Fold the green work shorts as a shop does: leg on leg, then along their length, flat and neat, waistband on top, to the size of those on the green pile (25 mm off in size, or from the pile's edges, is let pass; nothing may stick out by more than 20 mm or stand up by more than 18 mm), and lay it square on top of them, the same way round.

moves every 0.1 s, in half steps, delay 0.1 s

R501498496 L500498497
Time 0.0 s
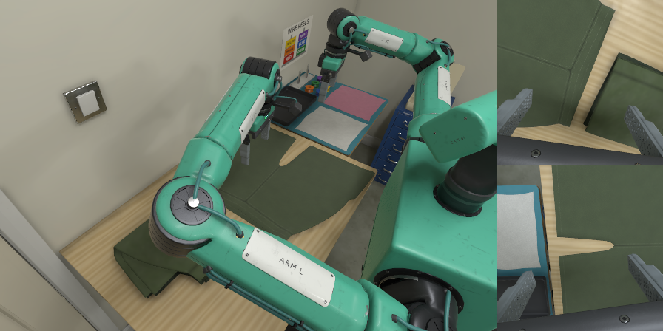C543 R570620470499600500455499411110e657595487 L509627403500600500455500411110e482586315

B497498499
B488493495
R504498498 L505498497 B476487489
B465482484
B455477481
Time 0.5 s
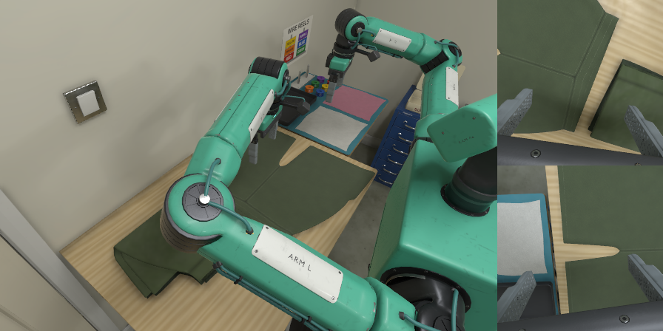C543 R584620472500600500452499412110e672596485 L521627406500600500452500412110e491586319

B448473478
B445471476
B445471475
B446472476
B450474478
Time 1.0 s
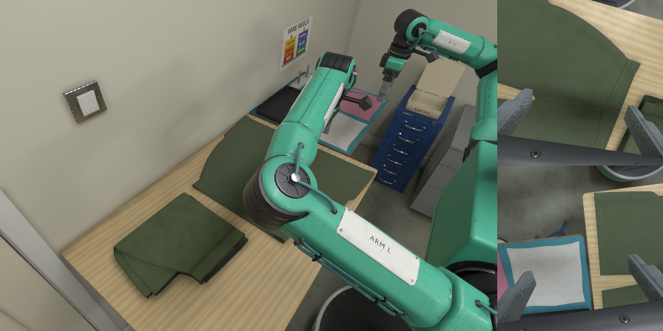C543 R629620473499600500445499417110e717595479 L561627414500600500445500416110e523586329

B458478481
B468483485
B479488490
B490494496
hold
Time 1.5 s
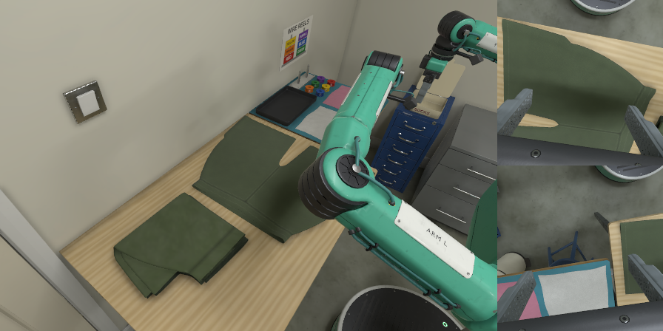C543 R653620472499600500441499419110e740594475 L582627416500600500441500419110e540586334

hold
hold
hold
hold
hold
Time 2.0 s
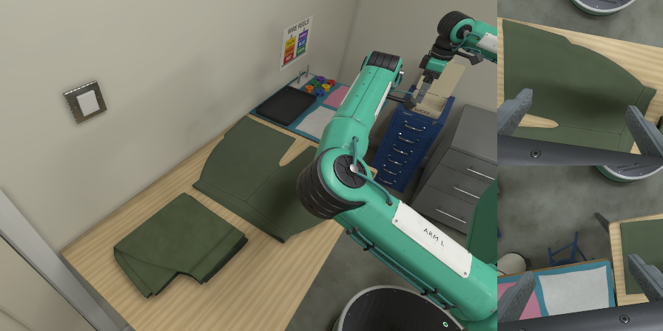C543 R653620472499600500441499419110e741595475 L582627416500600500441500419110e540586334

hold
R485514487502496504460 L481512486503504503460
R473530479502492507460e488514511 L463524472507508504460
R464538471503488508460e480522517 L451532462509512505460
R458542468502486510500e478524518 L445536459509514505463
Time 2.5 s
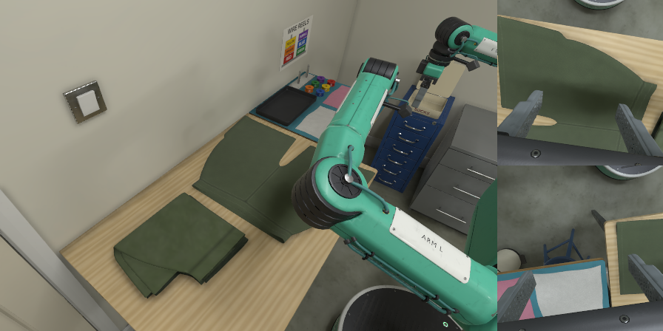C543 R648626469495600501445498416110e738597476 L575631412497600504437502422069e535589327

R457550467502484513500e483526517 L441542458510516506500
R457554467502484515500e485516511 L438546458512516505500
R455556466502482515460 L437548457512516508500
R454558465505482515472 L436550454513518509500
R453562466504480517500 L438554456515520508500
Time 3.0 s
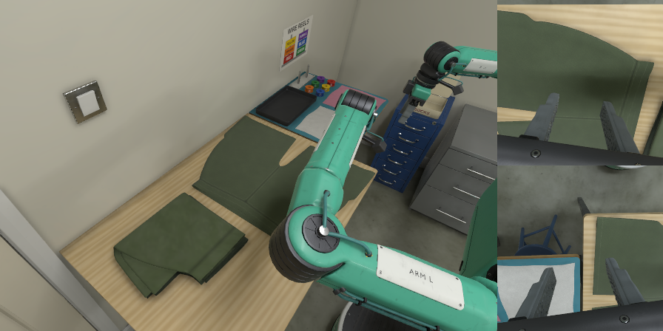C543 R635641461483598502459495409050e734601480 L558644401492599515426505433050e526599307

R454564467504480517500 L439556457515520508500
R458564468504478517500 L442556460515520510500
R461564471504478517500 L447556464515522510500
R466562472504478520500e485510505 L453556466516522509500
R469560475504478520500 L457556467516522509500
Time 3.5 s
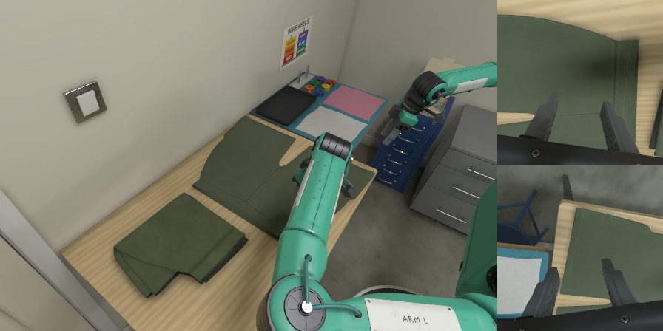C543 R625657454469595501477494403050e730604482 L544658392489595529415506448050e522610290

R473558479505478518500e491528508 L461554471516520509500e500538433
R476558482504480517500e494536510 L467552476513520509500
R481554486502482515500e496530507 L473548482513520509500
R487550488502480515500e500522503 L479546484515520508500
R491544489505482515500 L485544487515518508500
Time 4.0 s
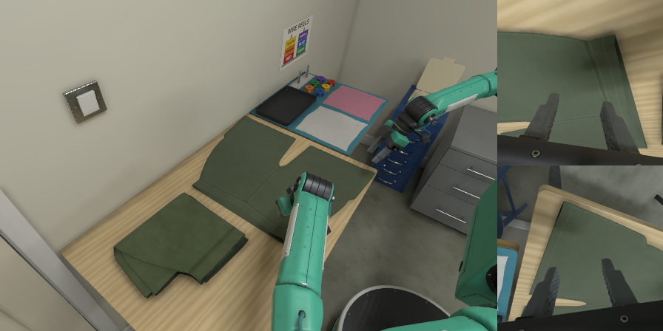C543 R618674449454589496499495400050e729611484 L534674385489589545405504468050e523623269

R492540491504484514500 L488540489512516508500
R495538493502484513500 L493536493510514506500
R497534497504486511500 L496532496510514506500
R500528497504488511500e510522498 L498528496509512505500
R500522497503490508500e508522499 L500522497507510504500
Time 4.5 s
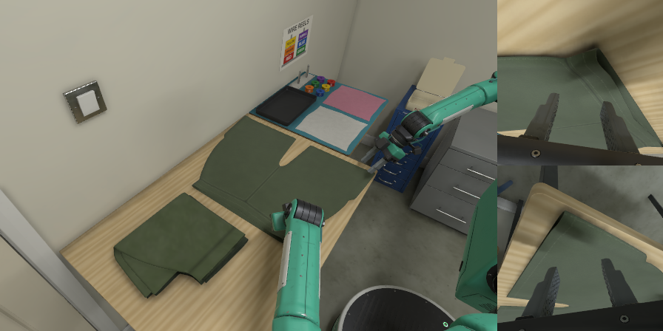C543 R616684448445583492513499401050e731617483 L532684384490583555402501482050e525629262

R501512499 L500512497
R501504499499498501500
hold
R501498499500500500500
hold
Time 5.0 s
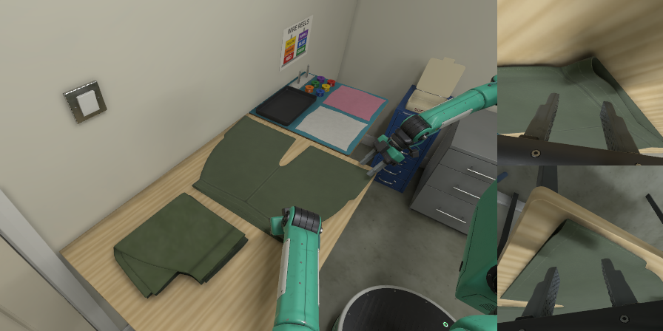C543 R616686448443582491516500401050e732619483 L532686384491582556401500484050e526630261

hold
hold
R500496497 L503496500
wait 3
R501500499 L501502499
R503506500 L501506499
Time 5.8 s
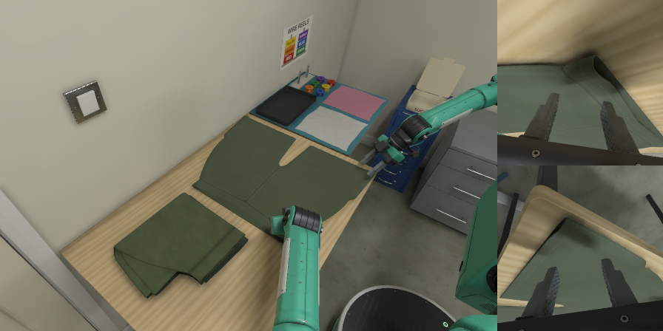C543 R616685448443582491516500401050e732618483 L532686384491582556401500484050e526630261

R503510500 L503508500
R503510500 L504510501
R501508499 L504510501501502501500
R501508499 L503510500
R503510500 L501510499
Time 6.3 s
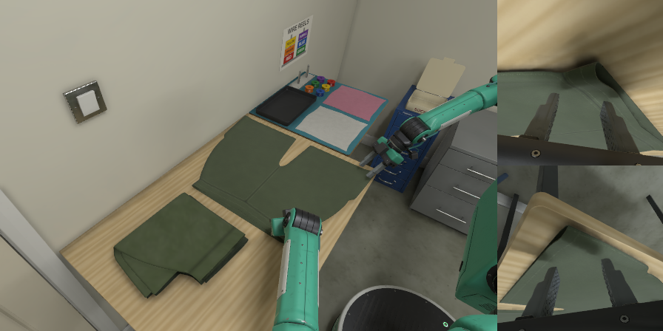C543 R616688448443582491516500401050e732619483 L532689384491582557401500485050e526632262

R503510500 L503510500
R503510500 L503508500
R501508499 L503508500
R501508499 L501508499
R501508499 L501508499
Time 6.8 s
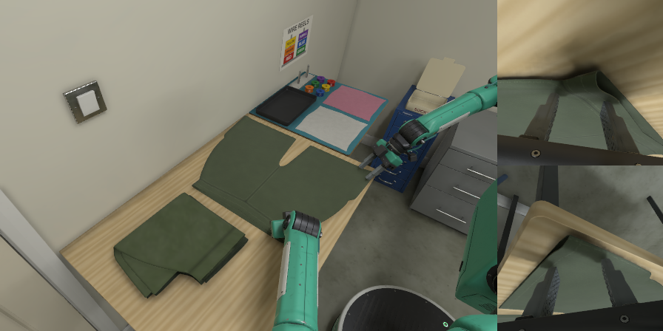C543 R616691448443582491516500401050e731620484 L533692385491582557401500485050e525633262

R501508499 L501508499
R501508499 L501508499
R501508499 L501508499
R501506499 L501508499
R501498499 L501498499
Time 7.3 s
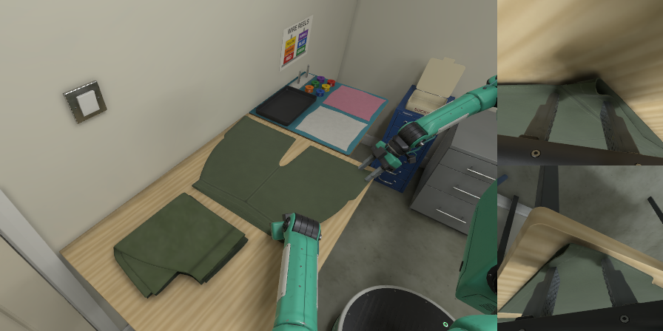C543 R616693448443582491516500401050e731620484 L533693385491582557401499485050e526634262

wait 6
R501500499 L501502499
R501502499
L501502499
R501502499 L501504499
R501504499
hold
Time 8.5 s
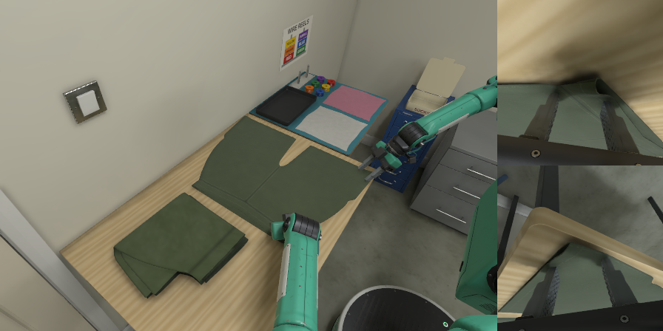C543 R616693448443582491516500401050e731620484 L533693385491582557401499485050e526634262

hold
R501504499500500500495 L501504499500500497495
L500504500
R500502497
hold
R501504499 L503504500500500500500
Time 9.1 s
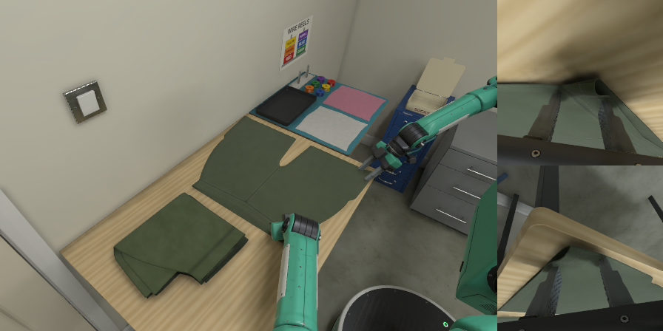C543 R616693448443582491516501401045e731621484 L533693385491581557401500485045e526634262

hold
hold
hold
hold
hold
hold
hold
hold
hold
hold
hold
hold
hold
hold
hold
hold
hold
hold
hold
hold
hold
L501506499
hold
L501504499
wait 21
R501504499499500499495 L501506501499500499495
hold
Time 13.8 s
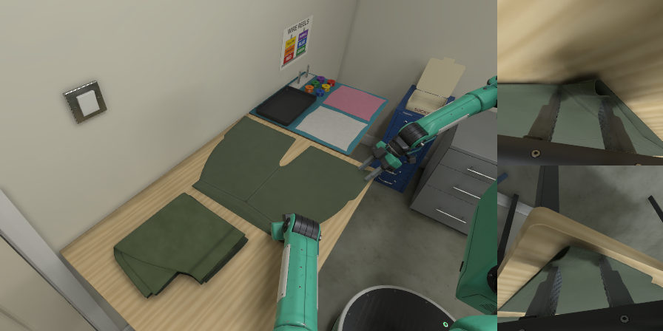C543 R616693448443581491516501401045e731621484 L533693385491581558401500485045e526634262

R499504499
L501504499
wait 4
R501502499
hold
R501504499
hold
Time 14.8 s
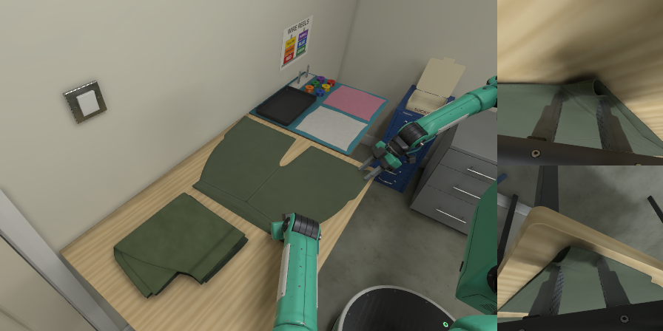C543 R616693448443581491516500401040e731621484 L533693385491581557401500485040e526634262

hold
hold
L501506499
hold
hold
L501504499
hold
hold
hold
hold
hold
hold
hold
L501506499
hold
L501504499
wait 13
L501506499
hold
L501504499
hold
hold
hold
hold
hold
hold
R500504500500500497494 L501506499500500500495
L501506501
R499504499500500500500 L501504501499500499500
R500502497
hold
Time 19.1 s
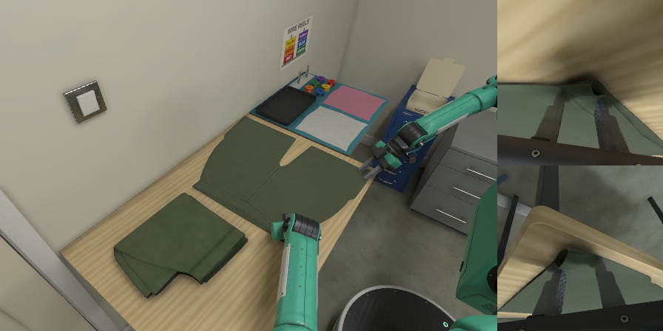C543 R616693448443582491516501401034e731620484 L533693385491581557401500485035e525634263

R501504499
hold
hold
hold
L501506499
hold
L501504499
hold
hold
hold
hold
hold
hold
hold
L501506499
hold
L501504499
hold
hold
hold
hold
hold
hold
L501506499
hold
L501504499
hold
hold
hold
hold
hold
hold
hold
L501506499
hold
L501504499
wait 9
R501504499499500499495 L501506499499500499495
R500504497 L500506500
L501504501
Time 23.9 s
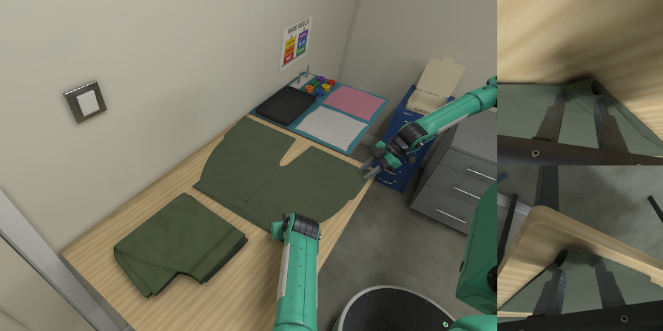C543 R616693448443581491516500401030e731620484 L532693385491582557401500485031e525634263

L501504501500500500497
hold
L501504499
R500502497501500499495 L501504499499500499497
hold
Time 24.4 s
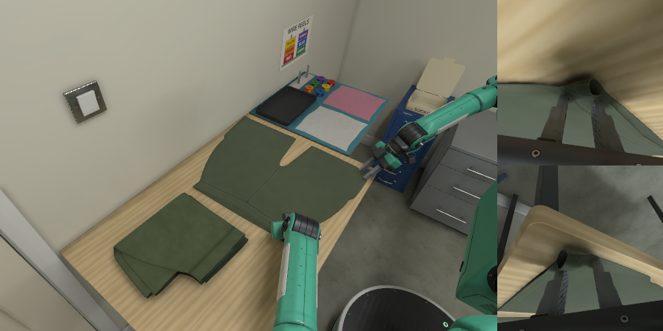C543 R616693448443582491516501401025e730620484 L533693385491582557401499485025e525634263

R499504499499500499495 L501504501500500500495
hold
R501504499500500500495 L501504501499500499494
R499504499
R499504499499500499494 L500504500500500500495
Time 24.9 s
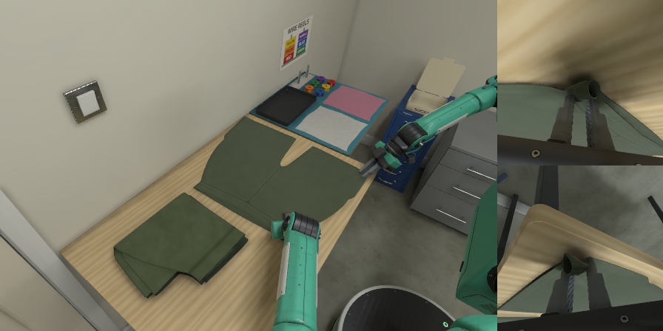C543 R616693448443582491516501401015e730620484 L533693386491582557401500485015e525634263

hold
R500502497500500500497 L500504500500500500497
hold
R500504497500500500495 L501506501499500499495
R499504499 L501504501
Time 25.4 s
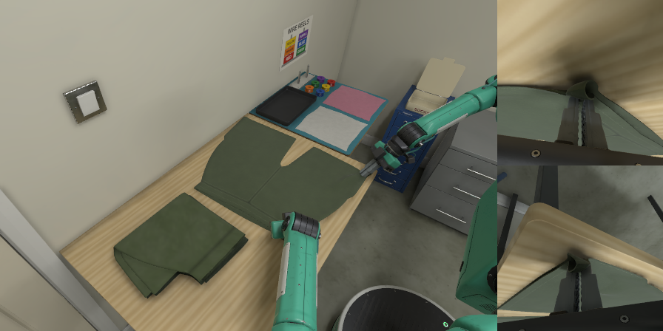C543 R615693448443581491516500401002e730620484 L533693386491581557401500485002e525634263

L500504500
hold
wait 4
R500494497500502497500 L500496500500498497500
R500482497498504496500 L500488500500496497500
R499474499497506497500 L500482500501494496500
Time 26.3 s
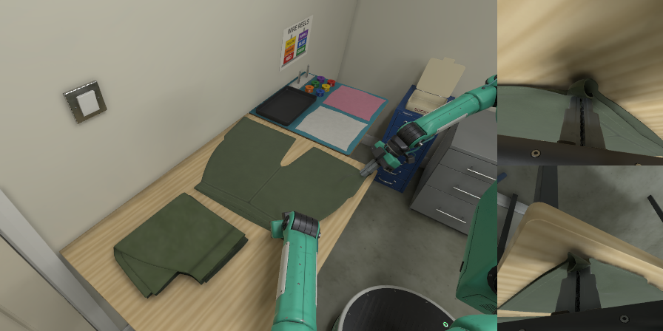C543 R615692448444582491515500401002e729620484 L532693386492582557401501484002e525634264

R501472499496506499500 L501476499500494494500
R501474499494506500500 L501476499500496494500
R500474500494506500500 L500478500500496494500
R500474500494506500500 L500480500501494493500
R499474499494506500500 L500478500501494493500
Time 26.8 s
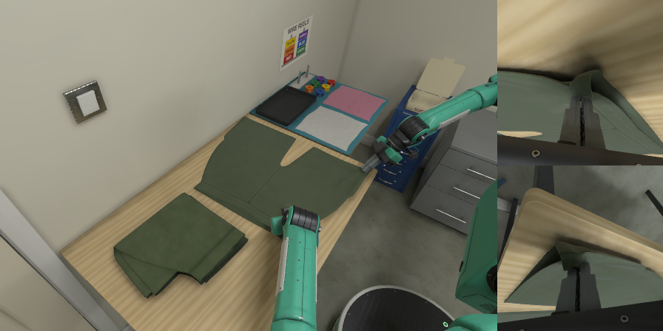C543 R615685448444582490510495401002e731619483 L532687386493582556402506479002e525632263

R500474497494508500500 L501478499502494491500
R500474500494508500500 L500478497502492491500
R500474500494508500500 L500480497501492493500
R499476499493508499500 L500480500499492492500
R499476499492508501500 L500478500501492490500
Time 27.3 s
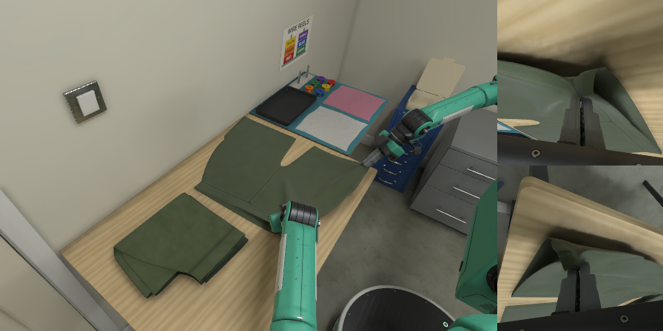C543 R614679448443581490503489401002e733618483 L532682386495582557405513473002e525630263

R500474500492508501500 L500478500501492490500
R500474500493510499500 L501478499501492490500
R500474500493510499500 L501480499501492490500
R499474499492510501500 L499480499501490490500
R500474500490510499500 L499478499501490490500
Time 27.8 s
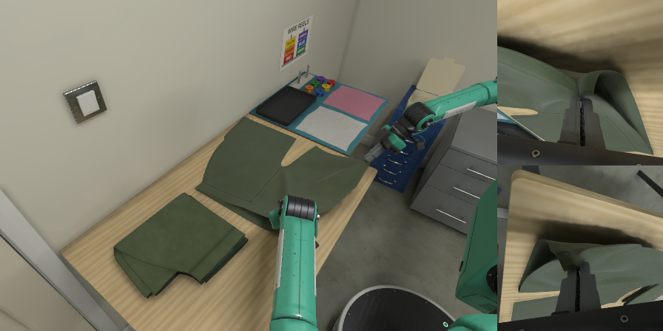C543 R614672449442581488495482402002e734618482 L532677387499582557409522466002e525629262

R500474500490510499500 L499478499499490489500
R500476500490510499500 L499480499499490489500
R500484500 L500486500501494493500
L501494499
R500498497500502500500
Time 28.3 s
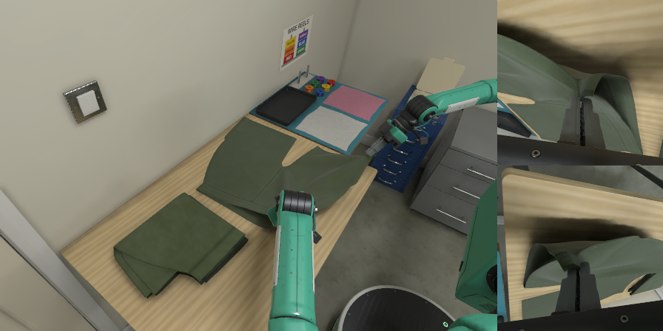C543 R614667449442580487487475404002e735617482 L532673387501582558414530459002e525628262

hold
hold
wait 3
L501498499500498500500
R500494500 L501496499
R492482506497502500500e495486503 L497492500500496497500
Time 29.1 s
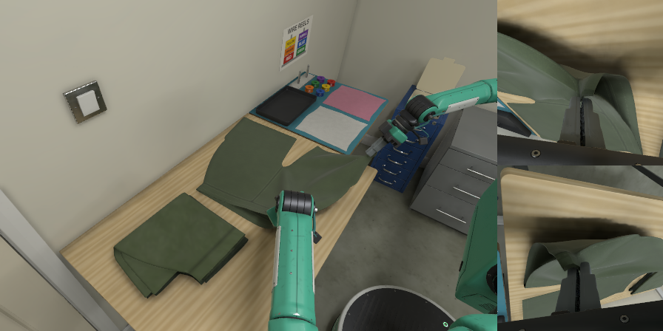C543 R613667449442580487487475404002e734617482 L532673387501582558414530459002e525628262

R484468512494504500500 L493486505500494494500
R480462514494506500500 L489484506501494493500
R478462515494508500500 L489484506501494493500
R475462516494508500500 L488486508501492493500
R473460519493508499500 L489484509500492494500
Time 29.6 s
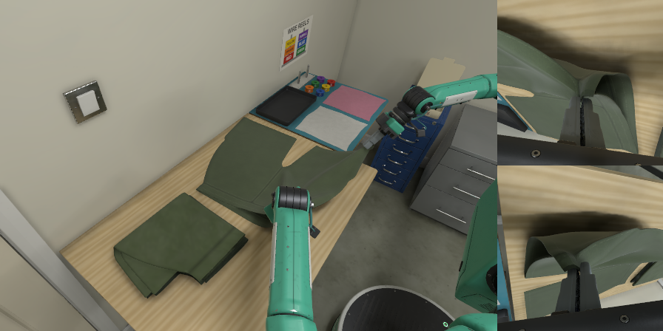C543 R608659453441579486482470406002e730613483 L529669389502582558418534455002e525627264

R471460520493508499500 L486484509498494493500e495488517
R470460522493508499500 L486484509499494492500
R469460523493508502500 L486484509501492493500
R469460523494508500500 L485484511501492493500
R466462523493508499500 L484484512501492493500
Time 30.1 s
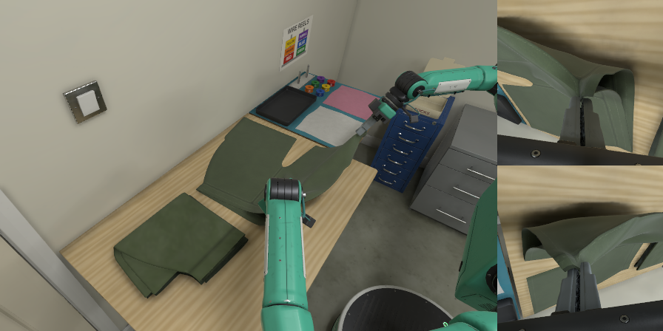C543 R601650458440579485476465409002e725609485 L526666391504582558423539450002e524626267

R463462526493510499500e463474505 L482484511499492492500
R462466528493510499500e463474505 L482484511499492492500
R462466528494508500500e462476504 L481484512501494493500
R461468526492508501500 L482486514500492494500
R461468526492510501500 L481488512498492493500
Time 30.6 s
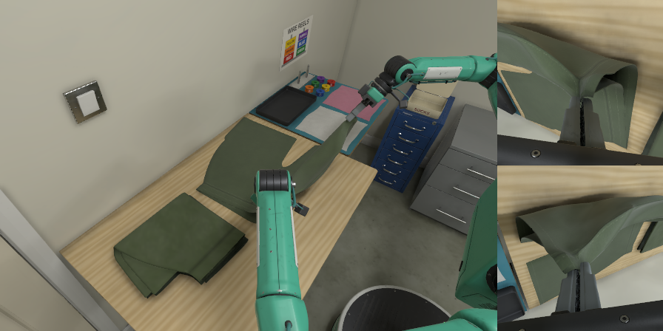C543 R590640466440578484469459415002e714602486 L520662395506581558430545445002e523625271

R461470529493510499500 L480488514499492492500
R461474529493510499500 L480488514499492492500
R459476528493510499500 L481490515501492493500
R459478528493510499500 L482490514501490493500
R461478529490510499500 L481492512499490492500
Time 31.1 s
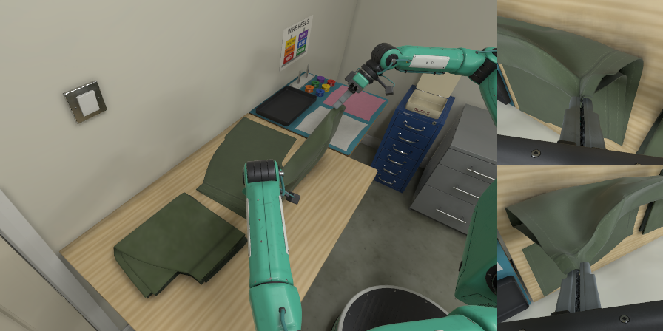C543 R580634474439578484462453420002e706600487 L515660399508581558437549440002e522624275

R461480529490512499500e456486498 L481490512499492492500
R462484528491512498500e456488498 L482492514499492492500
R463486526493510499500e456490498 L484494512499490492500
R465488525492510501500 L482494511499490492500
R466488523490512499500 L482494511499490492500
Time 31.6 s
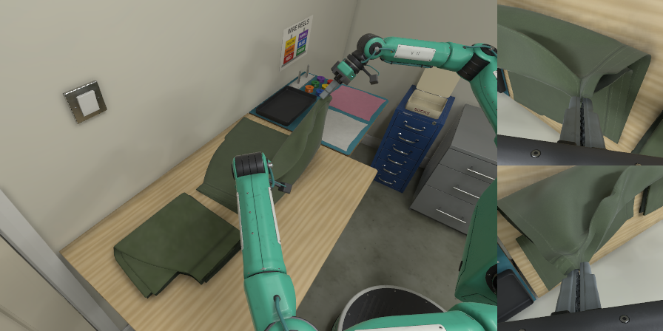C543 R568629482439577483453447429002e693596486 L509658404509581558447553434002e522624281

R469490523490512499500 L485496511499490492500
R473490519493510499500 L489496509499492492500
R486494509496506499500 L493498505
R496496502
L503498497500498500500
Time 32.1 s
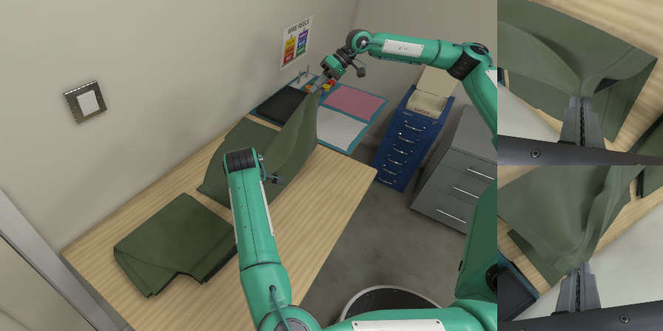C543 R561628487439577482447443437002e687596486 L506658406511581558455556431002e521624284

hold
hold
hold
hold
hold
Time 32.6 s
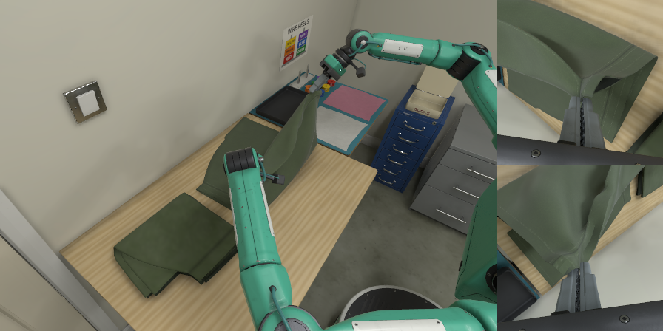C543 R561628487439577482447443437002e687596486 L506658406510581558455556430002e522624284

hold
hold
hold
hold
hold
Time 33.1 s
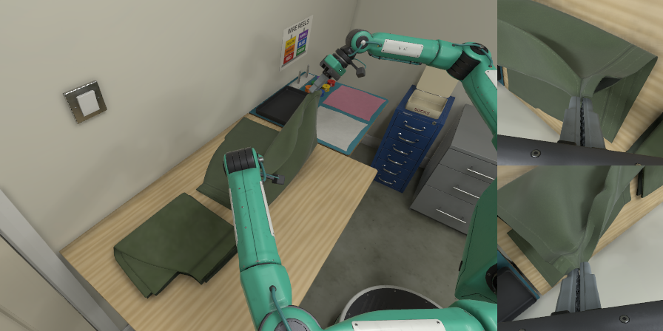C543 R561628487439577482447443437002e687596486 L506658406510581558455556430002e521624284

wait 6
R503498497 L503496497
R504496496 L504496496 B501500499
R504496493 L505498491 B503500499
R505498491 L505498488 B505500498
R505500488 L506500487 B506500498
R506498487 L509498487 B506500497
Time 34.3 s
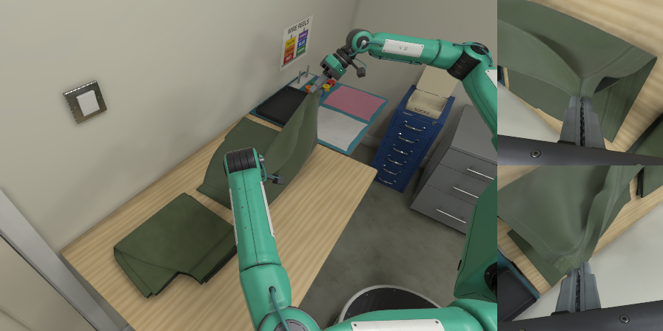C543 R561628487439577483447443437002e687596487 L506658406511581558455556431002e520624283

R509496484500498500500 L512498481500498500500 B507500497
R510496482 L511496478 B509500496
R509496481 L513498477500498500500 B510500496
R507500480497498500500 L514500478 B511500496
R510498477 L517498472499498499500 B512500495
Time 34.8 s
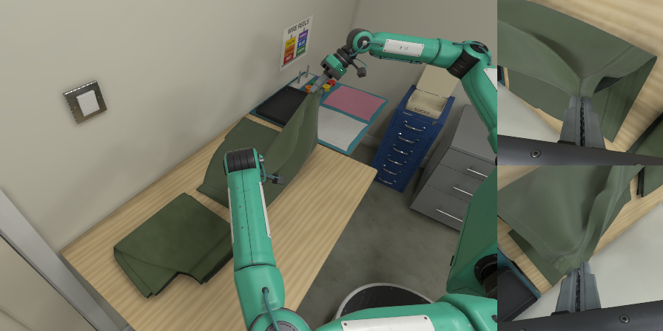C543 R562627487439577483447443437002e688596489 L506658406510581558455556431002e517624283

R511496472500498500500e504494498 L517496469 B513500495
R511496472e505492497 L517498469500498500500 B514500494
R511498472500498500500e504496498 L518498468501496499500e505494470 B514500494
R514498472500496500500 L519498466 B515500494
R515498471 L521496465500498500500 B516500494
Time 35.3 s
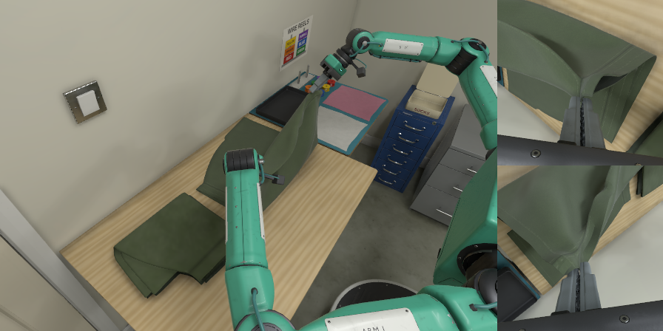C543 R561628487439577482447443438002e688595493 L506658406511581558456556430002e510623282

R514496469500498500500 L522498463500498500500 B516500493
R512498468500498500500 L521500465500498500500 B516500493
R514498467500496500500 L522498463500498500500 B517500493
R514496467 L523498462500496500500 B517500493
R514498469 L523498462 B517500493
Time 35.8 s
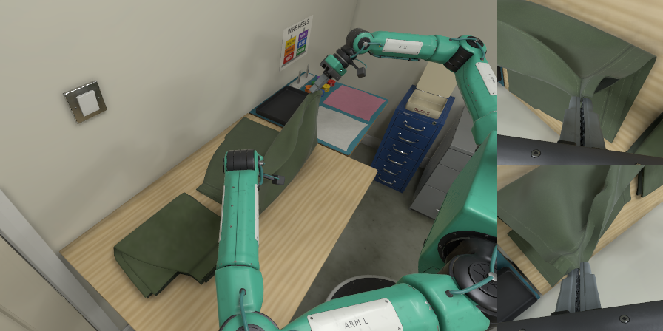C543 R561628487439577482447443437002e688595498 L506657406511581558455556431002e504623281

R515498468499498501500 L522498460499498499500 B517500493
R515498468499496501500 L522498460499496499500 B518500492
R514498467500496500500e503492497 L522498463 B517500492
R514498469 L521498465500498500500 B517500493
R515496468500498500500 L522498463500498500500 B517500494
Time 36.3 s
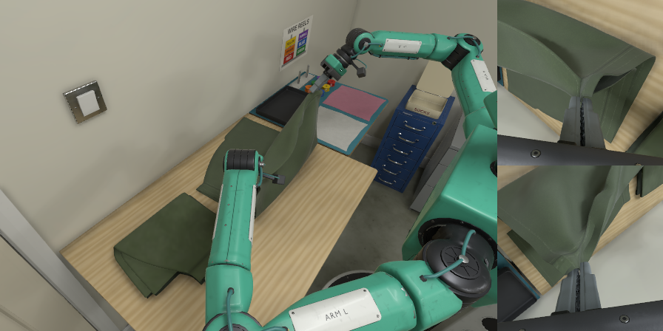C543 R561628487438577482447443437002e688593502 L506658406511581558455556430002e498623281

R515498468500496500500 L522498463500498500500 B516500494
R512498471 L519498466500496500500 B515500493
R514498472499498499500 L519498466 B515499493
R513496474 L519498469500498500500 B515499494
R511498475500498500500 L517498472 B514500495
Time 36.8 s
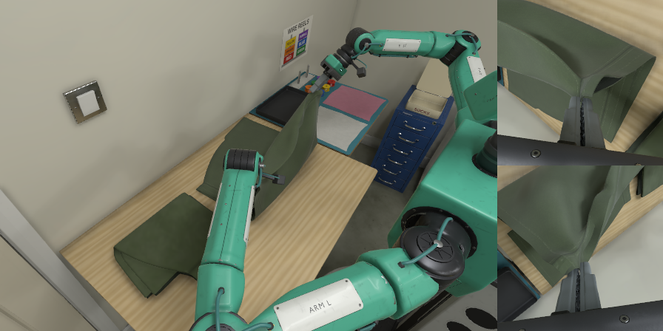C543 R562628487439577482446443438002e687593507 L506658406511581558455556430002e494624282

R510498477 L517498472500498500500 B513501495
R510498477500498500500 L517498472e513492474 B511500495
R510496477499496501500 L514498475500498500500 B510500495
R512498481 L514498478 B510500496
R509498484 L512498481500498500500 B509500496
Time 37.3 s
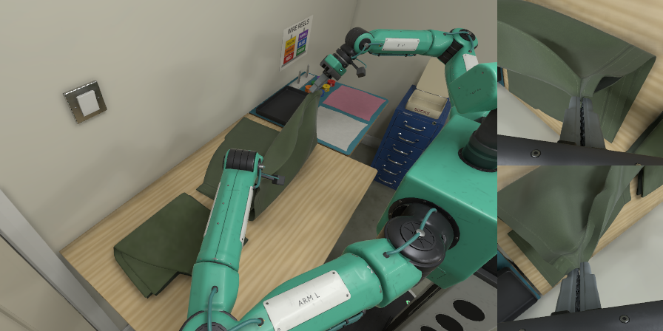C543 R562627487438577482447443437002e687594510 L506658406511581558455556430002e491623282

R505498486 L509500484 B508500497
R506498487 L510498485 B506500497
R506498490500498500500e500492497 L509496487 B505500498
R507498493e497492497 L506496490500498500500 B504500498
Re496496499 L504498493
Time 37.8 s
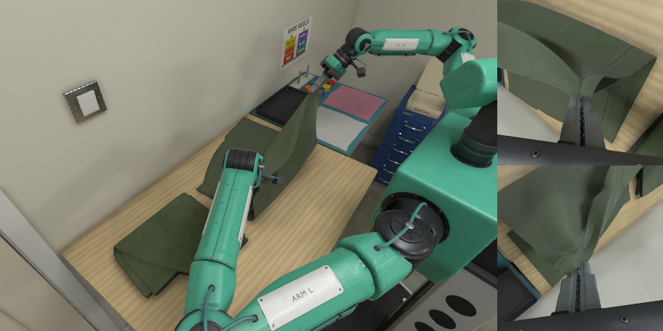C543 R561628487438577482447443437002e687592511 L506658406511581558455556431002e490623282

R503498497 B501500499
hold
hold
hold
hold
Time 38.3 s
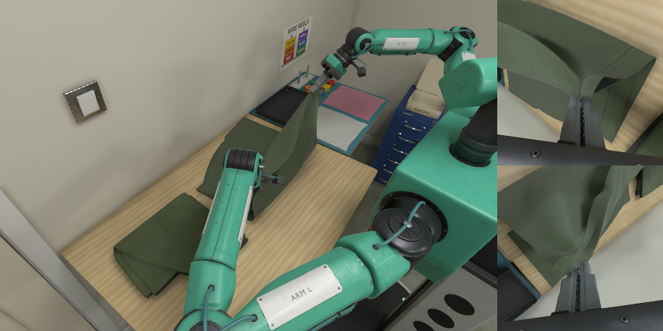C543 R562628487438577482447443438002e687592511 L506658406511581558455556430002e490623282

hold
hold
hold
hold
hold
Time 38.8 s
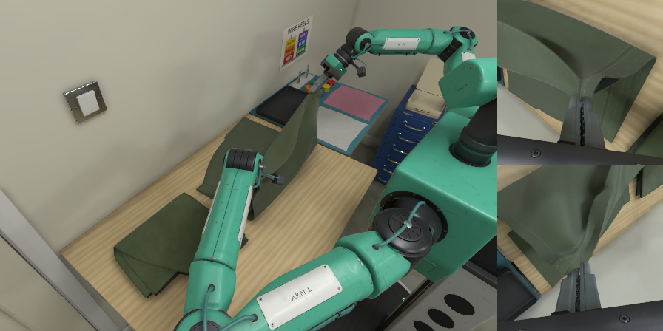C543 R562628487438577482447443438002e687592511 L506658406511581558455556430002e490623282

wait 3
R493492505496506499500 L496494502500496494500
R484484512491512498500 L491492508498490490500
R477484517487514497500 L486490509498488487500
R474486517486516498500 L485492511498488487500
R471488520487516499500 L482492511499486489500
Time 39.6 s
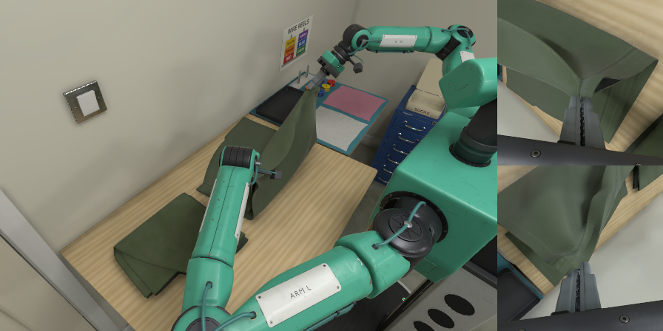C543 R558625490439577481441440446002e683591511 L504656408513581558464558427002e489623284

R470490522489516498500 L484494512499486489500
R469496523487516497500 L482496514498486487500
R467502525486516498500e466494502 L481498515498486487500
R465506528486518498500e465494501 L478500515498486487500
R463508526484518497500e460498502 L478502515498486487500
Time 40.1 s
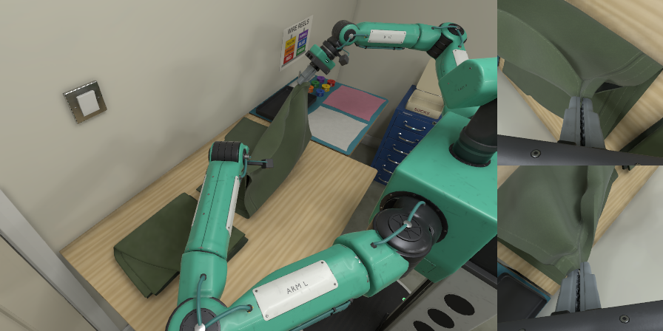C543 R549625496438576481433436463002e675589512 L498656412515580558480560422002e487623288

R461512526484518497500 L477506514498486487500
R461518526484518497500 L475508516498484487500
R461524529484518497500 L478510515496484486500
R461526529484520497500 L478512515496484486500
R462530528483520495500 L478514515496484486500
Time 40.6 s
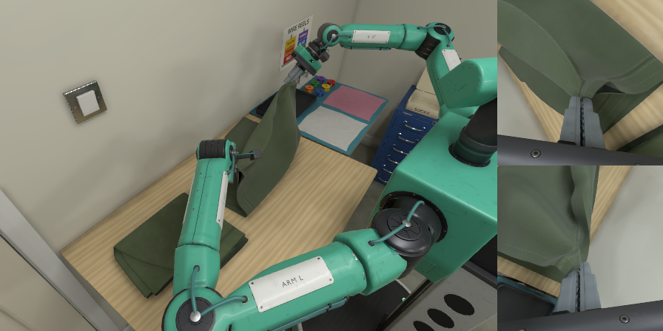C543 R537630504437575480426434485002e664591513 L492658416517580558499559419002e485624292

R463534526483522495500e456510501 L478514515496484486500
R463536526483522495500e456512501 L480516514496484486500
R465536525481522497500e456516501 L481518512496482486500
R466538523481522497500 L481518512496482486500
R469540523480522496500 L484518512495482485500
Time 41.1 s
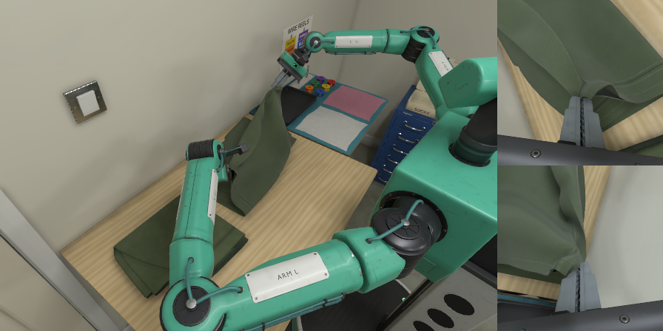C543 R527640511437575479423438511002e653595513 L486663420519579558519555419002e484625296

R470538522478524494500 L485518511496482483500
R473538519478524494500 L488518511496480483500
R477534517481524494500 L488518508495480485500
R480532514481524494500 L492516506495482485500
R489518509487516497500 L495508503498488490500
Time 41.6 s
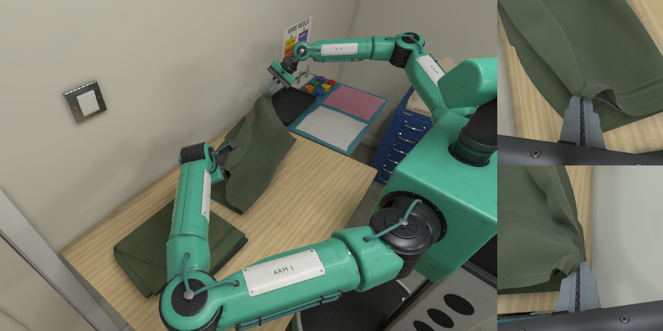C543 R519650517437574478425447539002e645600513 L481669423521579558541547421002e483627299

R497506503
hold
hold
hold
hold
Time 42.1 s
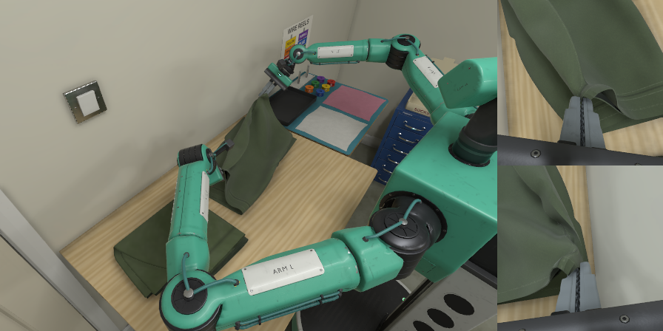C543 R517652518436574478426449544002e644600513 L481670423521579558545545423002e483627299

R504498501
hold
hold
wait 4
R500504503497504500500 L500502500498496496500e498494506
R497512503494508500500 L497506503497494495500
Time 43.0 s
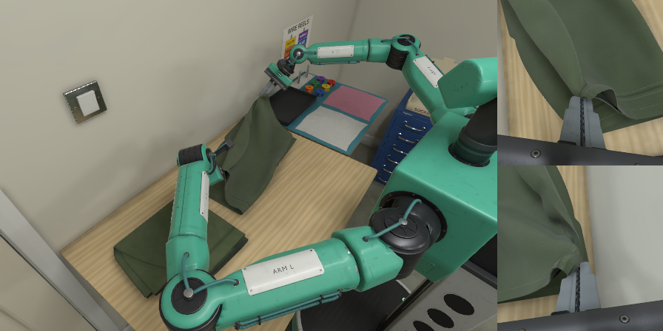C543 R517653518436574478426450545002e644601513 L481670423521579558546545423002e483627299

R493520505493512499500 L496508504495492493500
R493522505493514499500 L496510504497490492500
R492524506492514501500 L495512503498488490500
R492526506492516501500 L495512503496488489500
R491528508490518499500e483512498 L493514505495488490500
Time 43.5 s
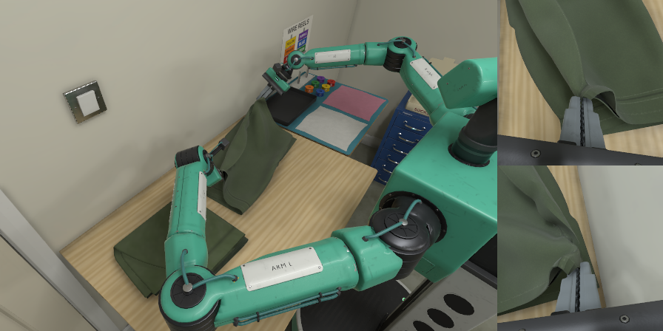C543 R515659520434573481432454557002e642603513 L479673425522579558556538426002e482627301

R491530508489518501500e483512498 L492514506495486490500
R489532506489518501500e481512497 L493516505495484488500
R488532508489520501500 L493516505496484486500
R488532508487522499500 L492516506495484488500
R489532509487522499500 L492516506495484488500
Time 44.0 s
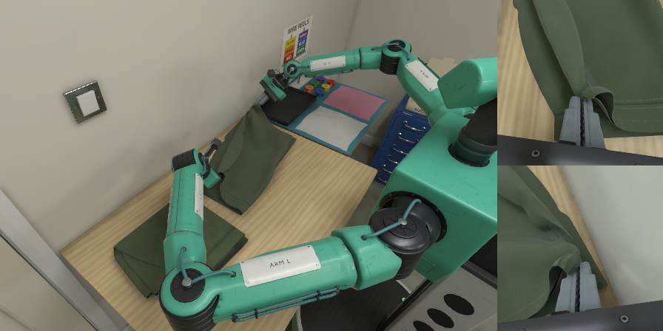C543 R511668522431571485444461573002e638606513 L476678426523579557569528434002e481629304

R486532509489520501500 L493516505494484486500
R486532509489520501500 L493516505494484486500
R489532509487522499500 L493516505495484488500
R489530509487522499500 L493516505495484488500
R489528506490520499500 L495514503495486488500
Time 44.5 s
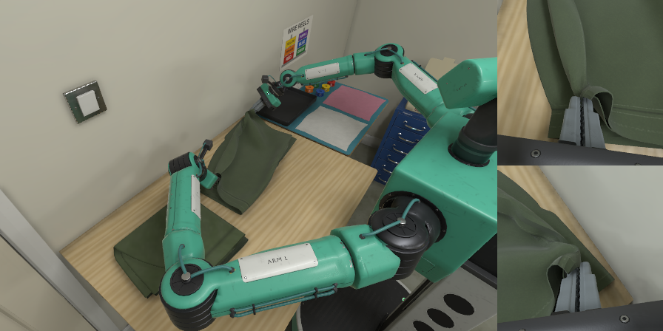C543 R507677525429570490459471587002e633609512 L474683428525578557581515444002e481630306

R489528506490518499500 L495514503496486489500
R491524508490516499500 L495514503496486489500
R491522508490516499500 L496512504496486489500
R492520506492516501500 L496510504495488490500
R493518505492514501500 L496508502497490492500
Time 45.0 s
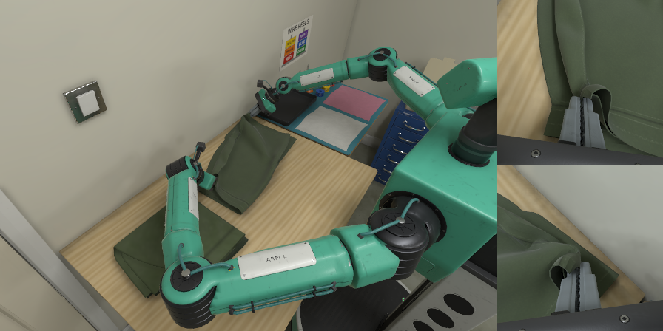C543 R504685527428570494473480594002e628612510 L472687429526578557588504453002e481632308

R495516503494512500500 L499508501498492493500
R496512504494510500500 L499506501498492493500
R499506504
R501500501
hold
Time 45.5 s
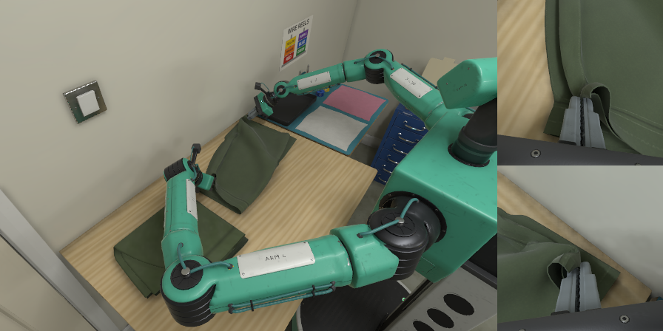C543 R502688528428569496479484596002e626613509 L471689429527577557591499458002e480633309

L503498500
L503498500
hold
hold
L504498501
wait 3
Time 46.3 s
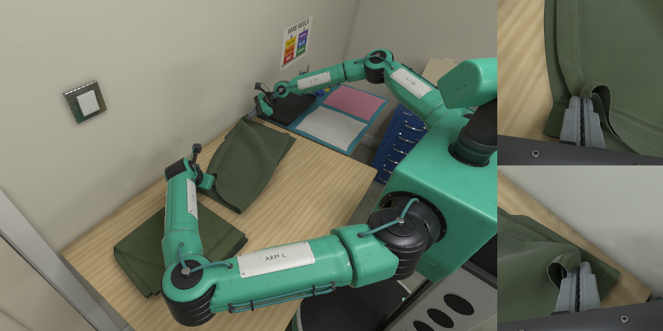C543 R502688528428569496479484596002e626613509 L471689430527577557591499458002e480633309

R503498500500502500510 L503498500500500500510
hold
hold
R501498499 L501496499
R501498499500500500508 L501496499500500500508
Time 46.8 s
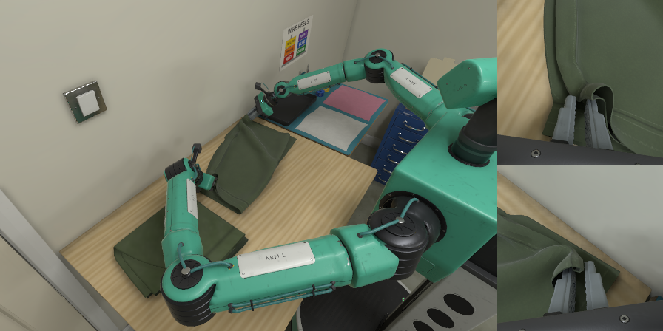C543 R502688528428569497480484597012e626613509 L471689429527577557591499458012e480633309

hold
L503498500
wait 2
R506496500 L501496499
R508492499500500500503 L498492496500500500503
R511490502500500500503 L497488492
R516486503 L494486489
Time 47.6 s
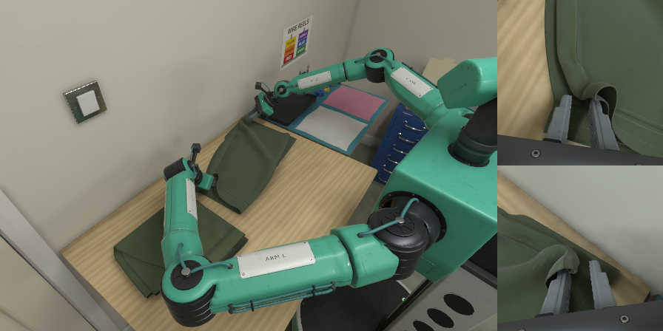C543 R503687528428570497480484597023e627612510 L470688429527577557591499458023e481632308

R520484504 L492482488
R523480504 L491478484
R527478505 L488476481
R532474507 L485472478
R536472508 L482466476
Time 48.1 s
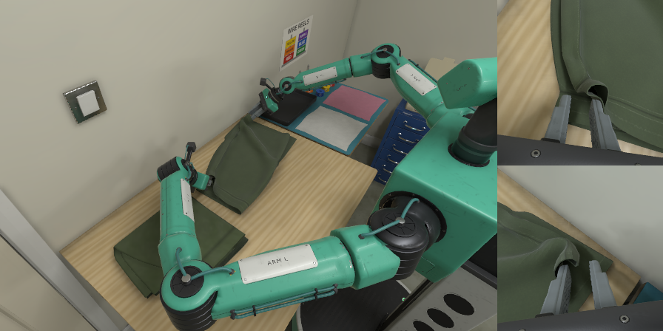C543 R509682530428570497480484597023e633607511 L467682424527577557591499458023e481631304

R537468506499500501507 L481464473499500501507
R539466508e534480506 L480464471e502482486
R540466509500498500520 L480462471500500500521
R540466509 L478460470
R540468509500500500520 L478464470500500500520
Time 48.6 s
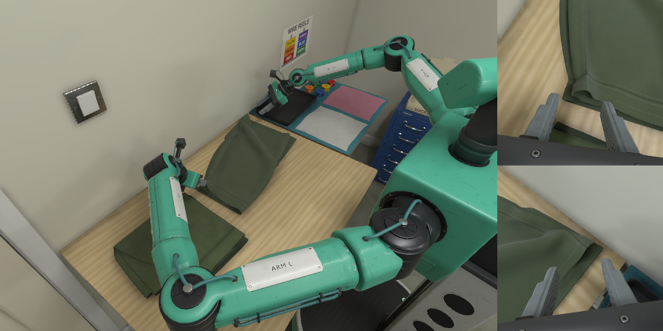C543 R519674532428569496479484596050e643601513 L461673416527578557591499458050e483627299

R536470508 L483468474
R530478505500500500520 L486474480500500500520
R520482504 L489480485
R511490502 L495486490
R506494500
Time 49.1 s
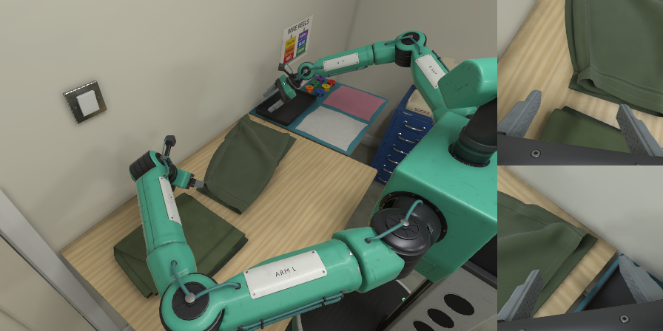C543 R526668533428569496479484596090e650598514 L457667411527577557591499458090e484626296

hold
hold
R503498500
R500498500501498499490 L507500504499500501490
R494500498507492498500 L516502512498500506500
R486504495511486496486 L522504520495500509490
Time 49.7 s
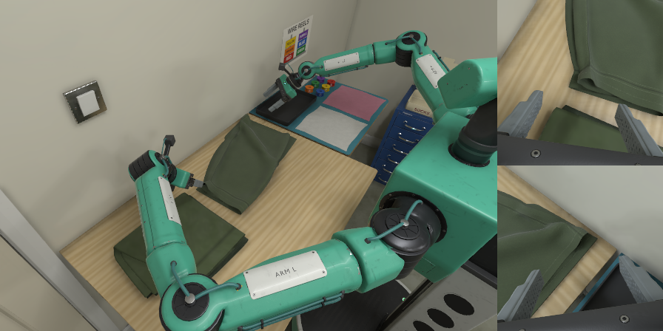C543 R525668533429570496478483596080e649598514 L458667412527578557591499458080e483625297

R483506495512484495500 L527504524492500509500
R481508494515482495490 L531506525491502510490
R481508494517480496500 L533510526492502512500
R480510493518476495490 L531512528491500513490
R478514494519476493500 L527514527490500515500
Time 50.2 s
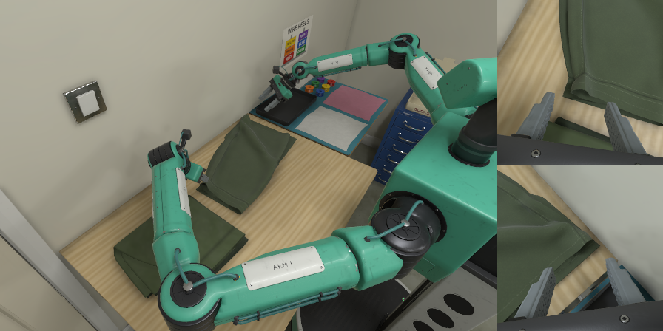C543 R520671532432573494461471588051e642601513 L465670419519584551590505457051e482624302

R477514496519476493500 L526516525490502515500
R480516496519474493500 L524518524489502512500e491488540
R481516494519476493500 L521518521489500512500
R483516495519478493500 L515520519490500515500
R486514495518478495500 L512522513491502513500
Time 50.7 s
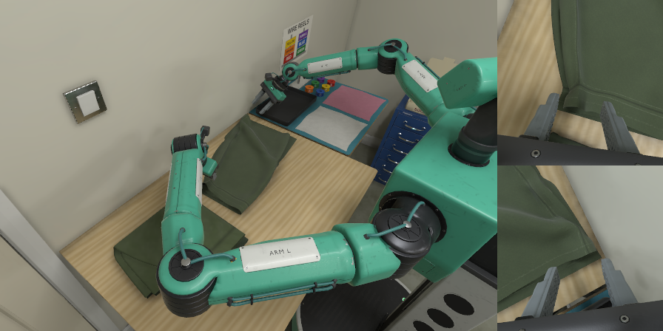C543 R514675531439579493441460570050e633605511 L470675425508590542589512456050e480622311

R489514498515480495500 L508518512492502512500
R489514498514482496500 L506516511494500510500
R491512498511486496500 L505514507495500509500
R496506499508490497500 L504510504495500506500
R499500499
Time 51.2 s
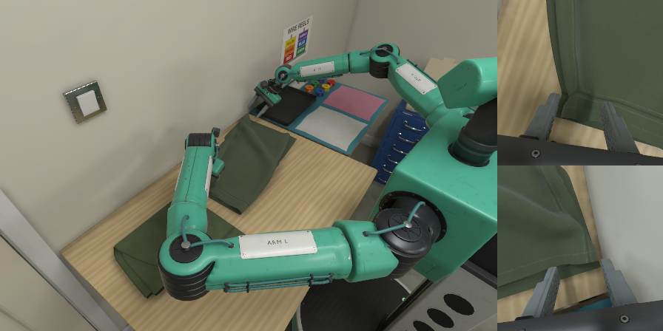C543 R510679531444582494429455554050e628608509 L472680428500593536587518454050e479621316

hold
hold
R504498498 L501498499
hold
hold
L501498499
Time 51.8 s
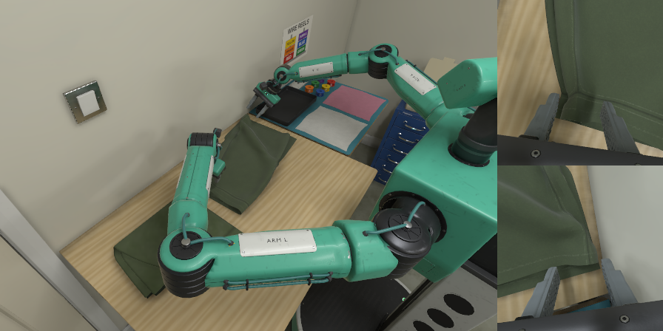C543 R510680530444583494428455553050e627608509 L472681428499594535587518454050e479621317

hold
L501498499
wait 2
R499502499 L500502500
R494508500 L500508500
R490514499 L499516501
R487518499501500501500e475516492 L499520501
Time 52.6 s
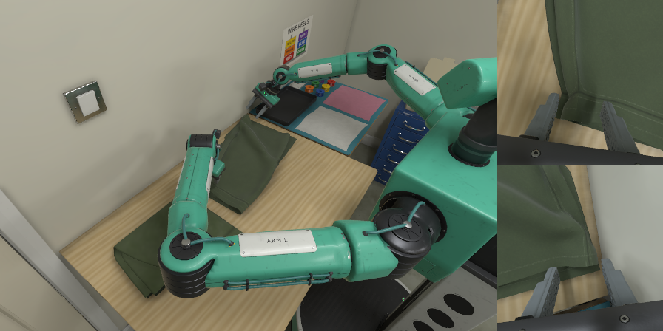C543 R509682531444583494428455553050e626610509 L471683429499594535587518454050e479622317

R484520497 L499522501
R483520498 L497522500
R484520500 L496522502
R486520498 L497520503500502500500
R489514498 L499516501
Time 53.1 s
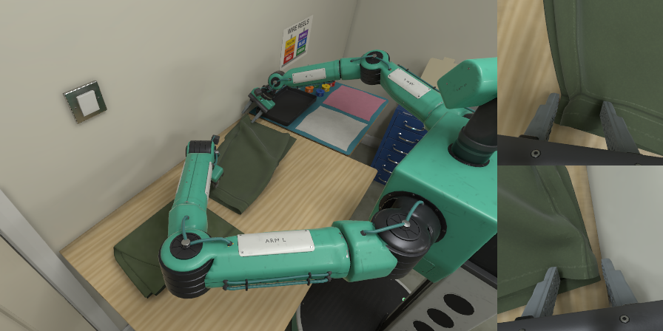C543 R504688530444583495428455552050e620614507 L470689429500594535587517454050e479625318

R493510499 L500510500
hold
hold
R501502499500498503490 L501498501500500500490
hold
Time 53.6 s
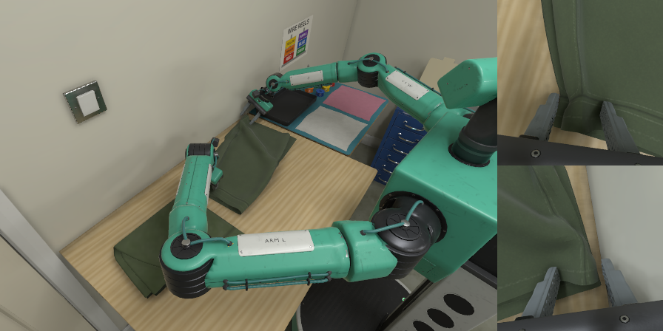C543 R503689530444582495428454552050e619616506 L469691429500594535587517453042e479626318

R503500500500500500500
L503498500
hold
R501498499500500500490 L503498500501500501490
hold
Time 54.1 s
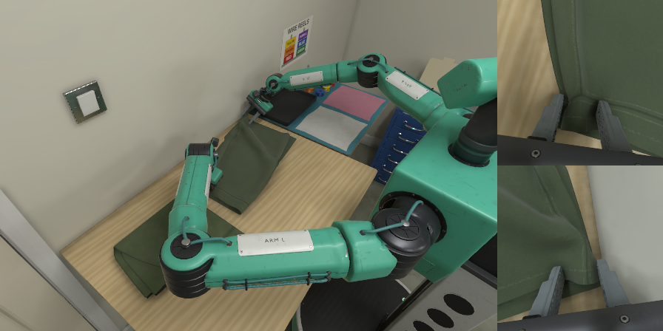C543 R503689530444583494428455552030e619616506 L470691429500594535587518453030e479626318

L501498499500500500500
hold
hold
R503498500501500501490 L503498500500500500490
hold
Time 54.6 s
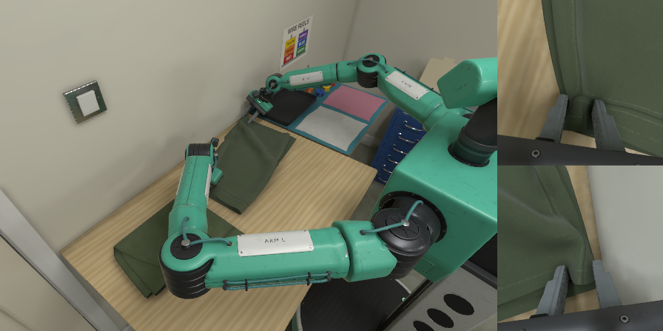C543 R503689530444583495428454552020e619616506 L469691429500594535587517453020e479626318

hold
hold
R503498500500500500490 L503498500500500500490
hold
hold
hold
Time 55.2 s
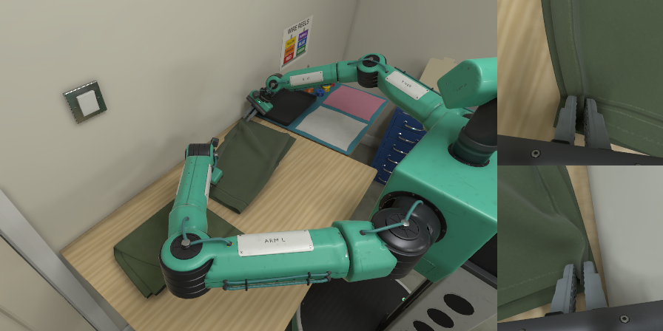C543 R503689530444582495428454552010e619616506 L469691429500594535587517453010e479626318

R501496499499500501495 L501498499500500500495
R501496499499500501495 L501498499500500500495
R503498500500500500500
hold
hold
L503496500500500500490
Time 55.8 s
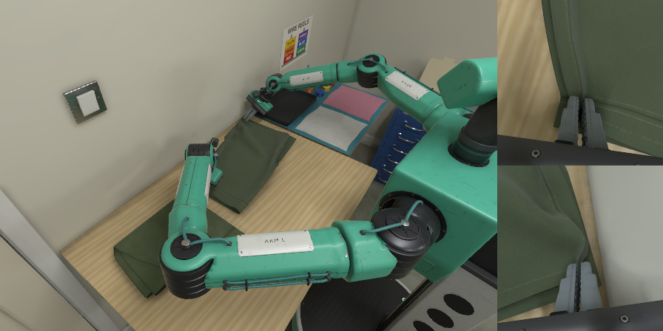C543 R502689530444582494428454552003e619616506 L469691429500594535587517453006e479626318

hold
hold
hold
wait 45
R508484497499500499500 L504492498
R512472495 L505484497
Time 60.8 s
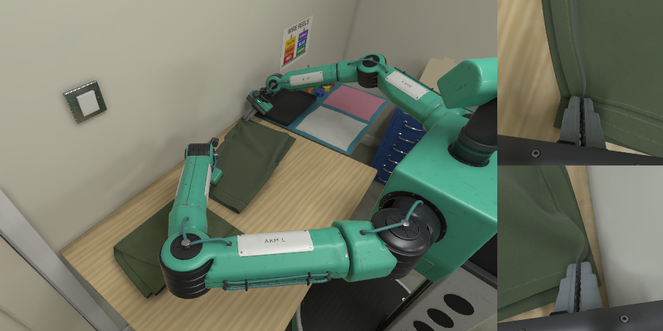C543 R503688530444583494428455552003e619615506 L470690429500594535587517453003e479626318

R517462493497500497500 L508476494
R521460492 L508474494500500497500
R522454490497500497500 L509474492
R525452487496500496500 L511472491498502496500
R528448487494500495500 L514468491
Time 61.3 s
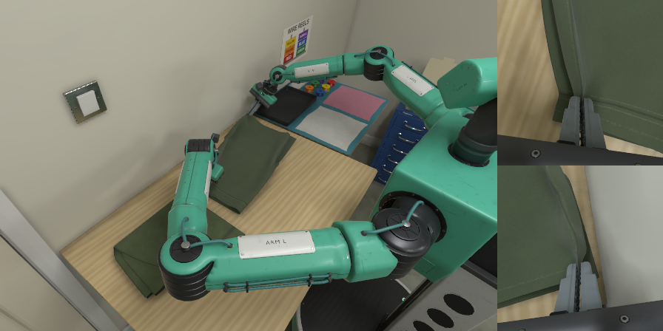C543 R508678528446584492427458553003e625607508 L471684428502594535587515453003e479624316

R532444485496500496500e520462502 L515466489500502497500
R534442482496500496500 L519464488500502497500
R537440479497500495500 L520464486498500496500e501484496
R540440479495500493500 L522464485498500496500e502482489
R542438476494500495500 L522462485498502496500
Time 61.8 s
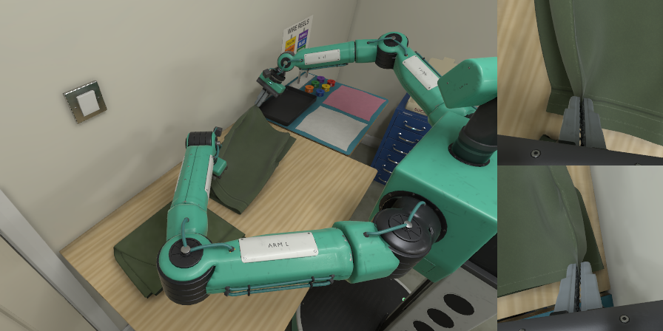C543 R516662523450586489425463555003e633595508 L476675424506594534587512452003e479620313

R547438475494500495500 L524462482498502496500
R548436473494500495500 L527460481498502496500
R549438472494498495500 L529464480500500494500
R552440469494498495500 L530464478
R553444467494500492500 L530464478498502496500
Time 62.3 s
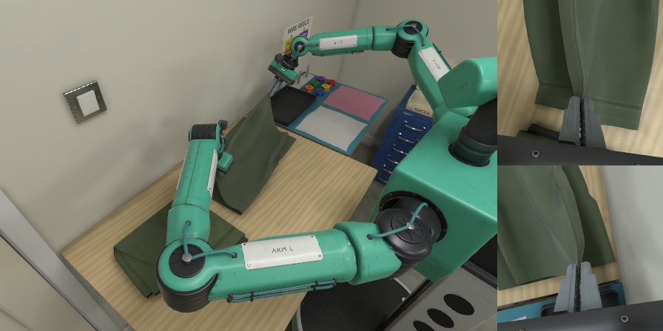C543 R529646516454587484423470556003e645586509 L483666419510594534587509451003e481617308

R553446467494500492500e536466492 L533466478498502496500
R550448467494500495500e536470492 L531470477500502494500
R550452467494500495500e538476493 L531472477
R550456467494500495500e537480495 L531474480498502496500
R549460469494500495500e535482494 L531476480498502496500
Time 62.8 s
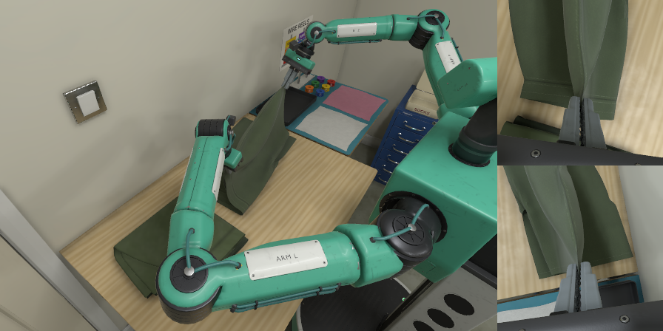C543 R542634507459589479422477558003e657578507 L491658414514593533586505450003e482615303

R548466470496500496500 L529478480498502496500
R545470470496498496500 L527480481
R542472473497498495500 L526482483500500497500
R538476475497500495500 L524486482498500496500
R535480475496500496500 L523490483498502496500
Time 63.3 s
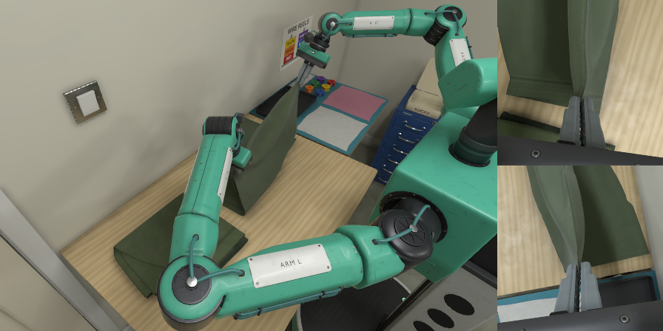C543 R553626499463590476421482558003e667574505 L497654409517593533586502449003e483615299

R533482478496500496500 L520492486500502497500
R530486481 L519492488
R526488483497500497500e515492495 L516492488500500497500
R518492489
R507496495
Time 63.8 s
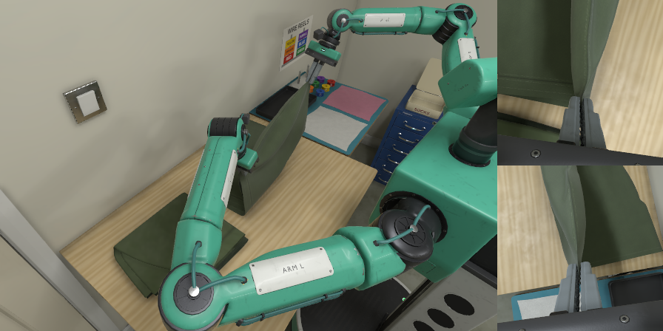C543 R560623495465590473420486559003e672573504 L501652406519593533586500449003e484615297

hold
hold
hold
hold
hold
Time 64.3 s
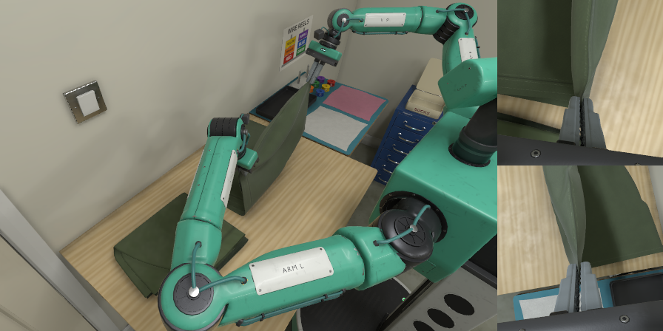C543 R560623495465590473420486559003e672573504 L501652406519593532586500449003e484615297

hold
hold
hold
hold
hold
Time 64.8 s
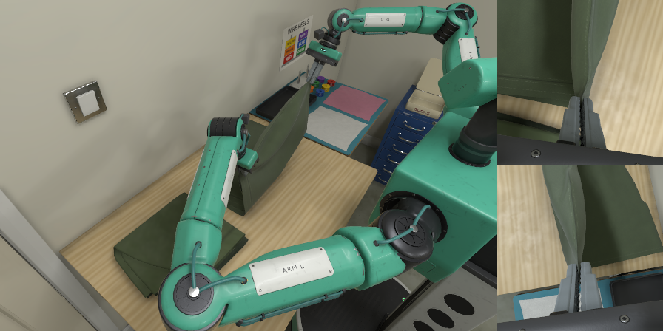C543 R560623495465590473420486559003e672573504 L501652406519593532586500449003e484615297

hold
hold
hold
hold
hold
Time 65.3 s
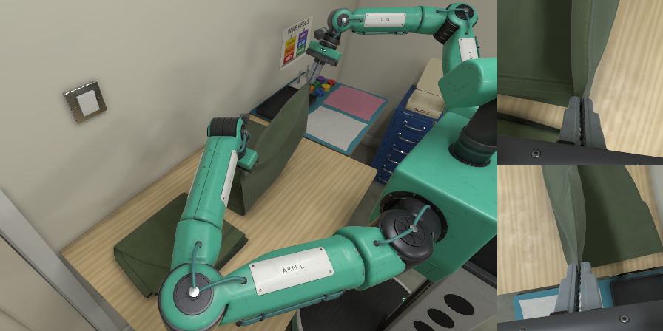C543 R560623495465590473420486559003e672573504 L501652406519593532586500449003e484615297

hold
hold
hold
hold
hold
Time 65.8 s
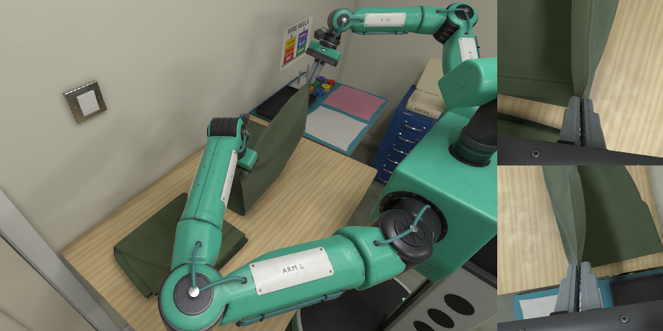C543 R560623495465590473420486559003e672573504 L501652406519593532586500449003e484615297

hold
hold
hold
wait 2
R495500506 L499498501499500499500
R485504511501500501500 L493500505497500497500
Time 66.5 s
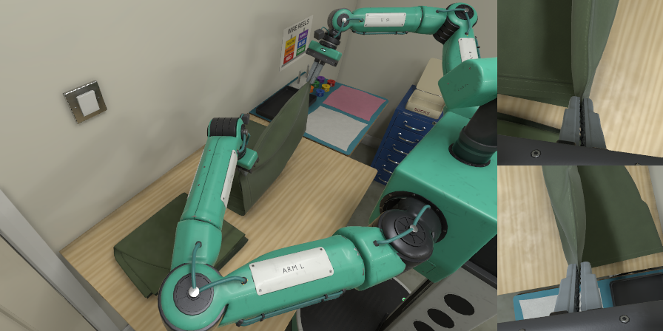C543 R559623495465590473420486558003e672573504 L501652406519593532586500449003e484615297

R480506514503500503500 L488502508496500496500
R478508515503500503500 L486502509496500496500
R478508515503500503500 L486502509497500495500e495494517
R476510518503500503500 L485504511497500495500
R473514519503500503500 L482506511497500495500
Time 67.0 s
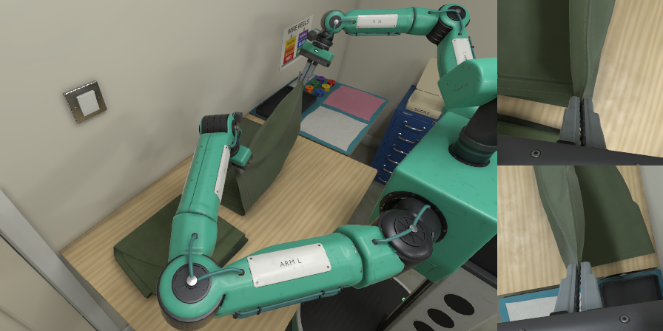C543 R553626500463590475420483558003e666574505 L497653409524593529586494449003e483614301

R470516522503500503500 L482508511495500493500
R467518522504500504500e468506503 L481510512495500493500
R466522523503502505500e465508504 L481510512494500495500
R466524523503502505500 L481512512494500495500
R466528523504500504500 L480514514494500492500
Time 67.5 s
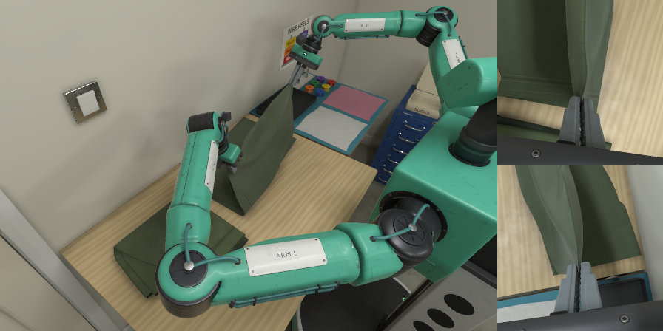C543 R543632506460589478421479558003e658577506 L492657413529592525585487449003e481615307

R463530526504500504500 L478516515494500492500
R463532526504500504500 L478518515494500492500
R463536526506500505500 L480520514494500492500
R463538526506500505500 L478522513494500492500
R462540525504500504500 L478522513494500492500
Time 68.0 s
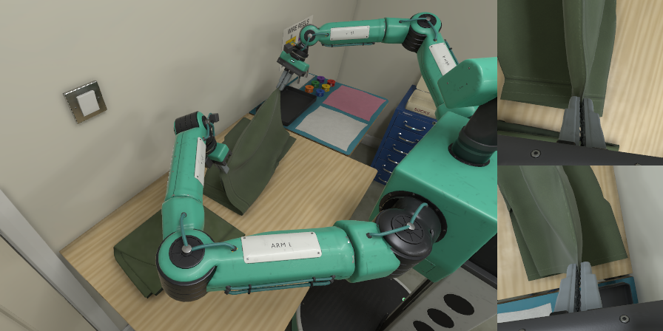C543 R533642513457588482422473557003e648583508 L485662417537591520584477450003e479617314

R462542525504502504500e456526501 L480524514494500492500
R463544526505502507500e457524500 L481524515494502492500
R466544526505500507500e459530501 L480526514494500492500
R467546522504500504500e458538503 L481524512494500492500
R467546522504500504500e460540502 L482526511494500492500
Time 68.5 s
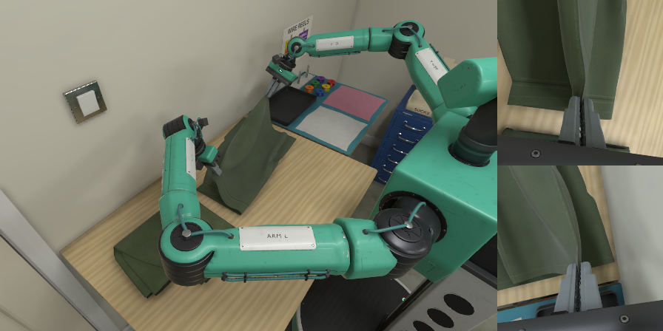C543 R522654520453587485423469556003e638590508 L479669421544588514581467451003e478620323

R469546520506500505500 L482528511495500493500
R470546522506500505500 L485526511495500493500
R473546519504500504500 L486526509494500492500
R474546517504502504500 L486526509494500492500
R478544515504502504500 L488524508495500493500
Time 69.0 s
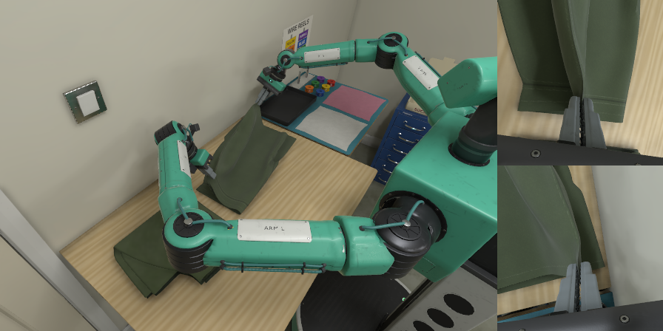C543 R514667526450586489425464555003e630600508 L474677424551585510578459453003e478624331

R480542514504500504500 L491524508495500493500
R482540514503500505500 L492522506495500493500
R484538512503500505500 L492522506495500493500
R485534511504500504500 L493520505494500495500
R486534509 L495518503494500495500
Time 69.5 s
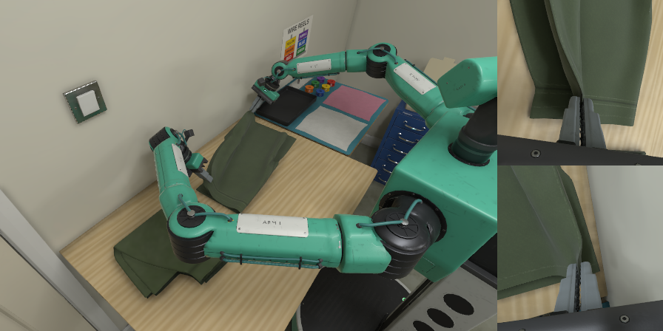C543 R508678530447585491426459553003e624608508 L471684426556582506575452455003e478628337

R491530508503500503500 L496516504497500495500
R492528506503502503500 L496514504497500495500
R493526505503502503500 L497512503
R493522505503500503500 L499510501497502497500
R497510503 L500506500
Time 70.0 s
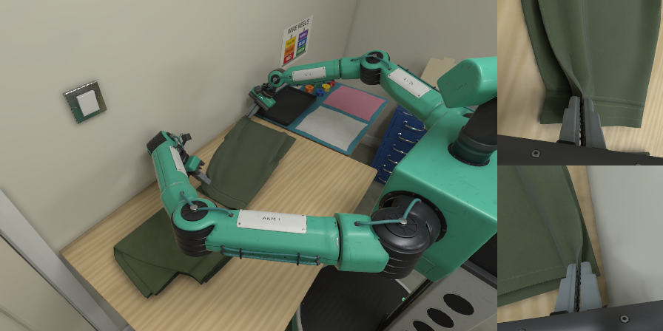C543 R505686532446584493427457553003e621614507 L470688427560580504573448456003e479631342

hold
hold
hold
hold
hold
R507500498 L504498498
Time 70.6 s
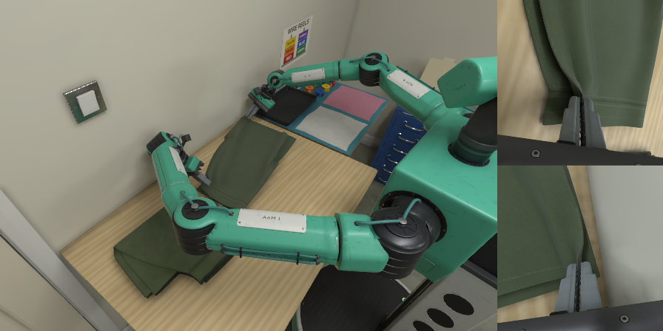C543 R505687532445584494427456553003e621615507 L470688427560580503573447456003e479631343

R511502496e499498499 L507500498
R514504494 L508502497
R512504492 L507502495
R514504494 L504502496
R511502494500500500512 L505502497500498500513
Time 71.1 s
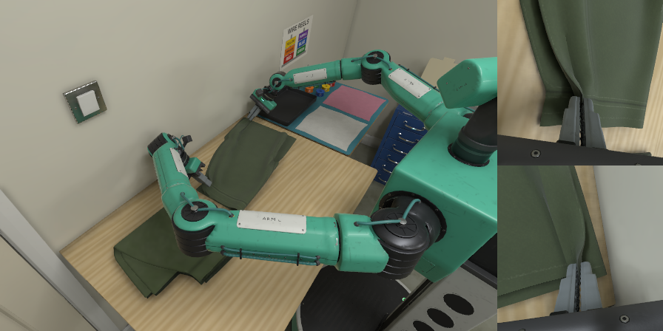C543 R508688530445584494427457553003e623613508 L471689426560580503573447456003e479631342

hold
R504498498
hold
R503498500500500500508 L503498500500500500508
hold
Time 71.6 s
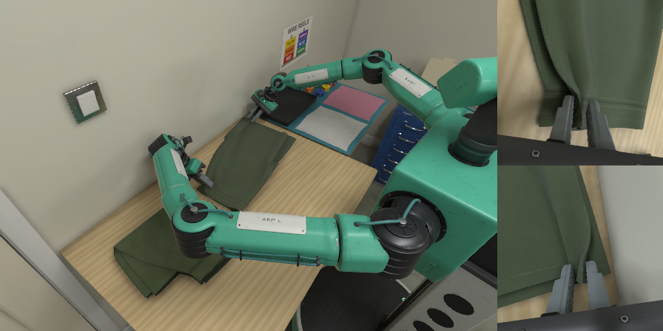C543 R508689530446584494427457553023e623613508 L471690426560580504573447457024e479631341

L501496499
R506494500 L498494496501502501500e502492504
R510490504 L495490493502500504500
R515486508501500499500 L492486491503500508500
R518484510500500497500 L488482489505500510500
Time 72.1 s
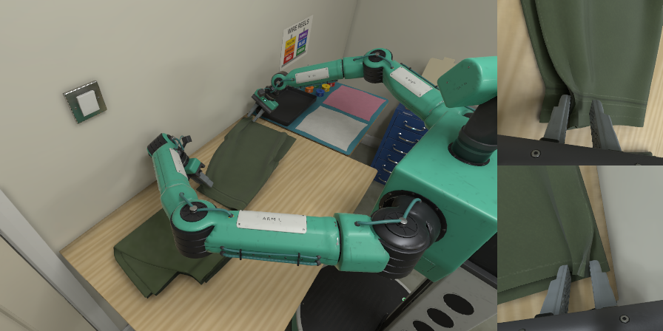C543 R510687531446584494427457553023e625612509 L470688425557582505575450456024e479629339

R522478511498502496500 L485476490506500511500
R526474513500502494500 L484474485506500514500
R528470511500502494500 L484468485508502515500
R529466510500502494517 L481464486509500516516
R529466510500502494500 L482462487509500516500
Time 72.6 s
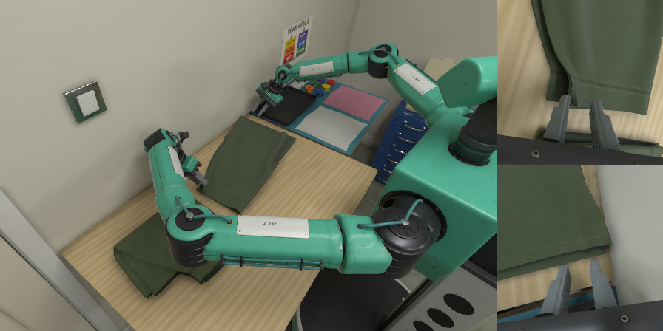C543 R516681534450586494426461554038e629607510 L465681422547588510580463452034e478625331

R530464508500500494522 L484462485508500515526
R529464504500500494500 L485462487508500515500
R526464504500502494520 L485462490506500514520
R523468501 L488464492505502512500
R518472500500500497520 L493470493506500511520
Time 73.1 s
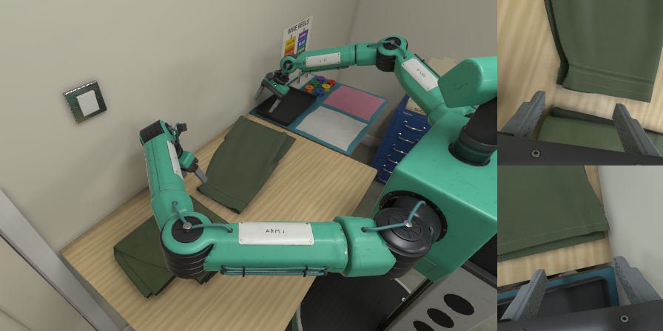C543 R522672536454588494425464555080e634600510 L460672419535592516584477450080e478620324

R514478499500500497500 L496476496505500510500
R511482499 L497482495
R508490499 L500490497500500503500
hold
hold
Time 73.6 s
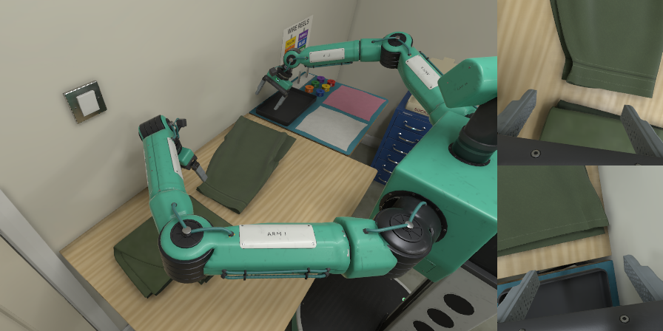C543 R525668536455589494424465555100e636598510 L459668418530594518585482450100e478618322

L501498499
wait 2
R506498487499506499500 L508496512500494500500
R511496475496512499500 L516496525501488501500
R515494468496516499500 L522496533500484503500
R518496468497518500500e516488500 L520496534500484503500
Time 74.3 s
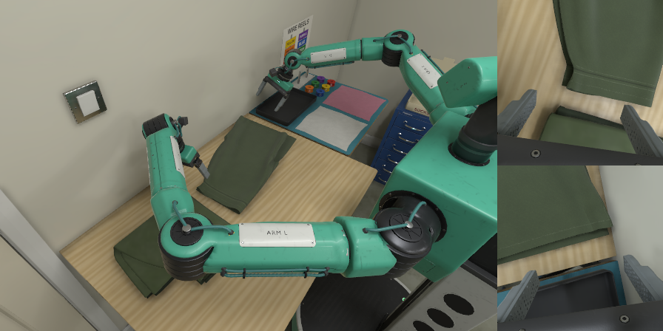C543 R526668532455589496428467561100e638595510 L461668422528594521588483456100e478618323

R516498466497518500500e513494501 L521496537499482501500e497490527
R515498465494518500500e511496502 L522498538499480501500
R515498462493520499500e510494501 L524498540500480503500
R513498461496522499500e507490498 L524498540500480503500
R513498458496522499500e504492498 L524498542499478504500
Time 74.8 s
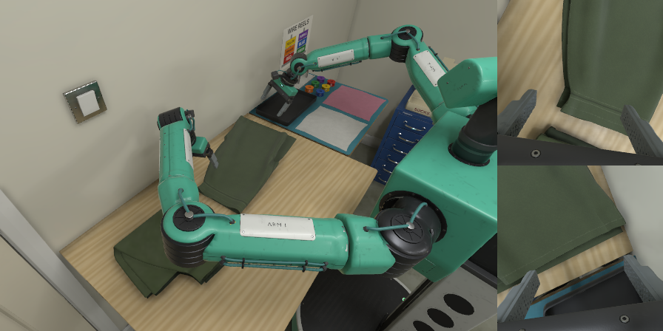C543 R530668522455589500441470575100e643591510 L467668433522594524595484473100e478616329

R513498458493524499500e506496500 L522498544499476504500
R513500458493524499500e501490496 L524500545500476503500
R512502457494524500500e498490496 L524502545500476503500
R509502454494526500500e496498499 L524502545500474503500
R509500454493526499500e493494496 L523502547499474504500
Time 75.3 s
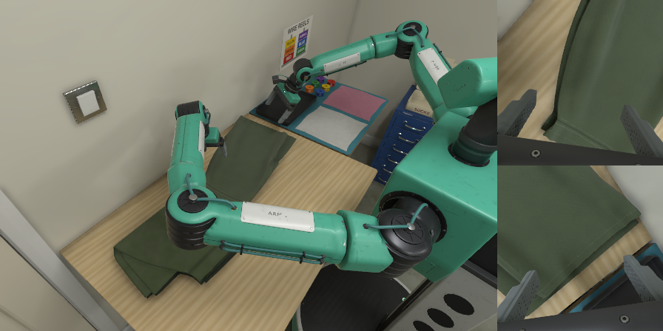C543 R532669511456590505459475588100e644588509 L472669445514595528599487495100e479614338

R509504454493526499500e487494494 L523502547499474504500
R506504454493526499500e487500497 L521504545499474504500
R504506453493528499500e481498494 L520506544502472504500
R503506454493528499500 L521506545502472504500
R501508453494528498500 L520508544499474504500
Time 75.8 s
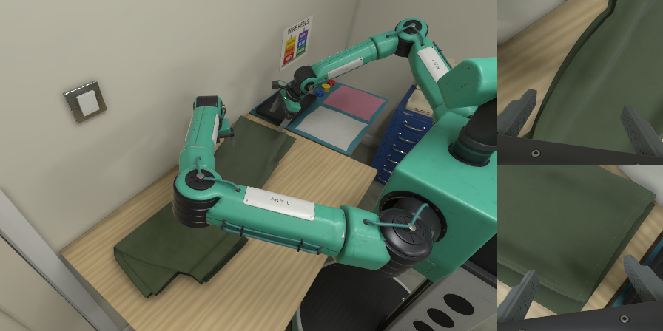C543 R533670499459591510482482597100e641585507 L478670458503596529597491520100e481611349

R500508455494528498500e468500491 L518508543499474504500
R497508455493528499500e474514499 L518508543500472503500
R497510458492526501500e471512496 L515508543500472503500
R495510458493526499500e465502488 L515510540499474504500
R493510459493526499500e461498484 L514510539499474504500
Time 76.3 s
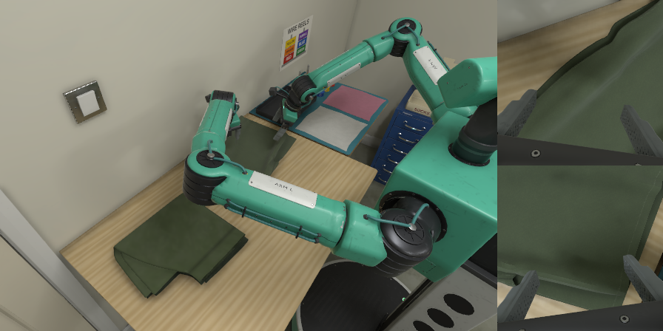C543 R532673487463592513507488599100e634585505 L482673470493596528590494544100e484610362

R492512458494526500500 L513512536499474504500
R492512461494526500500 L513512536500476503500
R491512462494524498500 L512512535500476503500
R488512465494522498500 L509512532500476503500
R488512468494522500500 L509512529499478504500
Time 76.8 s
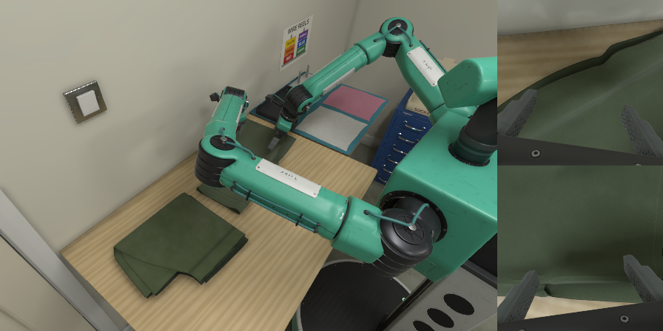C543 R529677477468593516530494595100e624584500 L484677480484596524577496564100e490610374

R488512468494522500500 L507512528499478504500
R488512468496520499500 L509512526500480503500
R488512471496520499500 L508512524500480503500
R487512472494518500500 L506510521500482503500
R489510474496516502500 L506510521500484503500
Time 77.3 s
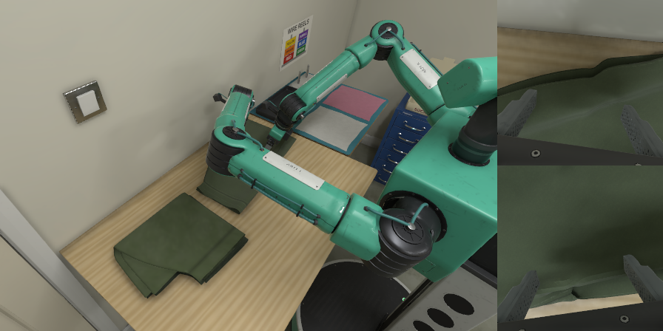C543 R525681470471594517547498588100e615585496 L486681487478595520564499577100e495611384

R489510477497516500500 L506510521500484503500
R489508479497514500500 L504508517500486503500
R495504488499508499500 L503504508
L501500501500498500500
hold
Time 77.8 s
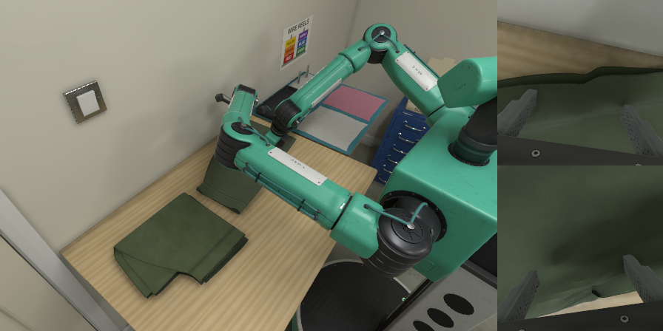C543 R523683466474595518556499583100e611587493 L486683491475595518556500583100e498612389

R501498499
R501500499
R500504500 L501504499
R500508500499502501500e494504498 L503508497
R501510499e494504498 L503510497499498501500
R501508499e494510500 L501508499
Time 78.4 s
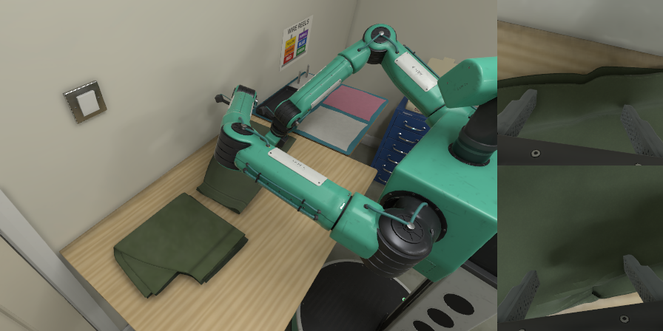C543 R523684466473595518556500583100e610587492 L486684490475595517556500583100e499613390

R503508500 L501508499
R501510501501500501500 L501510499
R500510500 L501510499
R501510499 L501508499
R501508499 L501508499
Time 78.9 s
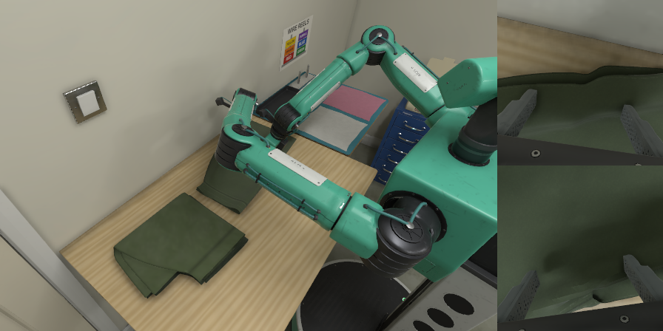C543 R523687466473594518556500583100e609588493 L486687491474595517555500583100e499615390

R501510499 L501510499
R501510499 L503510497
R501510499 L503510497
R501510499 L501510499
R501510499 L501510499
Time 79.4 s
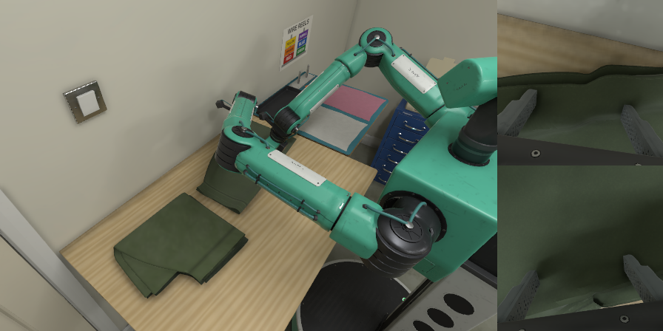C543 R523690466473594518556500583100e608590493 L486690490474595517555500583100e499617390

R501508499 L501508499
R501506499 L501508499
R501506499 L501508499
R503508500 L501508499
R503508500 L501508499
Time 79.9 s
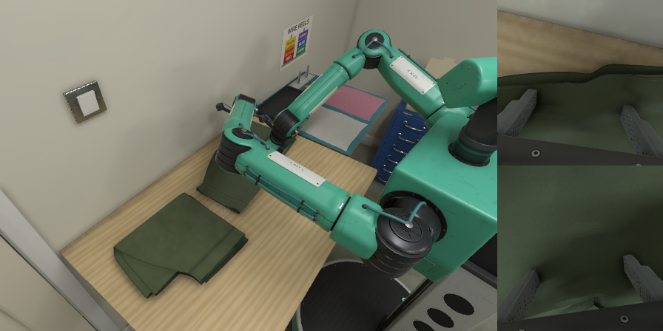C543 R523693466473594518556500583100e607592493 L486693490474595517555500583100e499618391

R501498499 L501498499
hold
hold
hold
hold
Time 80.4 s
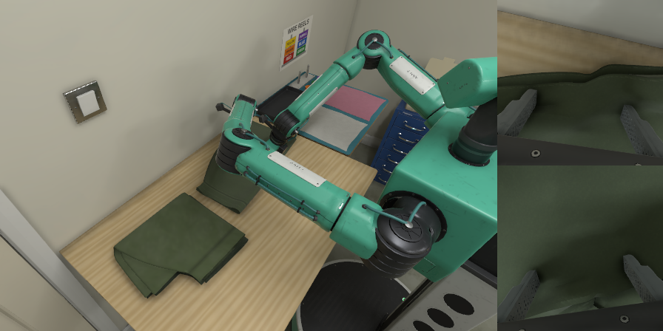C543 R523693466473594518556500583100e607592493 L486693491474595517555500583100e499618391

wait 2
R503502500 L501502499
hold
R500504500 L501504499
hold
R503504500 L501504499
hold
L501506499
R500506500500500500494 L501506499500500500494
hold
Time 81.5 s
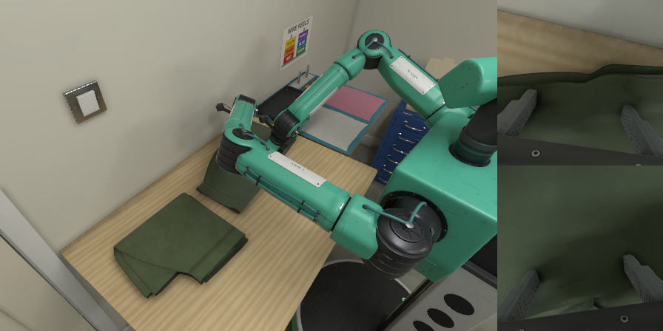C543 R523693466472594518556500583094e607592493 L486693491474595517555500583099e499618391

R503504500500500500497
R503506500500500500490
R501506501499500499496 L501506499500500500493
hold
R500506500500500500494 L501506499500500500494
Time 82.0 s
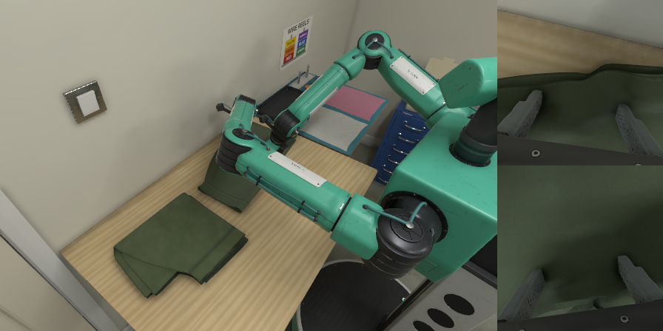C543 R523693466473595518556501583087e608592493 L486693490474595517555500583088e499618391

hold
R501504499
hold
R501506499500500500494 L501504499499500499494
hold
R503506500500500500493 L501506499500500500493
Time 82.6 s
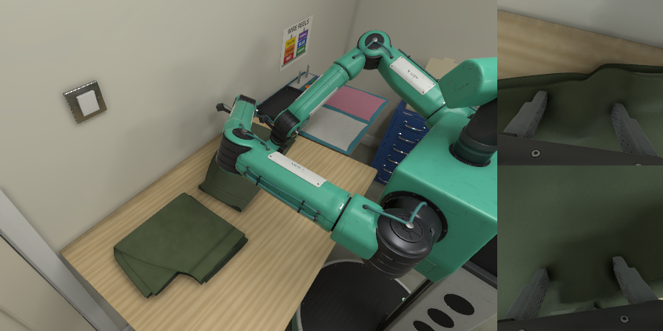C543 R523693466472594518556500583076e607592493 L487693490474595517555500583076e499618391

hold
R500504500499500499494 L500506497500500500494
hold
R501506501500500500494 L501506499500500500494
hold
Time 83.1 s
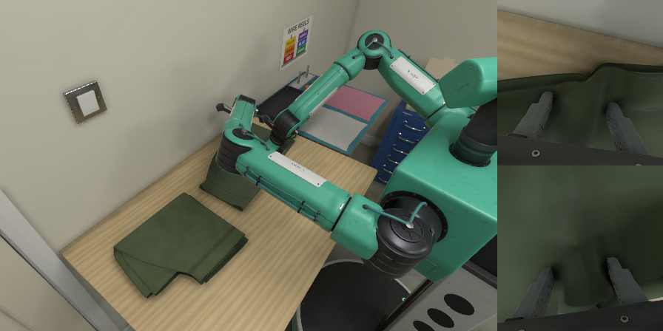C543 R523693466473594518556501583058e608592493 L487693490474595517555500583058e499618391

R501506499500500500494 L501506499500500500493
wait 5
R503504500
hold
R500506500
hold
hold
hold
hold
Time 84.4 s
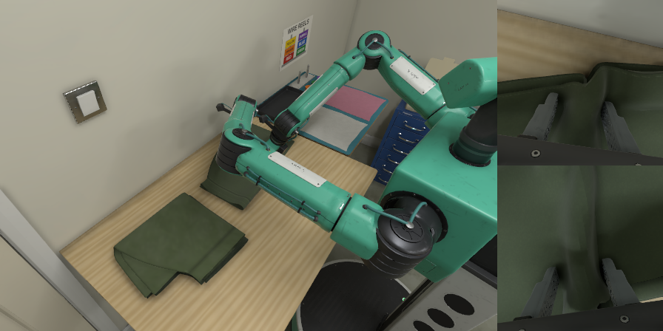C543 R523693466472594518556501583052e608592493 L487693490474595517555500583052e499618391

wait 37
R501506499500500500493 L500506500499502499494
hold
L500506497500500500500
hold
R501506501500500500494 L501506499500500500494
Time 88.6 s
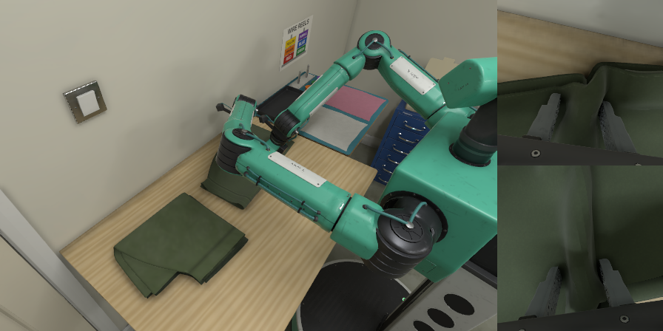C543 R523693466472594518556501583046e608592493 L487693490474595517556500583046e499618391

hold
hold
hold
R501506499500500500494 L500506497500500500493
hold
R501506499499500499493 L500506497500500500494
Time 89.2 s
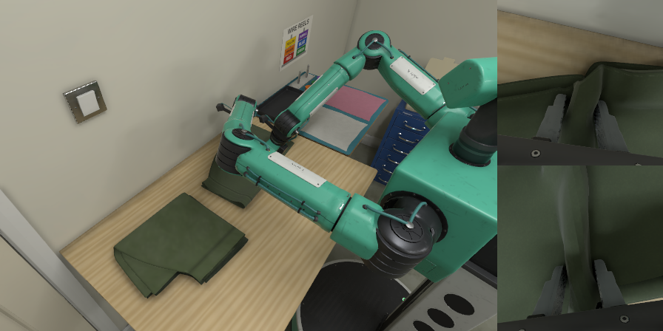C543 R523693466472594518556501583034e608592493 L487693490474595518556500583034e499618390

hold
R501506501500500500494 L500506500499500499493
hold
R501506499501500499493 L501506499500498500494
hold
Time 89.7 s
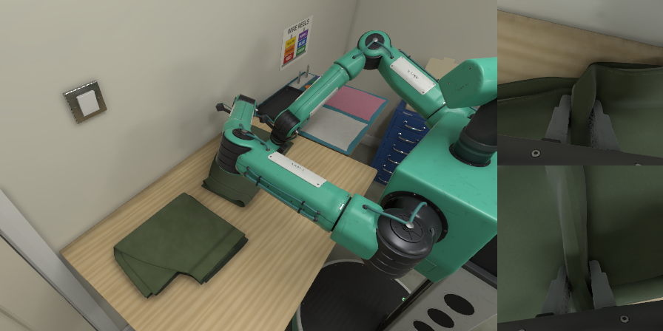C543 R523693466472594518556500583017e607592493 L487693491474595517555500583017e499618391

R501504499500500500493 L500506497500500500493
hold
R501506499499500499493 L499506499499500501494
R501506499499500499493 L499506499499500501494
R503506500500500500493 L500506497500500500495
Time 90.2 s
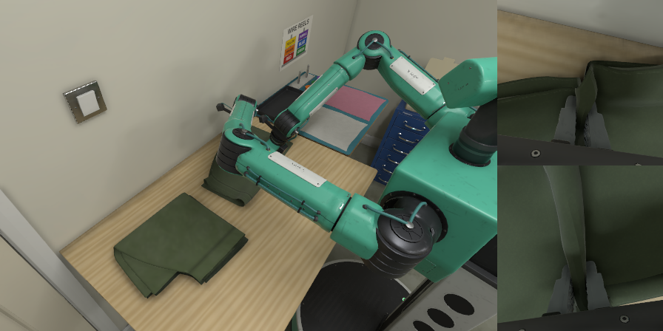C543 R523693466473594518556501583014e607592493 L487693491474595517556500583010e499618391

R503506500500500500493 L500506497500500500495
R501506499500500500493
hold
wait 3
R501498499 L500498497
R501490499 L500490497
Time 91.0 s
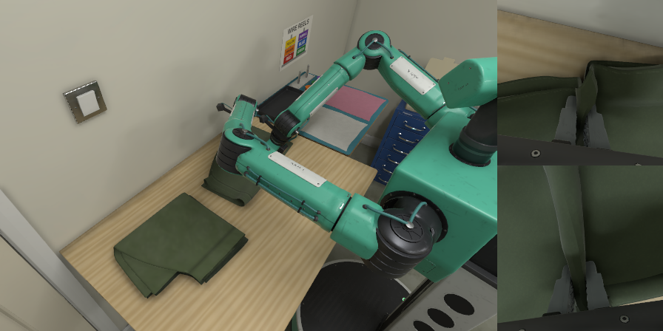C543 R523693466472594518556501583012e608592493 L487693491474595517556500583009e499618391

R503484500499500499494 L500482497
R504476498500500500495 L500476497
R504470498500500500495 L501470499
R503468497501500499495 L503468497
R503468497 L503466497
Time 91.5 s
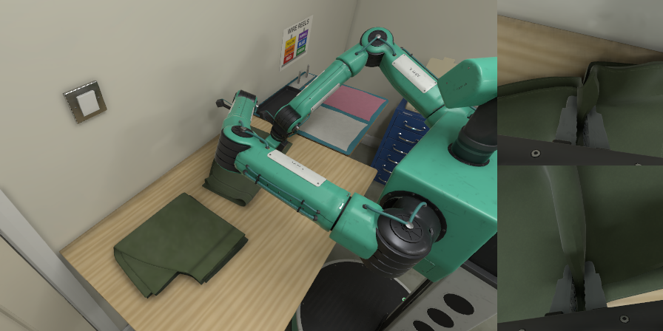C543 R523687466473594518556500583010e610589493 L487687490474595517555501583008e499615390

R503466497 L503464497
R504462498 L503462497
R505460497 L504460496
R504460496 L505460497
R504458496e510480495 L505458497
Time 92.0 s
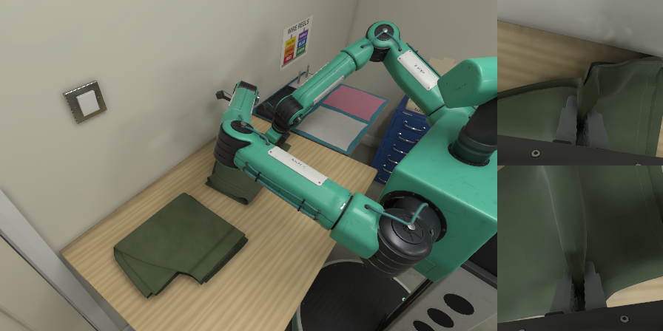C543 R524677465473594518556500583010e613584493 L487677490474595517555500583008e498610388

R505456494e511480496 L504458496
R507456495e513480498 L505456494
R507456495 L507454495
R505454494 L505454494
R507454493 L507454493
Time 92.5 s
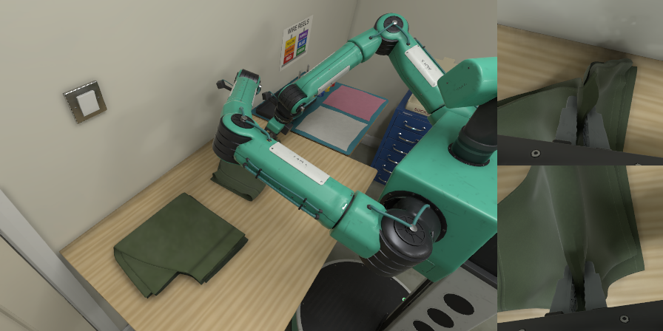C543 R525666464473595518556500583010e617578492 L488666489474595517556500583008e498604387

R508454491 L507454493
R508454491 L508454491
R509454492 L508454491
R509456492 L508456491
R511456491 L509456492
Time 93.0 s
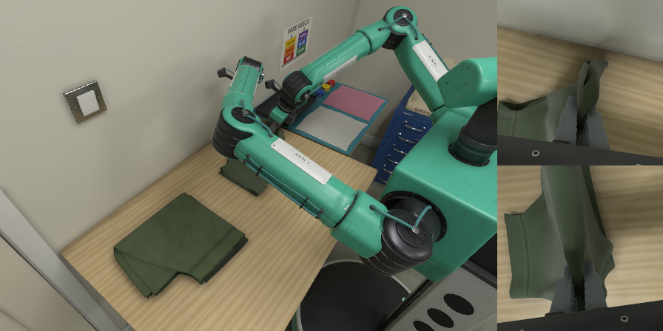C543 R527654462473594518556500583010e621573491 L490654487474595517555500583008e498598384

R511458491 L511456491
R509458490 L512458489
R509458490 L511458491
R512460489e511482494 L509460490
R512462489e511482494 L511462488
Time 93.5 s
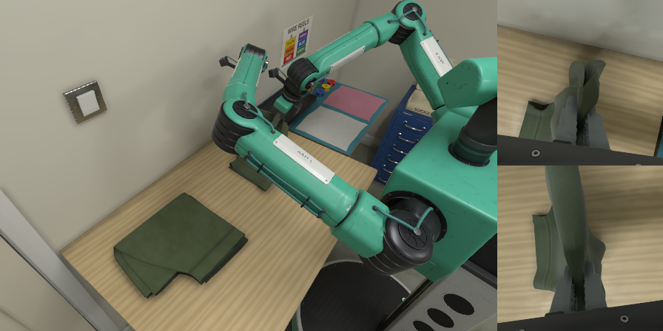C543 R529644460473594518556500583010e624568490 L493644485474595517556500583008e499592382

R511462488e510486495 L511462488
R511464488e510490495 L511464488
R511466491e510490495 L512468489
R511470491 L511468491
R512470489 L511470491
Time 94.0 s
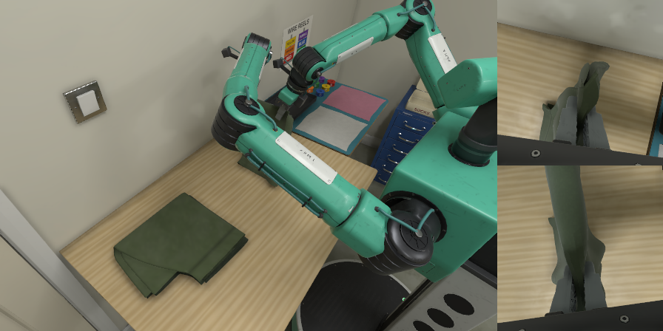C543 R531635458473594518556500583010e628563488 L495635482474595517556500583008e500588380

R511472488 L511472488
R509474490 L511474488
R509476490 L509476490
R511478491 L509478492
R509480492 L509480492
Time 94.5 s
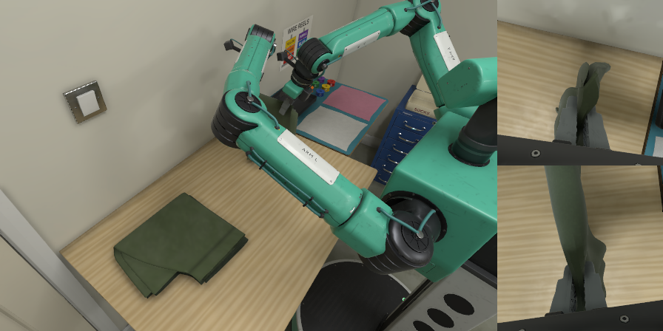C543 R534629455473594518556500583010e630561487 L497629480474595517555500583008e500585378

R508482491 L509482492e506488500
R508482491 L507484493
R507484493 L507484493
hold
hold
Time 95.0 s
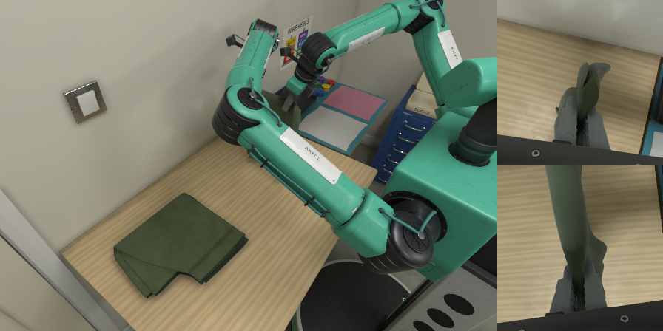C543 R535625454473595518556500583010e631559486 L499625478474595517556500583008e501582377

hold
hold
hold
R504498496
hold
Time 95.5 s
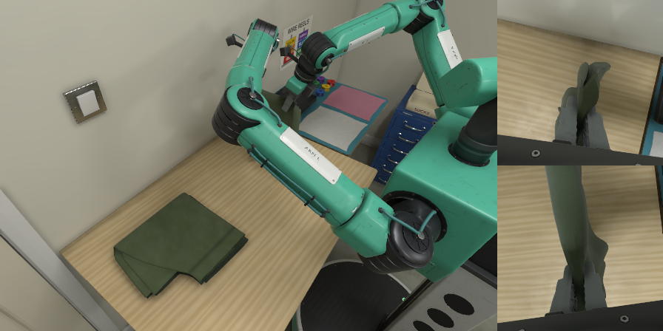C543 R535625454473595518556500583010e631559486 L499625478474595517556500583008e501582377

hold
hold
hold
hold
hold
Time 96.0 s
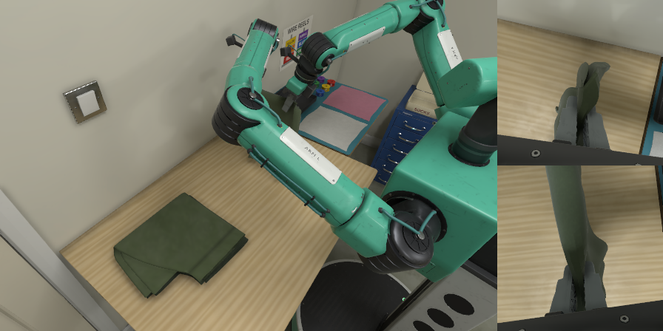C543 R535625454473595518556500583010e631559486 L499625478474595517556500583008e501582377

hold
hold
hold
hold
hold
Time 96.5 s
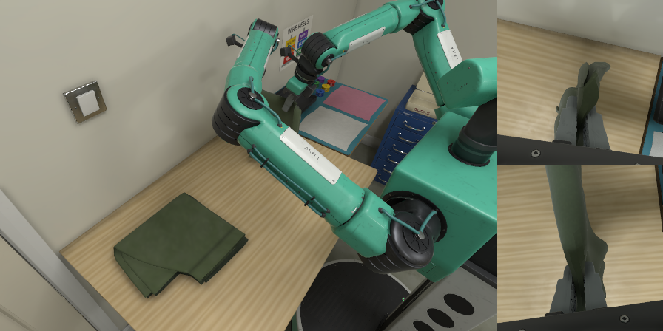C543 R535625454473595518556500583010e631559486 L499625478474595517556500583008e501582377

hold
hold
hold
hold
hold
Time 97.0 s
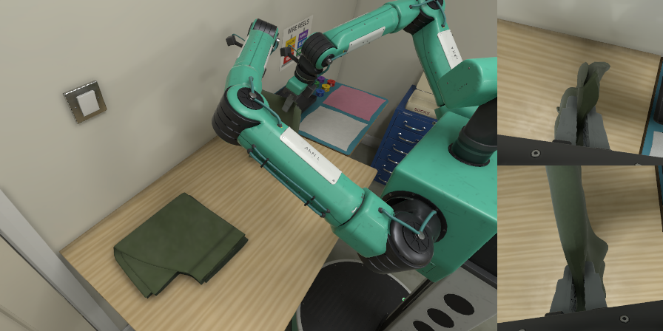C543 R535625454473595518556500583010e631559486 L499625478474595517556500583008e501582377

hold
B500501501
B500508505
B500519513
B499532522
B499544530
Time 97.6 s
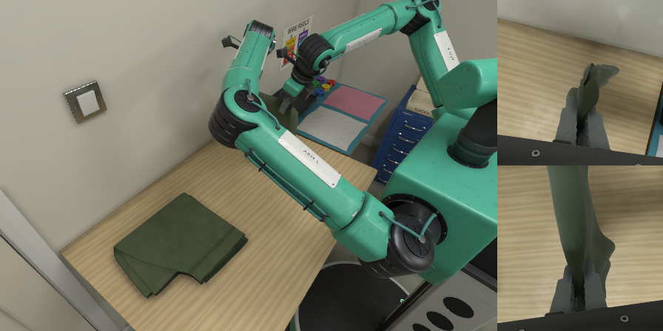C543 R530625449472594517554501584010e627559484 L493625472473595516553501585008e498582372

B498554536
L500496494 B498560541
B497563544
B497564544
B497562543
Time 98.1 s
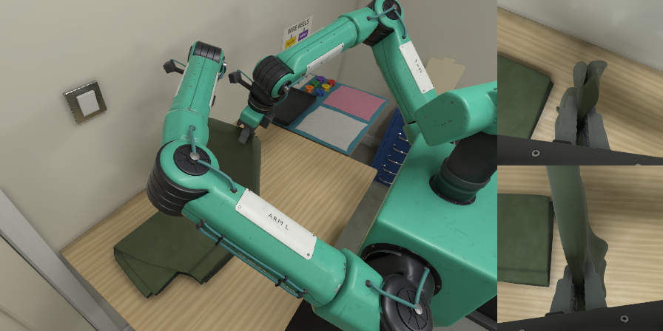C543 R495625403470595513540500592010e584559453 L455625421471595512539500592008e475582322

B498558540
B499550535
B499540528
B499528520
B500516511
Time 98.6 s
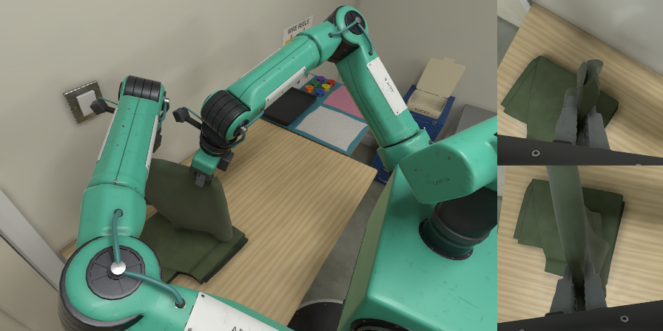C543 R474626367469595510528499596010e557559428 L432625380470595509528500596008e465582285

hold
hold
hold
hold
hold
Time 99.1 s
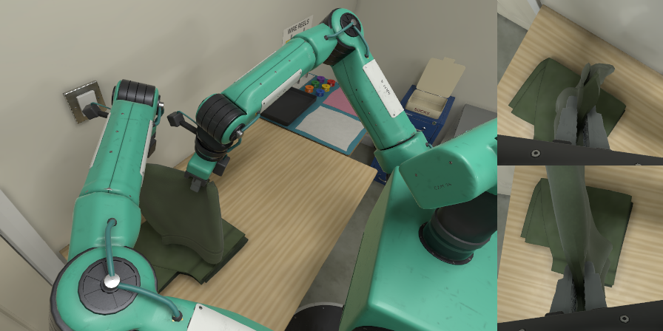C543 R474625367469595509528500596010e556559427 L432625379470595508527500596008e465582283

hold
hold
hold
hold
hold
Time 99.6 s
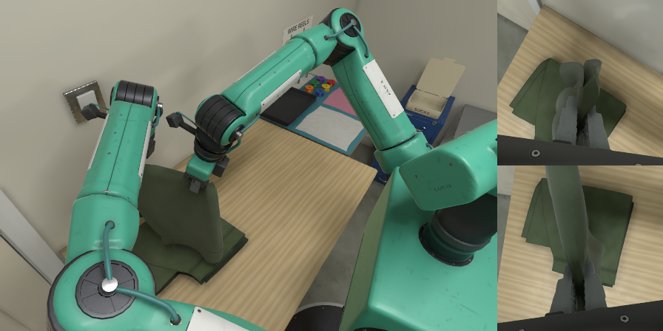C543 R474625366469595509528500596010e555559427 L432625379470595508527500596008e465582283

hold
hold
hold
hold
hold
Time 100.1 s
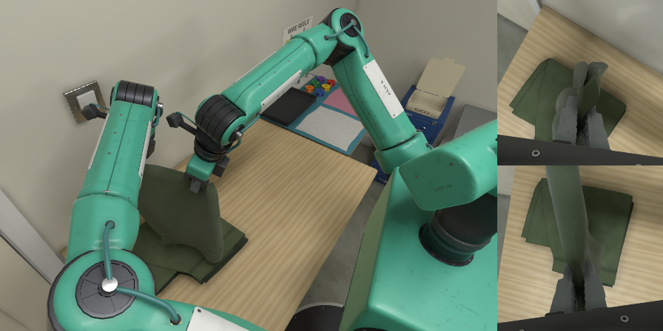C543 R474625366469595509528500596010e556559427 L432625379470595508527500596008e465582283

hold
hold
hold
hold
hold
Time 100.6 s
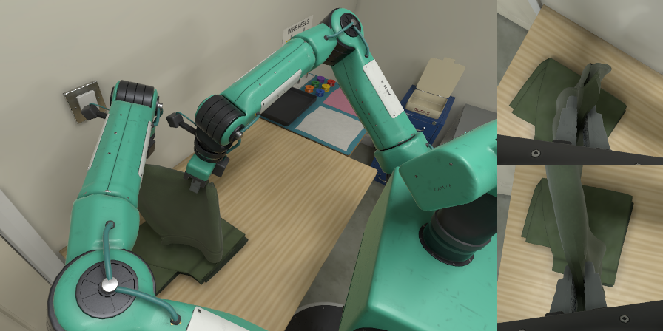C543 R474625366469595509528500596010e556559427 L432625379470595508527500596008e465582283

hold
hold
hold
hold
hold
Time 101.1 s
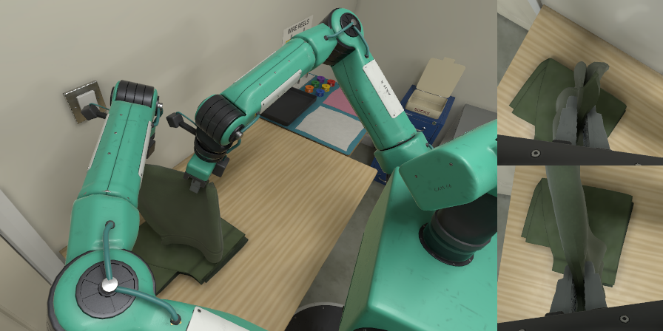C543 R474625366469595509528500596010e556559427 L432625379470595508527500596008e465582283

hold
hold
hold
hold
hold
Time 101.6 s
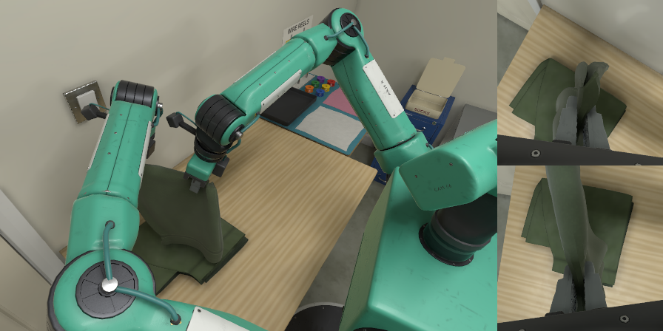C543 R474625366469595509528500596010e556559427 L432625379470595508527500596008e465582283

hold
hold
hold
hold
hold
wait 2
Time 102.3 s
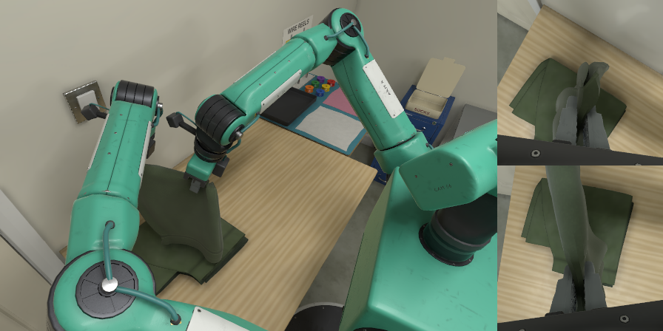C543 R474625366469595509528500596010e556559427 L432625379470595508527500596008e465582283

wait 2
R507498498500496500500 L505498494500496500500
R513498498500492500500 L509498487500492500500
R515498498500490500500 L510498482500490500500
R515496498500490500500 L513498479500490500500
R517498496500488500500 L513498477500488500500
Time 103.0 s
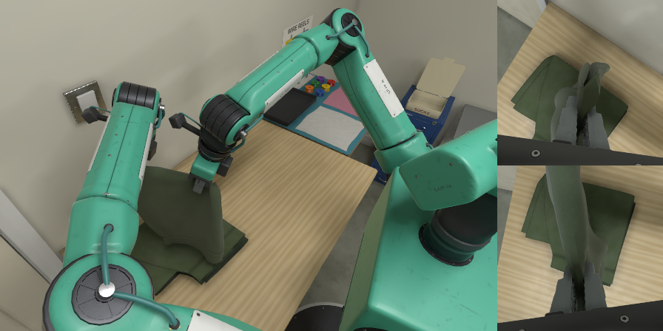C543 R476625366468595507522500598010e557560429 L434625376470595507521500598008e464581280

R520498496500486500500 L514498475500486500500
R521498497500484500500 L517498475500484500500
R521498497500484500500 L518498473500484500500
R521500497500484500500 L518498471500482500500
R522498496500482500500 L521498468500480500500
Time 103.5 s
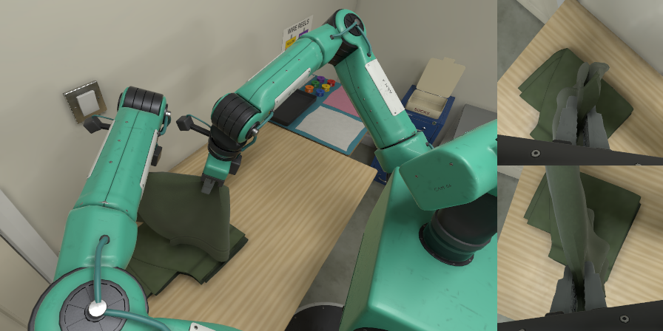C543 R481626366467594502507500600007e560562433 L437626369469595502507500600008e464579275

R524498497500480500500 L522498466500480500500
R524498497499478499500 L523498465500480500500
R524500497499478499500 L526498464500478500500
R525498496500478500500 L528498463499478501500
R525498496500478500500 L527498460499478501500
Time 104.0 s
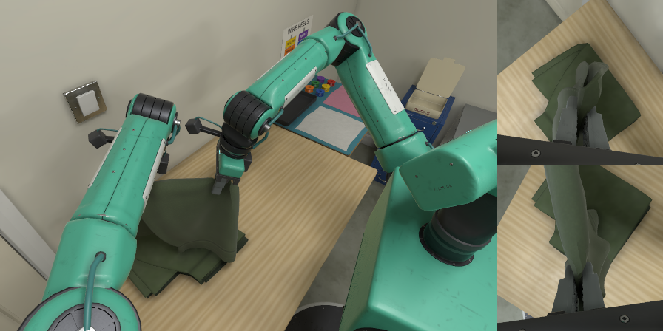C543 R487626365467594496488500599007e563565439 L443626360469595496487500599008e465577269

R525498496500476500500 L529500461499476499500
R522500496500476500500 L529500461499476499500
R522500496500476500500 L532500461500476500500
R522498496501476499500e506512514 L533498460500476500500
R521498494500476500500e506512514 L533498460500476500500
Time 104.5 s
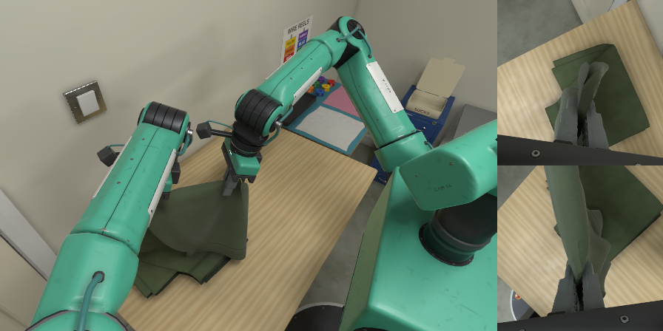C543 R492626364469595489467500594007e566568444 L451626350470595489466500594007e466574262

R521498494500476500500 L532498461500476500500
R521500494499476499500 L533498463500476500500
R518500495499476499500 L533500463499478499500e507488483
R517498493500478500500 L533500465499478499500
R517498493500478500500 L533498465500478500500
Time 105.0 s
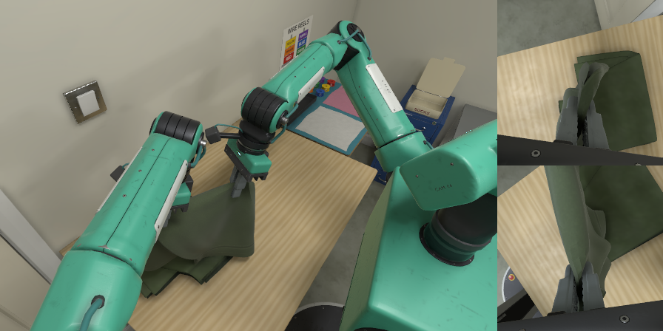C543 R497627363472594482447500585007e567572447 L460627340474595484447500585007e468571256

R517498493500478500500 L533498465500478500500
R514498494500480500500 L531498468500478500500
R512498495501480499500 L531498471500480500500
R512500495501482499500 L530498473499482499500
R511498494500484500500 L528498474497482500500
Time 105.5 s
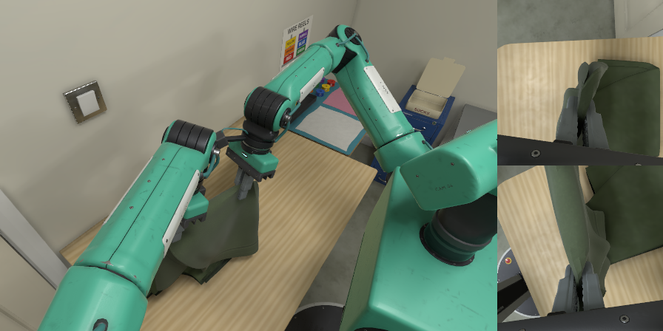C543 R500627361476595478432500574007e566575449 L468627332477595479432500574007e469570251

R511498494500484500500 L527498476499484501500
R510498495500484500500 L526498477500486500500e516480488
R510500495500486500500 L523498480500486500500e521474492
R510498495500488500500 L520498483500488500500e518478495
R508498497500490500500 L518500486500490500500e510488495
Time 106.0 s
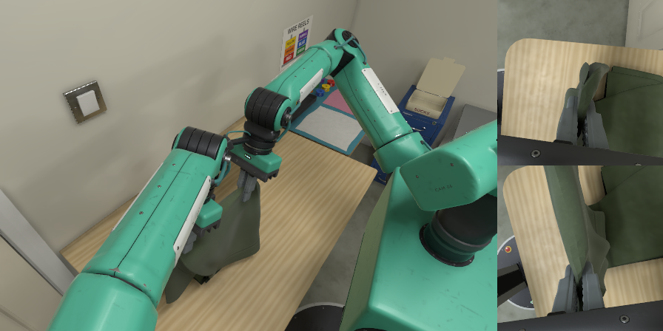C543 R502627360479595475423500564007e566578450 L474627327480595476423500564007e473565248

R505498497500492500500 L515500486500490500500
R505498497500494500500 L511498491
R504498498
hold
hold
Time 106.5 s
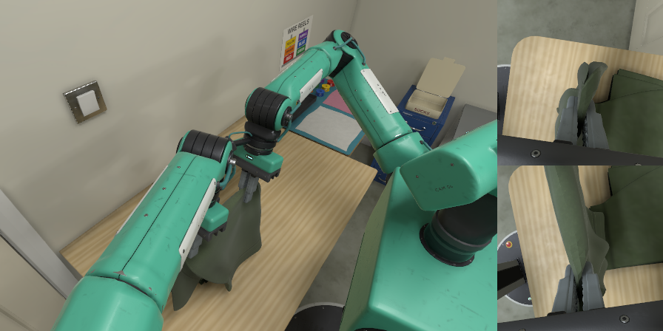C543 R502627360480594474421500561007e565579451 L476627325481595476421500561007e474564247

hold
hold
hold
hold
hold
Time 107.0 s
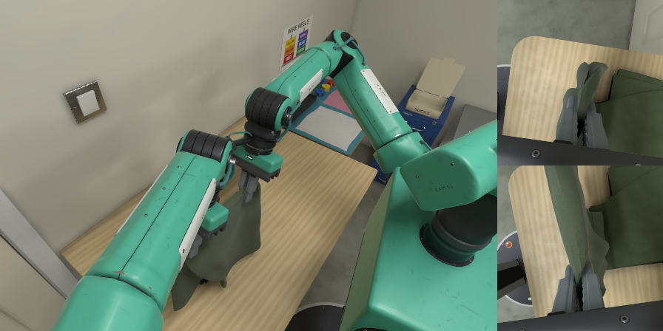C543 R502627360480594474421500561007e565579451 L476627325481595476421500561007e474564247

hold
hold
hold
hold
hold
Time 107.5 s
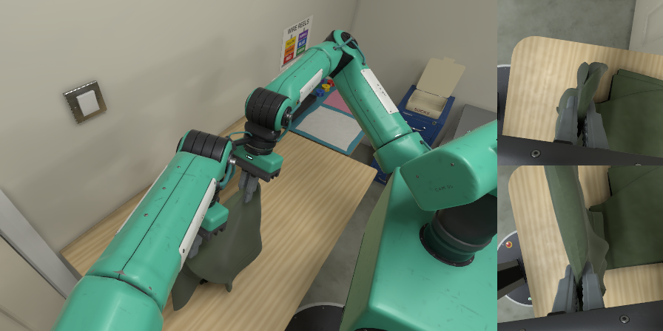C543 R502627360480594474421500561007e565579451 L476627325481595476421500561007e474564247

hold
hold
hold
hold
hold
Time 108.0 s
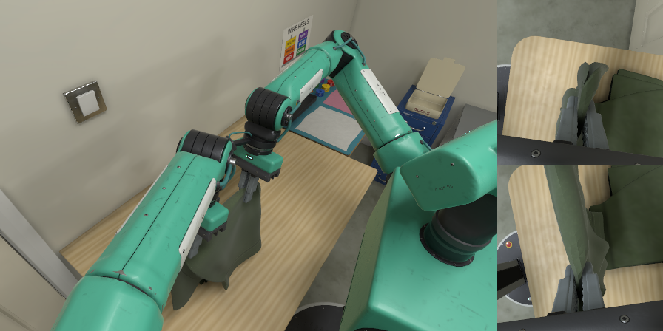C543 R502627360480594474421500561007e565579451 L476627325481595476421500561007e474564247

hold
hold
hold
hold
hold
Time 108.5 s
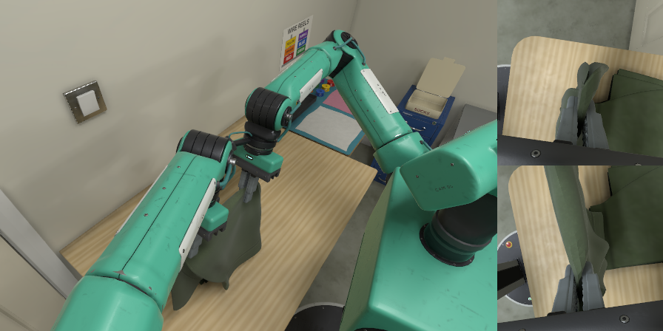C543 R502627360480594474421500561007e565579451 L476627325481595476421500561007e474564247

hold
hold
hold
hold
hold
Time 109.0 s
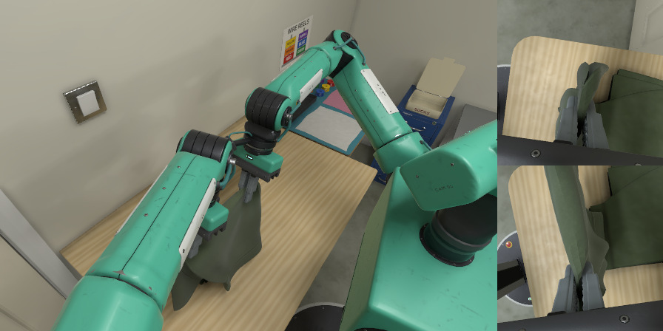C543 R502627360480594474421500561007e565579451 L476627325481595476421500561007e474564247

R501508499 L501510499
R501520499 L501520499
R500526500e496508502 L500526500
R500526503e497508503 L499526501
R499522504 L497524503
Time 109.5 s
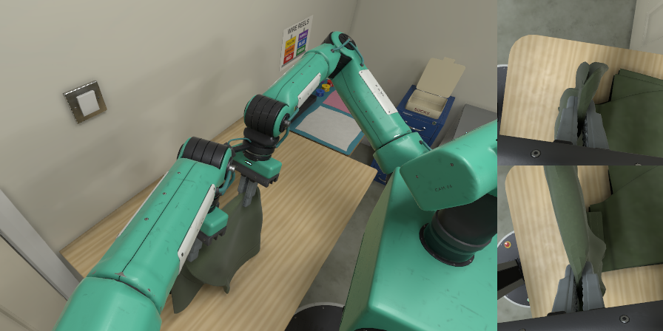C543 R502632360480594474421500561007e565580451 L475632325481595476421500561007e473566248

R496522504 L497520503
R493518505 L495518506
R492516506499500499500 L492516509
R485512511 L487514512499500499500
R478512515498500496500 L480512517497500497500
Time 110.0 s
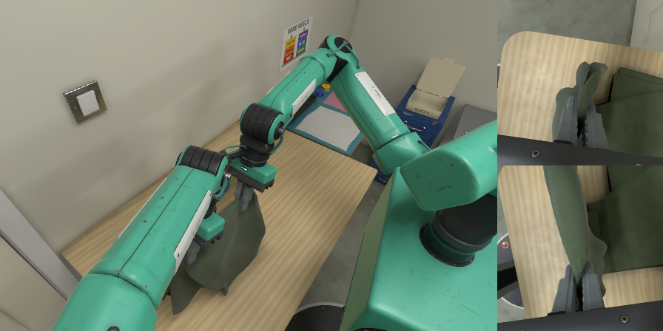C543 R499638362481594473421501561007e563584452 L473638328481595475421500561007e471568251

R474510520497500495500 L474510520496498496500
R473512521497500495500 L473510521497498495500
R473512521496500496500 L473512521497500495500
R476514518496500496500 L476516518496500496500
R476518518496500496500 L476518518496500496500
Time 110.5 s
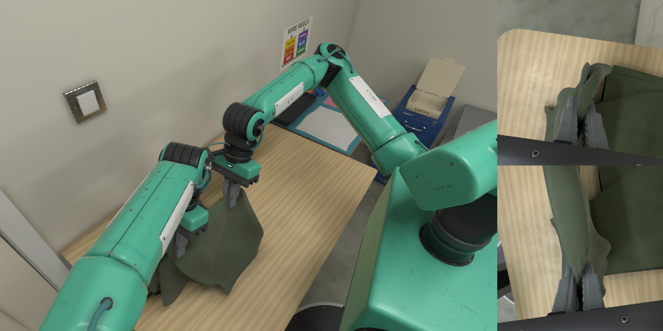C543 R491641367485594470421507561007e561589453 L465641333486595471421507561007e468572258

R476518518497498495500 L476518518495500493500
R476520518495498493500e487520499 L476520518495500493500
R477522517495500493500 L476522518495500493500
R477522517495500493500 L477522517494500495500
R477522517494500495500 L477522517494500495500
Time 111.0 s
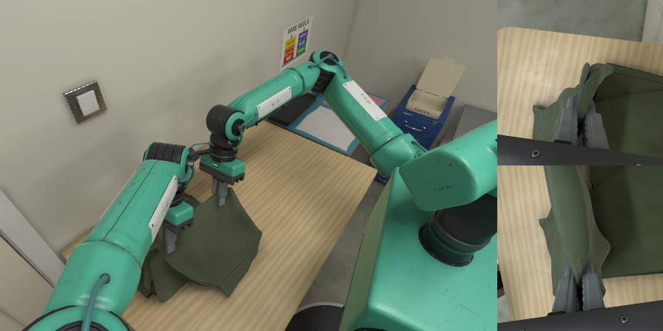C543 R485647372490594466422514560007e559594454 L459647338491594467422514560007e465576264

R476524518494500495500 L476524518497500495500
R477526520497500495500 L476526518497500495500
R477526517497500495500 L477526517496498496500e494520537
R478526515496500496500 L478526515494498495500e494520537
R480526517494500495500 L478524515495500493500e494524534
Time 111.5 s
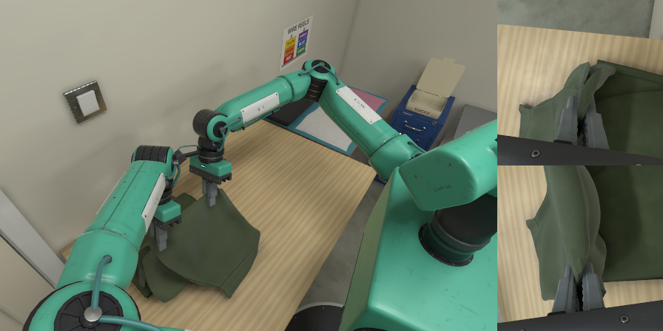C543 R478655378496592462423521560007e555601454 L451655344497593463422521559007e463582274

R478526518495500493500 L478526515497500495500
R477526517497500495500 L478526515496500496500
R477524514497500495500 L478526515496500496500
R478524515494500495500 L478526515497500495500
R480524517496500496500 L478526515495500493500
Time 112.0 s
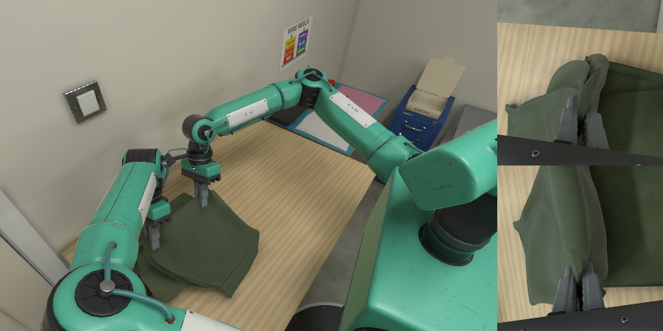C543 R471662382501591458424528559007e551608453 L445662348502591459424528558007e461589282

R481524515497500495500 L480524517494500495500
R481524515497500495500 L481524515496500496500
R480524514496500496500 L480522514497500497500
R481522515496500496500 L481522512497500495500
R482520514497500495500 L482520514497500495500
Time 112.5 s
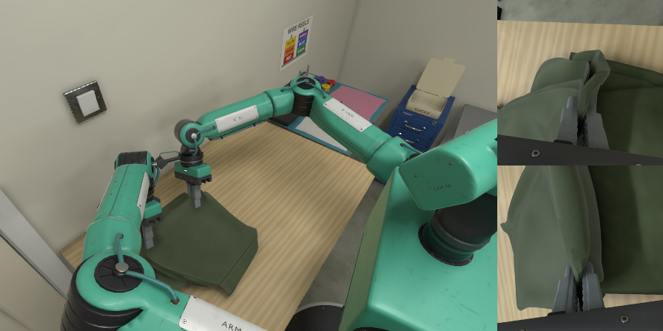C543 R465669387505589454425534557007e547614451 L439669353507589456425534557007e461596290

R482520514497500495500 L481520512496500496500
R481518512498500496500 L481520512497500497500
R482516514497500497500 L482518511497500497500
R484516512497500497500 L484516512497502497500
R484514512497500497500 L484516512496500496500
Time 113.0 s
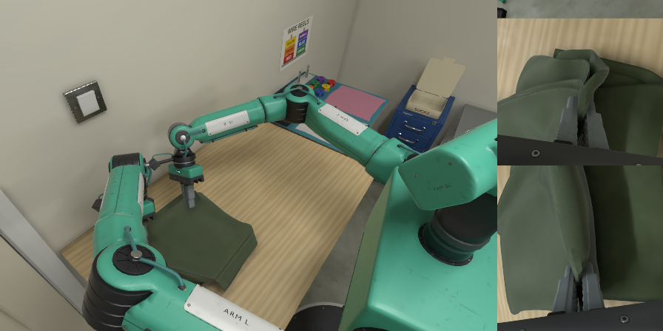C543 R460675391508587452427538556007e543618448 L433675357510588453426538556007e462603298

R485514511498500496500 L485514511
R485514511498500496500 L486514509497500497500
R486512509497500497500 L486510509497502497500
R489508509497500497500 L488510508
R495504506 L493506505499500499500
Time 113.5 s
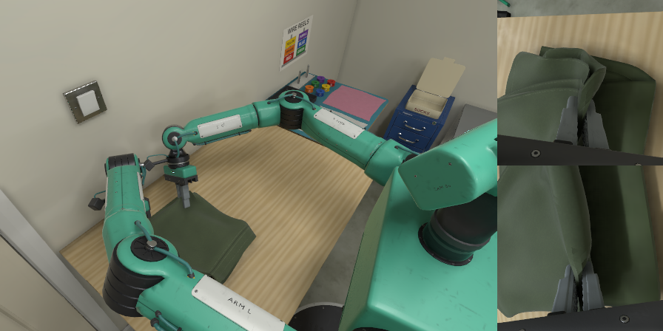C543 R456678394511585449428542555007e540622445 L429678360512586451428542555007e464610306

hold
hold
R501498499
hold
hold
R500498497 L501498496
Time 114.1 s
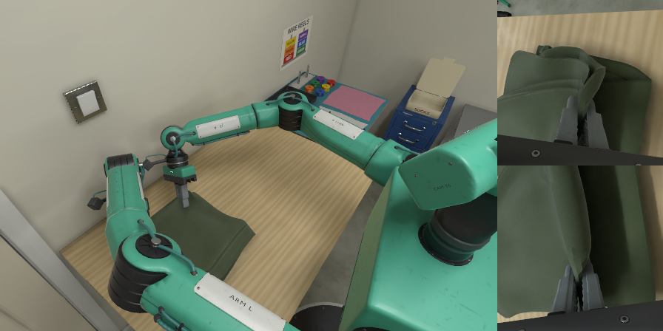C543 R456679394511585449428542555007e539622445 L429679360513586450428542555007e465610307

R500498497
hold
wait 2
L503496497
R507490493e496492496 L508490494503500500500
R512482489501498501500 L514482491
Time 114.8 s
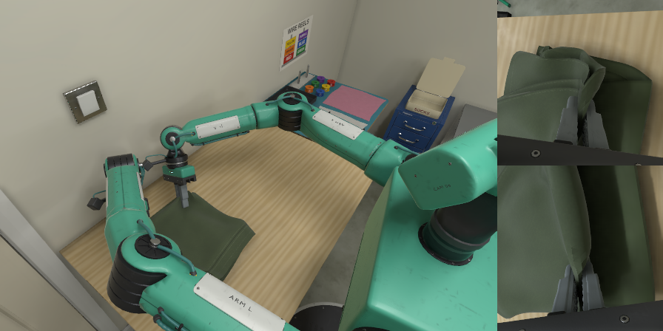C543 R456679394512585449428542555007e539621445 L429678360513586451428542555007e464609305

R516476485 L516476488
R518476486500500503500 L519476488501500501500
R519476488 L519476485
R520474486501500501500 L520472483501500501500
R523470480 L524470482501500501500
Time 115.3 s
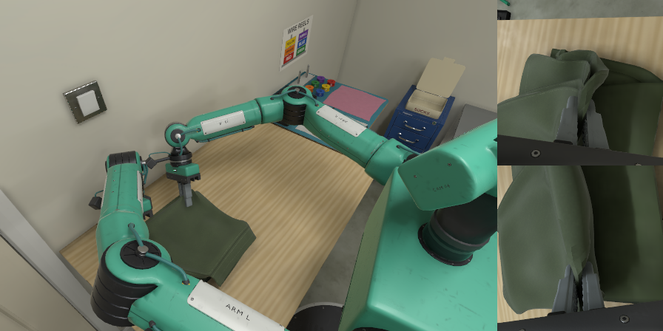C543 R460673391510586450427540556007e543617447 L434672357511587452427540556007e462603298

R526468480501500501500 L524468479501500501500
R526466480502500504500 L526468480503500503500
R526466480 L526466480
R529464480501500501500 L528464477501500501500
R529464480503500503500 L528464477503500503500
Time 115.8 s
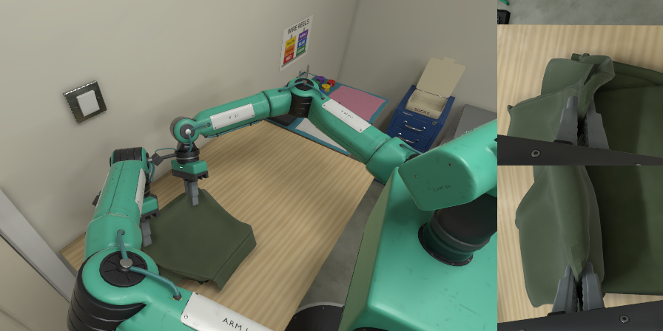C543 R467664385508587452427538556007e547612450 L440664351509588454427537557007e461595289

R530464478 L531464477
R531464477503500503500 L531464477502498504500
R531464477502500504500 L531464477
R531464477502498504500e514472505 L531466477503500503500
R531466477503498503500e511474502 L530466476503500503500
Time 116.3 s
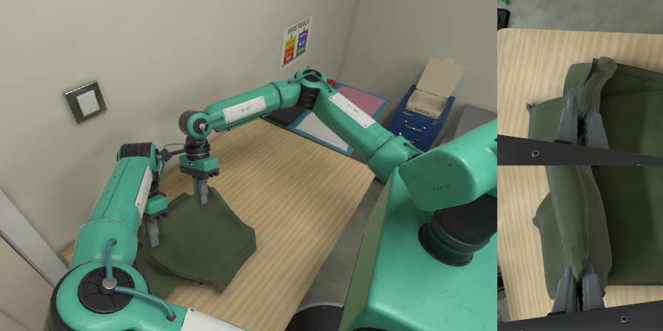C543 R475655380505589454425533557007e552605453 L448655346506590457425533558007e462587280

R530466476503500503500 L531466474503500503500
R531470477503500503500 L533468475e508474475
R530470478503500503500 L531470477500500503500
R530472478 L530472478502500504500
R530474478500500503500 L529474480503500503500
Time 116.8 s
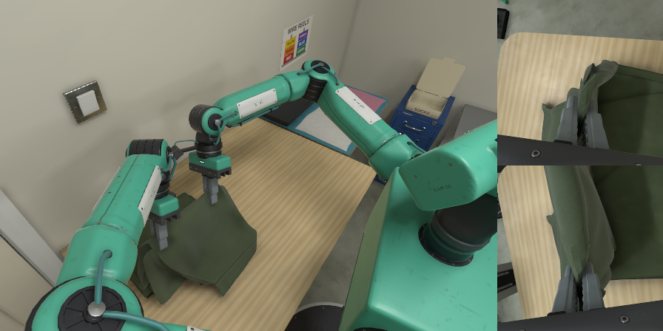C543 R482647374502590457424530558007e555599453 L456647340503591459424529559007e464579272

R529478480502500504500 L527478479
R526478480 L526480480501500501500
R524480482501500501500 L524482482
R523484483501498501500 L523482483501500501500
R520486486 L522486485500498503500
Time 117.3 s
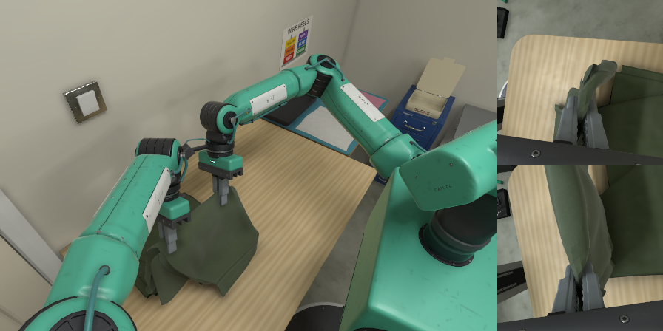C543 R489643369500591458423527558007e558596454 L462643335502592460424527559007e466575265

R519488488501500501500 L518488486500498503500
R512492492 L511492491
hold
hold
hold
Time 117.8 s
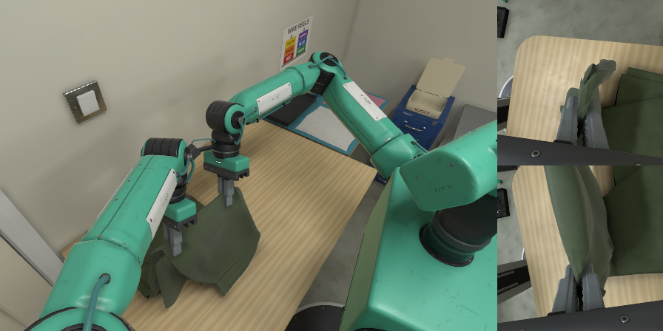C543 R491641367499591459423526559007e558595454 L465641333501592461423526559007e466574263

hold
hold
R504496498
hold
hold
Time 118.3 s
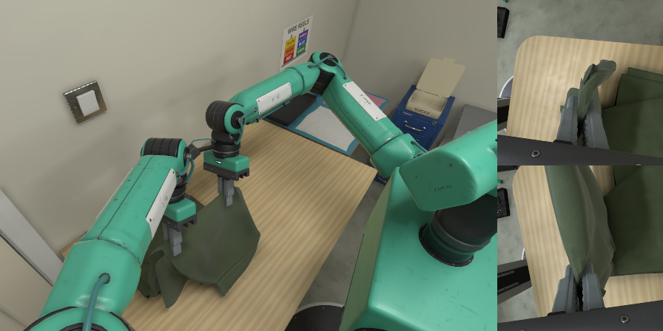C543 R491641367500591459423526559007e558595454 L465641333501592460423526559007e466574263

hold
hold
L504496498501500501500
R507490495500500503500 L508490497503502503500
R514482491502500504500 L512482495503502503500
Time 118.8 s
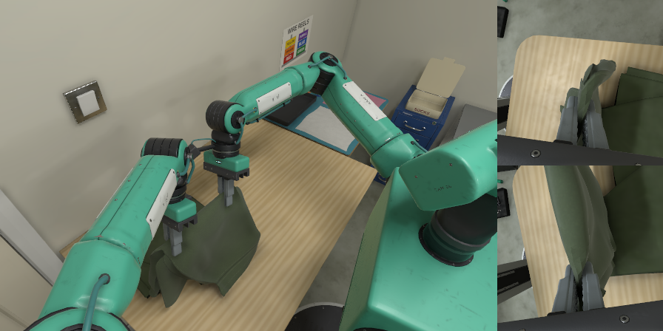C543 R491641367499591459423526559007e559594454 L465641333500592461423525559007e466574263

R518476486503502505500e507476495 L518478489502502504500
R522476485506502505500 L520476486503502505500
R526474480506500505500 L523474483505500507500
R528474477505500507500 L526474480506500505500
R531476477505502507500 L528478477506502505500
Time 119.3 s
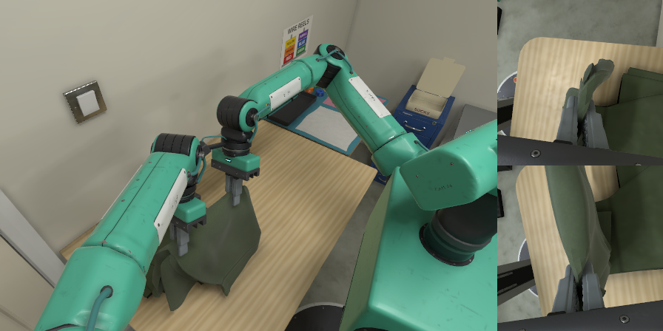C543 R497635363494593463423519560007e561587453 L470635330495594465423519561007e469570257

R534480477505502507500 L530480476505502507500
R537482474505502507500 L534482474505502507500
R538484472505502507500 L537484474506502508500
R539486471505502507500 L537488474506502508500
R539490471506502505500 L535490472505502507500
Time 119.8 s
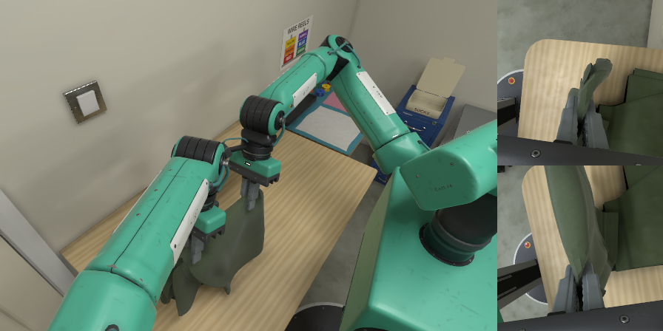C543 R506631356487594467423511563007e564581451 L479631323488595470423510564007e472566248

R535494472506502505500e505470486 L534494474504500504500
R534498474505500507500 L533498475504500504500
R531502477503500505500 L530502478504502504500
R529504480503502503500 L527502481503502505500
R526504483503502503500 L523504483
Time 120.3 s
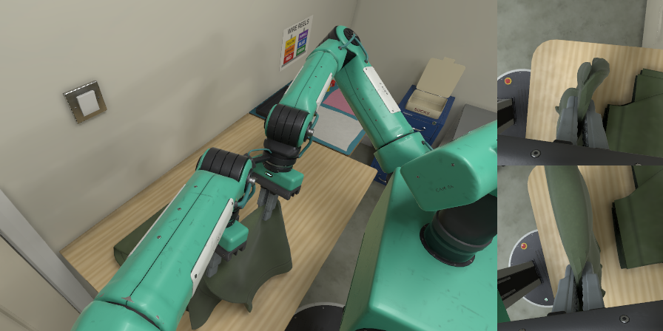C543 R514631350483594471423506564007e565575448 L486631317484595474424505565007e474565243

R522504485503500503500 L519504485503500503500
R514500491 L514502491
hold
hold
hold
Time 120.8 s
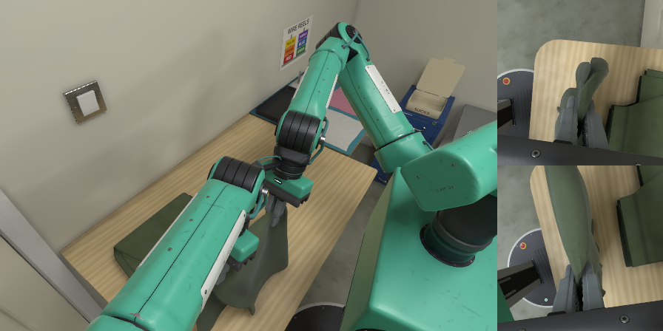C543 R517632347481594473424504565007e565573447 L489632315482595475424503565007e475565240

hold
hold
L503498500
hold
hold
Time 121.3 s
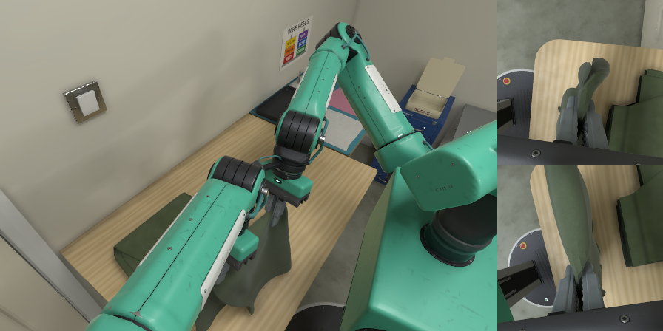C543 R517632347481594473424504565007e565573447 L489632315482595475424503565007e475564240

hold
R499506501501502501500 L499504501
R497514503 L496512504499502501500
R496518504 L496516504
R495518506 L496518504e496502510
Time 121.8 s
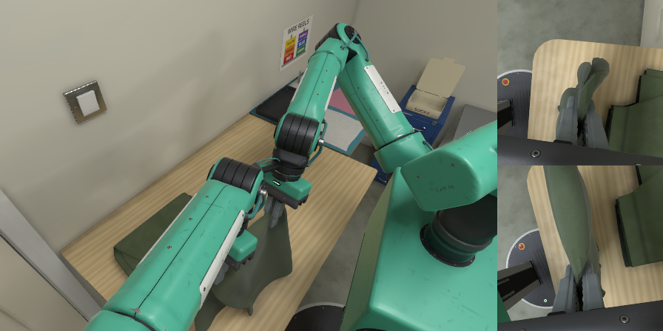C543 R516634348481594473424503565007e564574447 L488634316482595475424503565007e474565242

R495518506 L496518504
R495518506 L495518506
R493518505 L493518507
R492518506 L492518506
R491520508e496512507 L491518508500500500500
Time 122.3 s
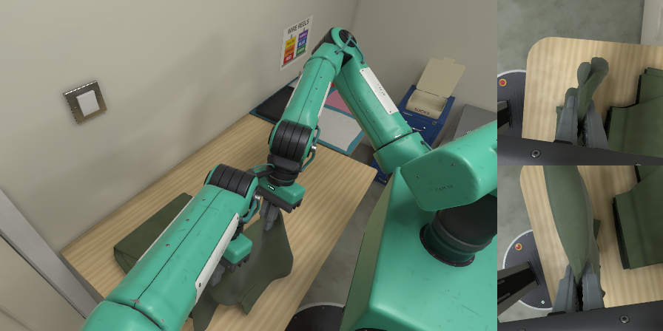C543 R514640349481594473424503565007e563577448 L486640317482595474424503565007e473567244

R489520509499500499500e498514509 L489518509499500499500
R489520509497500497500e496516507 L489518509499500499500
R488518511 L488520511499500499500
R488518511499500499500 L488520511499500499500
R488520511499500499500 L488520511497500497500
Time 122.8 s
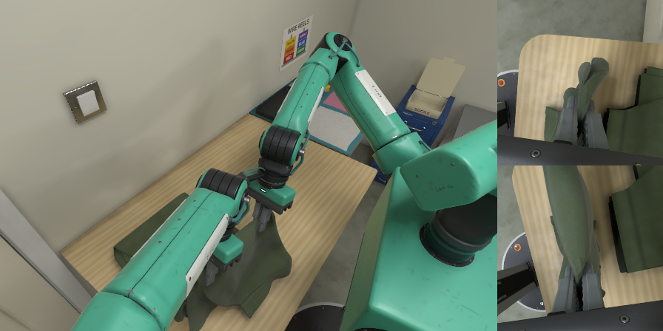C543 R510646352483594471424506565007e562581450 L482645320484595473424506565007e470570248

R488520511497500497500 L485520511
R487522512497500497500 L485520511499500499500
R484522512497500497500 L487522512498500496500
R484520512 L485520514498500496500
R482516514497500497500 L482516514497500497500
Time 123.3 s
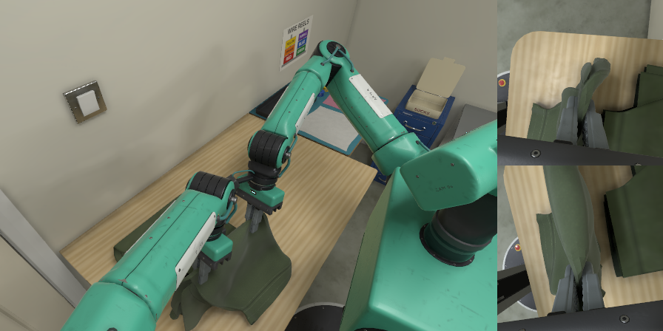C543 R506652356485594469424510565007e560587452 L478652324487595470425510565007e467574253

R482510514497500497500 L482510514
R481506515497500497500 L481506515499500499500
R481502515497500497500 L480502517497500497500
R478502515 L478502515497500497500
R477502517500500497500 L477500517497500497500
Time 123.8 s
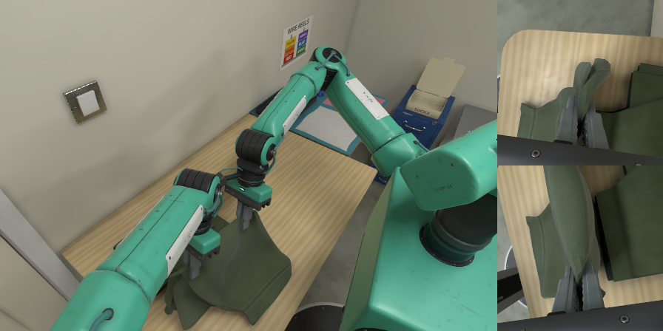C543 R500654360488593466425514565007e560592454 L472654328490594468425514565007e465576258

R476500518498500496500 L476500518
R476498518497500497500 L476500518499500499500
R478500518497500497500 L476500518497502497500
R477498517497500497500 L477498517
R477498517e494506498 L477498517499500499500
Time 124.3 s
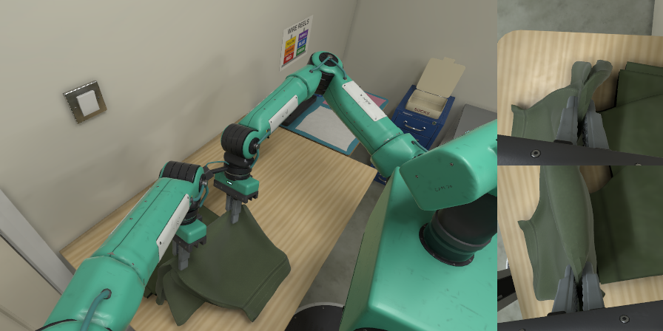C543 R493654365491593464425518564007e559595455 L465654333492593465426517565007e464578262

R477498517497500497500 L480500517497500497500
R478498515 L480500517497500497500
R480500517497500497500 L478498515497500497500
R481498515497500497500 L478498515
R481498515497500497500 L481498515497500497500
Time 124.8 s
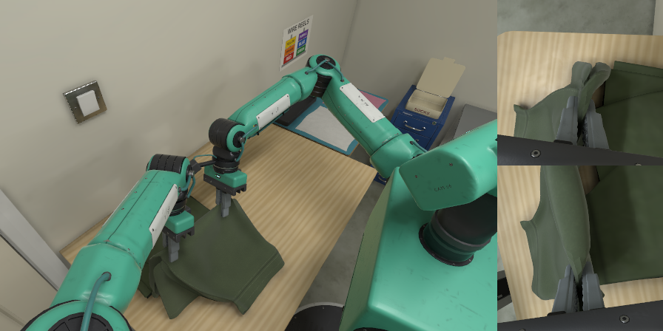C543 R487655370494592461426521564007e558598455 L459654338495593463426521564007e463581268

R480498514 L481498515
R480498514497500497500 L481498515498500496500e500504524
R481498512498500496500 L480498514
R482498514498500496500 L482498514499500499500
R482498514 L484498512497500497500
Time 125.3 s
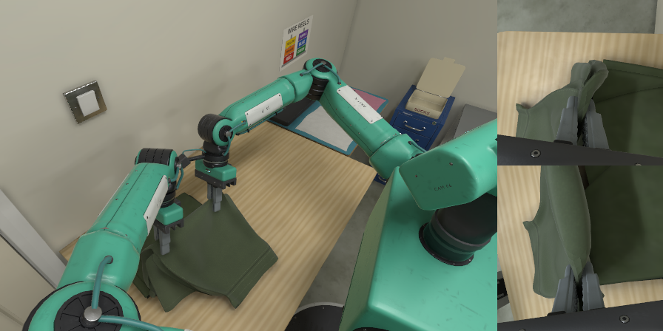C543 R481654374496591459426525563007e556600454 L453655342497592461427525563007e463582273

R482498514499500499500 L484498512
R484498512497500497500 L484498512499500499500
R485498511 L484498512499500499500
R485498511499500499500 L485498511497500497500
R488498511499502499500 L486498509
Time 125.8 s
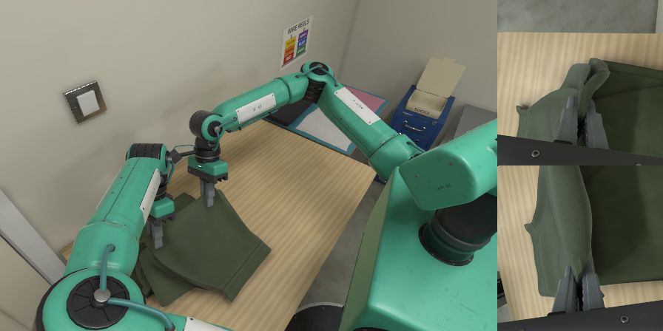C543 R476655378498591458427528562007e554602453 L449655345500591459427528563007e463584278

R493498505499500499500
hold
L501496499
hold
hold
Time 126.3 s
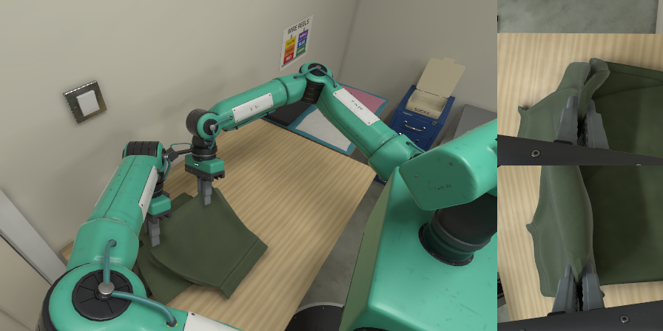C543 R475655378499590457427528562007e554602453 L447654346500591459427528563007e463584279

hold
L501498499499500499500
hold
hold
L504498498
hold
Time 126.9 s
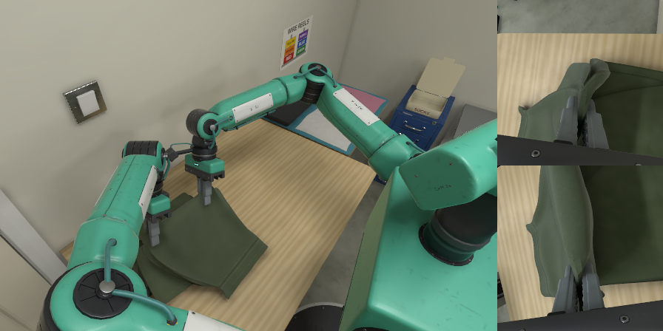C543 R475655378499590457427528562007e554602453 L447654346500591458427529562007e463584279

R500496500499500499500 L500498500
R496498504 L495498503499500499500
R491498508498500496500 L489498506
R489500509 L486500509499500499500
R486500509499500499500 L485500508499500499500
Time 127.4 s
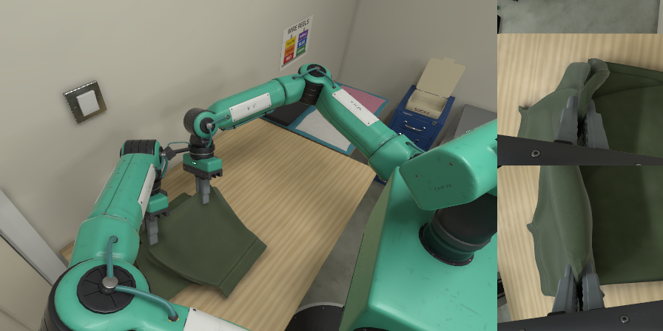C543 R473655380501590456428531562007e552603453 L445655348501591458428530562007e463586282

R485500511499500499500 L484500509497500497500
R484500512497502497500e488504492 L484500512
R484502512 L484504512499500499500
R482504511499500499500 L482504511497500497500
R482504511497500497500 L482504511
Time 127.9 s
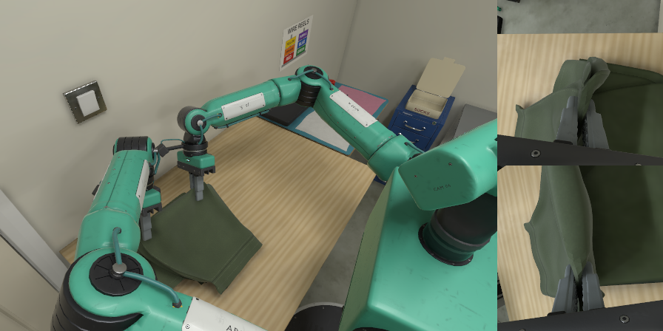C543 R469656383502589455429533562007e550605451 L440656351504590456428533561007e463589287

R481506512497500497500 L481506512499500499500
R482508514497500497500 L481508512497500497500
R481510512498500496500 L480510514
R480512514 L480514514497502497500
R481516512497500497500 L481516512
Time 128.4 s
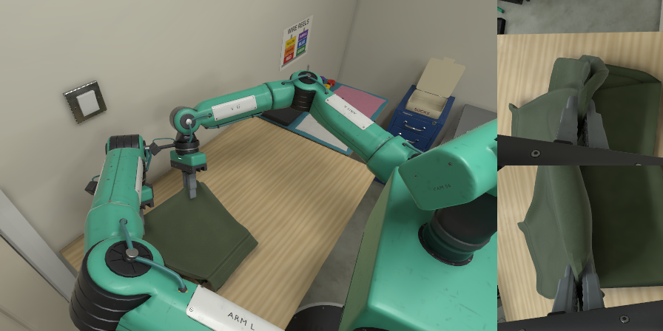C543 R463659387504588453430536561007e547608449 L435659355505588454429536561007e463593294

R482520514 L482518514497500497500
R484520512497500497500 L484520512497500497500
R482520511 L484522509
R484522509499500499500 L484520509499500499500
R485520508499500499500 L484522509497500497500
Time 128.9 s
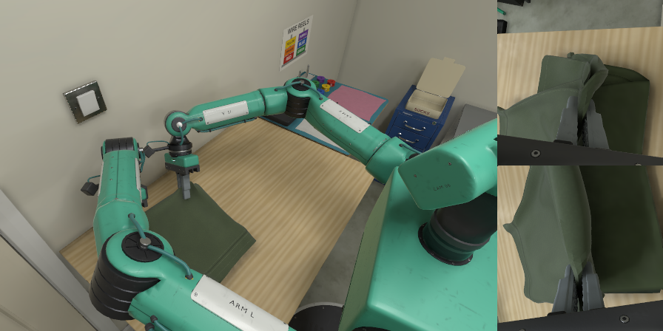C543 R458665391506587450430539560007e543613447 L429665359508587452430539560007e464600302

R486522509497500497500 L486522509
R486522509 L488522508499500499500
R488522508 L488522508499500499500
R489522506500502497500 L489522506
R491522508 L490520505499502499500
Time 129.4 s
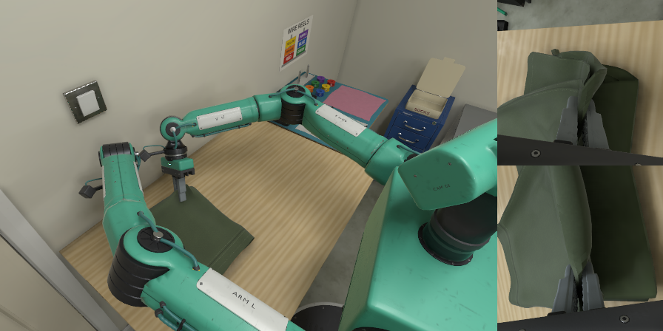C543 R454671394508586449432542560007e540617445 L426671362509586450431541559007e466607309

R492520506499500499500 L490520505
R492518503 L493520505499500499500
R492518503499500499500 L493518505
R493516505 L493516502
R495514503 L495514503
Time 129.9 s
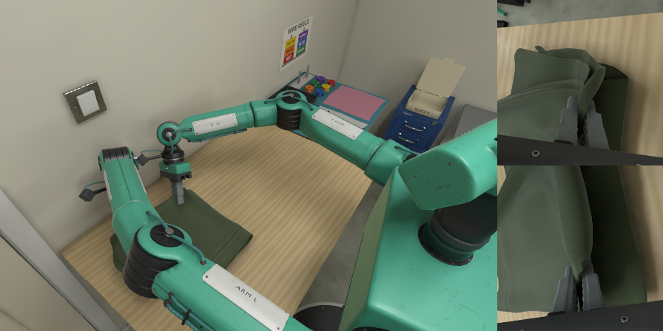C543 R451677395509585448432543559007e538621443 L423677364510586449432543559007e468614314

R496514502 L496514502499500499500
R496514502499500499500 L497514500
R497510503 L499510499
L500504497
R501498499
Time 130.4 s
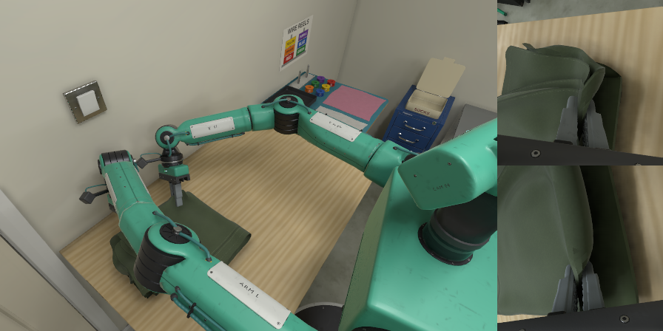C543 R450680396510585447432544559007e536623441 L421680364511585449432544559007e470618317

hold
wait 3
L502498494
hold
hold
hold
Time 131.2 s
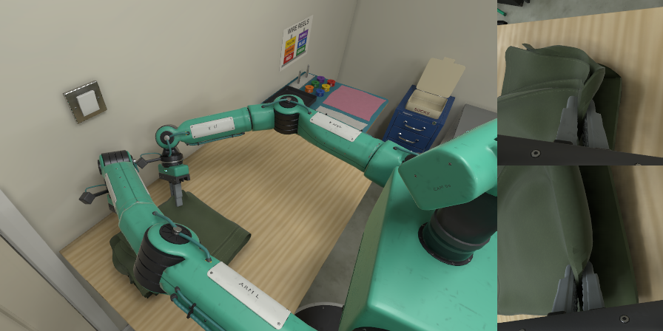C543 R450680396509585447432544559007e536623441 L421680364511585449432544559007e470618317

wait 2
Le502522504
hold
R499500499 L501500496501500499500
R497502500 L501502499
R497502500 L499502501
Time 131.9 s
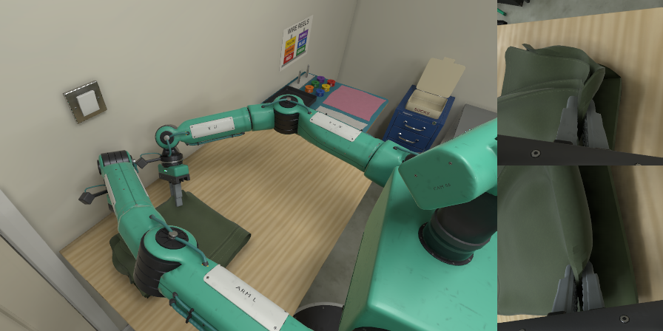C543 R450680396509585447432544559007e536623441 L421680364511586449432544559007e469620317

R497504503 L499502501
R495504506501498501500 L497504503
R493504507 L496504504
R492506506 L496504504
R492506506 L497504503
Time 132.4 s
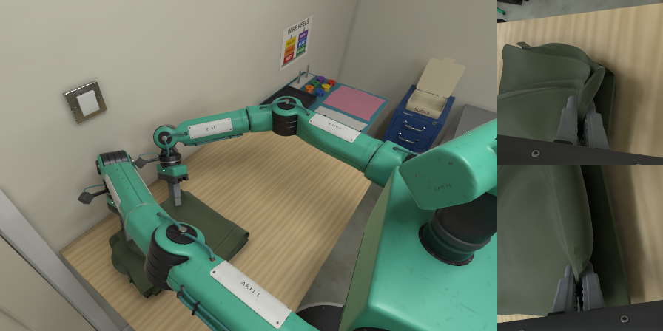C543 R448681398510585448432544558007e535624439 L420682366511585449432544559007e474625323

R493504507501498501500 L499504501501498501500
R493504507 L500502500503498503500
R495506506503500503500 L501500499e523520523
Le524522524
R499504504 L505502497500500503500e515516516
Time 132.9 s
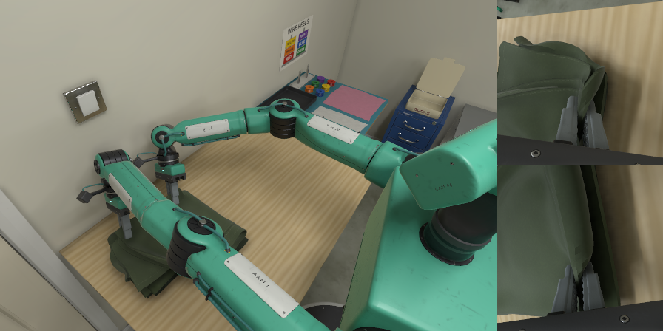C543 R446682399509585448431543558007e533625438 L418683367511586451431543559007e481630331

R499504501 Le509510508
hold
hold
R500500500501500501509 L505496494500500500509
R499498501503500503518 L502494494500500500518
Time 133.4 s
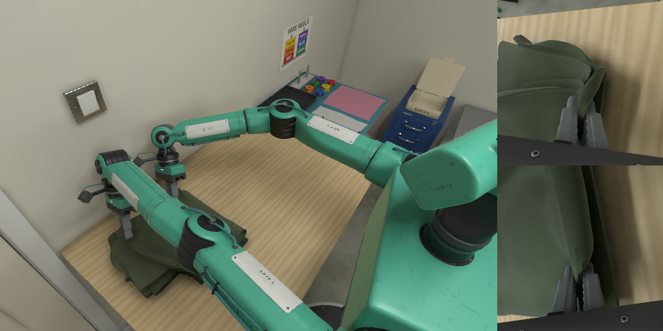C543 R446682400509585448431543558007e533625438 L418683367510586450431542559007e483631333

R496494504506500505500 L497492500504500504500
R495488503508500509509 L492488503509500508509
R495486503509500511500 L489490504509500511500
R493490505511500512509 L499492499509500511509e420438413
R492492503509500511500e499486499 L501492496511500512500
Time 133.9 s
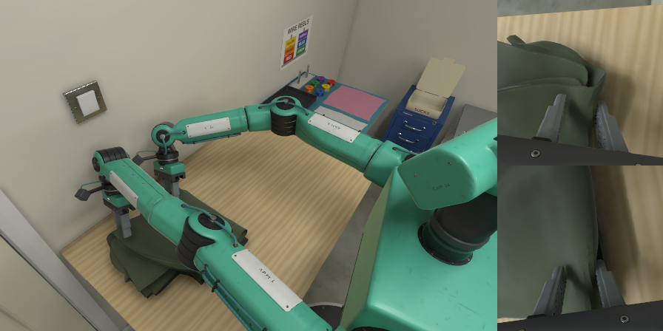C543 R444681401504588453428535561043e535622440 L415681370506589454429536560043e479628329

R490494502509500511509e500486500 L502482491513500512509
R494490500509498511500 L501486496512500511500
R496490507509500511509 L499492504509500511509
R495492509509500511500 L496492507509500511500
R493492505509500511509 L495492503510500509509
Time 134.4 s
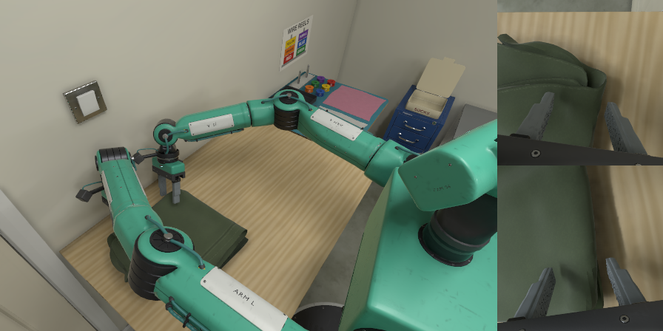C543 R442679403495592461426522563061e537618441 L414679370496593462426522563061e467616313

R493492502509500511500 L496492502510500509500
R495490503509500511500 L494490500510500509500
R499484501507502507500 L497482500507500507500
R501476501 L500474497506498502500
R506470500501502501500 L503470497505498497500
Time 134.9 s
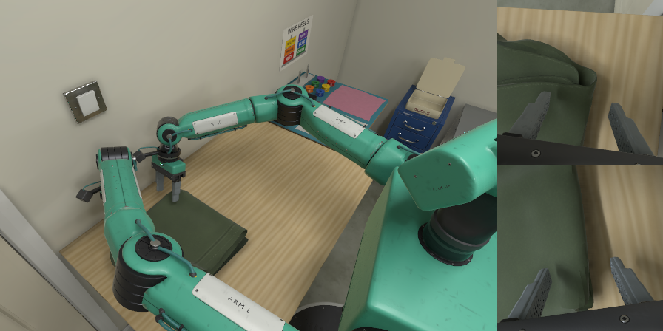C543 R441676404487594468425512565070e538614443 L412676371489595470424512564070e465611307

R508466499501504501500 L501468493505500497500
R510466501503504500500 L501468490505500497500
R514468502503504500500 L502468489505500497500
R519468503 L502470486507498498500
R522468506501504501500 L500470484507498498500
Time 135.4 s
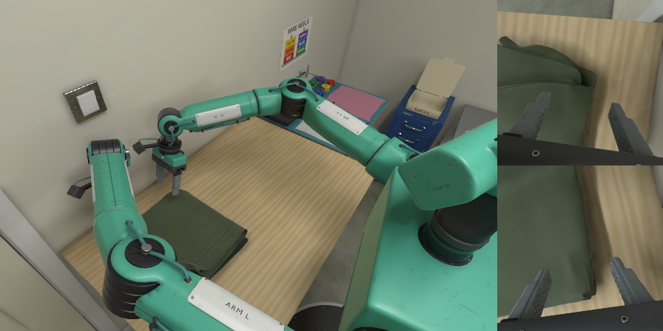C543 R443668405486594470427510567070e541609445 L412668370492596475424511564070e463606301

R526468504503504500500 L500472482507498495500
R530472505503504500500 L500472479507500495500
R536474508503506500500 L501474474508500497500
R542474510 L501476472508498497500
R547476510503504500500e538480523 L501478469508498497500
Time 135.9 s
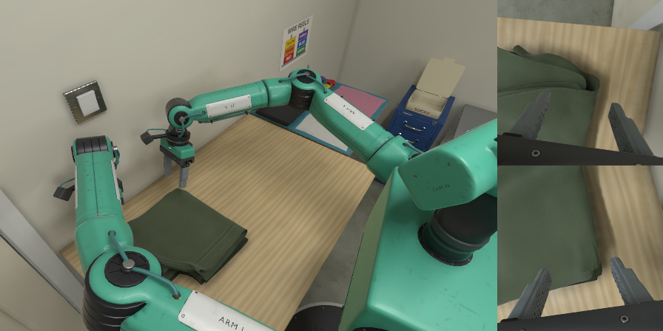C543 R451661407484595473430508571070e549604450 L412662364495598481424508564070e460602292

R550478510503506500500e537480522 L501480466508498497500
R556480512503506500500e544484526 L502484462507498495500
R560482513503504500500e548488527 L502486462507500495500
R566486513503504500500e553490528 L503488460508500497500
R569488513503506500500e556492528 L503490457508498497500
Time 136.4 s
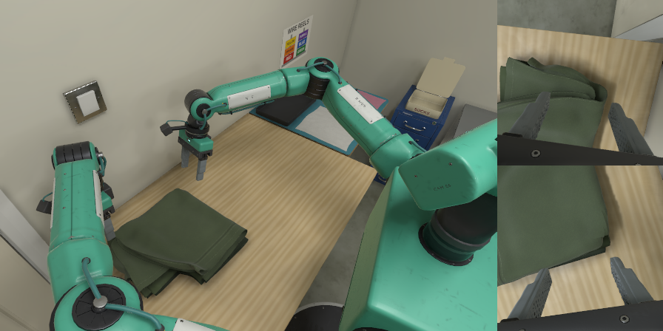C543 R465656410483596476433506574070e563598458 L412657355499599488424506564070e457600278

R574490513503506500500e563494529 L503492454508498497500
R576490514503504500500e562496526 L503494454508498497500
R579494514503504500500e565500526 L504496456507498495500
R580496512503506500500e567502524 L506498454508500494500
R580498512e571504523 L507500456510500495500
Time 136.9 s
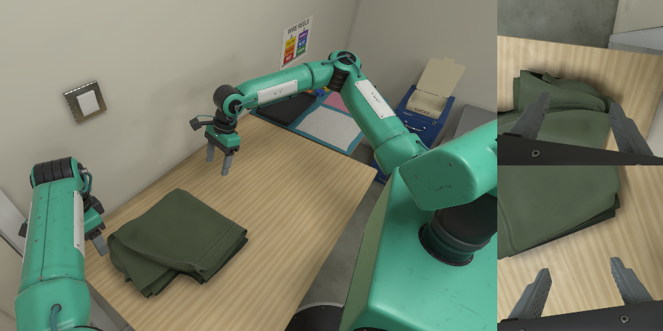C543 R485654414481596480437504577070e582597465 L412656344502600496423504563070e456599262

R581496511501504499500 L507500453508498497500
R581498511501504499500 L507500456505498497500
R581498511503504500500 L509502457505500497500
R580502509503504500500 L509502460508500497500
R578500508503504500500 L509502460508498497500
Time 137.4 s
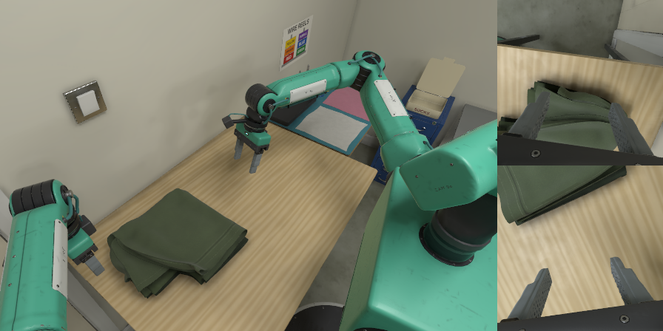C543 R506654417480596482440502580070e602600470 L414657332505600503422502563070e456601247

R575500505503504500500 L510502461505498497500
R573502506501504499500e567516503 L512504465505500497500
R570502506500504500500e565516499 L509502468505500497500
R565502505501504499500 L509502468505500497500
R561500503 L511500472505500497500
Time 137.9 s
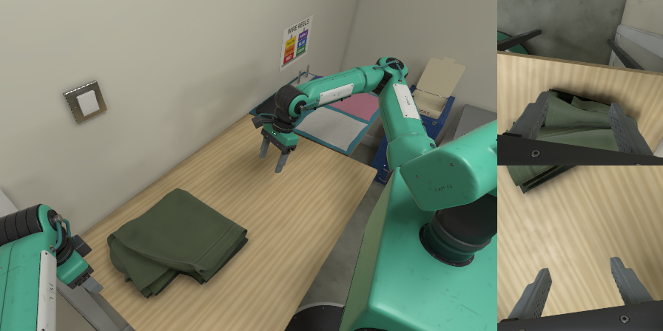C543 R526655419478596485443500582070e622606471 L416658323508599509422501562070e458604236

R552500501503502500500 L511502475504498498500
R533500499 L508500485
L502498494
hold
hold
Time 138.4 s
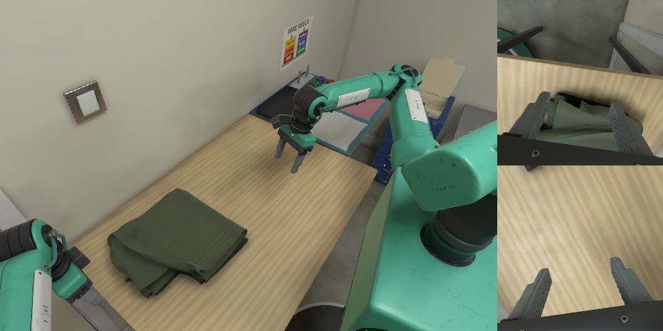C543 R535656420478597486444499583070e629609470 L418658319509599511421500562070e459604232

hold
R504498498
hold
hold
hold
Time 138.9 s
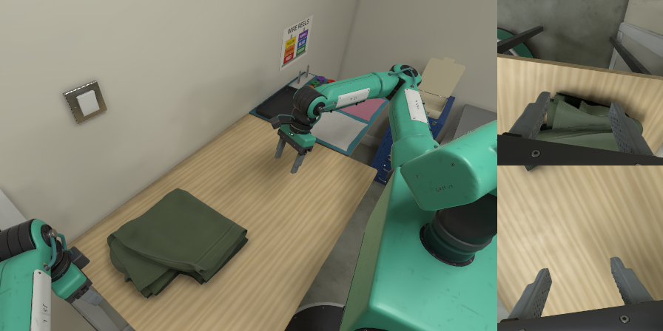C543 R535656420479597486444500583070e629609470 L418658319509599511421500562070e459604232

R489498485 L501502501504504501500
R478498470500498500493 L501504501509508502494
R471500461 L499506499511510502500
R471500458500496500493 L497508500513512503490
R471502458501496499500 L499508501514512505500
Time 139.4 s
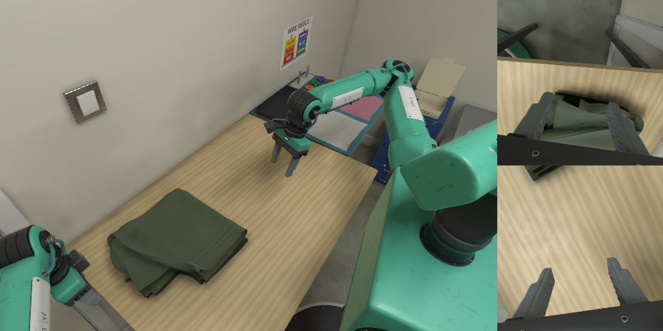C543 R529656413479597486443500582057e618605471 L417660320508598518426494567059e460607229

R469502457501496499494e433466497 L500508503514512505494e505508486
R466500454 L500508503514514505500
R466500454500496500493 L500508503514514505494
R466502454500496500500 L500510503514514505500
R465502453500496500494 L500510503516516506494
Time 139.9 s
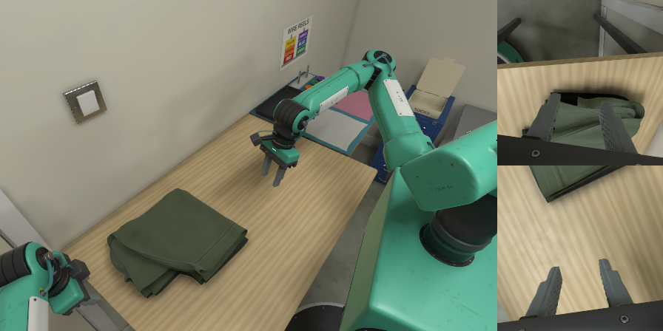C543 R520657401481597486440500580044e600597469 L417663321507595529435481574047e461610224

R463502451501496499500e424476483 L502510504517516505500
R463504451501496499494e425476479 L502510504517516505495
R463504451500496500500e428480476 L500510506519516506500
R465504453501494501493 L502512504519516506494
R465504453501494501500 L503510505519518506500
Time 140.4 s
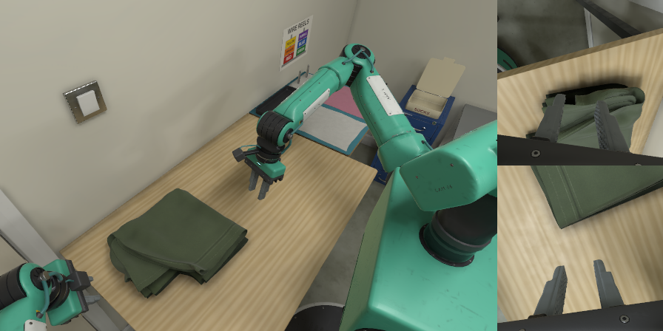C543 R509658388483598486437499577025e581591463 L416666322507590544449466579030e462615219

R465506453501494499494 L502512507519518506494
R465506455 L502512507519518506500
R465506455501496499494 L503512508520518507494
R468506458500494500500e443492465 L503512508520518507500
R468506458500494500500 L505512507520518507500
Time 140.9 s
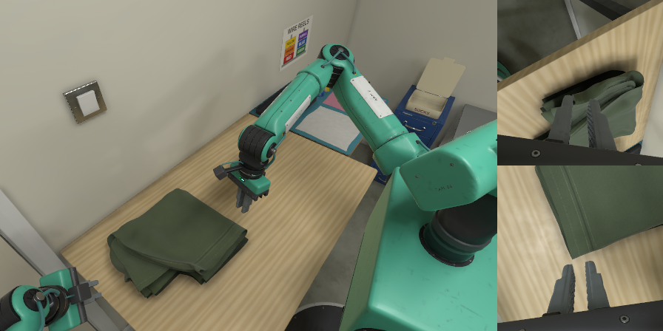C543 R499660376485598487433500574013e564589455 L417670324511581557465449579018e464622216

R469506459500496500500 L506512508520518504500
R471510461501496499500 L505512510520518504500
R472508465503494500500 L506514511520518507500
R474508466500494500500 L506512511520518507500
R475508467500494500500 L508512509519518506500
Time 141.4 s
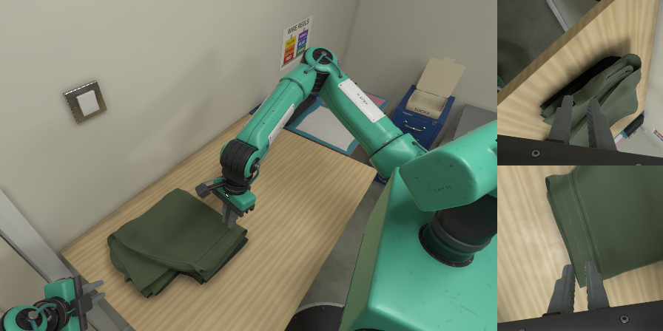C543 R491663365487598487429500571013e551589446 L417674326518570569481434572018e465630214

R476510470 L506512511519518506500
R477510472501496499500 L506512511519518506500
R480510471501494499500 L506512511519516506500
R480508474 L506510511517516507500
R482508478500496500500 L508512509516516506500
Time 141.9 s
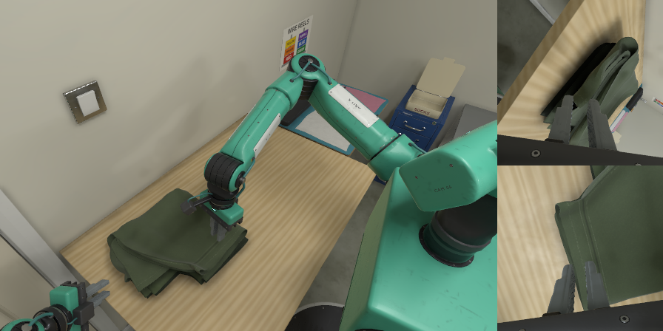C543 R484666357489599488426500568013e542591439 L418678329526559577496421562018e465637216

R483510480500496500500 L509510511517516505500
R485510481501496499500e476504476 L508510512517516505500
R488510481501496499500 L506510511516514506500
R488508484501496501500 L508510509514514505500
R491508486500496500500 L510508509514514505500
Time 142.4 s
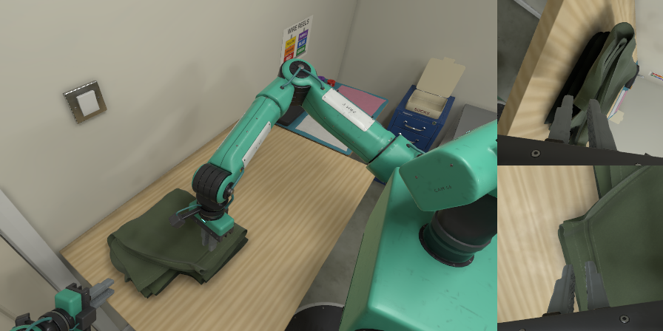C543 R479669352490599488424500565013e536593433 L420681331535549580508413549018e464644219

R491508489500496500500 L508506509513512503500
R491508489500496500500 L508508509512512505500
R494506489 L508508509512512505500
R494506492501498499500 L508506509513510503500
R495506493501496499500 L506506505510508504500
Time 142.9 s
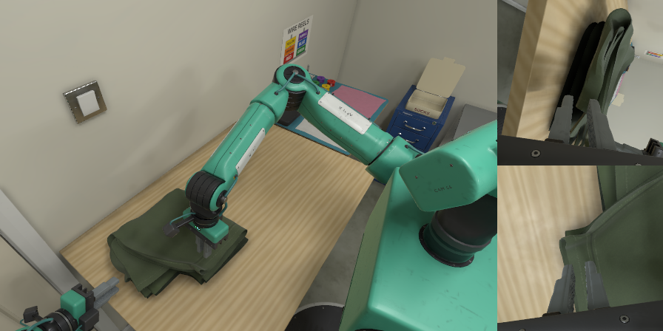C543 R477671349491599489422500563013e533594430 L421684334542540581516409537018e464649223

R498504496 L506502505506506502500
hold
hold
L503498500
hold
hold
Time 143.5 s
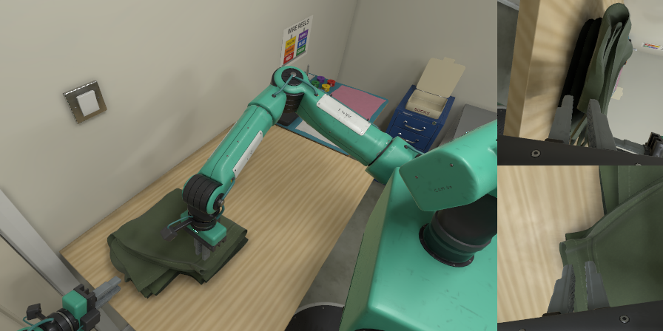C543 R476672349492599489421500562013e532595429 L422685334544539581518408534018e463650224

L501498501
R503498503
L503498503
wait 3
R501500501
R501506501
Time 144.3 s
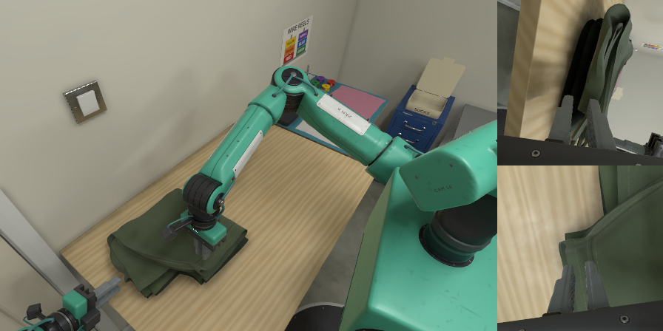C543 R476672349492599489421500562013e532595429 L422685334544539581518408534018e463650225

R501510501
R501510499
R501508499500500503500
R501510501
R501510501
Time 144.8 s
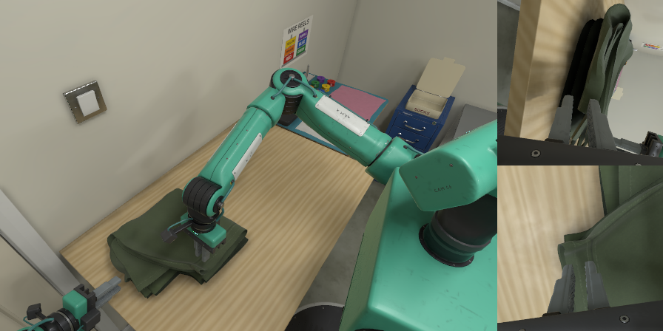C543 R476674349491599489421500561013e531597429 L422685334544539581518408534018e463650225

R500510500
R500510497
R500510497
R500508497
R500508497
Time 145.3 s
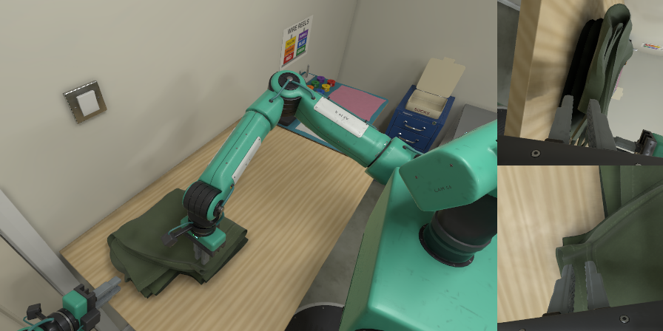C543 R475677348491599489421500562013e530598429 L422685334544539581518408534018e463650225

R501508496
R501508496
R498508496
R498508496
R498508496
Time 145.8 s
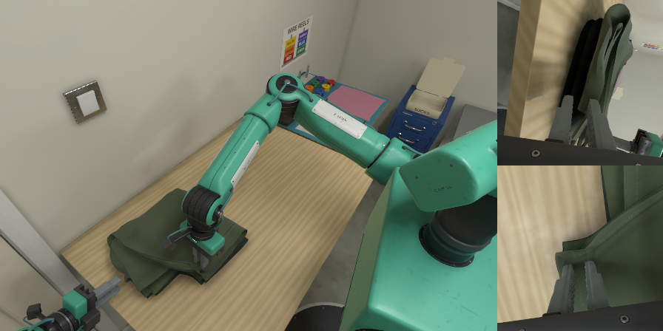C543 R474680347491599489421500562013e529600427 L422685334544539581518408534018e463650225

R498508496
R498508496
R500508494
R500508494
R498508496
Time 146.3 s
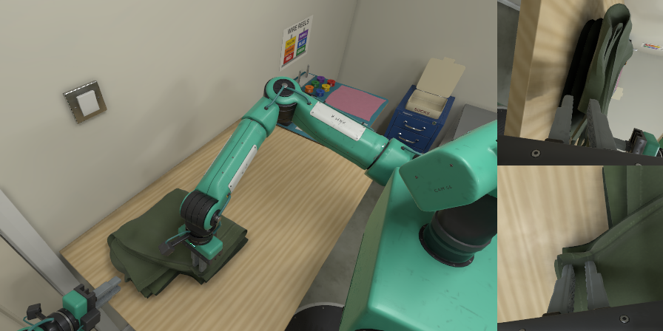C543 R473683345491599489421500562013e527602426 L422685334544539581518408534018e463650225

R498508496
R498508496
R500508497
R500508497
R500510497
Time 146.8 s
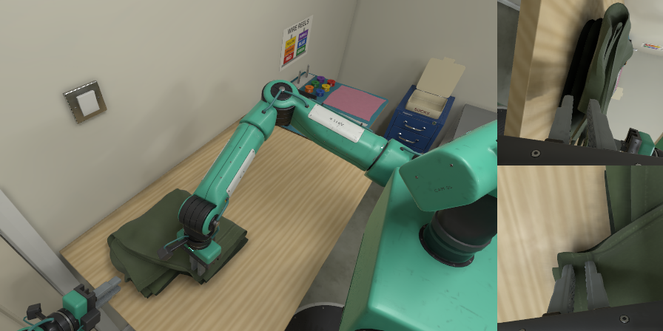C543 R472685344491599489421500562013e526603425 L422685334544539581518408534018e463650225

R503498500
R501498499
hold
hold
hold
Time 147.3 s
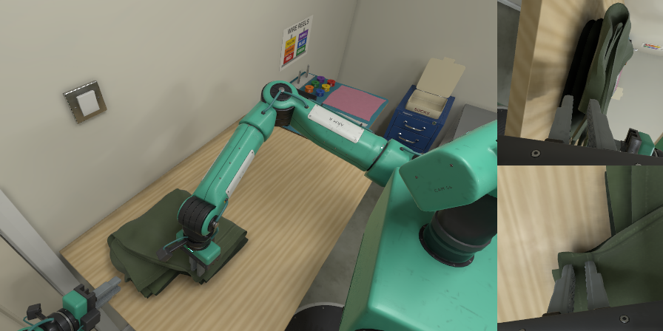C543 R472685344491599489421500562013e526603424 L422685334544539581518408534018e463650225

hold
R501500499 L504498504
L507500507
L509502511
L512502513
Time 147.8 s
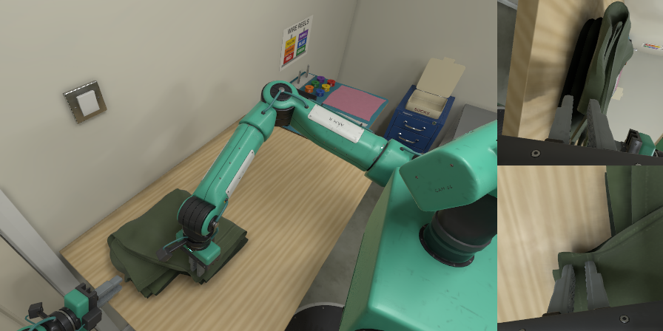C543 R472685344491599489421500562013e526603424 L422685336544539581518408534018e463651225

L514502515
L514502518
L514502518
L514502515
L511502512
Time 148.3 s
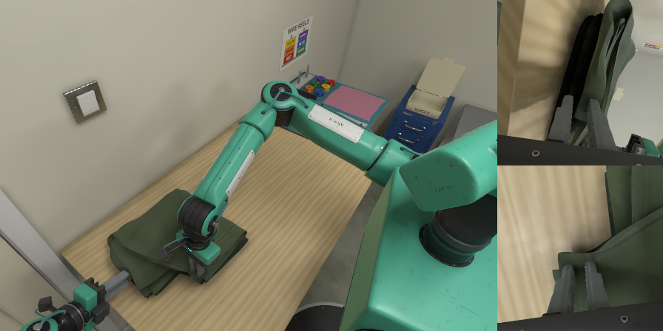C543 R472685344491599489421500562013e526603424 L425686339544539581518408534018e463651226

L510502509
L510502509
R501500501500500500497
R501500501500500500509
L506500505500500500482
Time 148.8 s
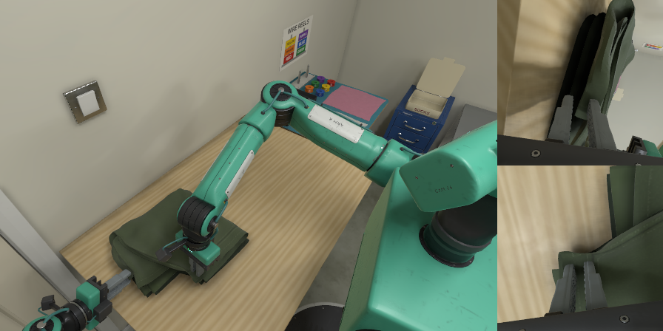C543 R472685344491599489421500562012e526603424 L426687340543539581518408534018e463652226

hold
hold
hold
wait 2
L504500501
L503496500
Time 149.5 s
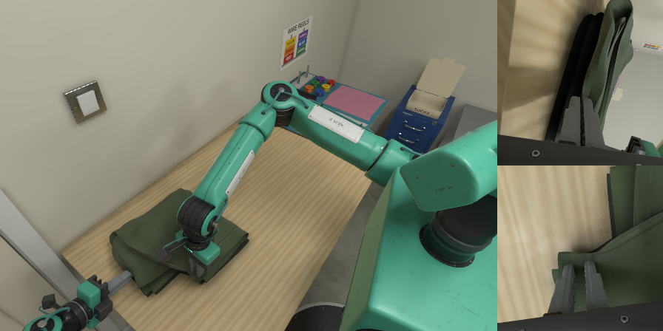C543 R472685344491599489421500562012e526603424 L426686341543538582518408534002e463652226

hold
L504496498
L505496497
L505494497
L505496497
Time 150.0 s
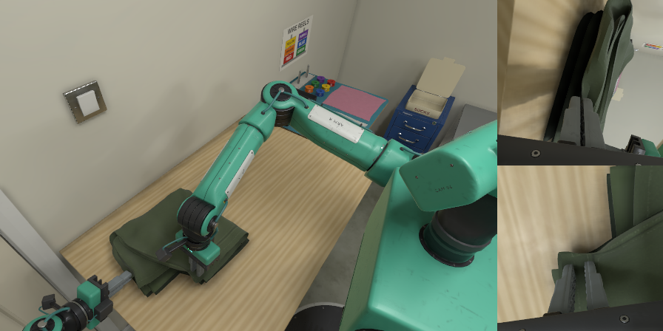C543 R472685344491599489421500562012e526603424 L427686340543539581518408534002e463651226

L507496495
L508496494
L511496494
L511496494
L512496492
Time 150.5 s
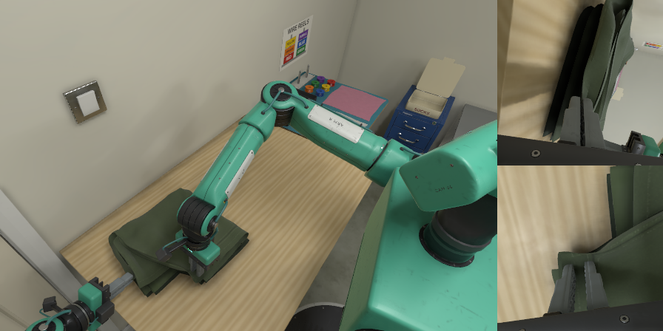C543 R472685344491599489421500562012e526603424 L428685339543539581518408534002e464651223

L512496492
L514498491
L515498492
L514498491
L514496491
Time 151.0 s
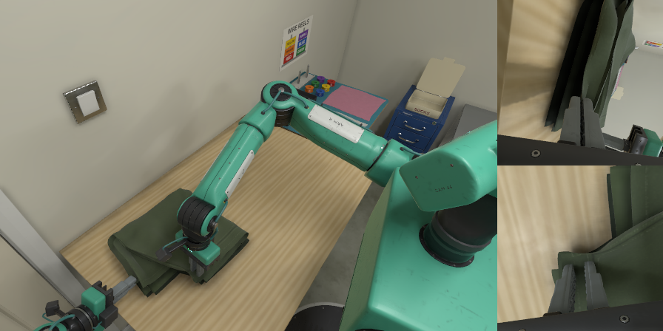C543 R472685344491599489421500562012e526603424 L431685336543539581518408534002e466650220

L512496492
L511498494
L510498495
L507498498
hold
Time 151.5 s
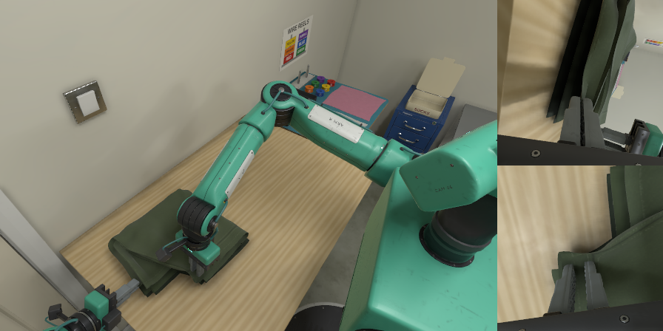C543 R472685344491599489421500562012e526603424 L433685335543539581518408534002e467650217

hold
L503498500
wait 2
L506498500
L507496498
L508496497
L511496496
L511498496
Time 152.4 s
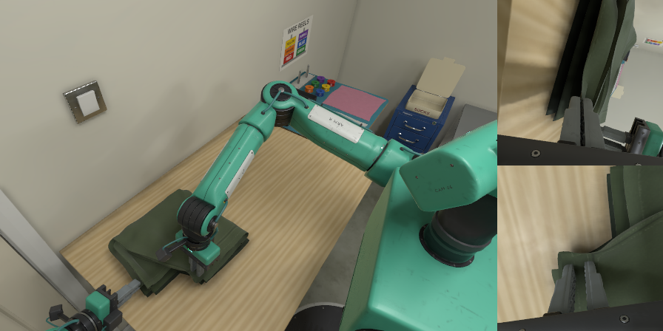C543 R472685344491599489421500562012e526603424 L434685334543539581518408534002e467650216

L511498496
L508496497
L507496498
L506498500
L506498500
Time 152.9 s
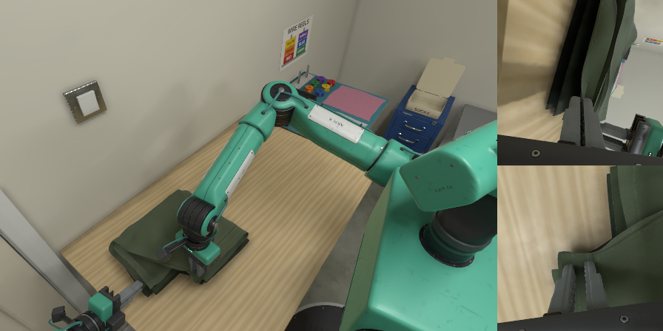C543 R472685344491599489421500562012e526603424 L436684333543539581518408534002e468650215

hold
hold
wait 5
L501494501499500501510
L501490501
hold
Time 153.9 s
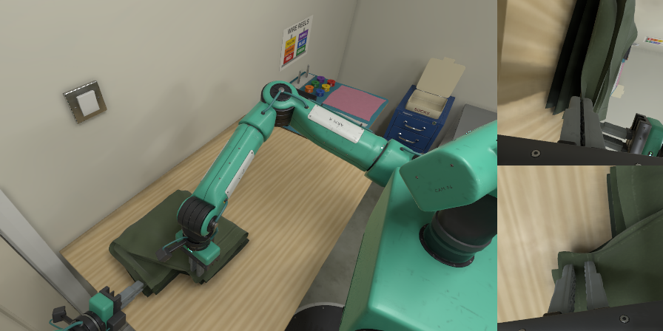C543 R472685344491599489421500562012e526603424 L436684333543539581519408535012e468649215

L501496499
L500496497
L498494496
L495494493
L494494492
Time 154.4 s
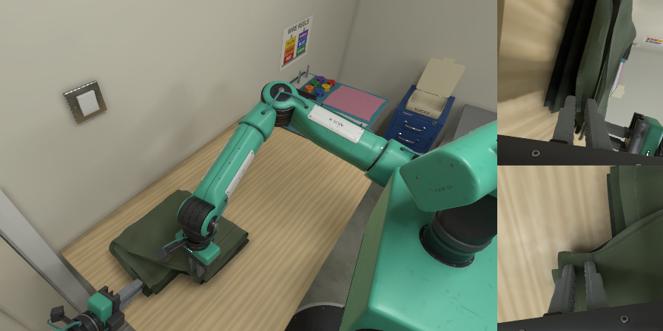C543 R472685344491599489421500562012e526603424 L436683332543540581519408535012e468649214

L494494489
R503498500 L491494486
R504488501500502500500 L488492487
R503476503 L488490487
R503466503499502501500 L487488488
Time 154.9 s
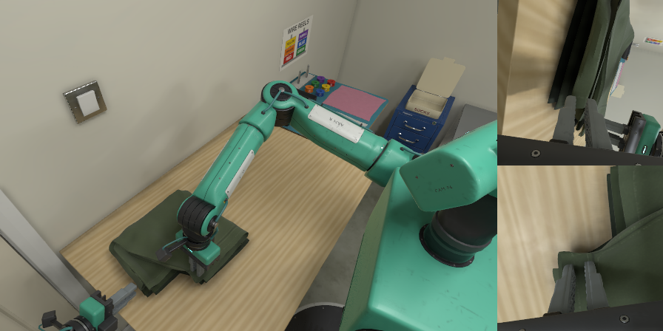C543 R472684344491599489422500562012e526602424 L433682329543539581519408535012e468648213

R504462504499502501500 L487488488
R507462507499504501500 L487488488
R509464508 L485488490
R512464511500502500500 L485488492
R513462512500504500500 L488488492
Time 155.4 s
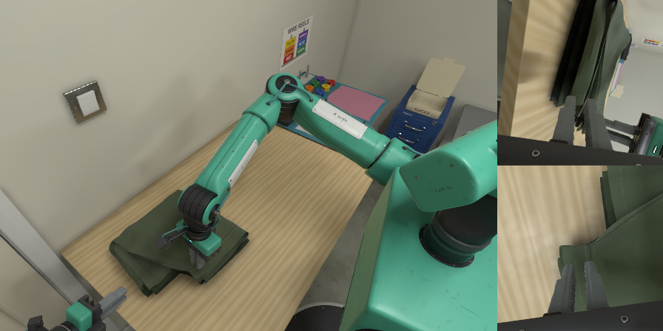C543 R473674345490599489423500564012e529597427 L428679326543539581519408535012e468647214

R516464515499504501500 L490488494
R521464519499504501500 L491490495
R525466523499504501500 L493492496
R527468527499504501500 L494492498
R532472531500504500500
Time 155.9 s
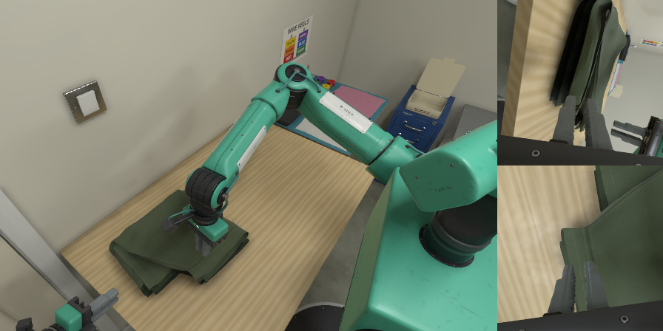C543 R478665350489599488426499567012e536592433 L425677324543539581519408535012e467646214

R536474535500504500500
R539478537499504501500e540484536
R542480543499504501500
R547484547499506499500
R548486551499506499500
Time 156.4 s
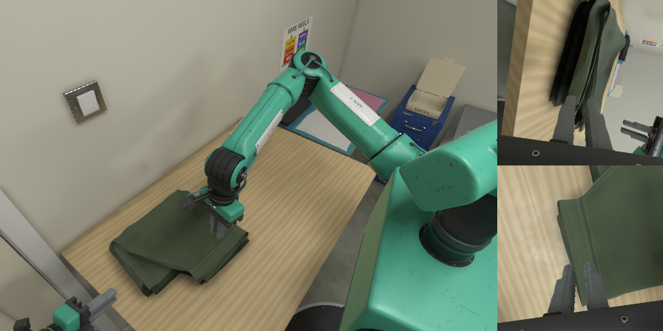C543 R488659360487598488428499570012e548588443 L425677324543539581519408535012e467646214

R550488552499504501500 L501498501
R553490555499504501500
R557492559500504500500e569504545
R559496560500504500500e575504545
R560498562500504500500
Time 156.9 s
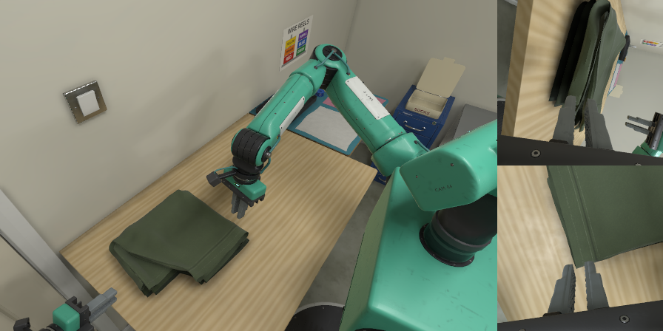C543 R501657375486598487431500573012e566589456 L425677324543539581519408535012e467646214

R561498564500504500500
R561500564500504500500
R559500563500504500500
R558502562500504500500e590526531
R556502560e591528527
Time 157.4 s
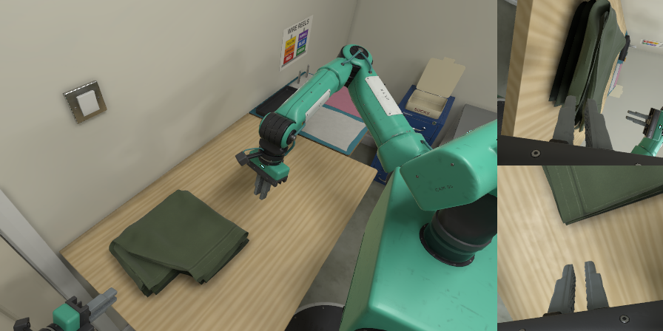C543 R517657391485598487434499575012e591595467 L425677324543539581519408535012e467646214

R554502556499504499500e591528521
R552502556e589530517
R547502552500502500500e583530512
R545500548500502500500
R542500543500502500500
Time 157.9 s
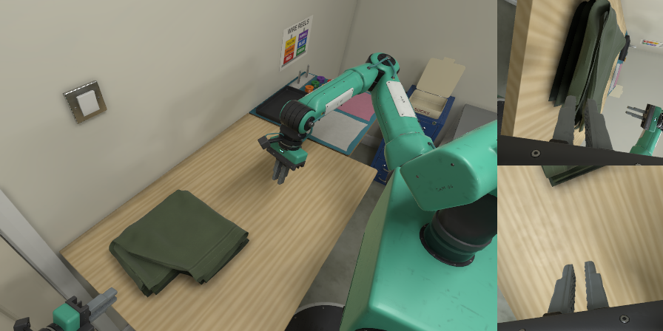C543 R530658407484598487436500577012e614603471 L425677324543540581519408535012e467646214

R536502537500502500500
R521502524
hold
hold
hold
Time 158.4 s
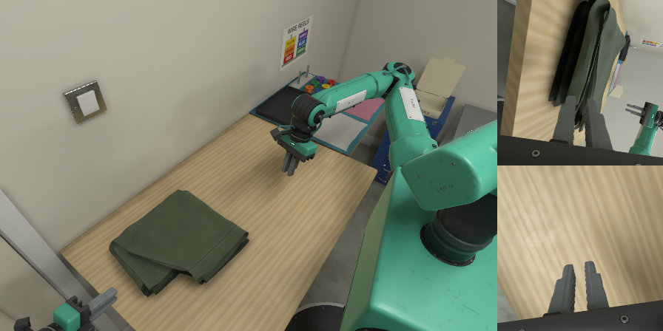C543 R536659413484598487437500578012e623608471 L425677324543540581519408535012e467646214

hold
hold
R474496487500500500503
R445494475500500500510
R427494465501498499500e399458496
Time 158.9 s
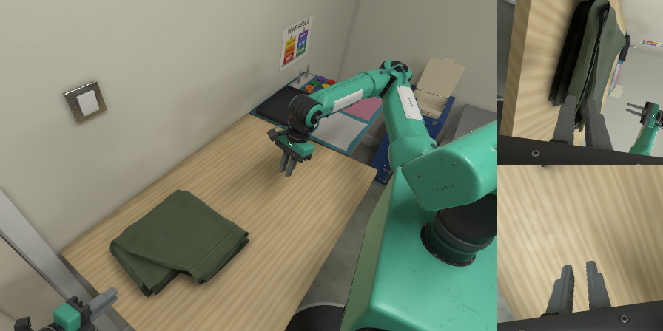C543 R530658411484598487437500578022e615605471 L425677324543540581519408535012e467646214

R421494462503498500506e395458489
R417492461501498501500e394462484
R413492460501496501506
R408494459
R405496456501496499507
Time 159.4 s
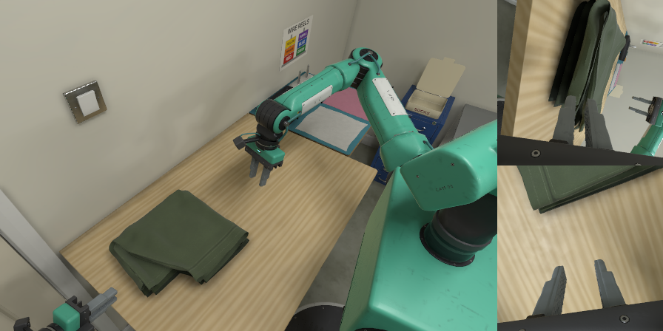C543 R507657400485598488435500576034e586595466 L425677324543540581519408535012e467646214

R405496456501496499500
R405496456503496500506e397486454
R407498457e403488449
R407500457501496499506e406496446
R407500460501496499500e410504444
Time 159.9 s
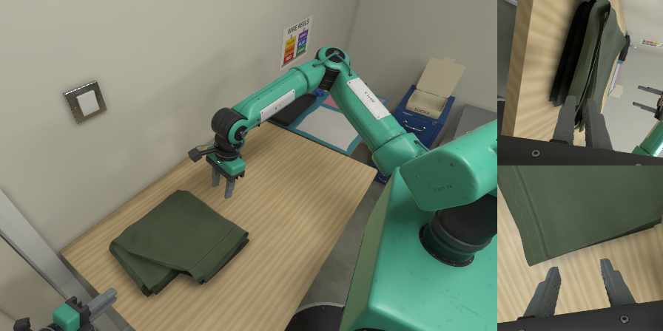C543 R481656389488599489432500573053e559592453 L425677324543540581519408535012e467646214

R410502463503496500506e417506443
R417504464501496501500e424512444
R421506465501496501500e430514443
R426508469503496500500e434516442
R432510472503496500500e440518441
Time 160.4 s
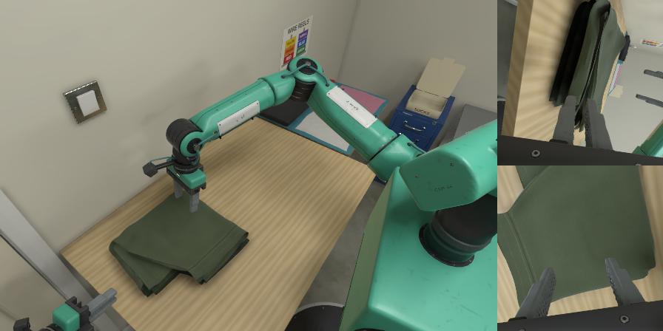C543 R458658378490599490429500571059e539594438 L425677324543540581519408535012e467646214

R438510474503494500500e447522445
R443512476e451520446
R449514479501496499500
R456516483501496499500
R464518484503496500500
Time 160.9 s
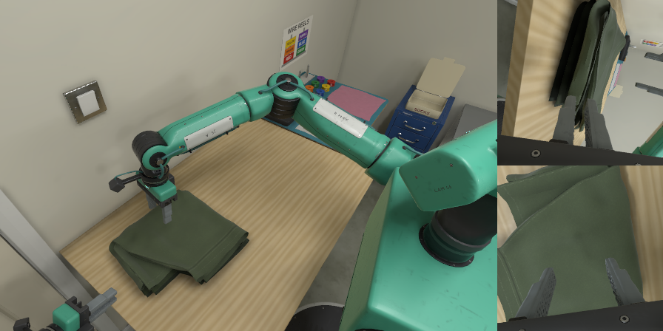C543 R442662372493599492426500568059e527599424 L425677324543539581519408535012e467646214

R467516486503496500500
R472518489503496500500
R477520490500496500500
R484520491500496500500
R487520494503496500500
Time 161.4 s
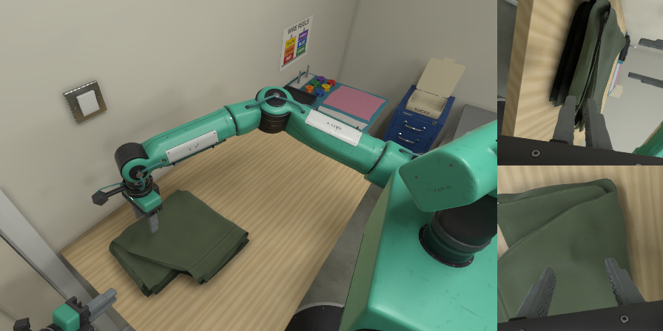C543 R435668369494600493424500565059e521604415 L425677324543539581519408535012e467646214

R491518495
R494518498501498499500
R496518499501496499500
R499518499
R500514500
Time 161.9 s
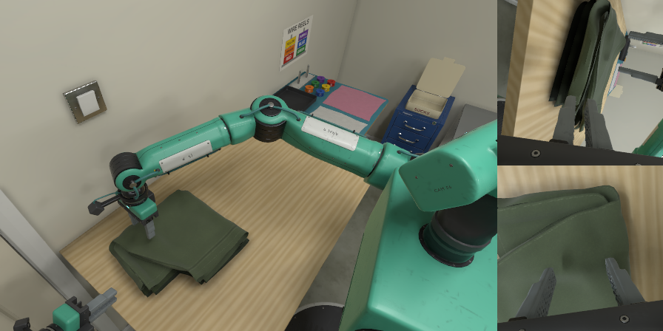C543 R432673368495600495422500563059e518608411 L425677324543539581519408535012e467646214

R501512501500498500500
R503506500
R503502500
hold
hold
hold
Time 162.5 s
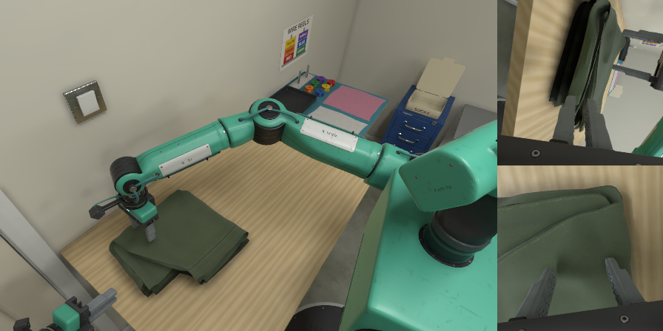C543 R432675368495600495421500562059e518609411 L425677324543539581519408535012e467646214

R503502500
R503506500
R504510501
R504510501
R503510500
R503508500
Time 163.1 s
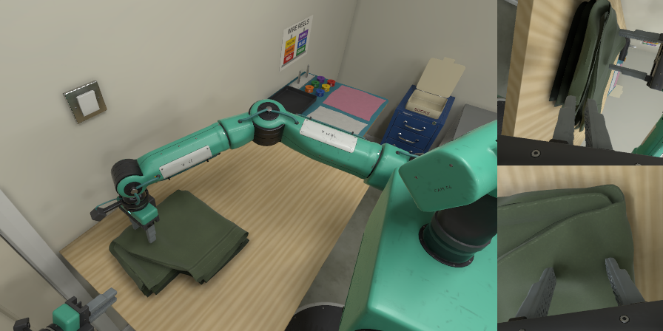C543 R432678368495600494421500562059e518610411 L425677324543539581519408535012e467646214

R504508501
R504508501
R503510500
R503510500
R503510500
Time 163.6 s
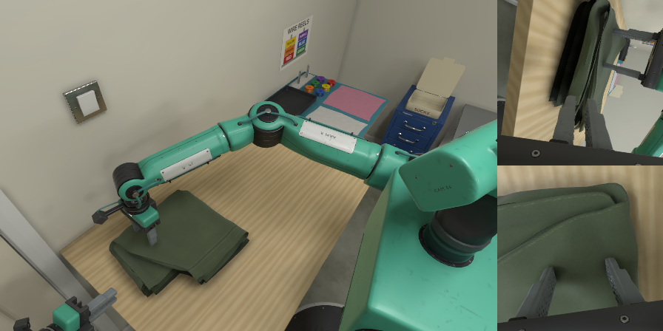C543 R432681367495600495421500562059e518612411 L425677324543539581519408535012e467646214

R504510501
R504510501
R504510501
R503510500
R503510500
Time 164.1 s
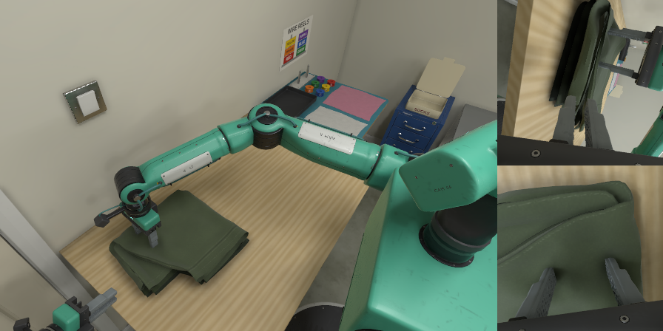C543 R432684367495600495421500562059e517614411 L425677324543539581519408535012e467646214

R503510500
R503510500
R503498500
hold
hold
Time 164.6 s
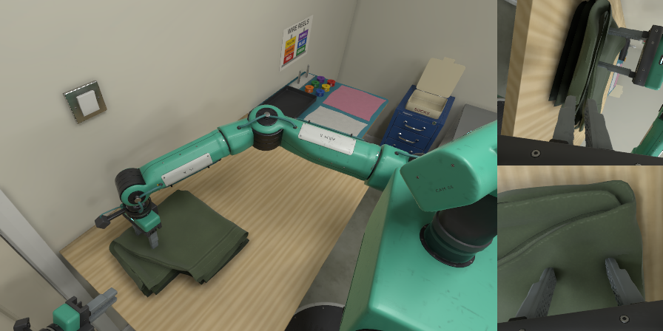C543 R432684367495600495421500562059e517614411 L425677324543539581519408535012e467646214

hold
hold
hold
R504486501
R504472504
R509462508
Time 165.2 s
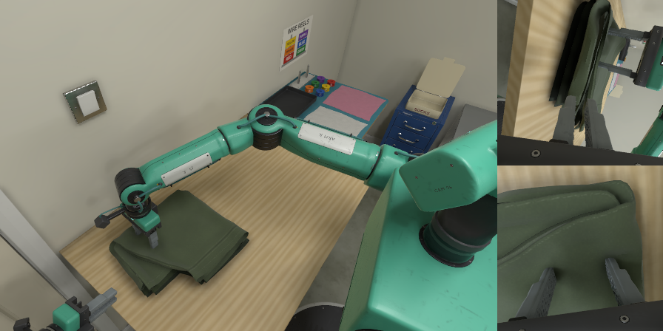C543 R432683367496600495421500562059e517613411 L425677324543539581519408535012e467646214

R514458515
R518456522
R523458528
R529464537
R534468543
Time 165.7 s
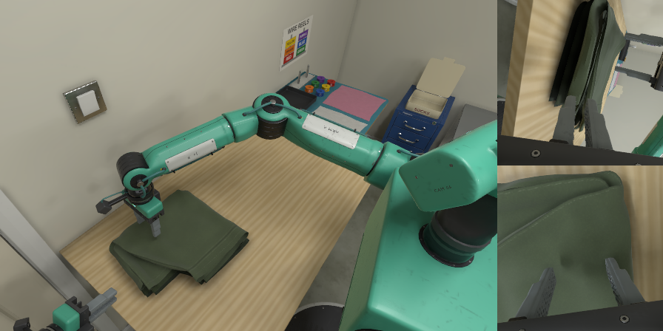C543 R436672373495600495421500562059e522606419 L425677324543539581519408535012e467646214

R540474549
R541480553
R544488555
R546496557
R543504554
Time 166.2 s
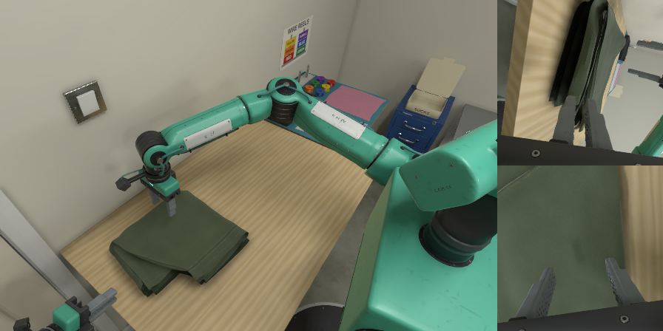C543 R447667386495600495421499562059e533602434 L425677324543539581519408535012e467646214

R538508550
R534512543500498497500e526500528
R529516537e521506524
R523518528500500500500e515508519
R518522522e511514515
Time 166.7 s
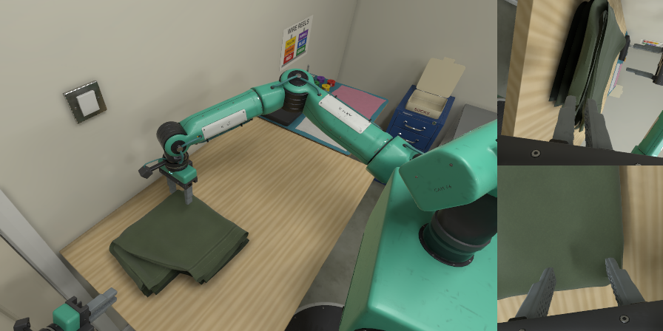C543 R455671398496600494421500561059e541603443 L425677324543539581519408535012e467646214

R514520515
R510518509
hold
hold
hold
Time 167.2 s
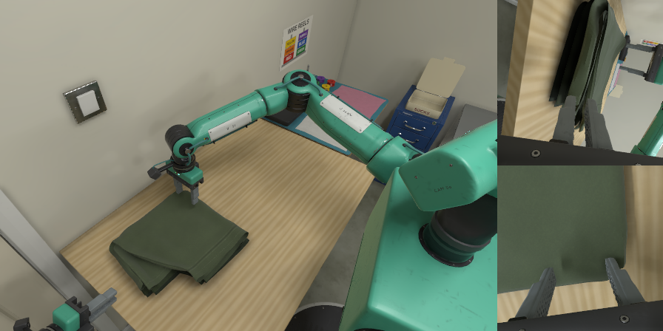C543 R457675401496600495421500561059e542605444 L425677324543539581519408535012e467646214

R501500501
R503504503
R504508501
R503510500
R503510500
R503508500
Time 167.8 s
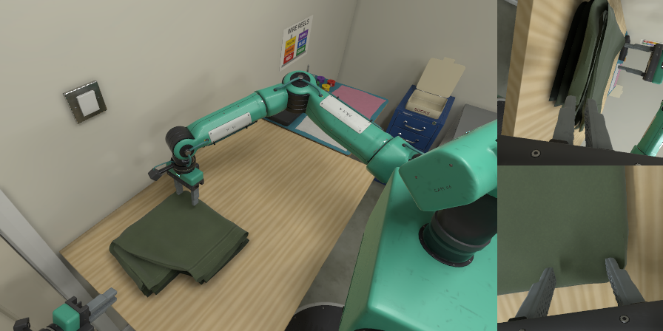C543 R457677401496600495421500561059e542606445 L425677324543539581519408535012e467646214

R504508501
R503510503
R501510501
R503510500
R503510500
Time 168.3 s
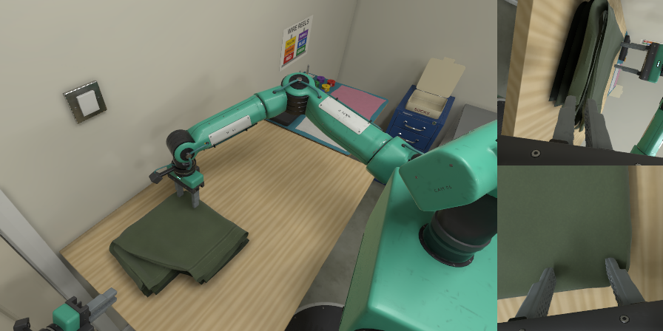C543 R457680401496600495421500561059e542607445 L425677324543539581519408535012e467646214

R503510500
R503510500
R503510500
R503510503
R501512501
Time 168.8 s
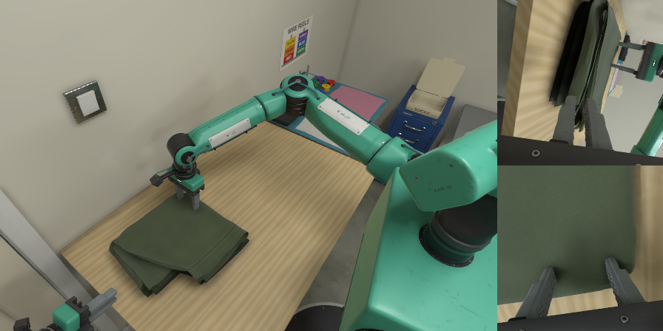C543 R457683401496600495421500562059e541609445 L425677324543539581519408535012e467646214

R503512500
R503512500
R504512501
R501498501
hold
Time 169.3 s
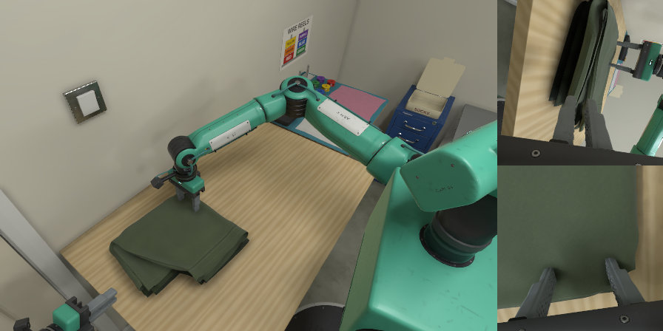C543 R457685401495600495421499562059e541609445 L425677324543539581519408535012e467646214

R503500500
hold
hold
hold
R504488501
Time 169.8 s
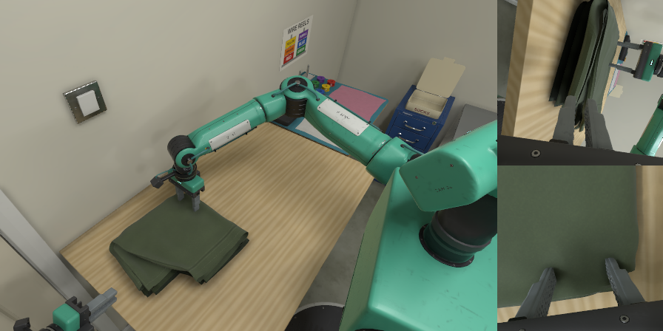C543 R457684401495600495421500561059e541609445 L425677324543539581519408535012e467646214

R504476501499502499500
R506466502
R507464504499504501500
R509462505
R512460508499504501500
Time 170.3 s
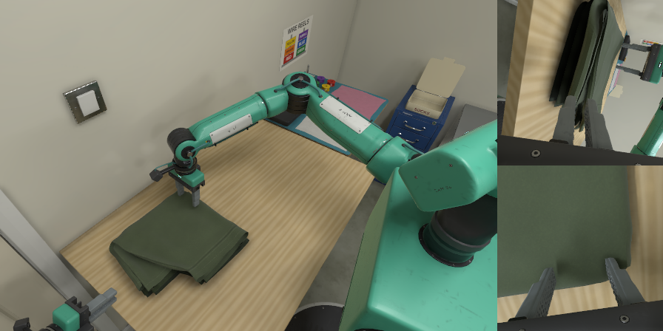C543 R458677401495600494423500563059e543606446 L425677324543539581519408535012e467646214

R516460509499504501500
R521462513499504501505
R525462517500504500500
R530462521500504500507
R537464525499506501500
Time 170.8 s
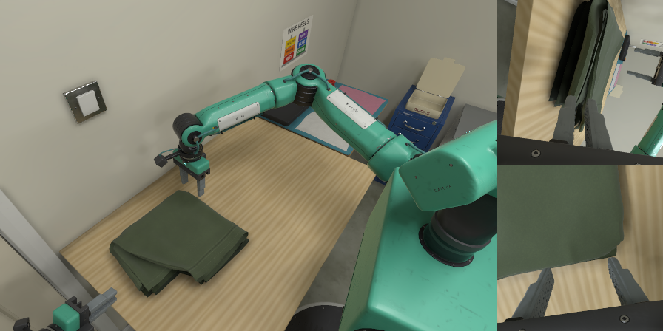C543 R464667405494600494425500566071e550601450 L425677324543539581519408535012e467646214

R541466526499506501507
R549470530497504500500
R553474534497504500507e553484528
R562476539499506501500e558488530
R568478541500506500507e564496533
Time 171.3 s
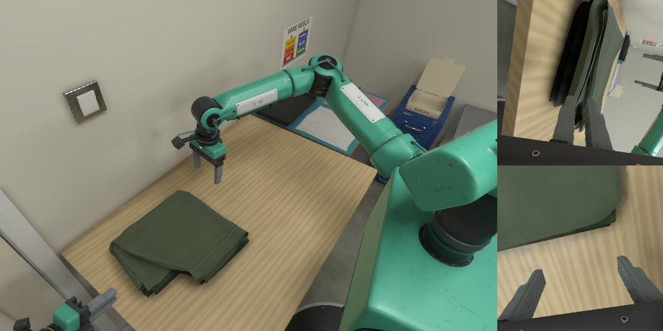C543 R476659413492599492428500570085e564597458 L425677324543539581519408535012e467646214

R572484545500506500500e571504534
R575486548497504500507e576506532
R579488549497504500500
R584490550499506501500
R585494552500506500500
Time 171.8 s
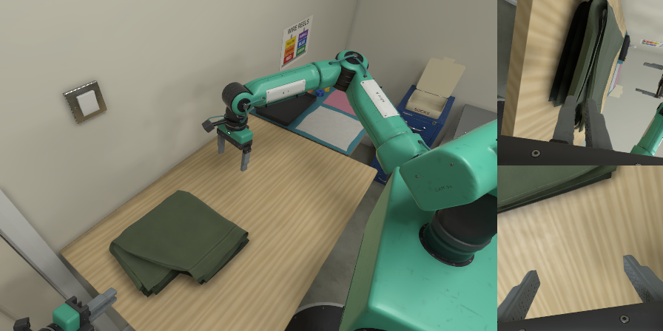C543 R494656425491599492431500573099e582598466 L425677324543539581519408535012e467646214

R585496552499504499500
R585498552499504499500
R585498552500504500500e597522511
R585498549500504500500e592520504
R582498546500504500500
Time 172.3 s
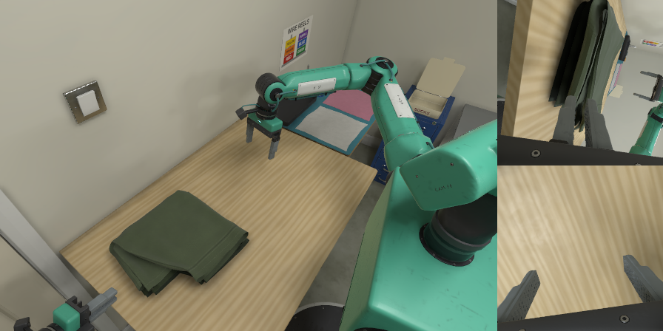C543 R519655440490599491435500576099e614605471 L425677324543540581519408535012e467646214

R576500544
R572502542500502500500
R566500537499504499500
R557500532
R534500519
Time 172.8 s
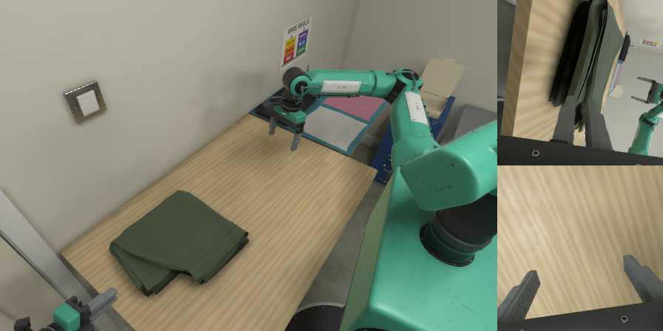C543 R537656451490599491437501578099e634614469 L425677324543540581519408535012e467646214

R512500505500500500500
R501498499
hold
hold
hold
L501486493499500501503
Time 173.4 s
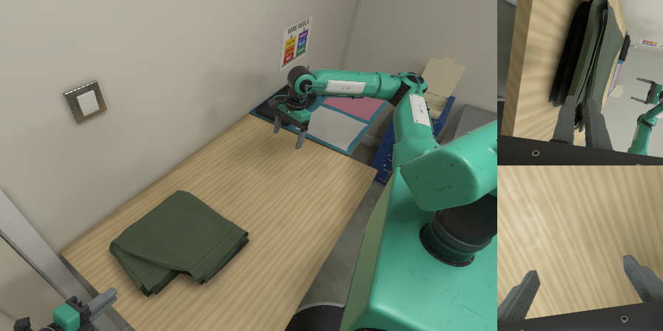C543 R539656451490599491437501578099e636615469 L425677324543540581519408535012e467647214

L499474486496498502518
L499464480495498503500
L500460476495498503520
L501454472493498505500
L502452467492496503520
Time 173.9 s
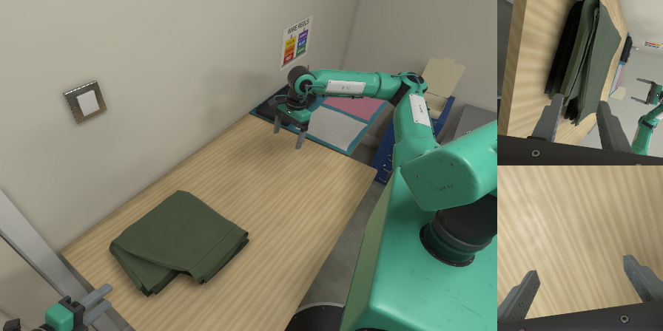C543 R539656451490599491437501578099e636615469 L424669320541544580520410539050e469641210

L505450464492496503500
L510450461490496505520
L513452458490498505500
L515454459492498503510
L516460461492498503500
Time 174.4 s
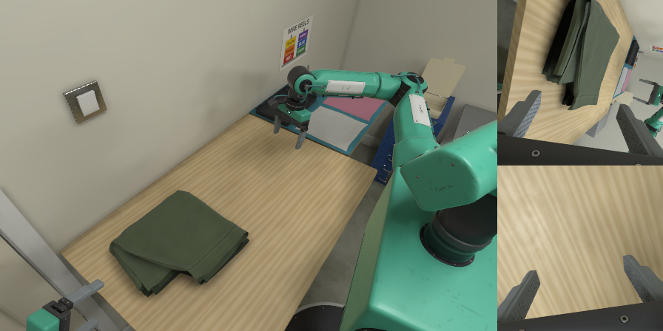C543 R539656451490599491437501578099e636615469 L426656310536552577522415547099e473634202

L516462464493498505500
L518468468495498503500
L515474474496498502500
L509486484
hold
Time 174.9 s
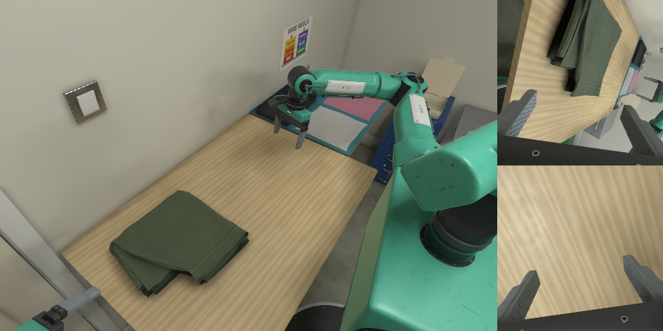C543 R539656451490599491437501578099e636615469 L430648302533557575523418552100e478630196

hold
hold
hold
hold
hold
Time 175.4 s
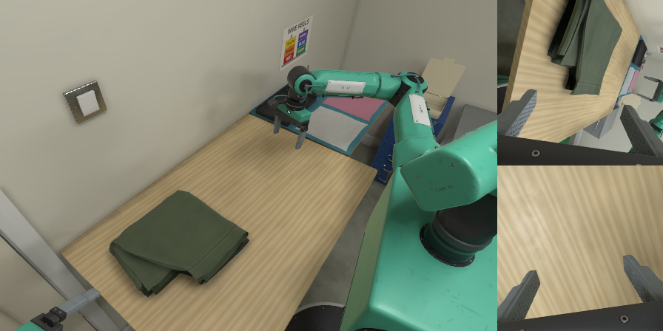C543 R539656451490599491437501578099e636615469 L430648301533557575523418552100e478630196

hold
hold
hold
hold
hold
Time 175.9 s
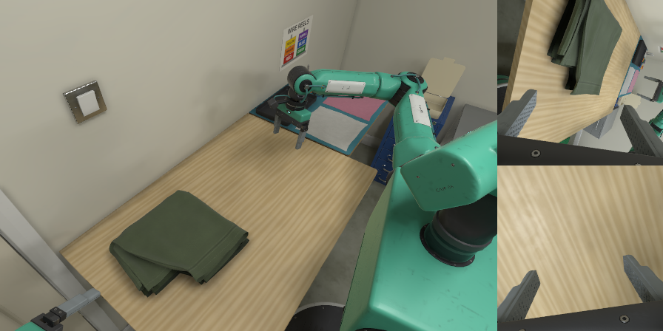C543 R539656451490599491437501578099e636615469 L430648302533557575523418552100e478630196

done
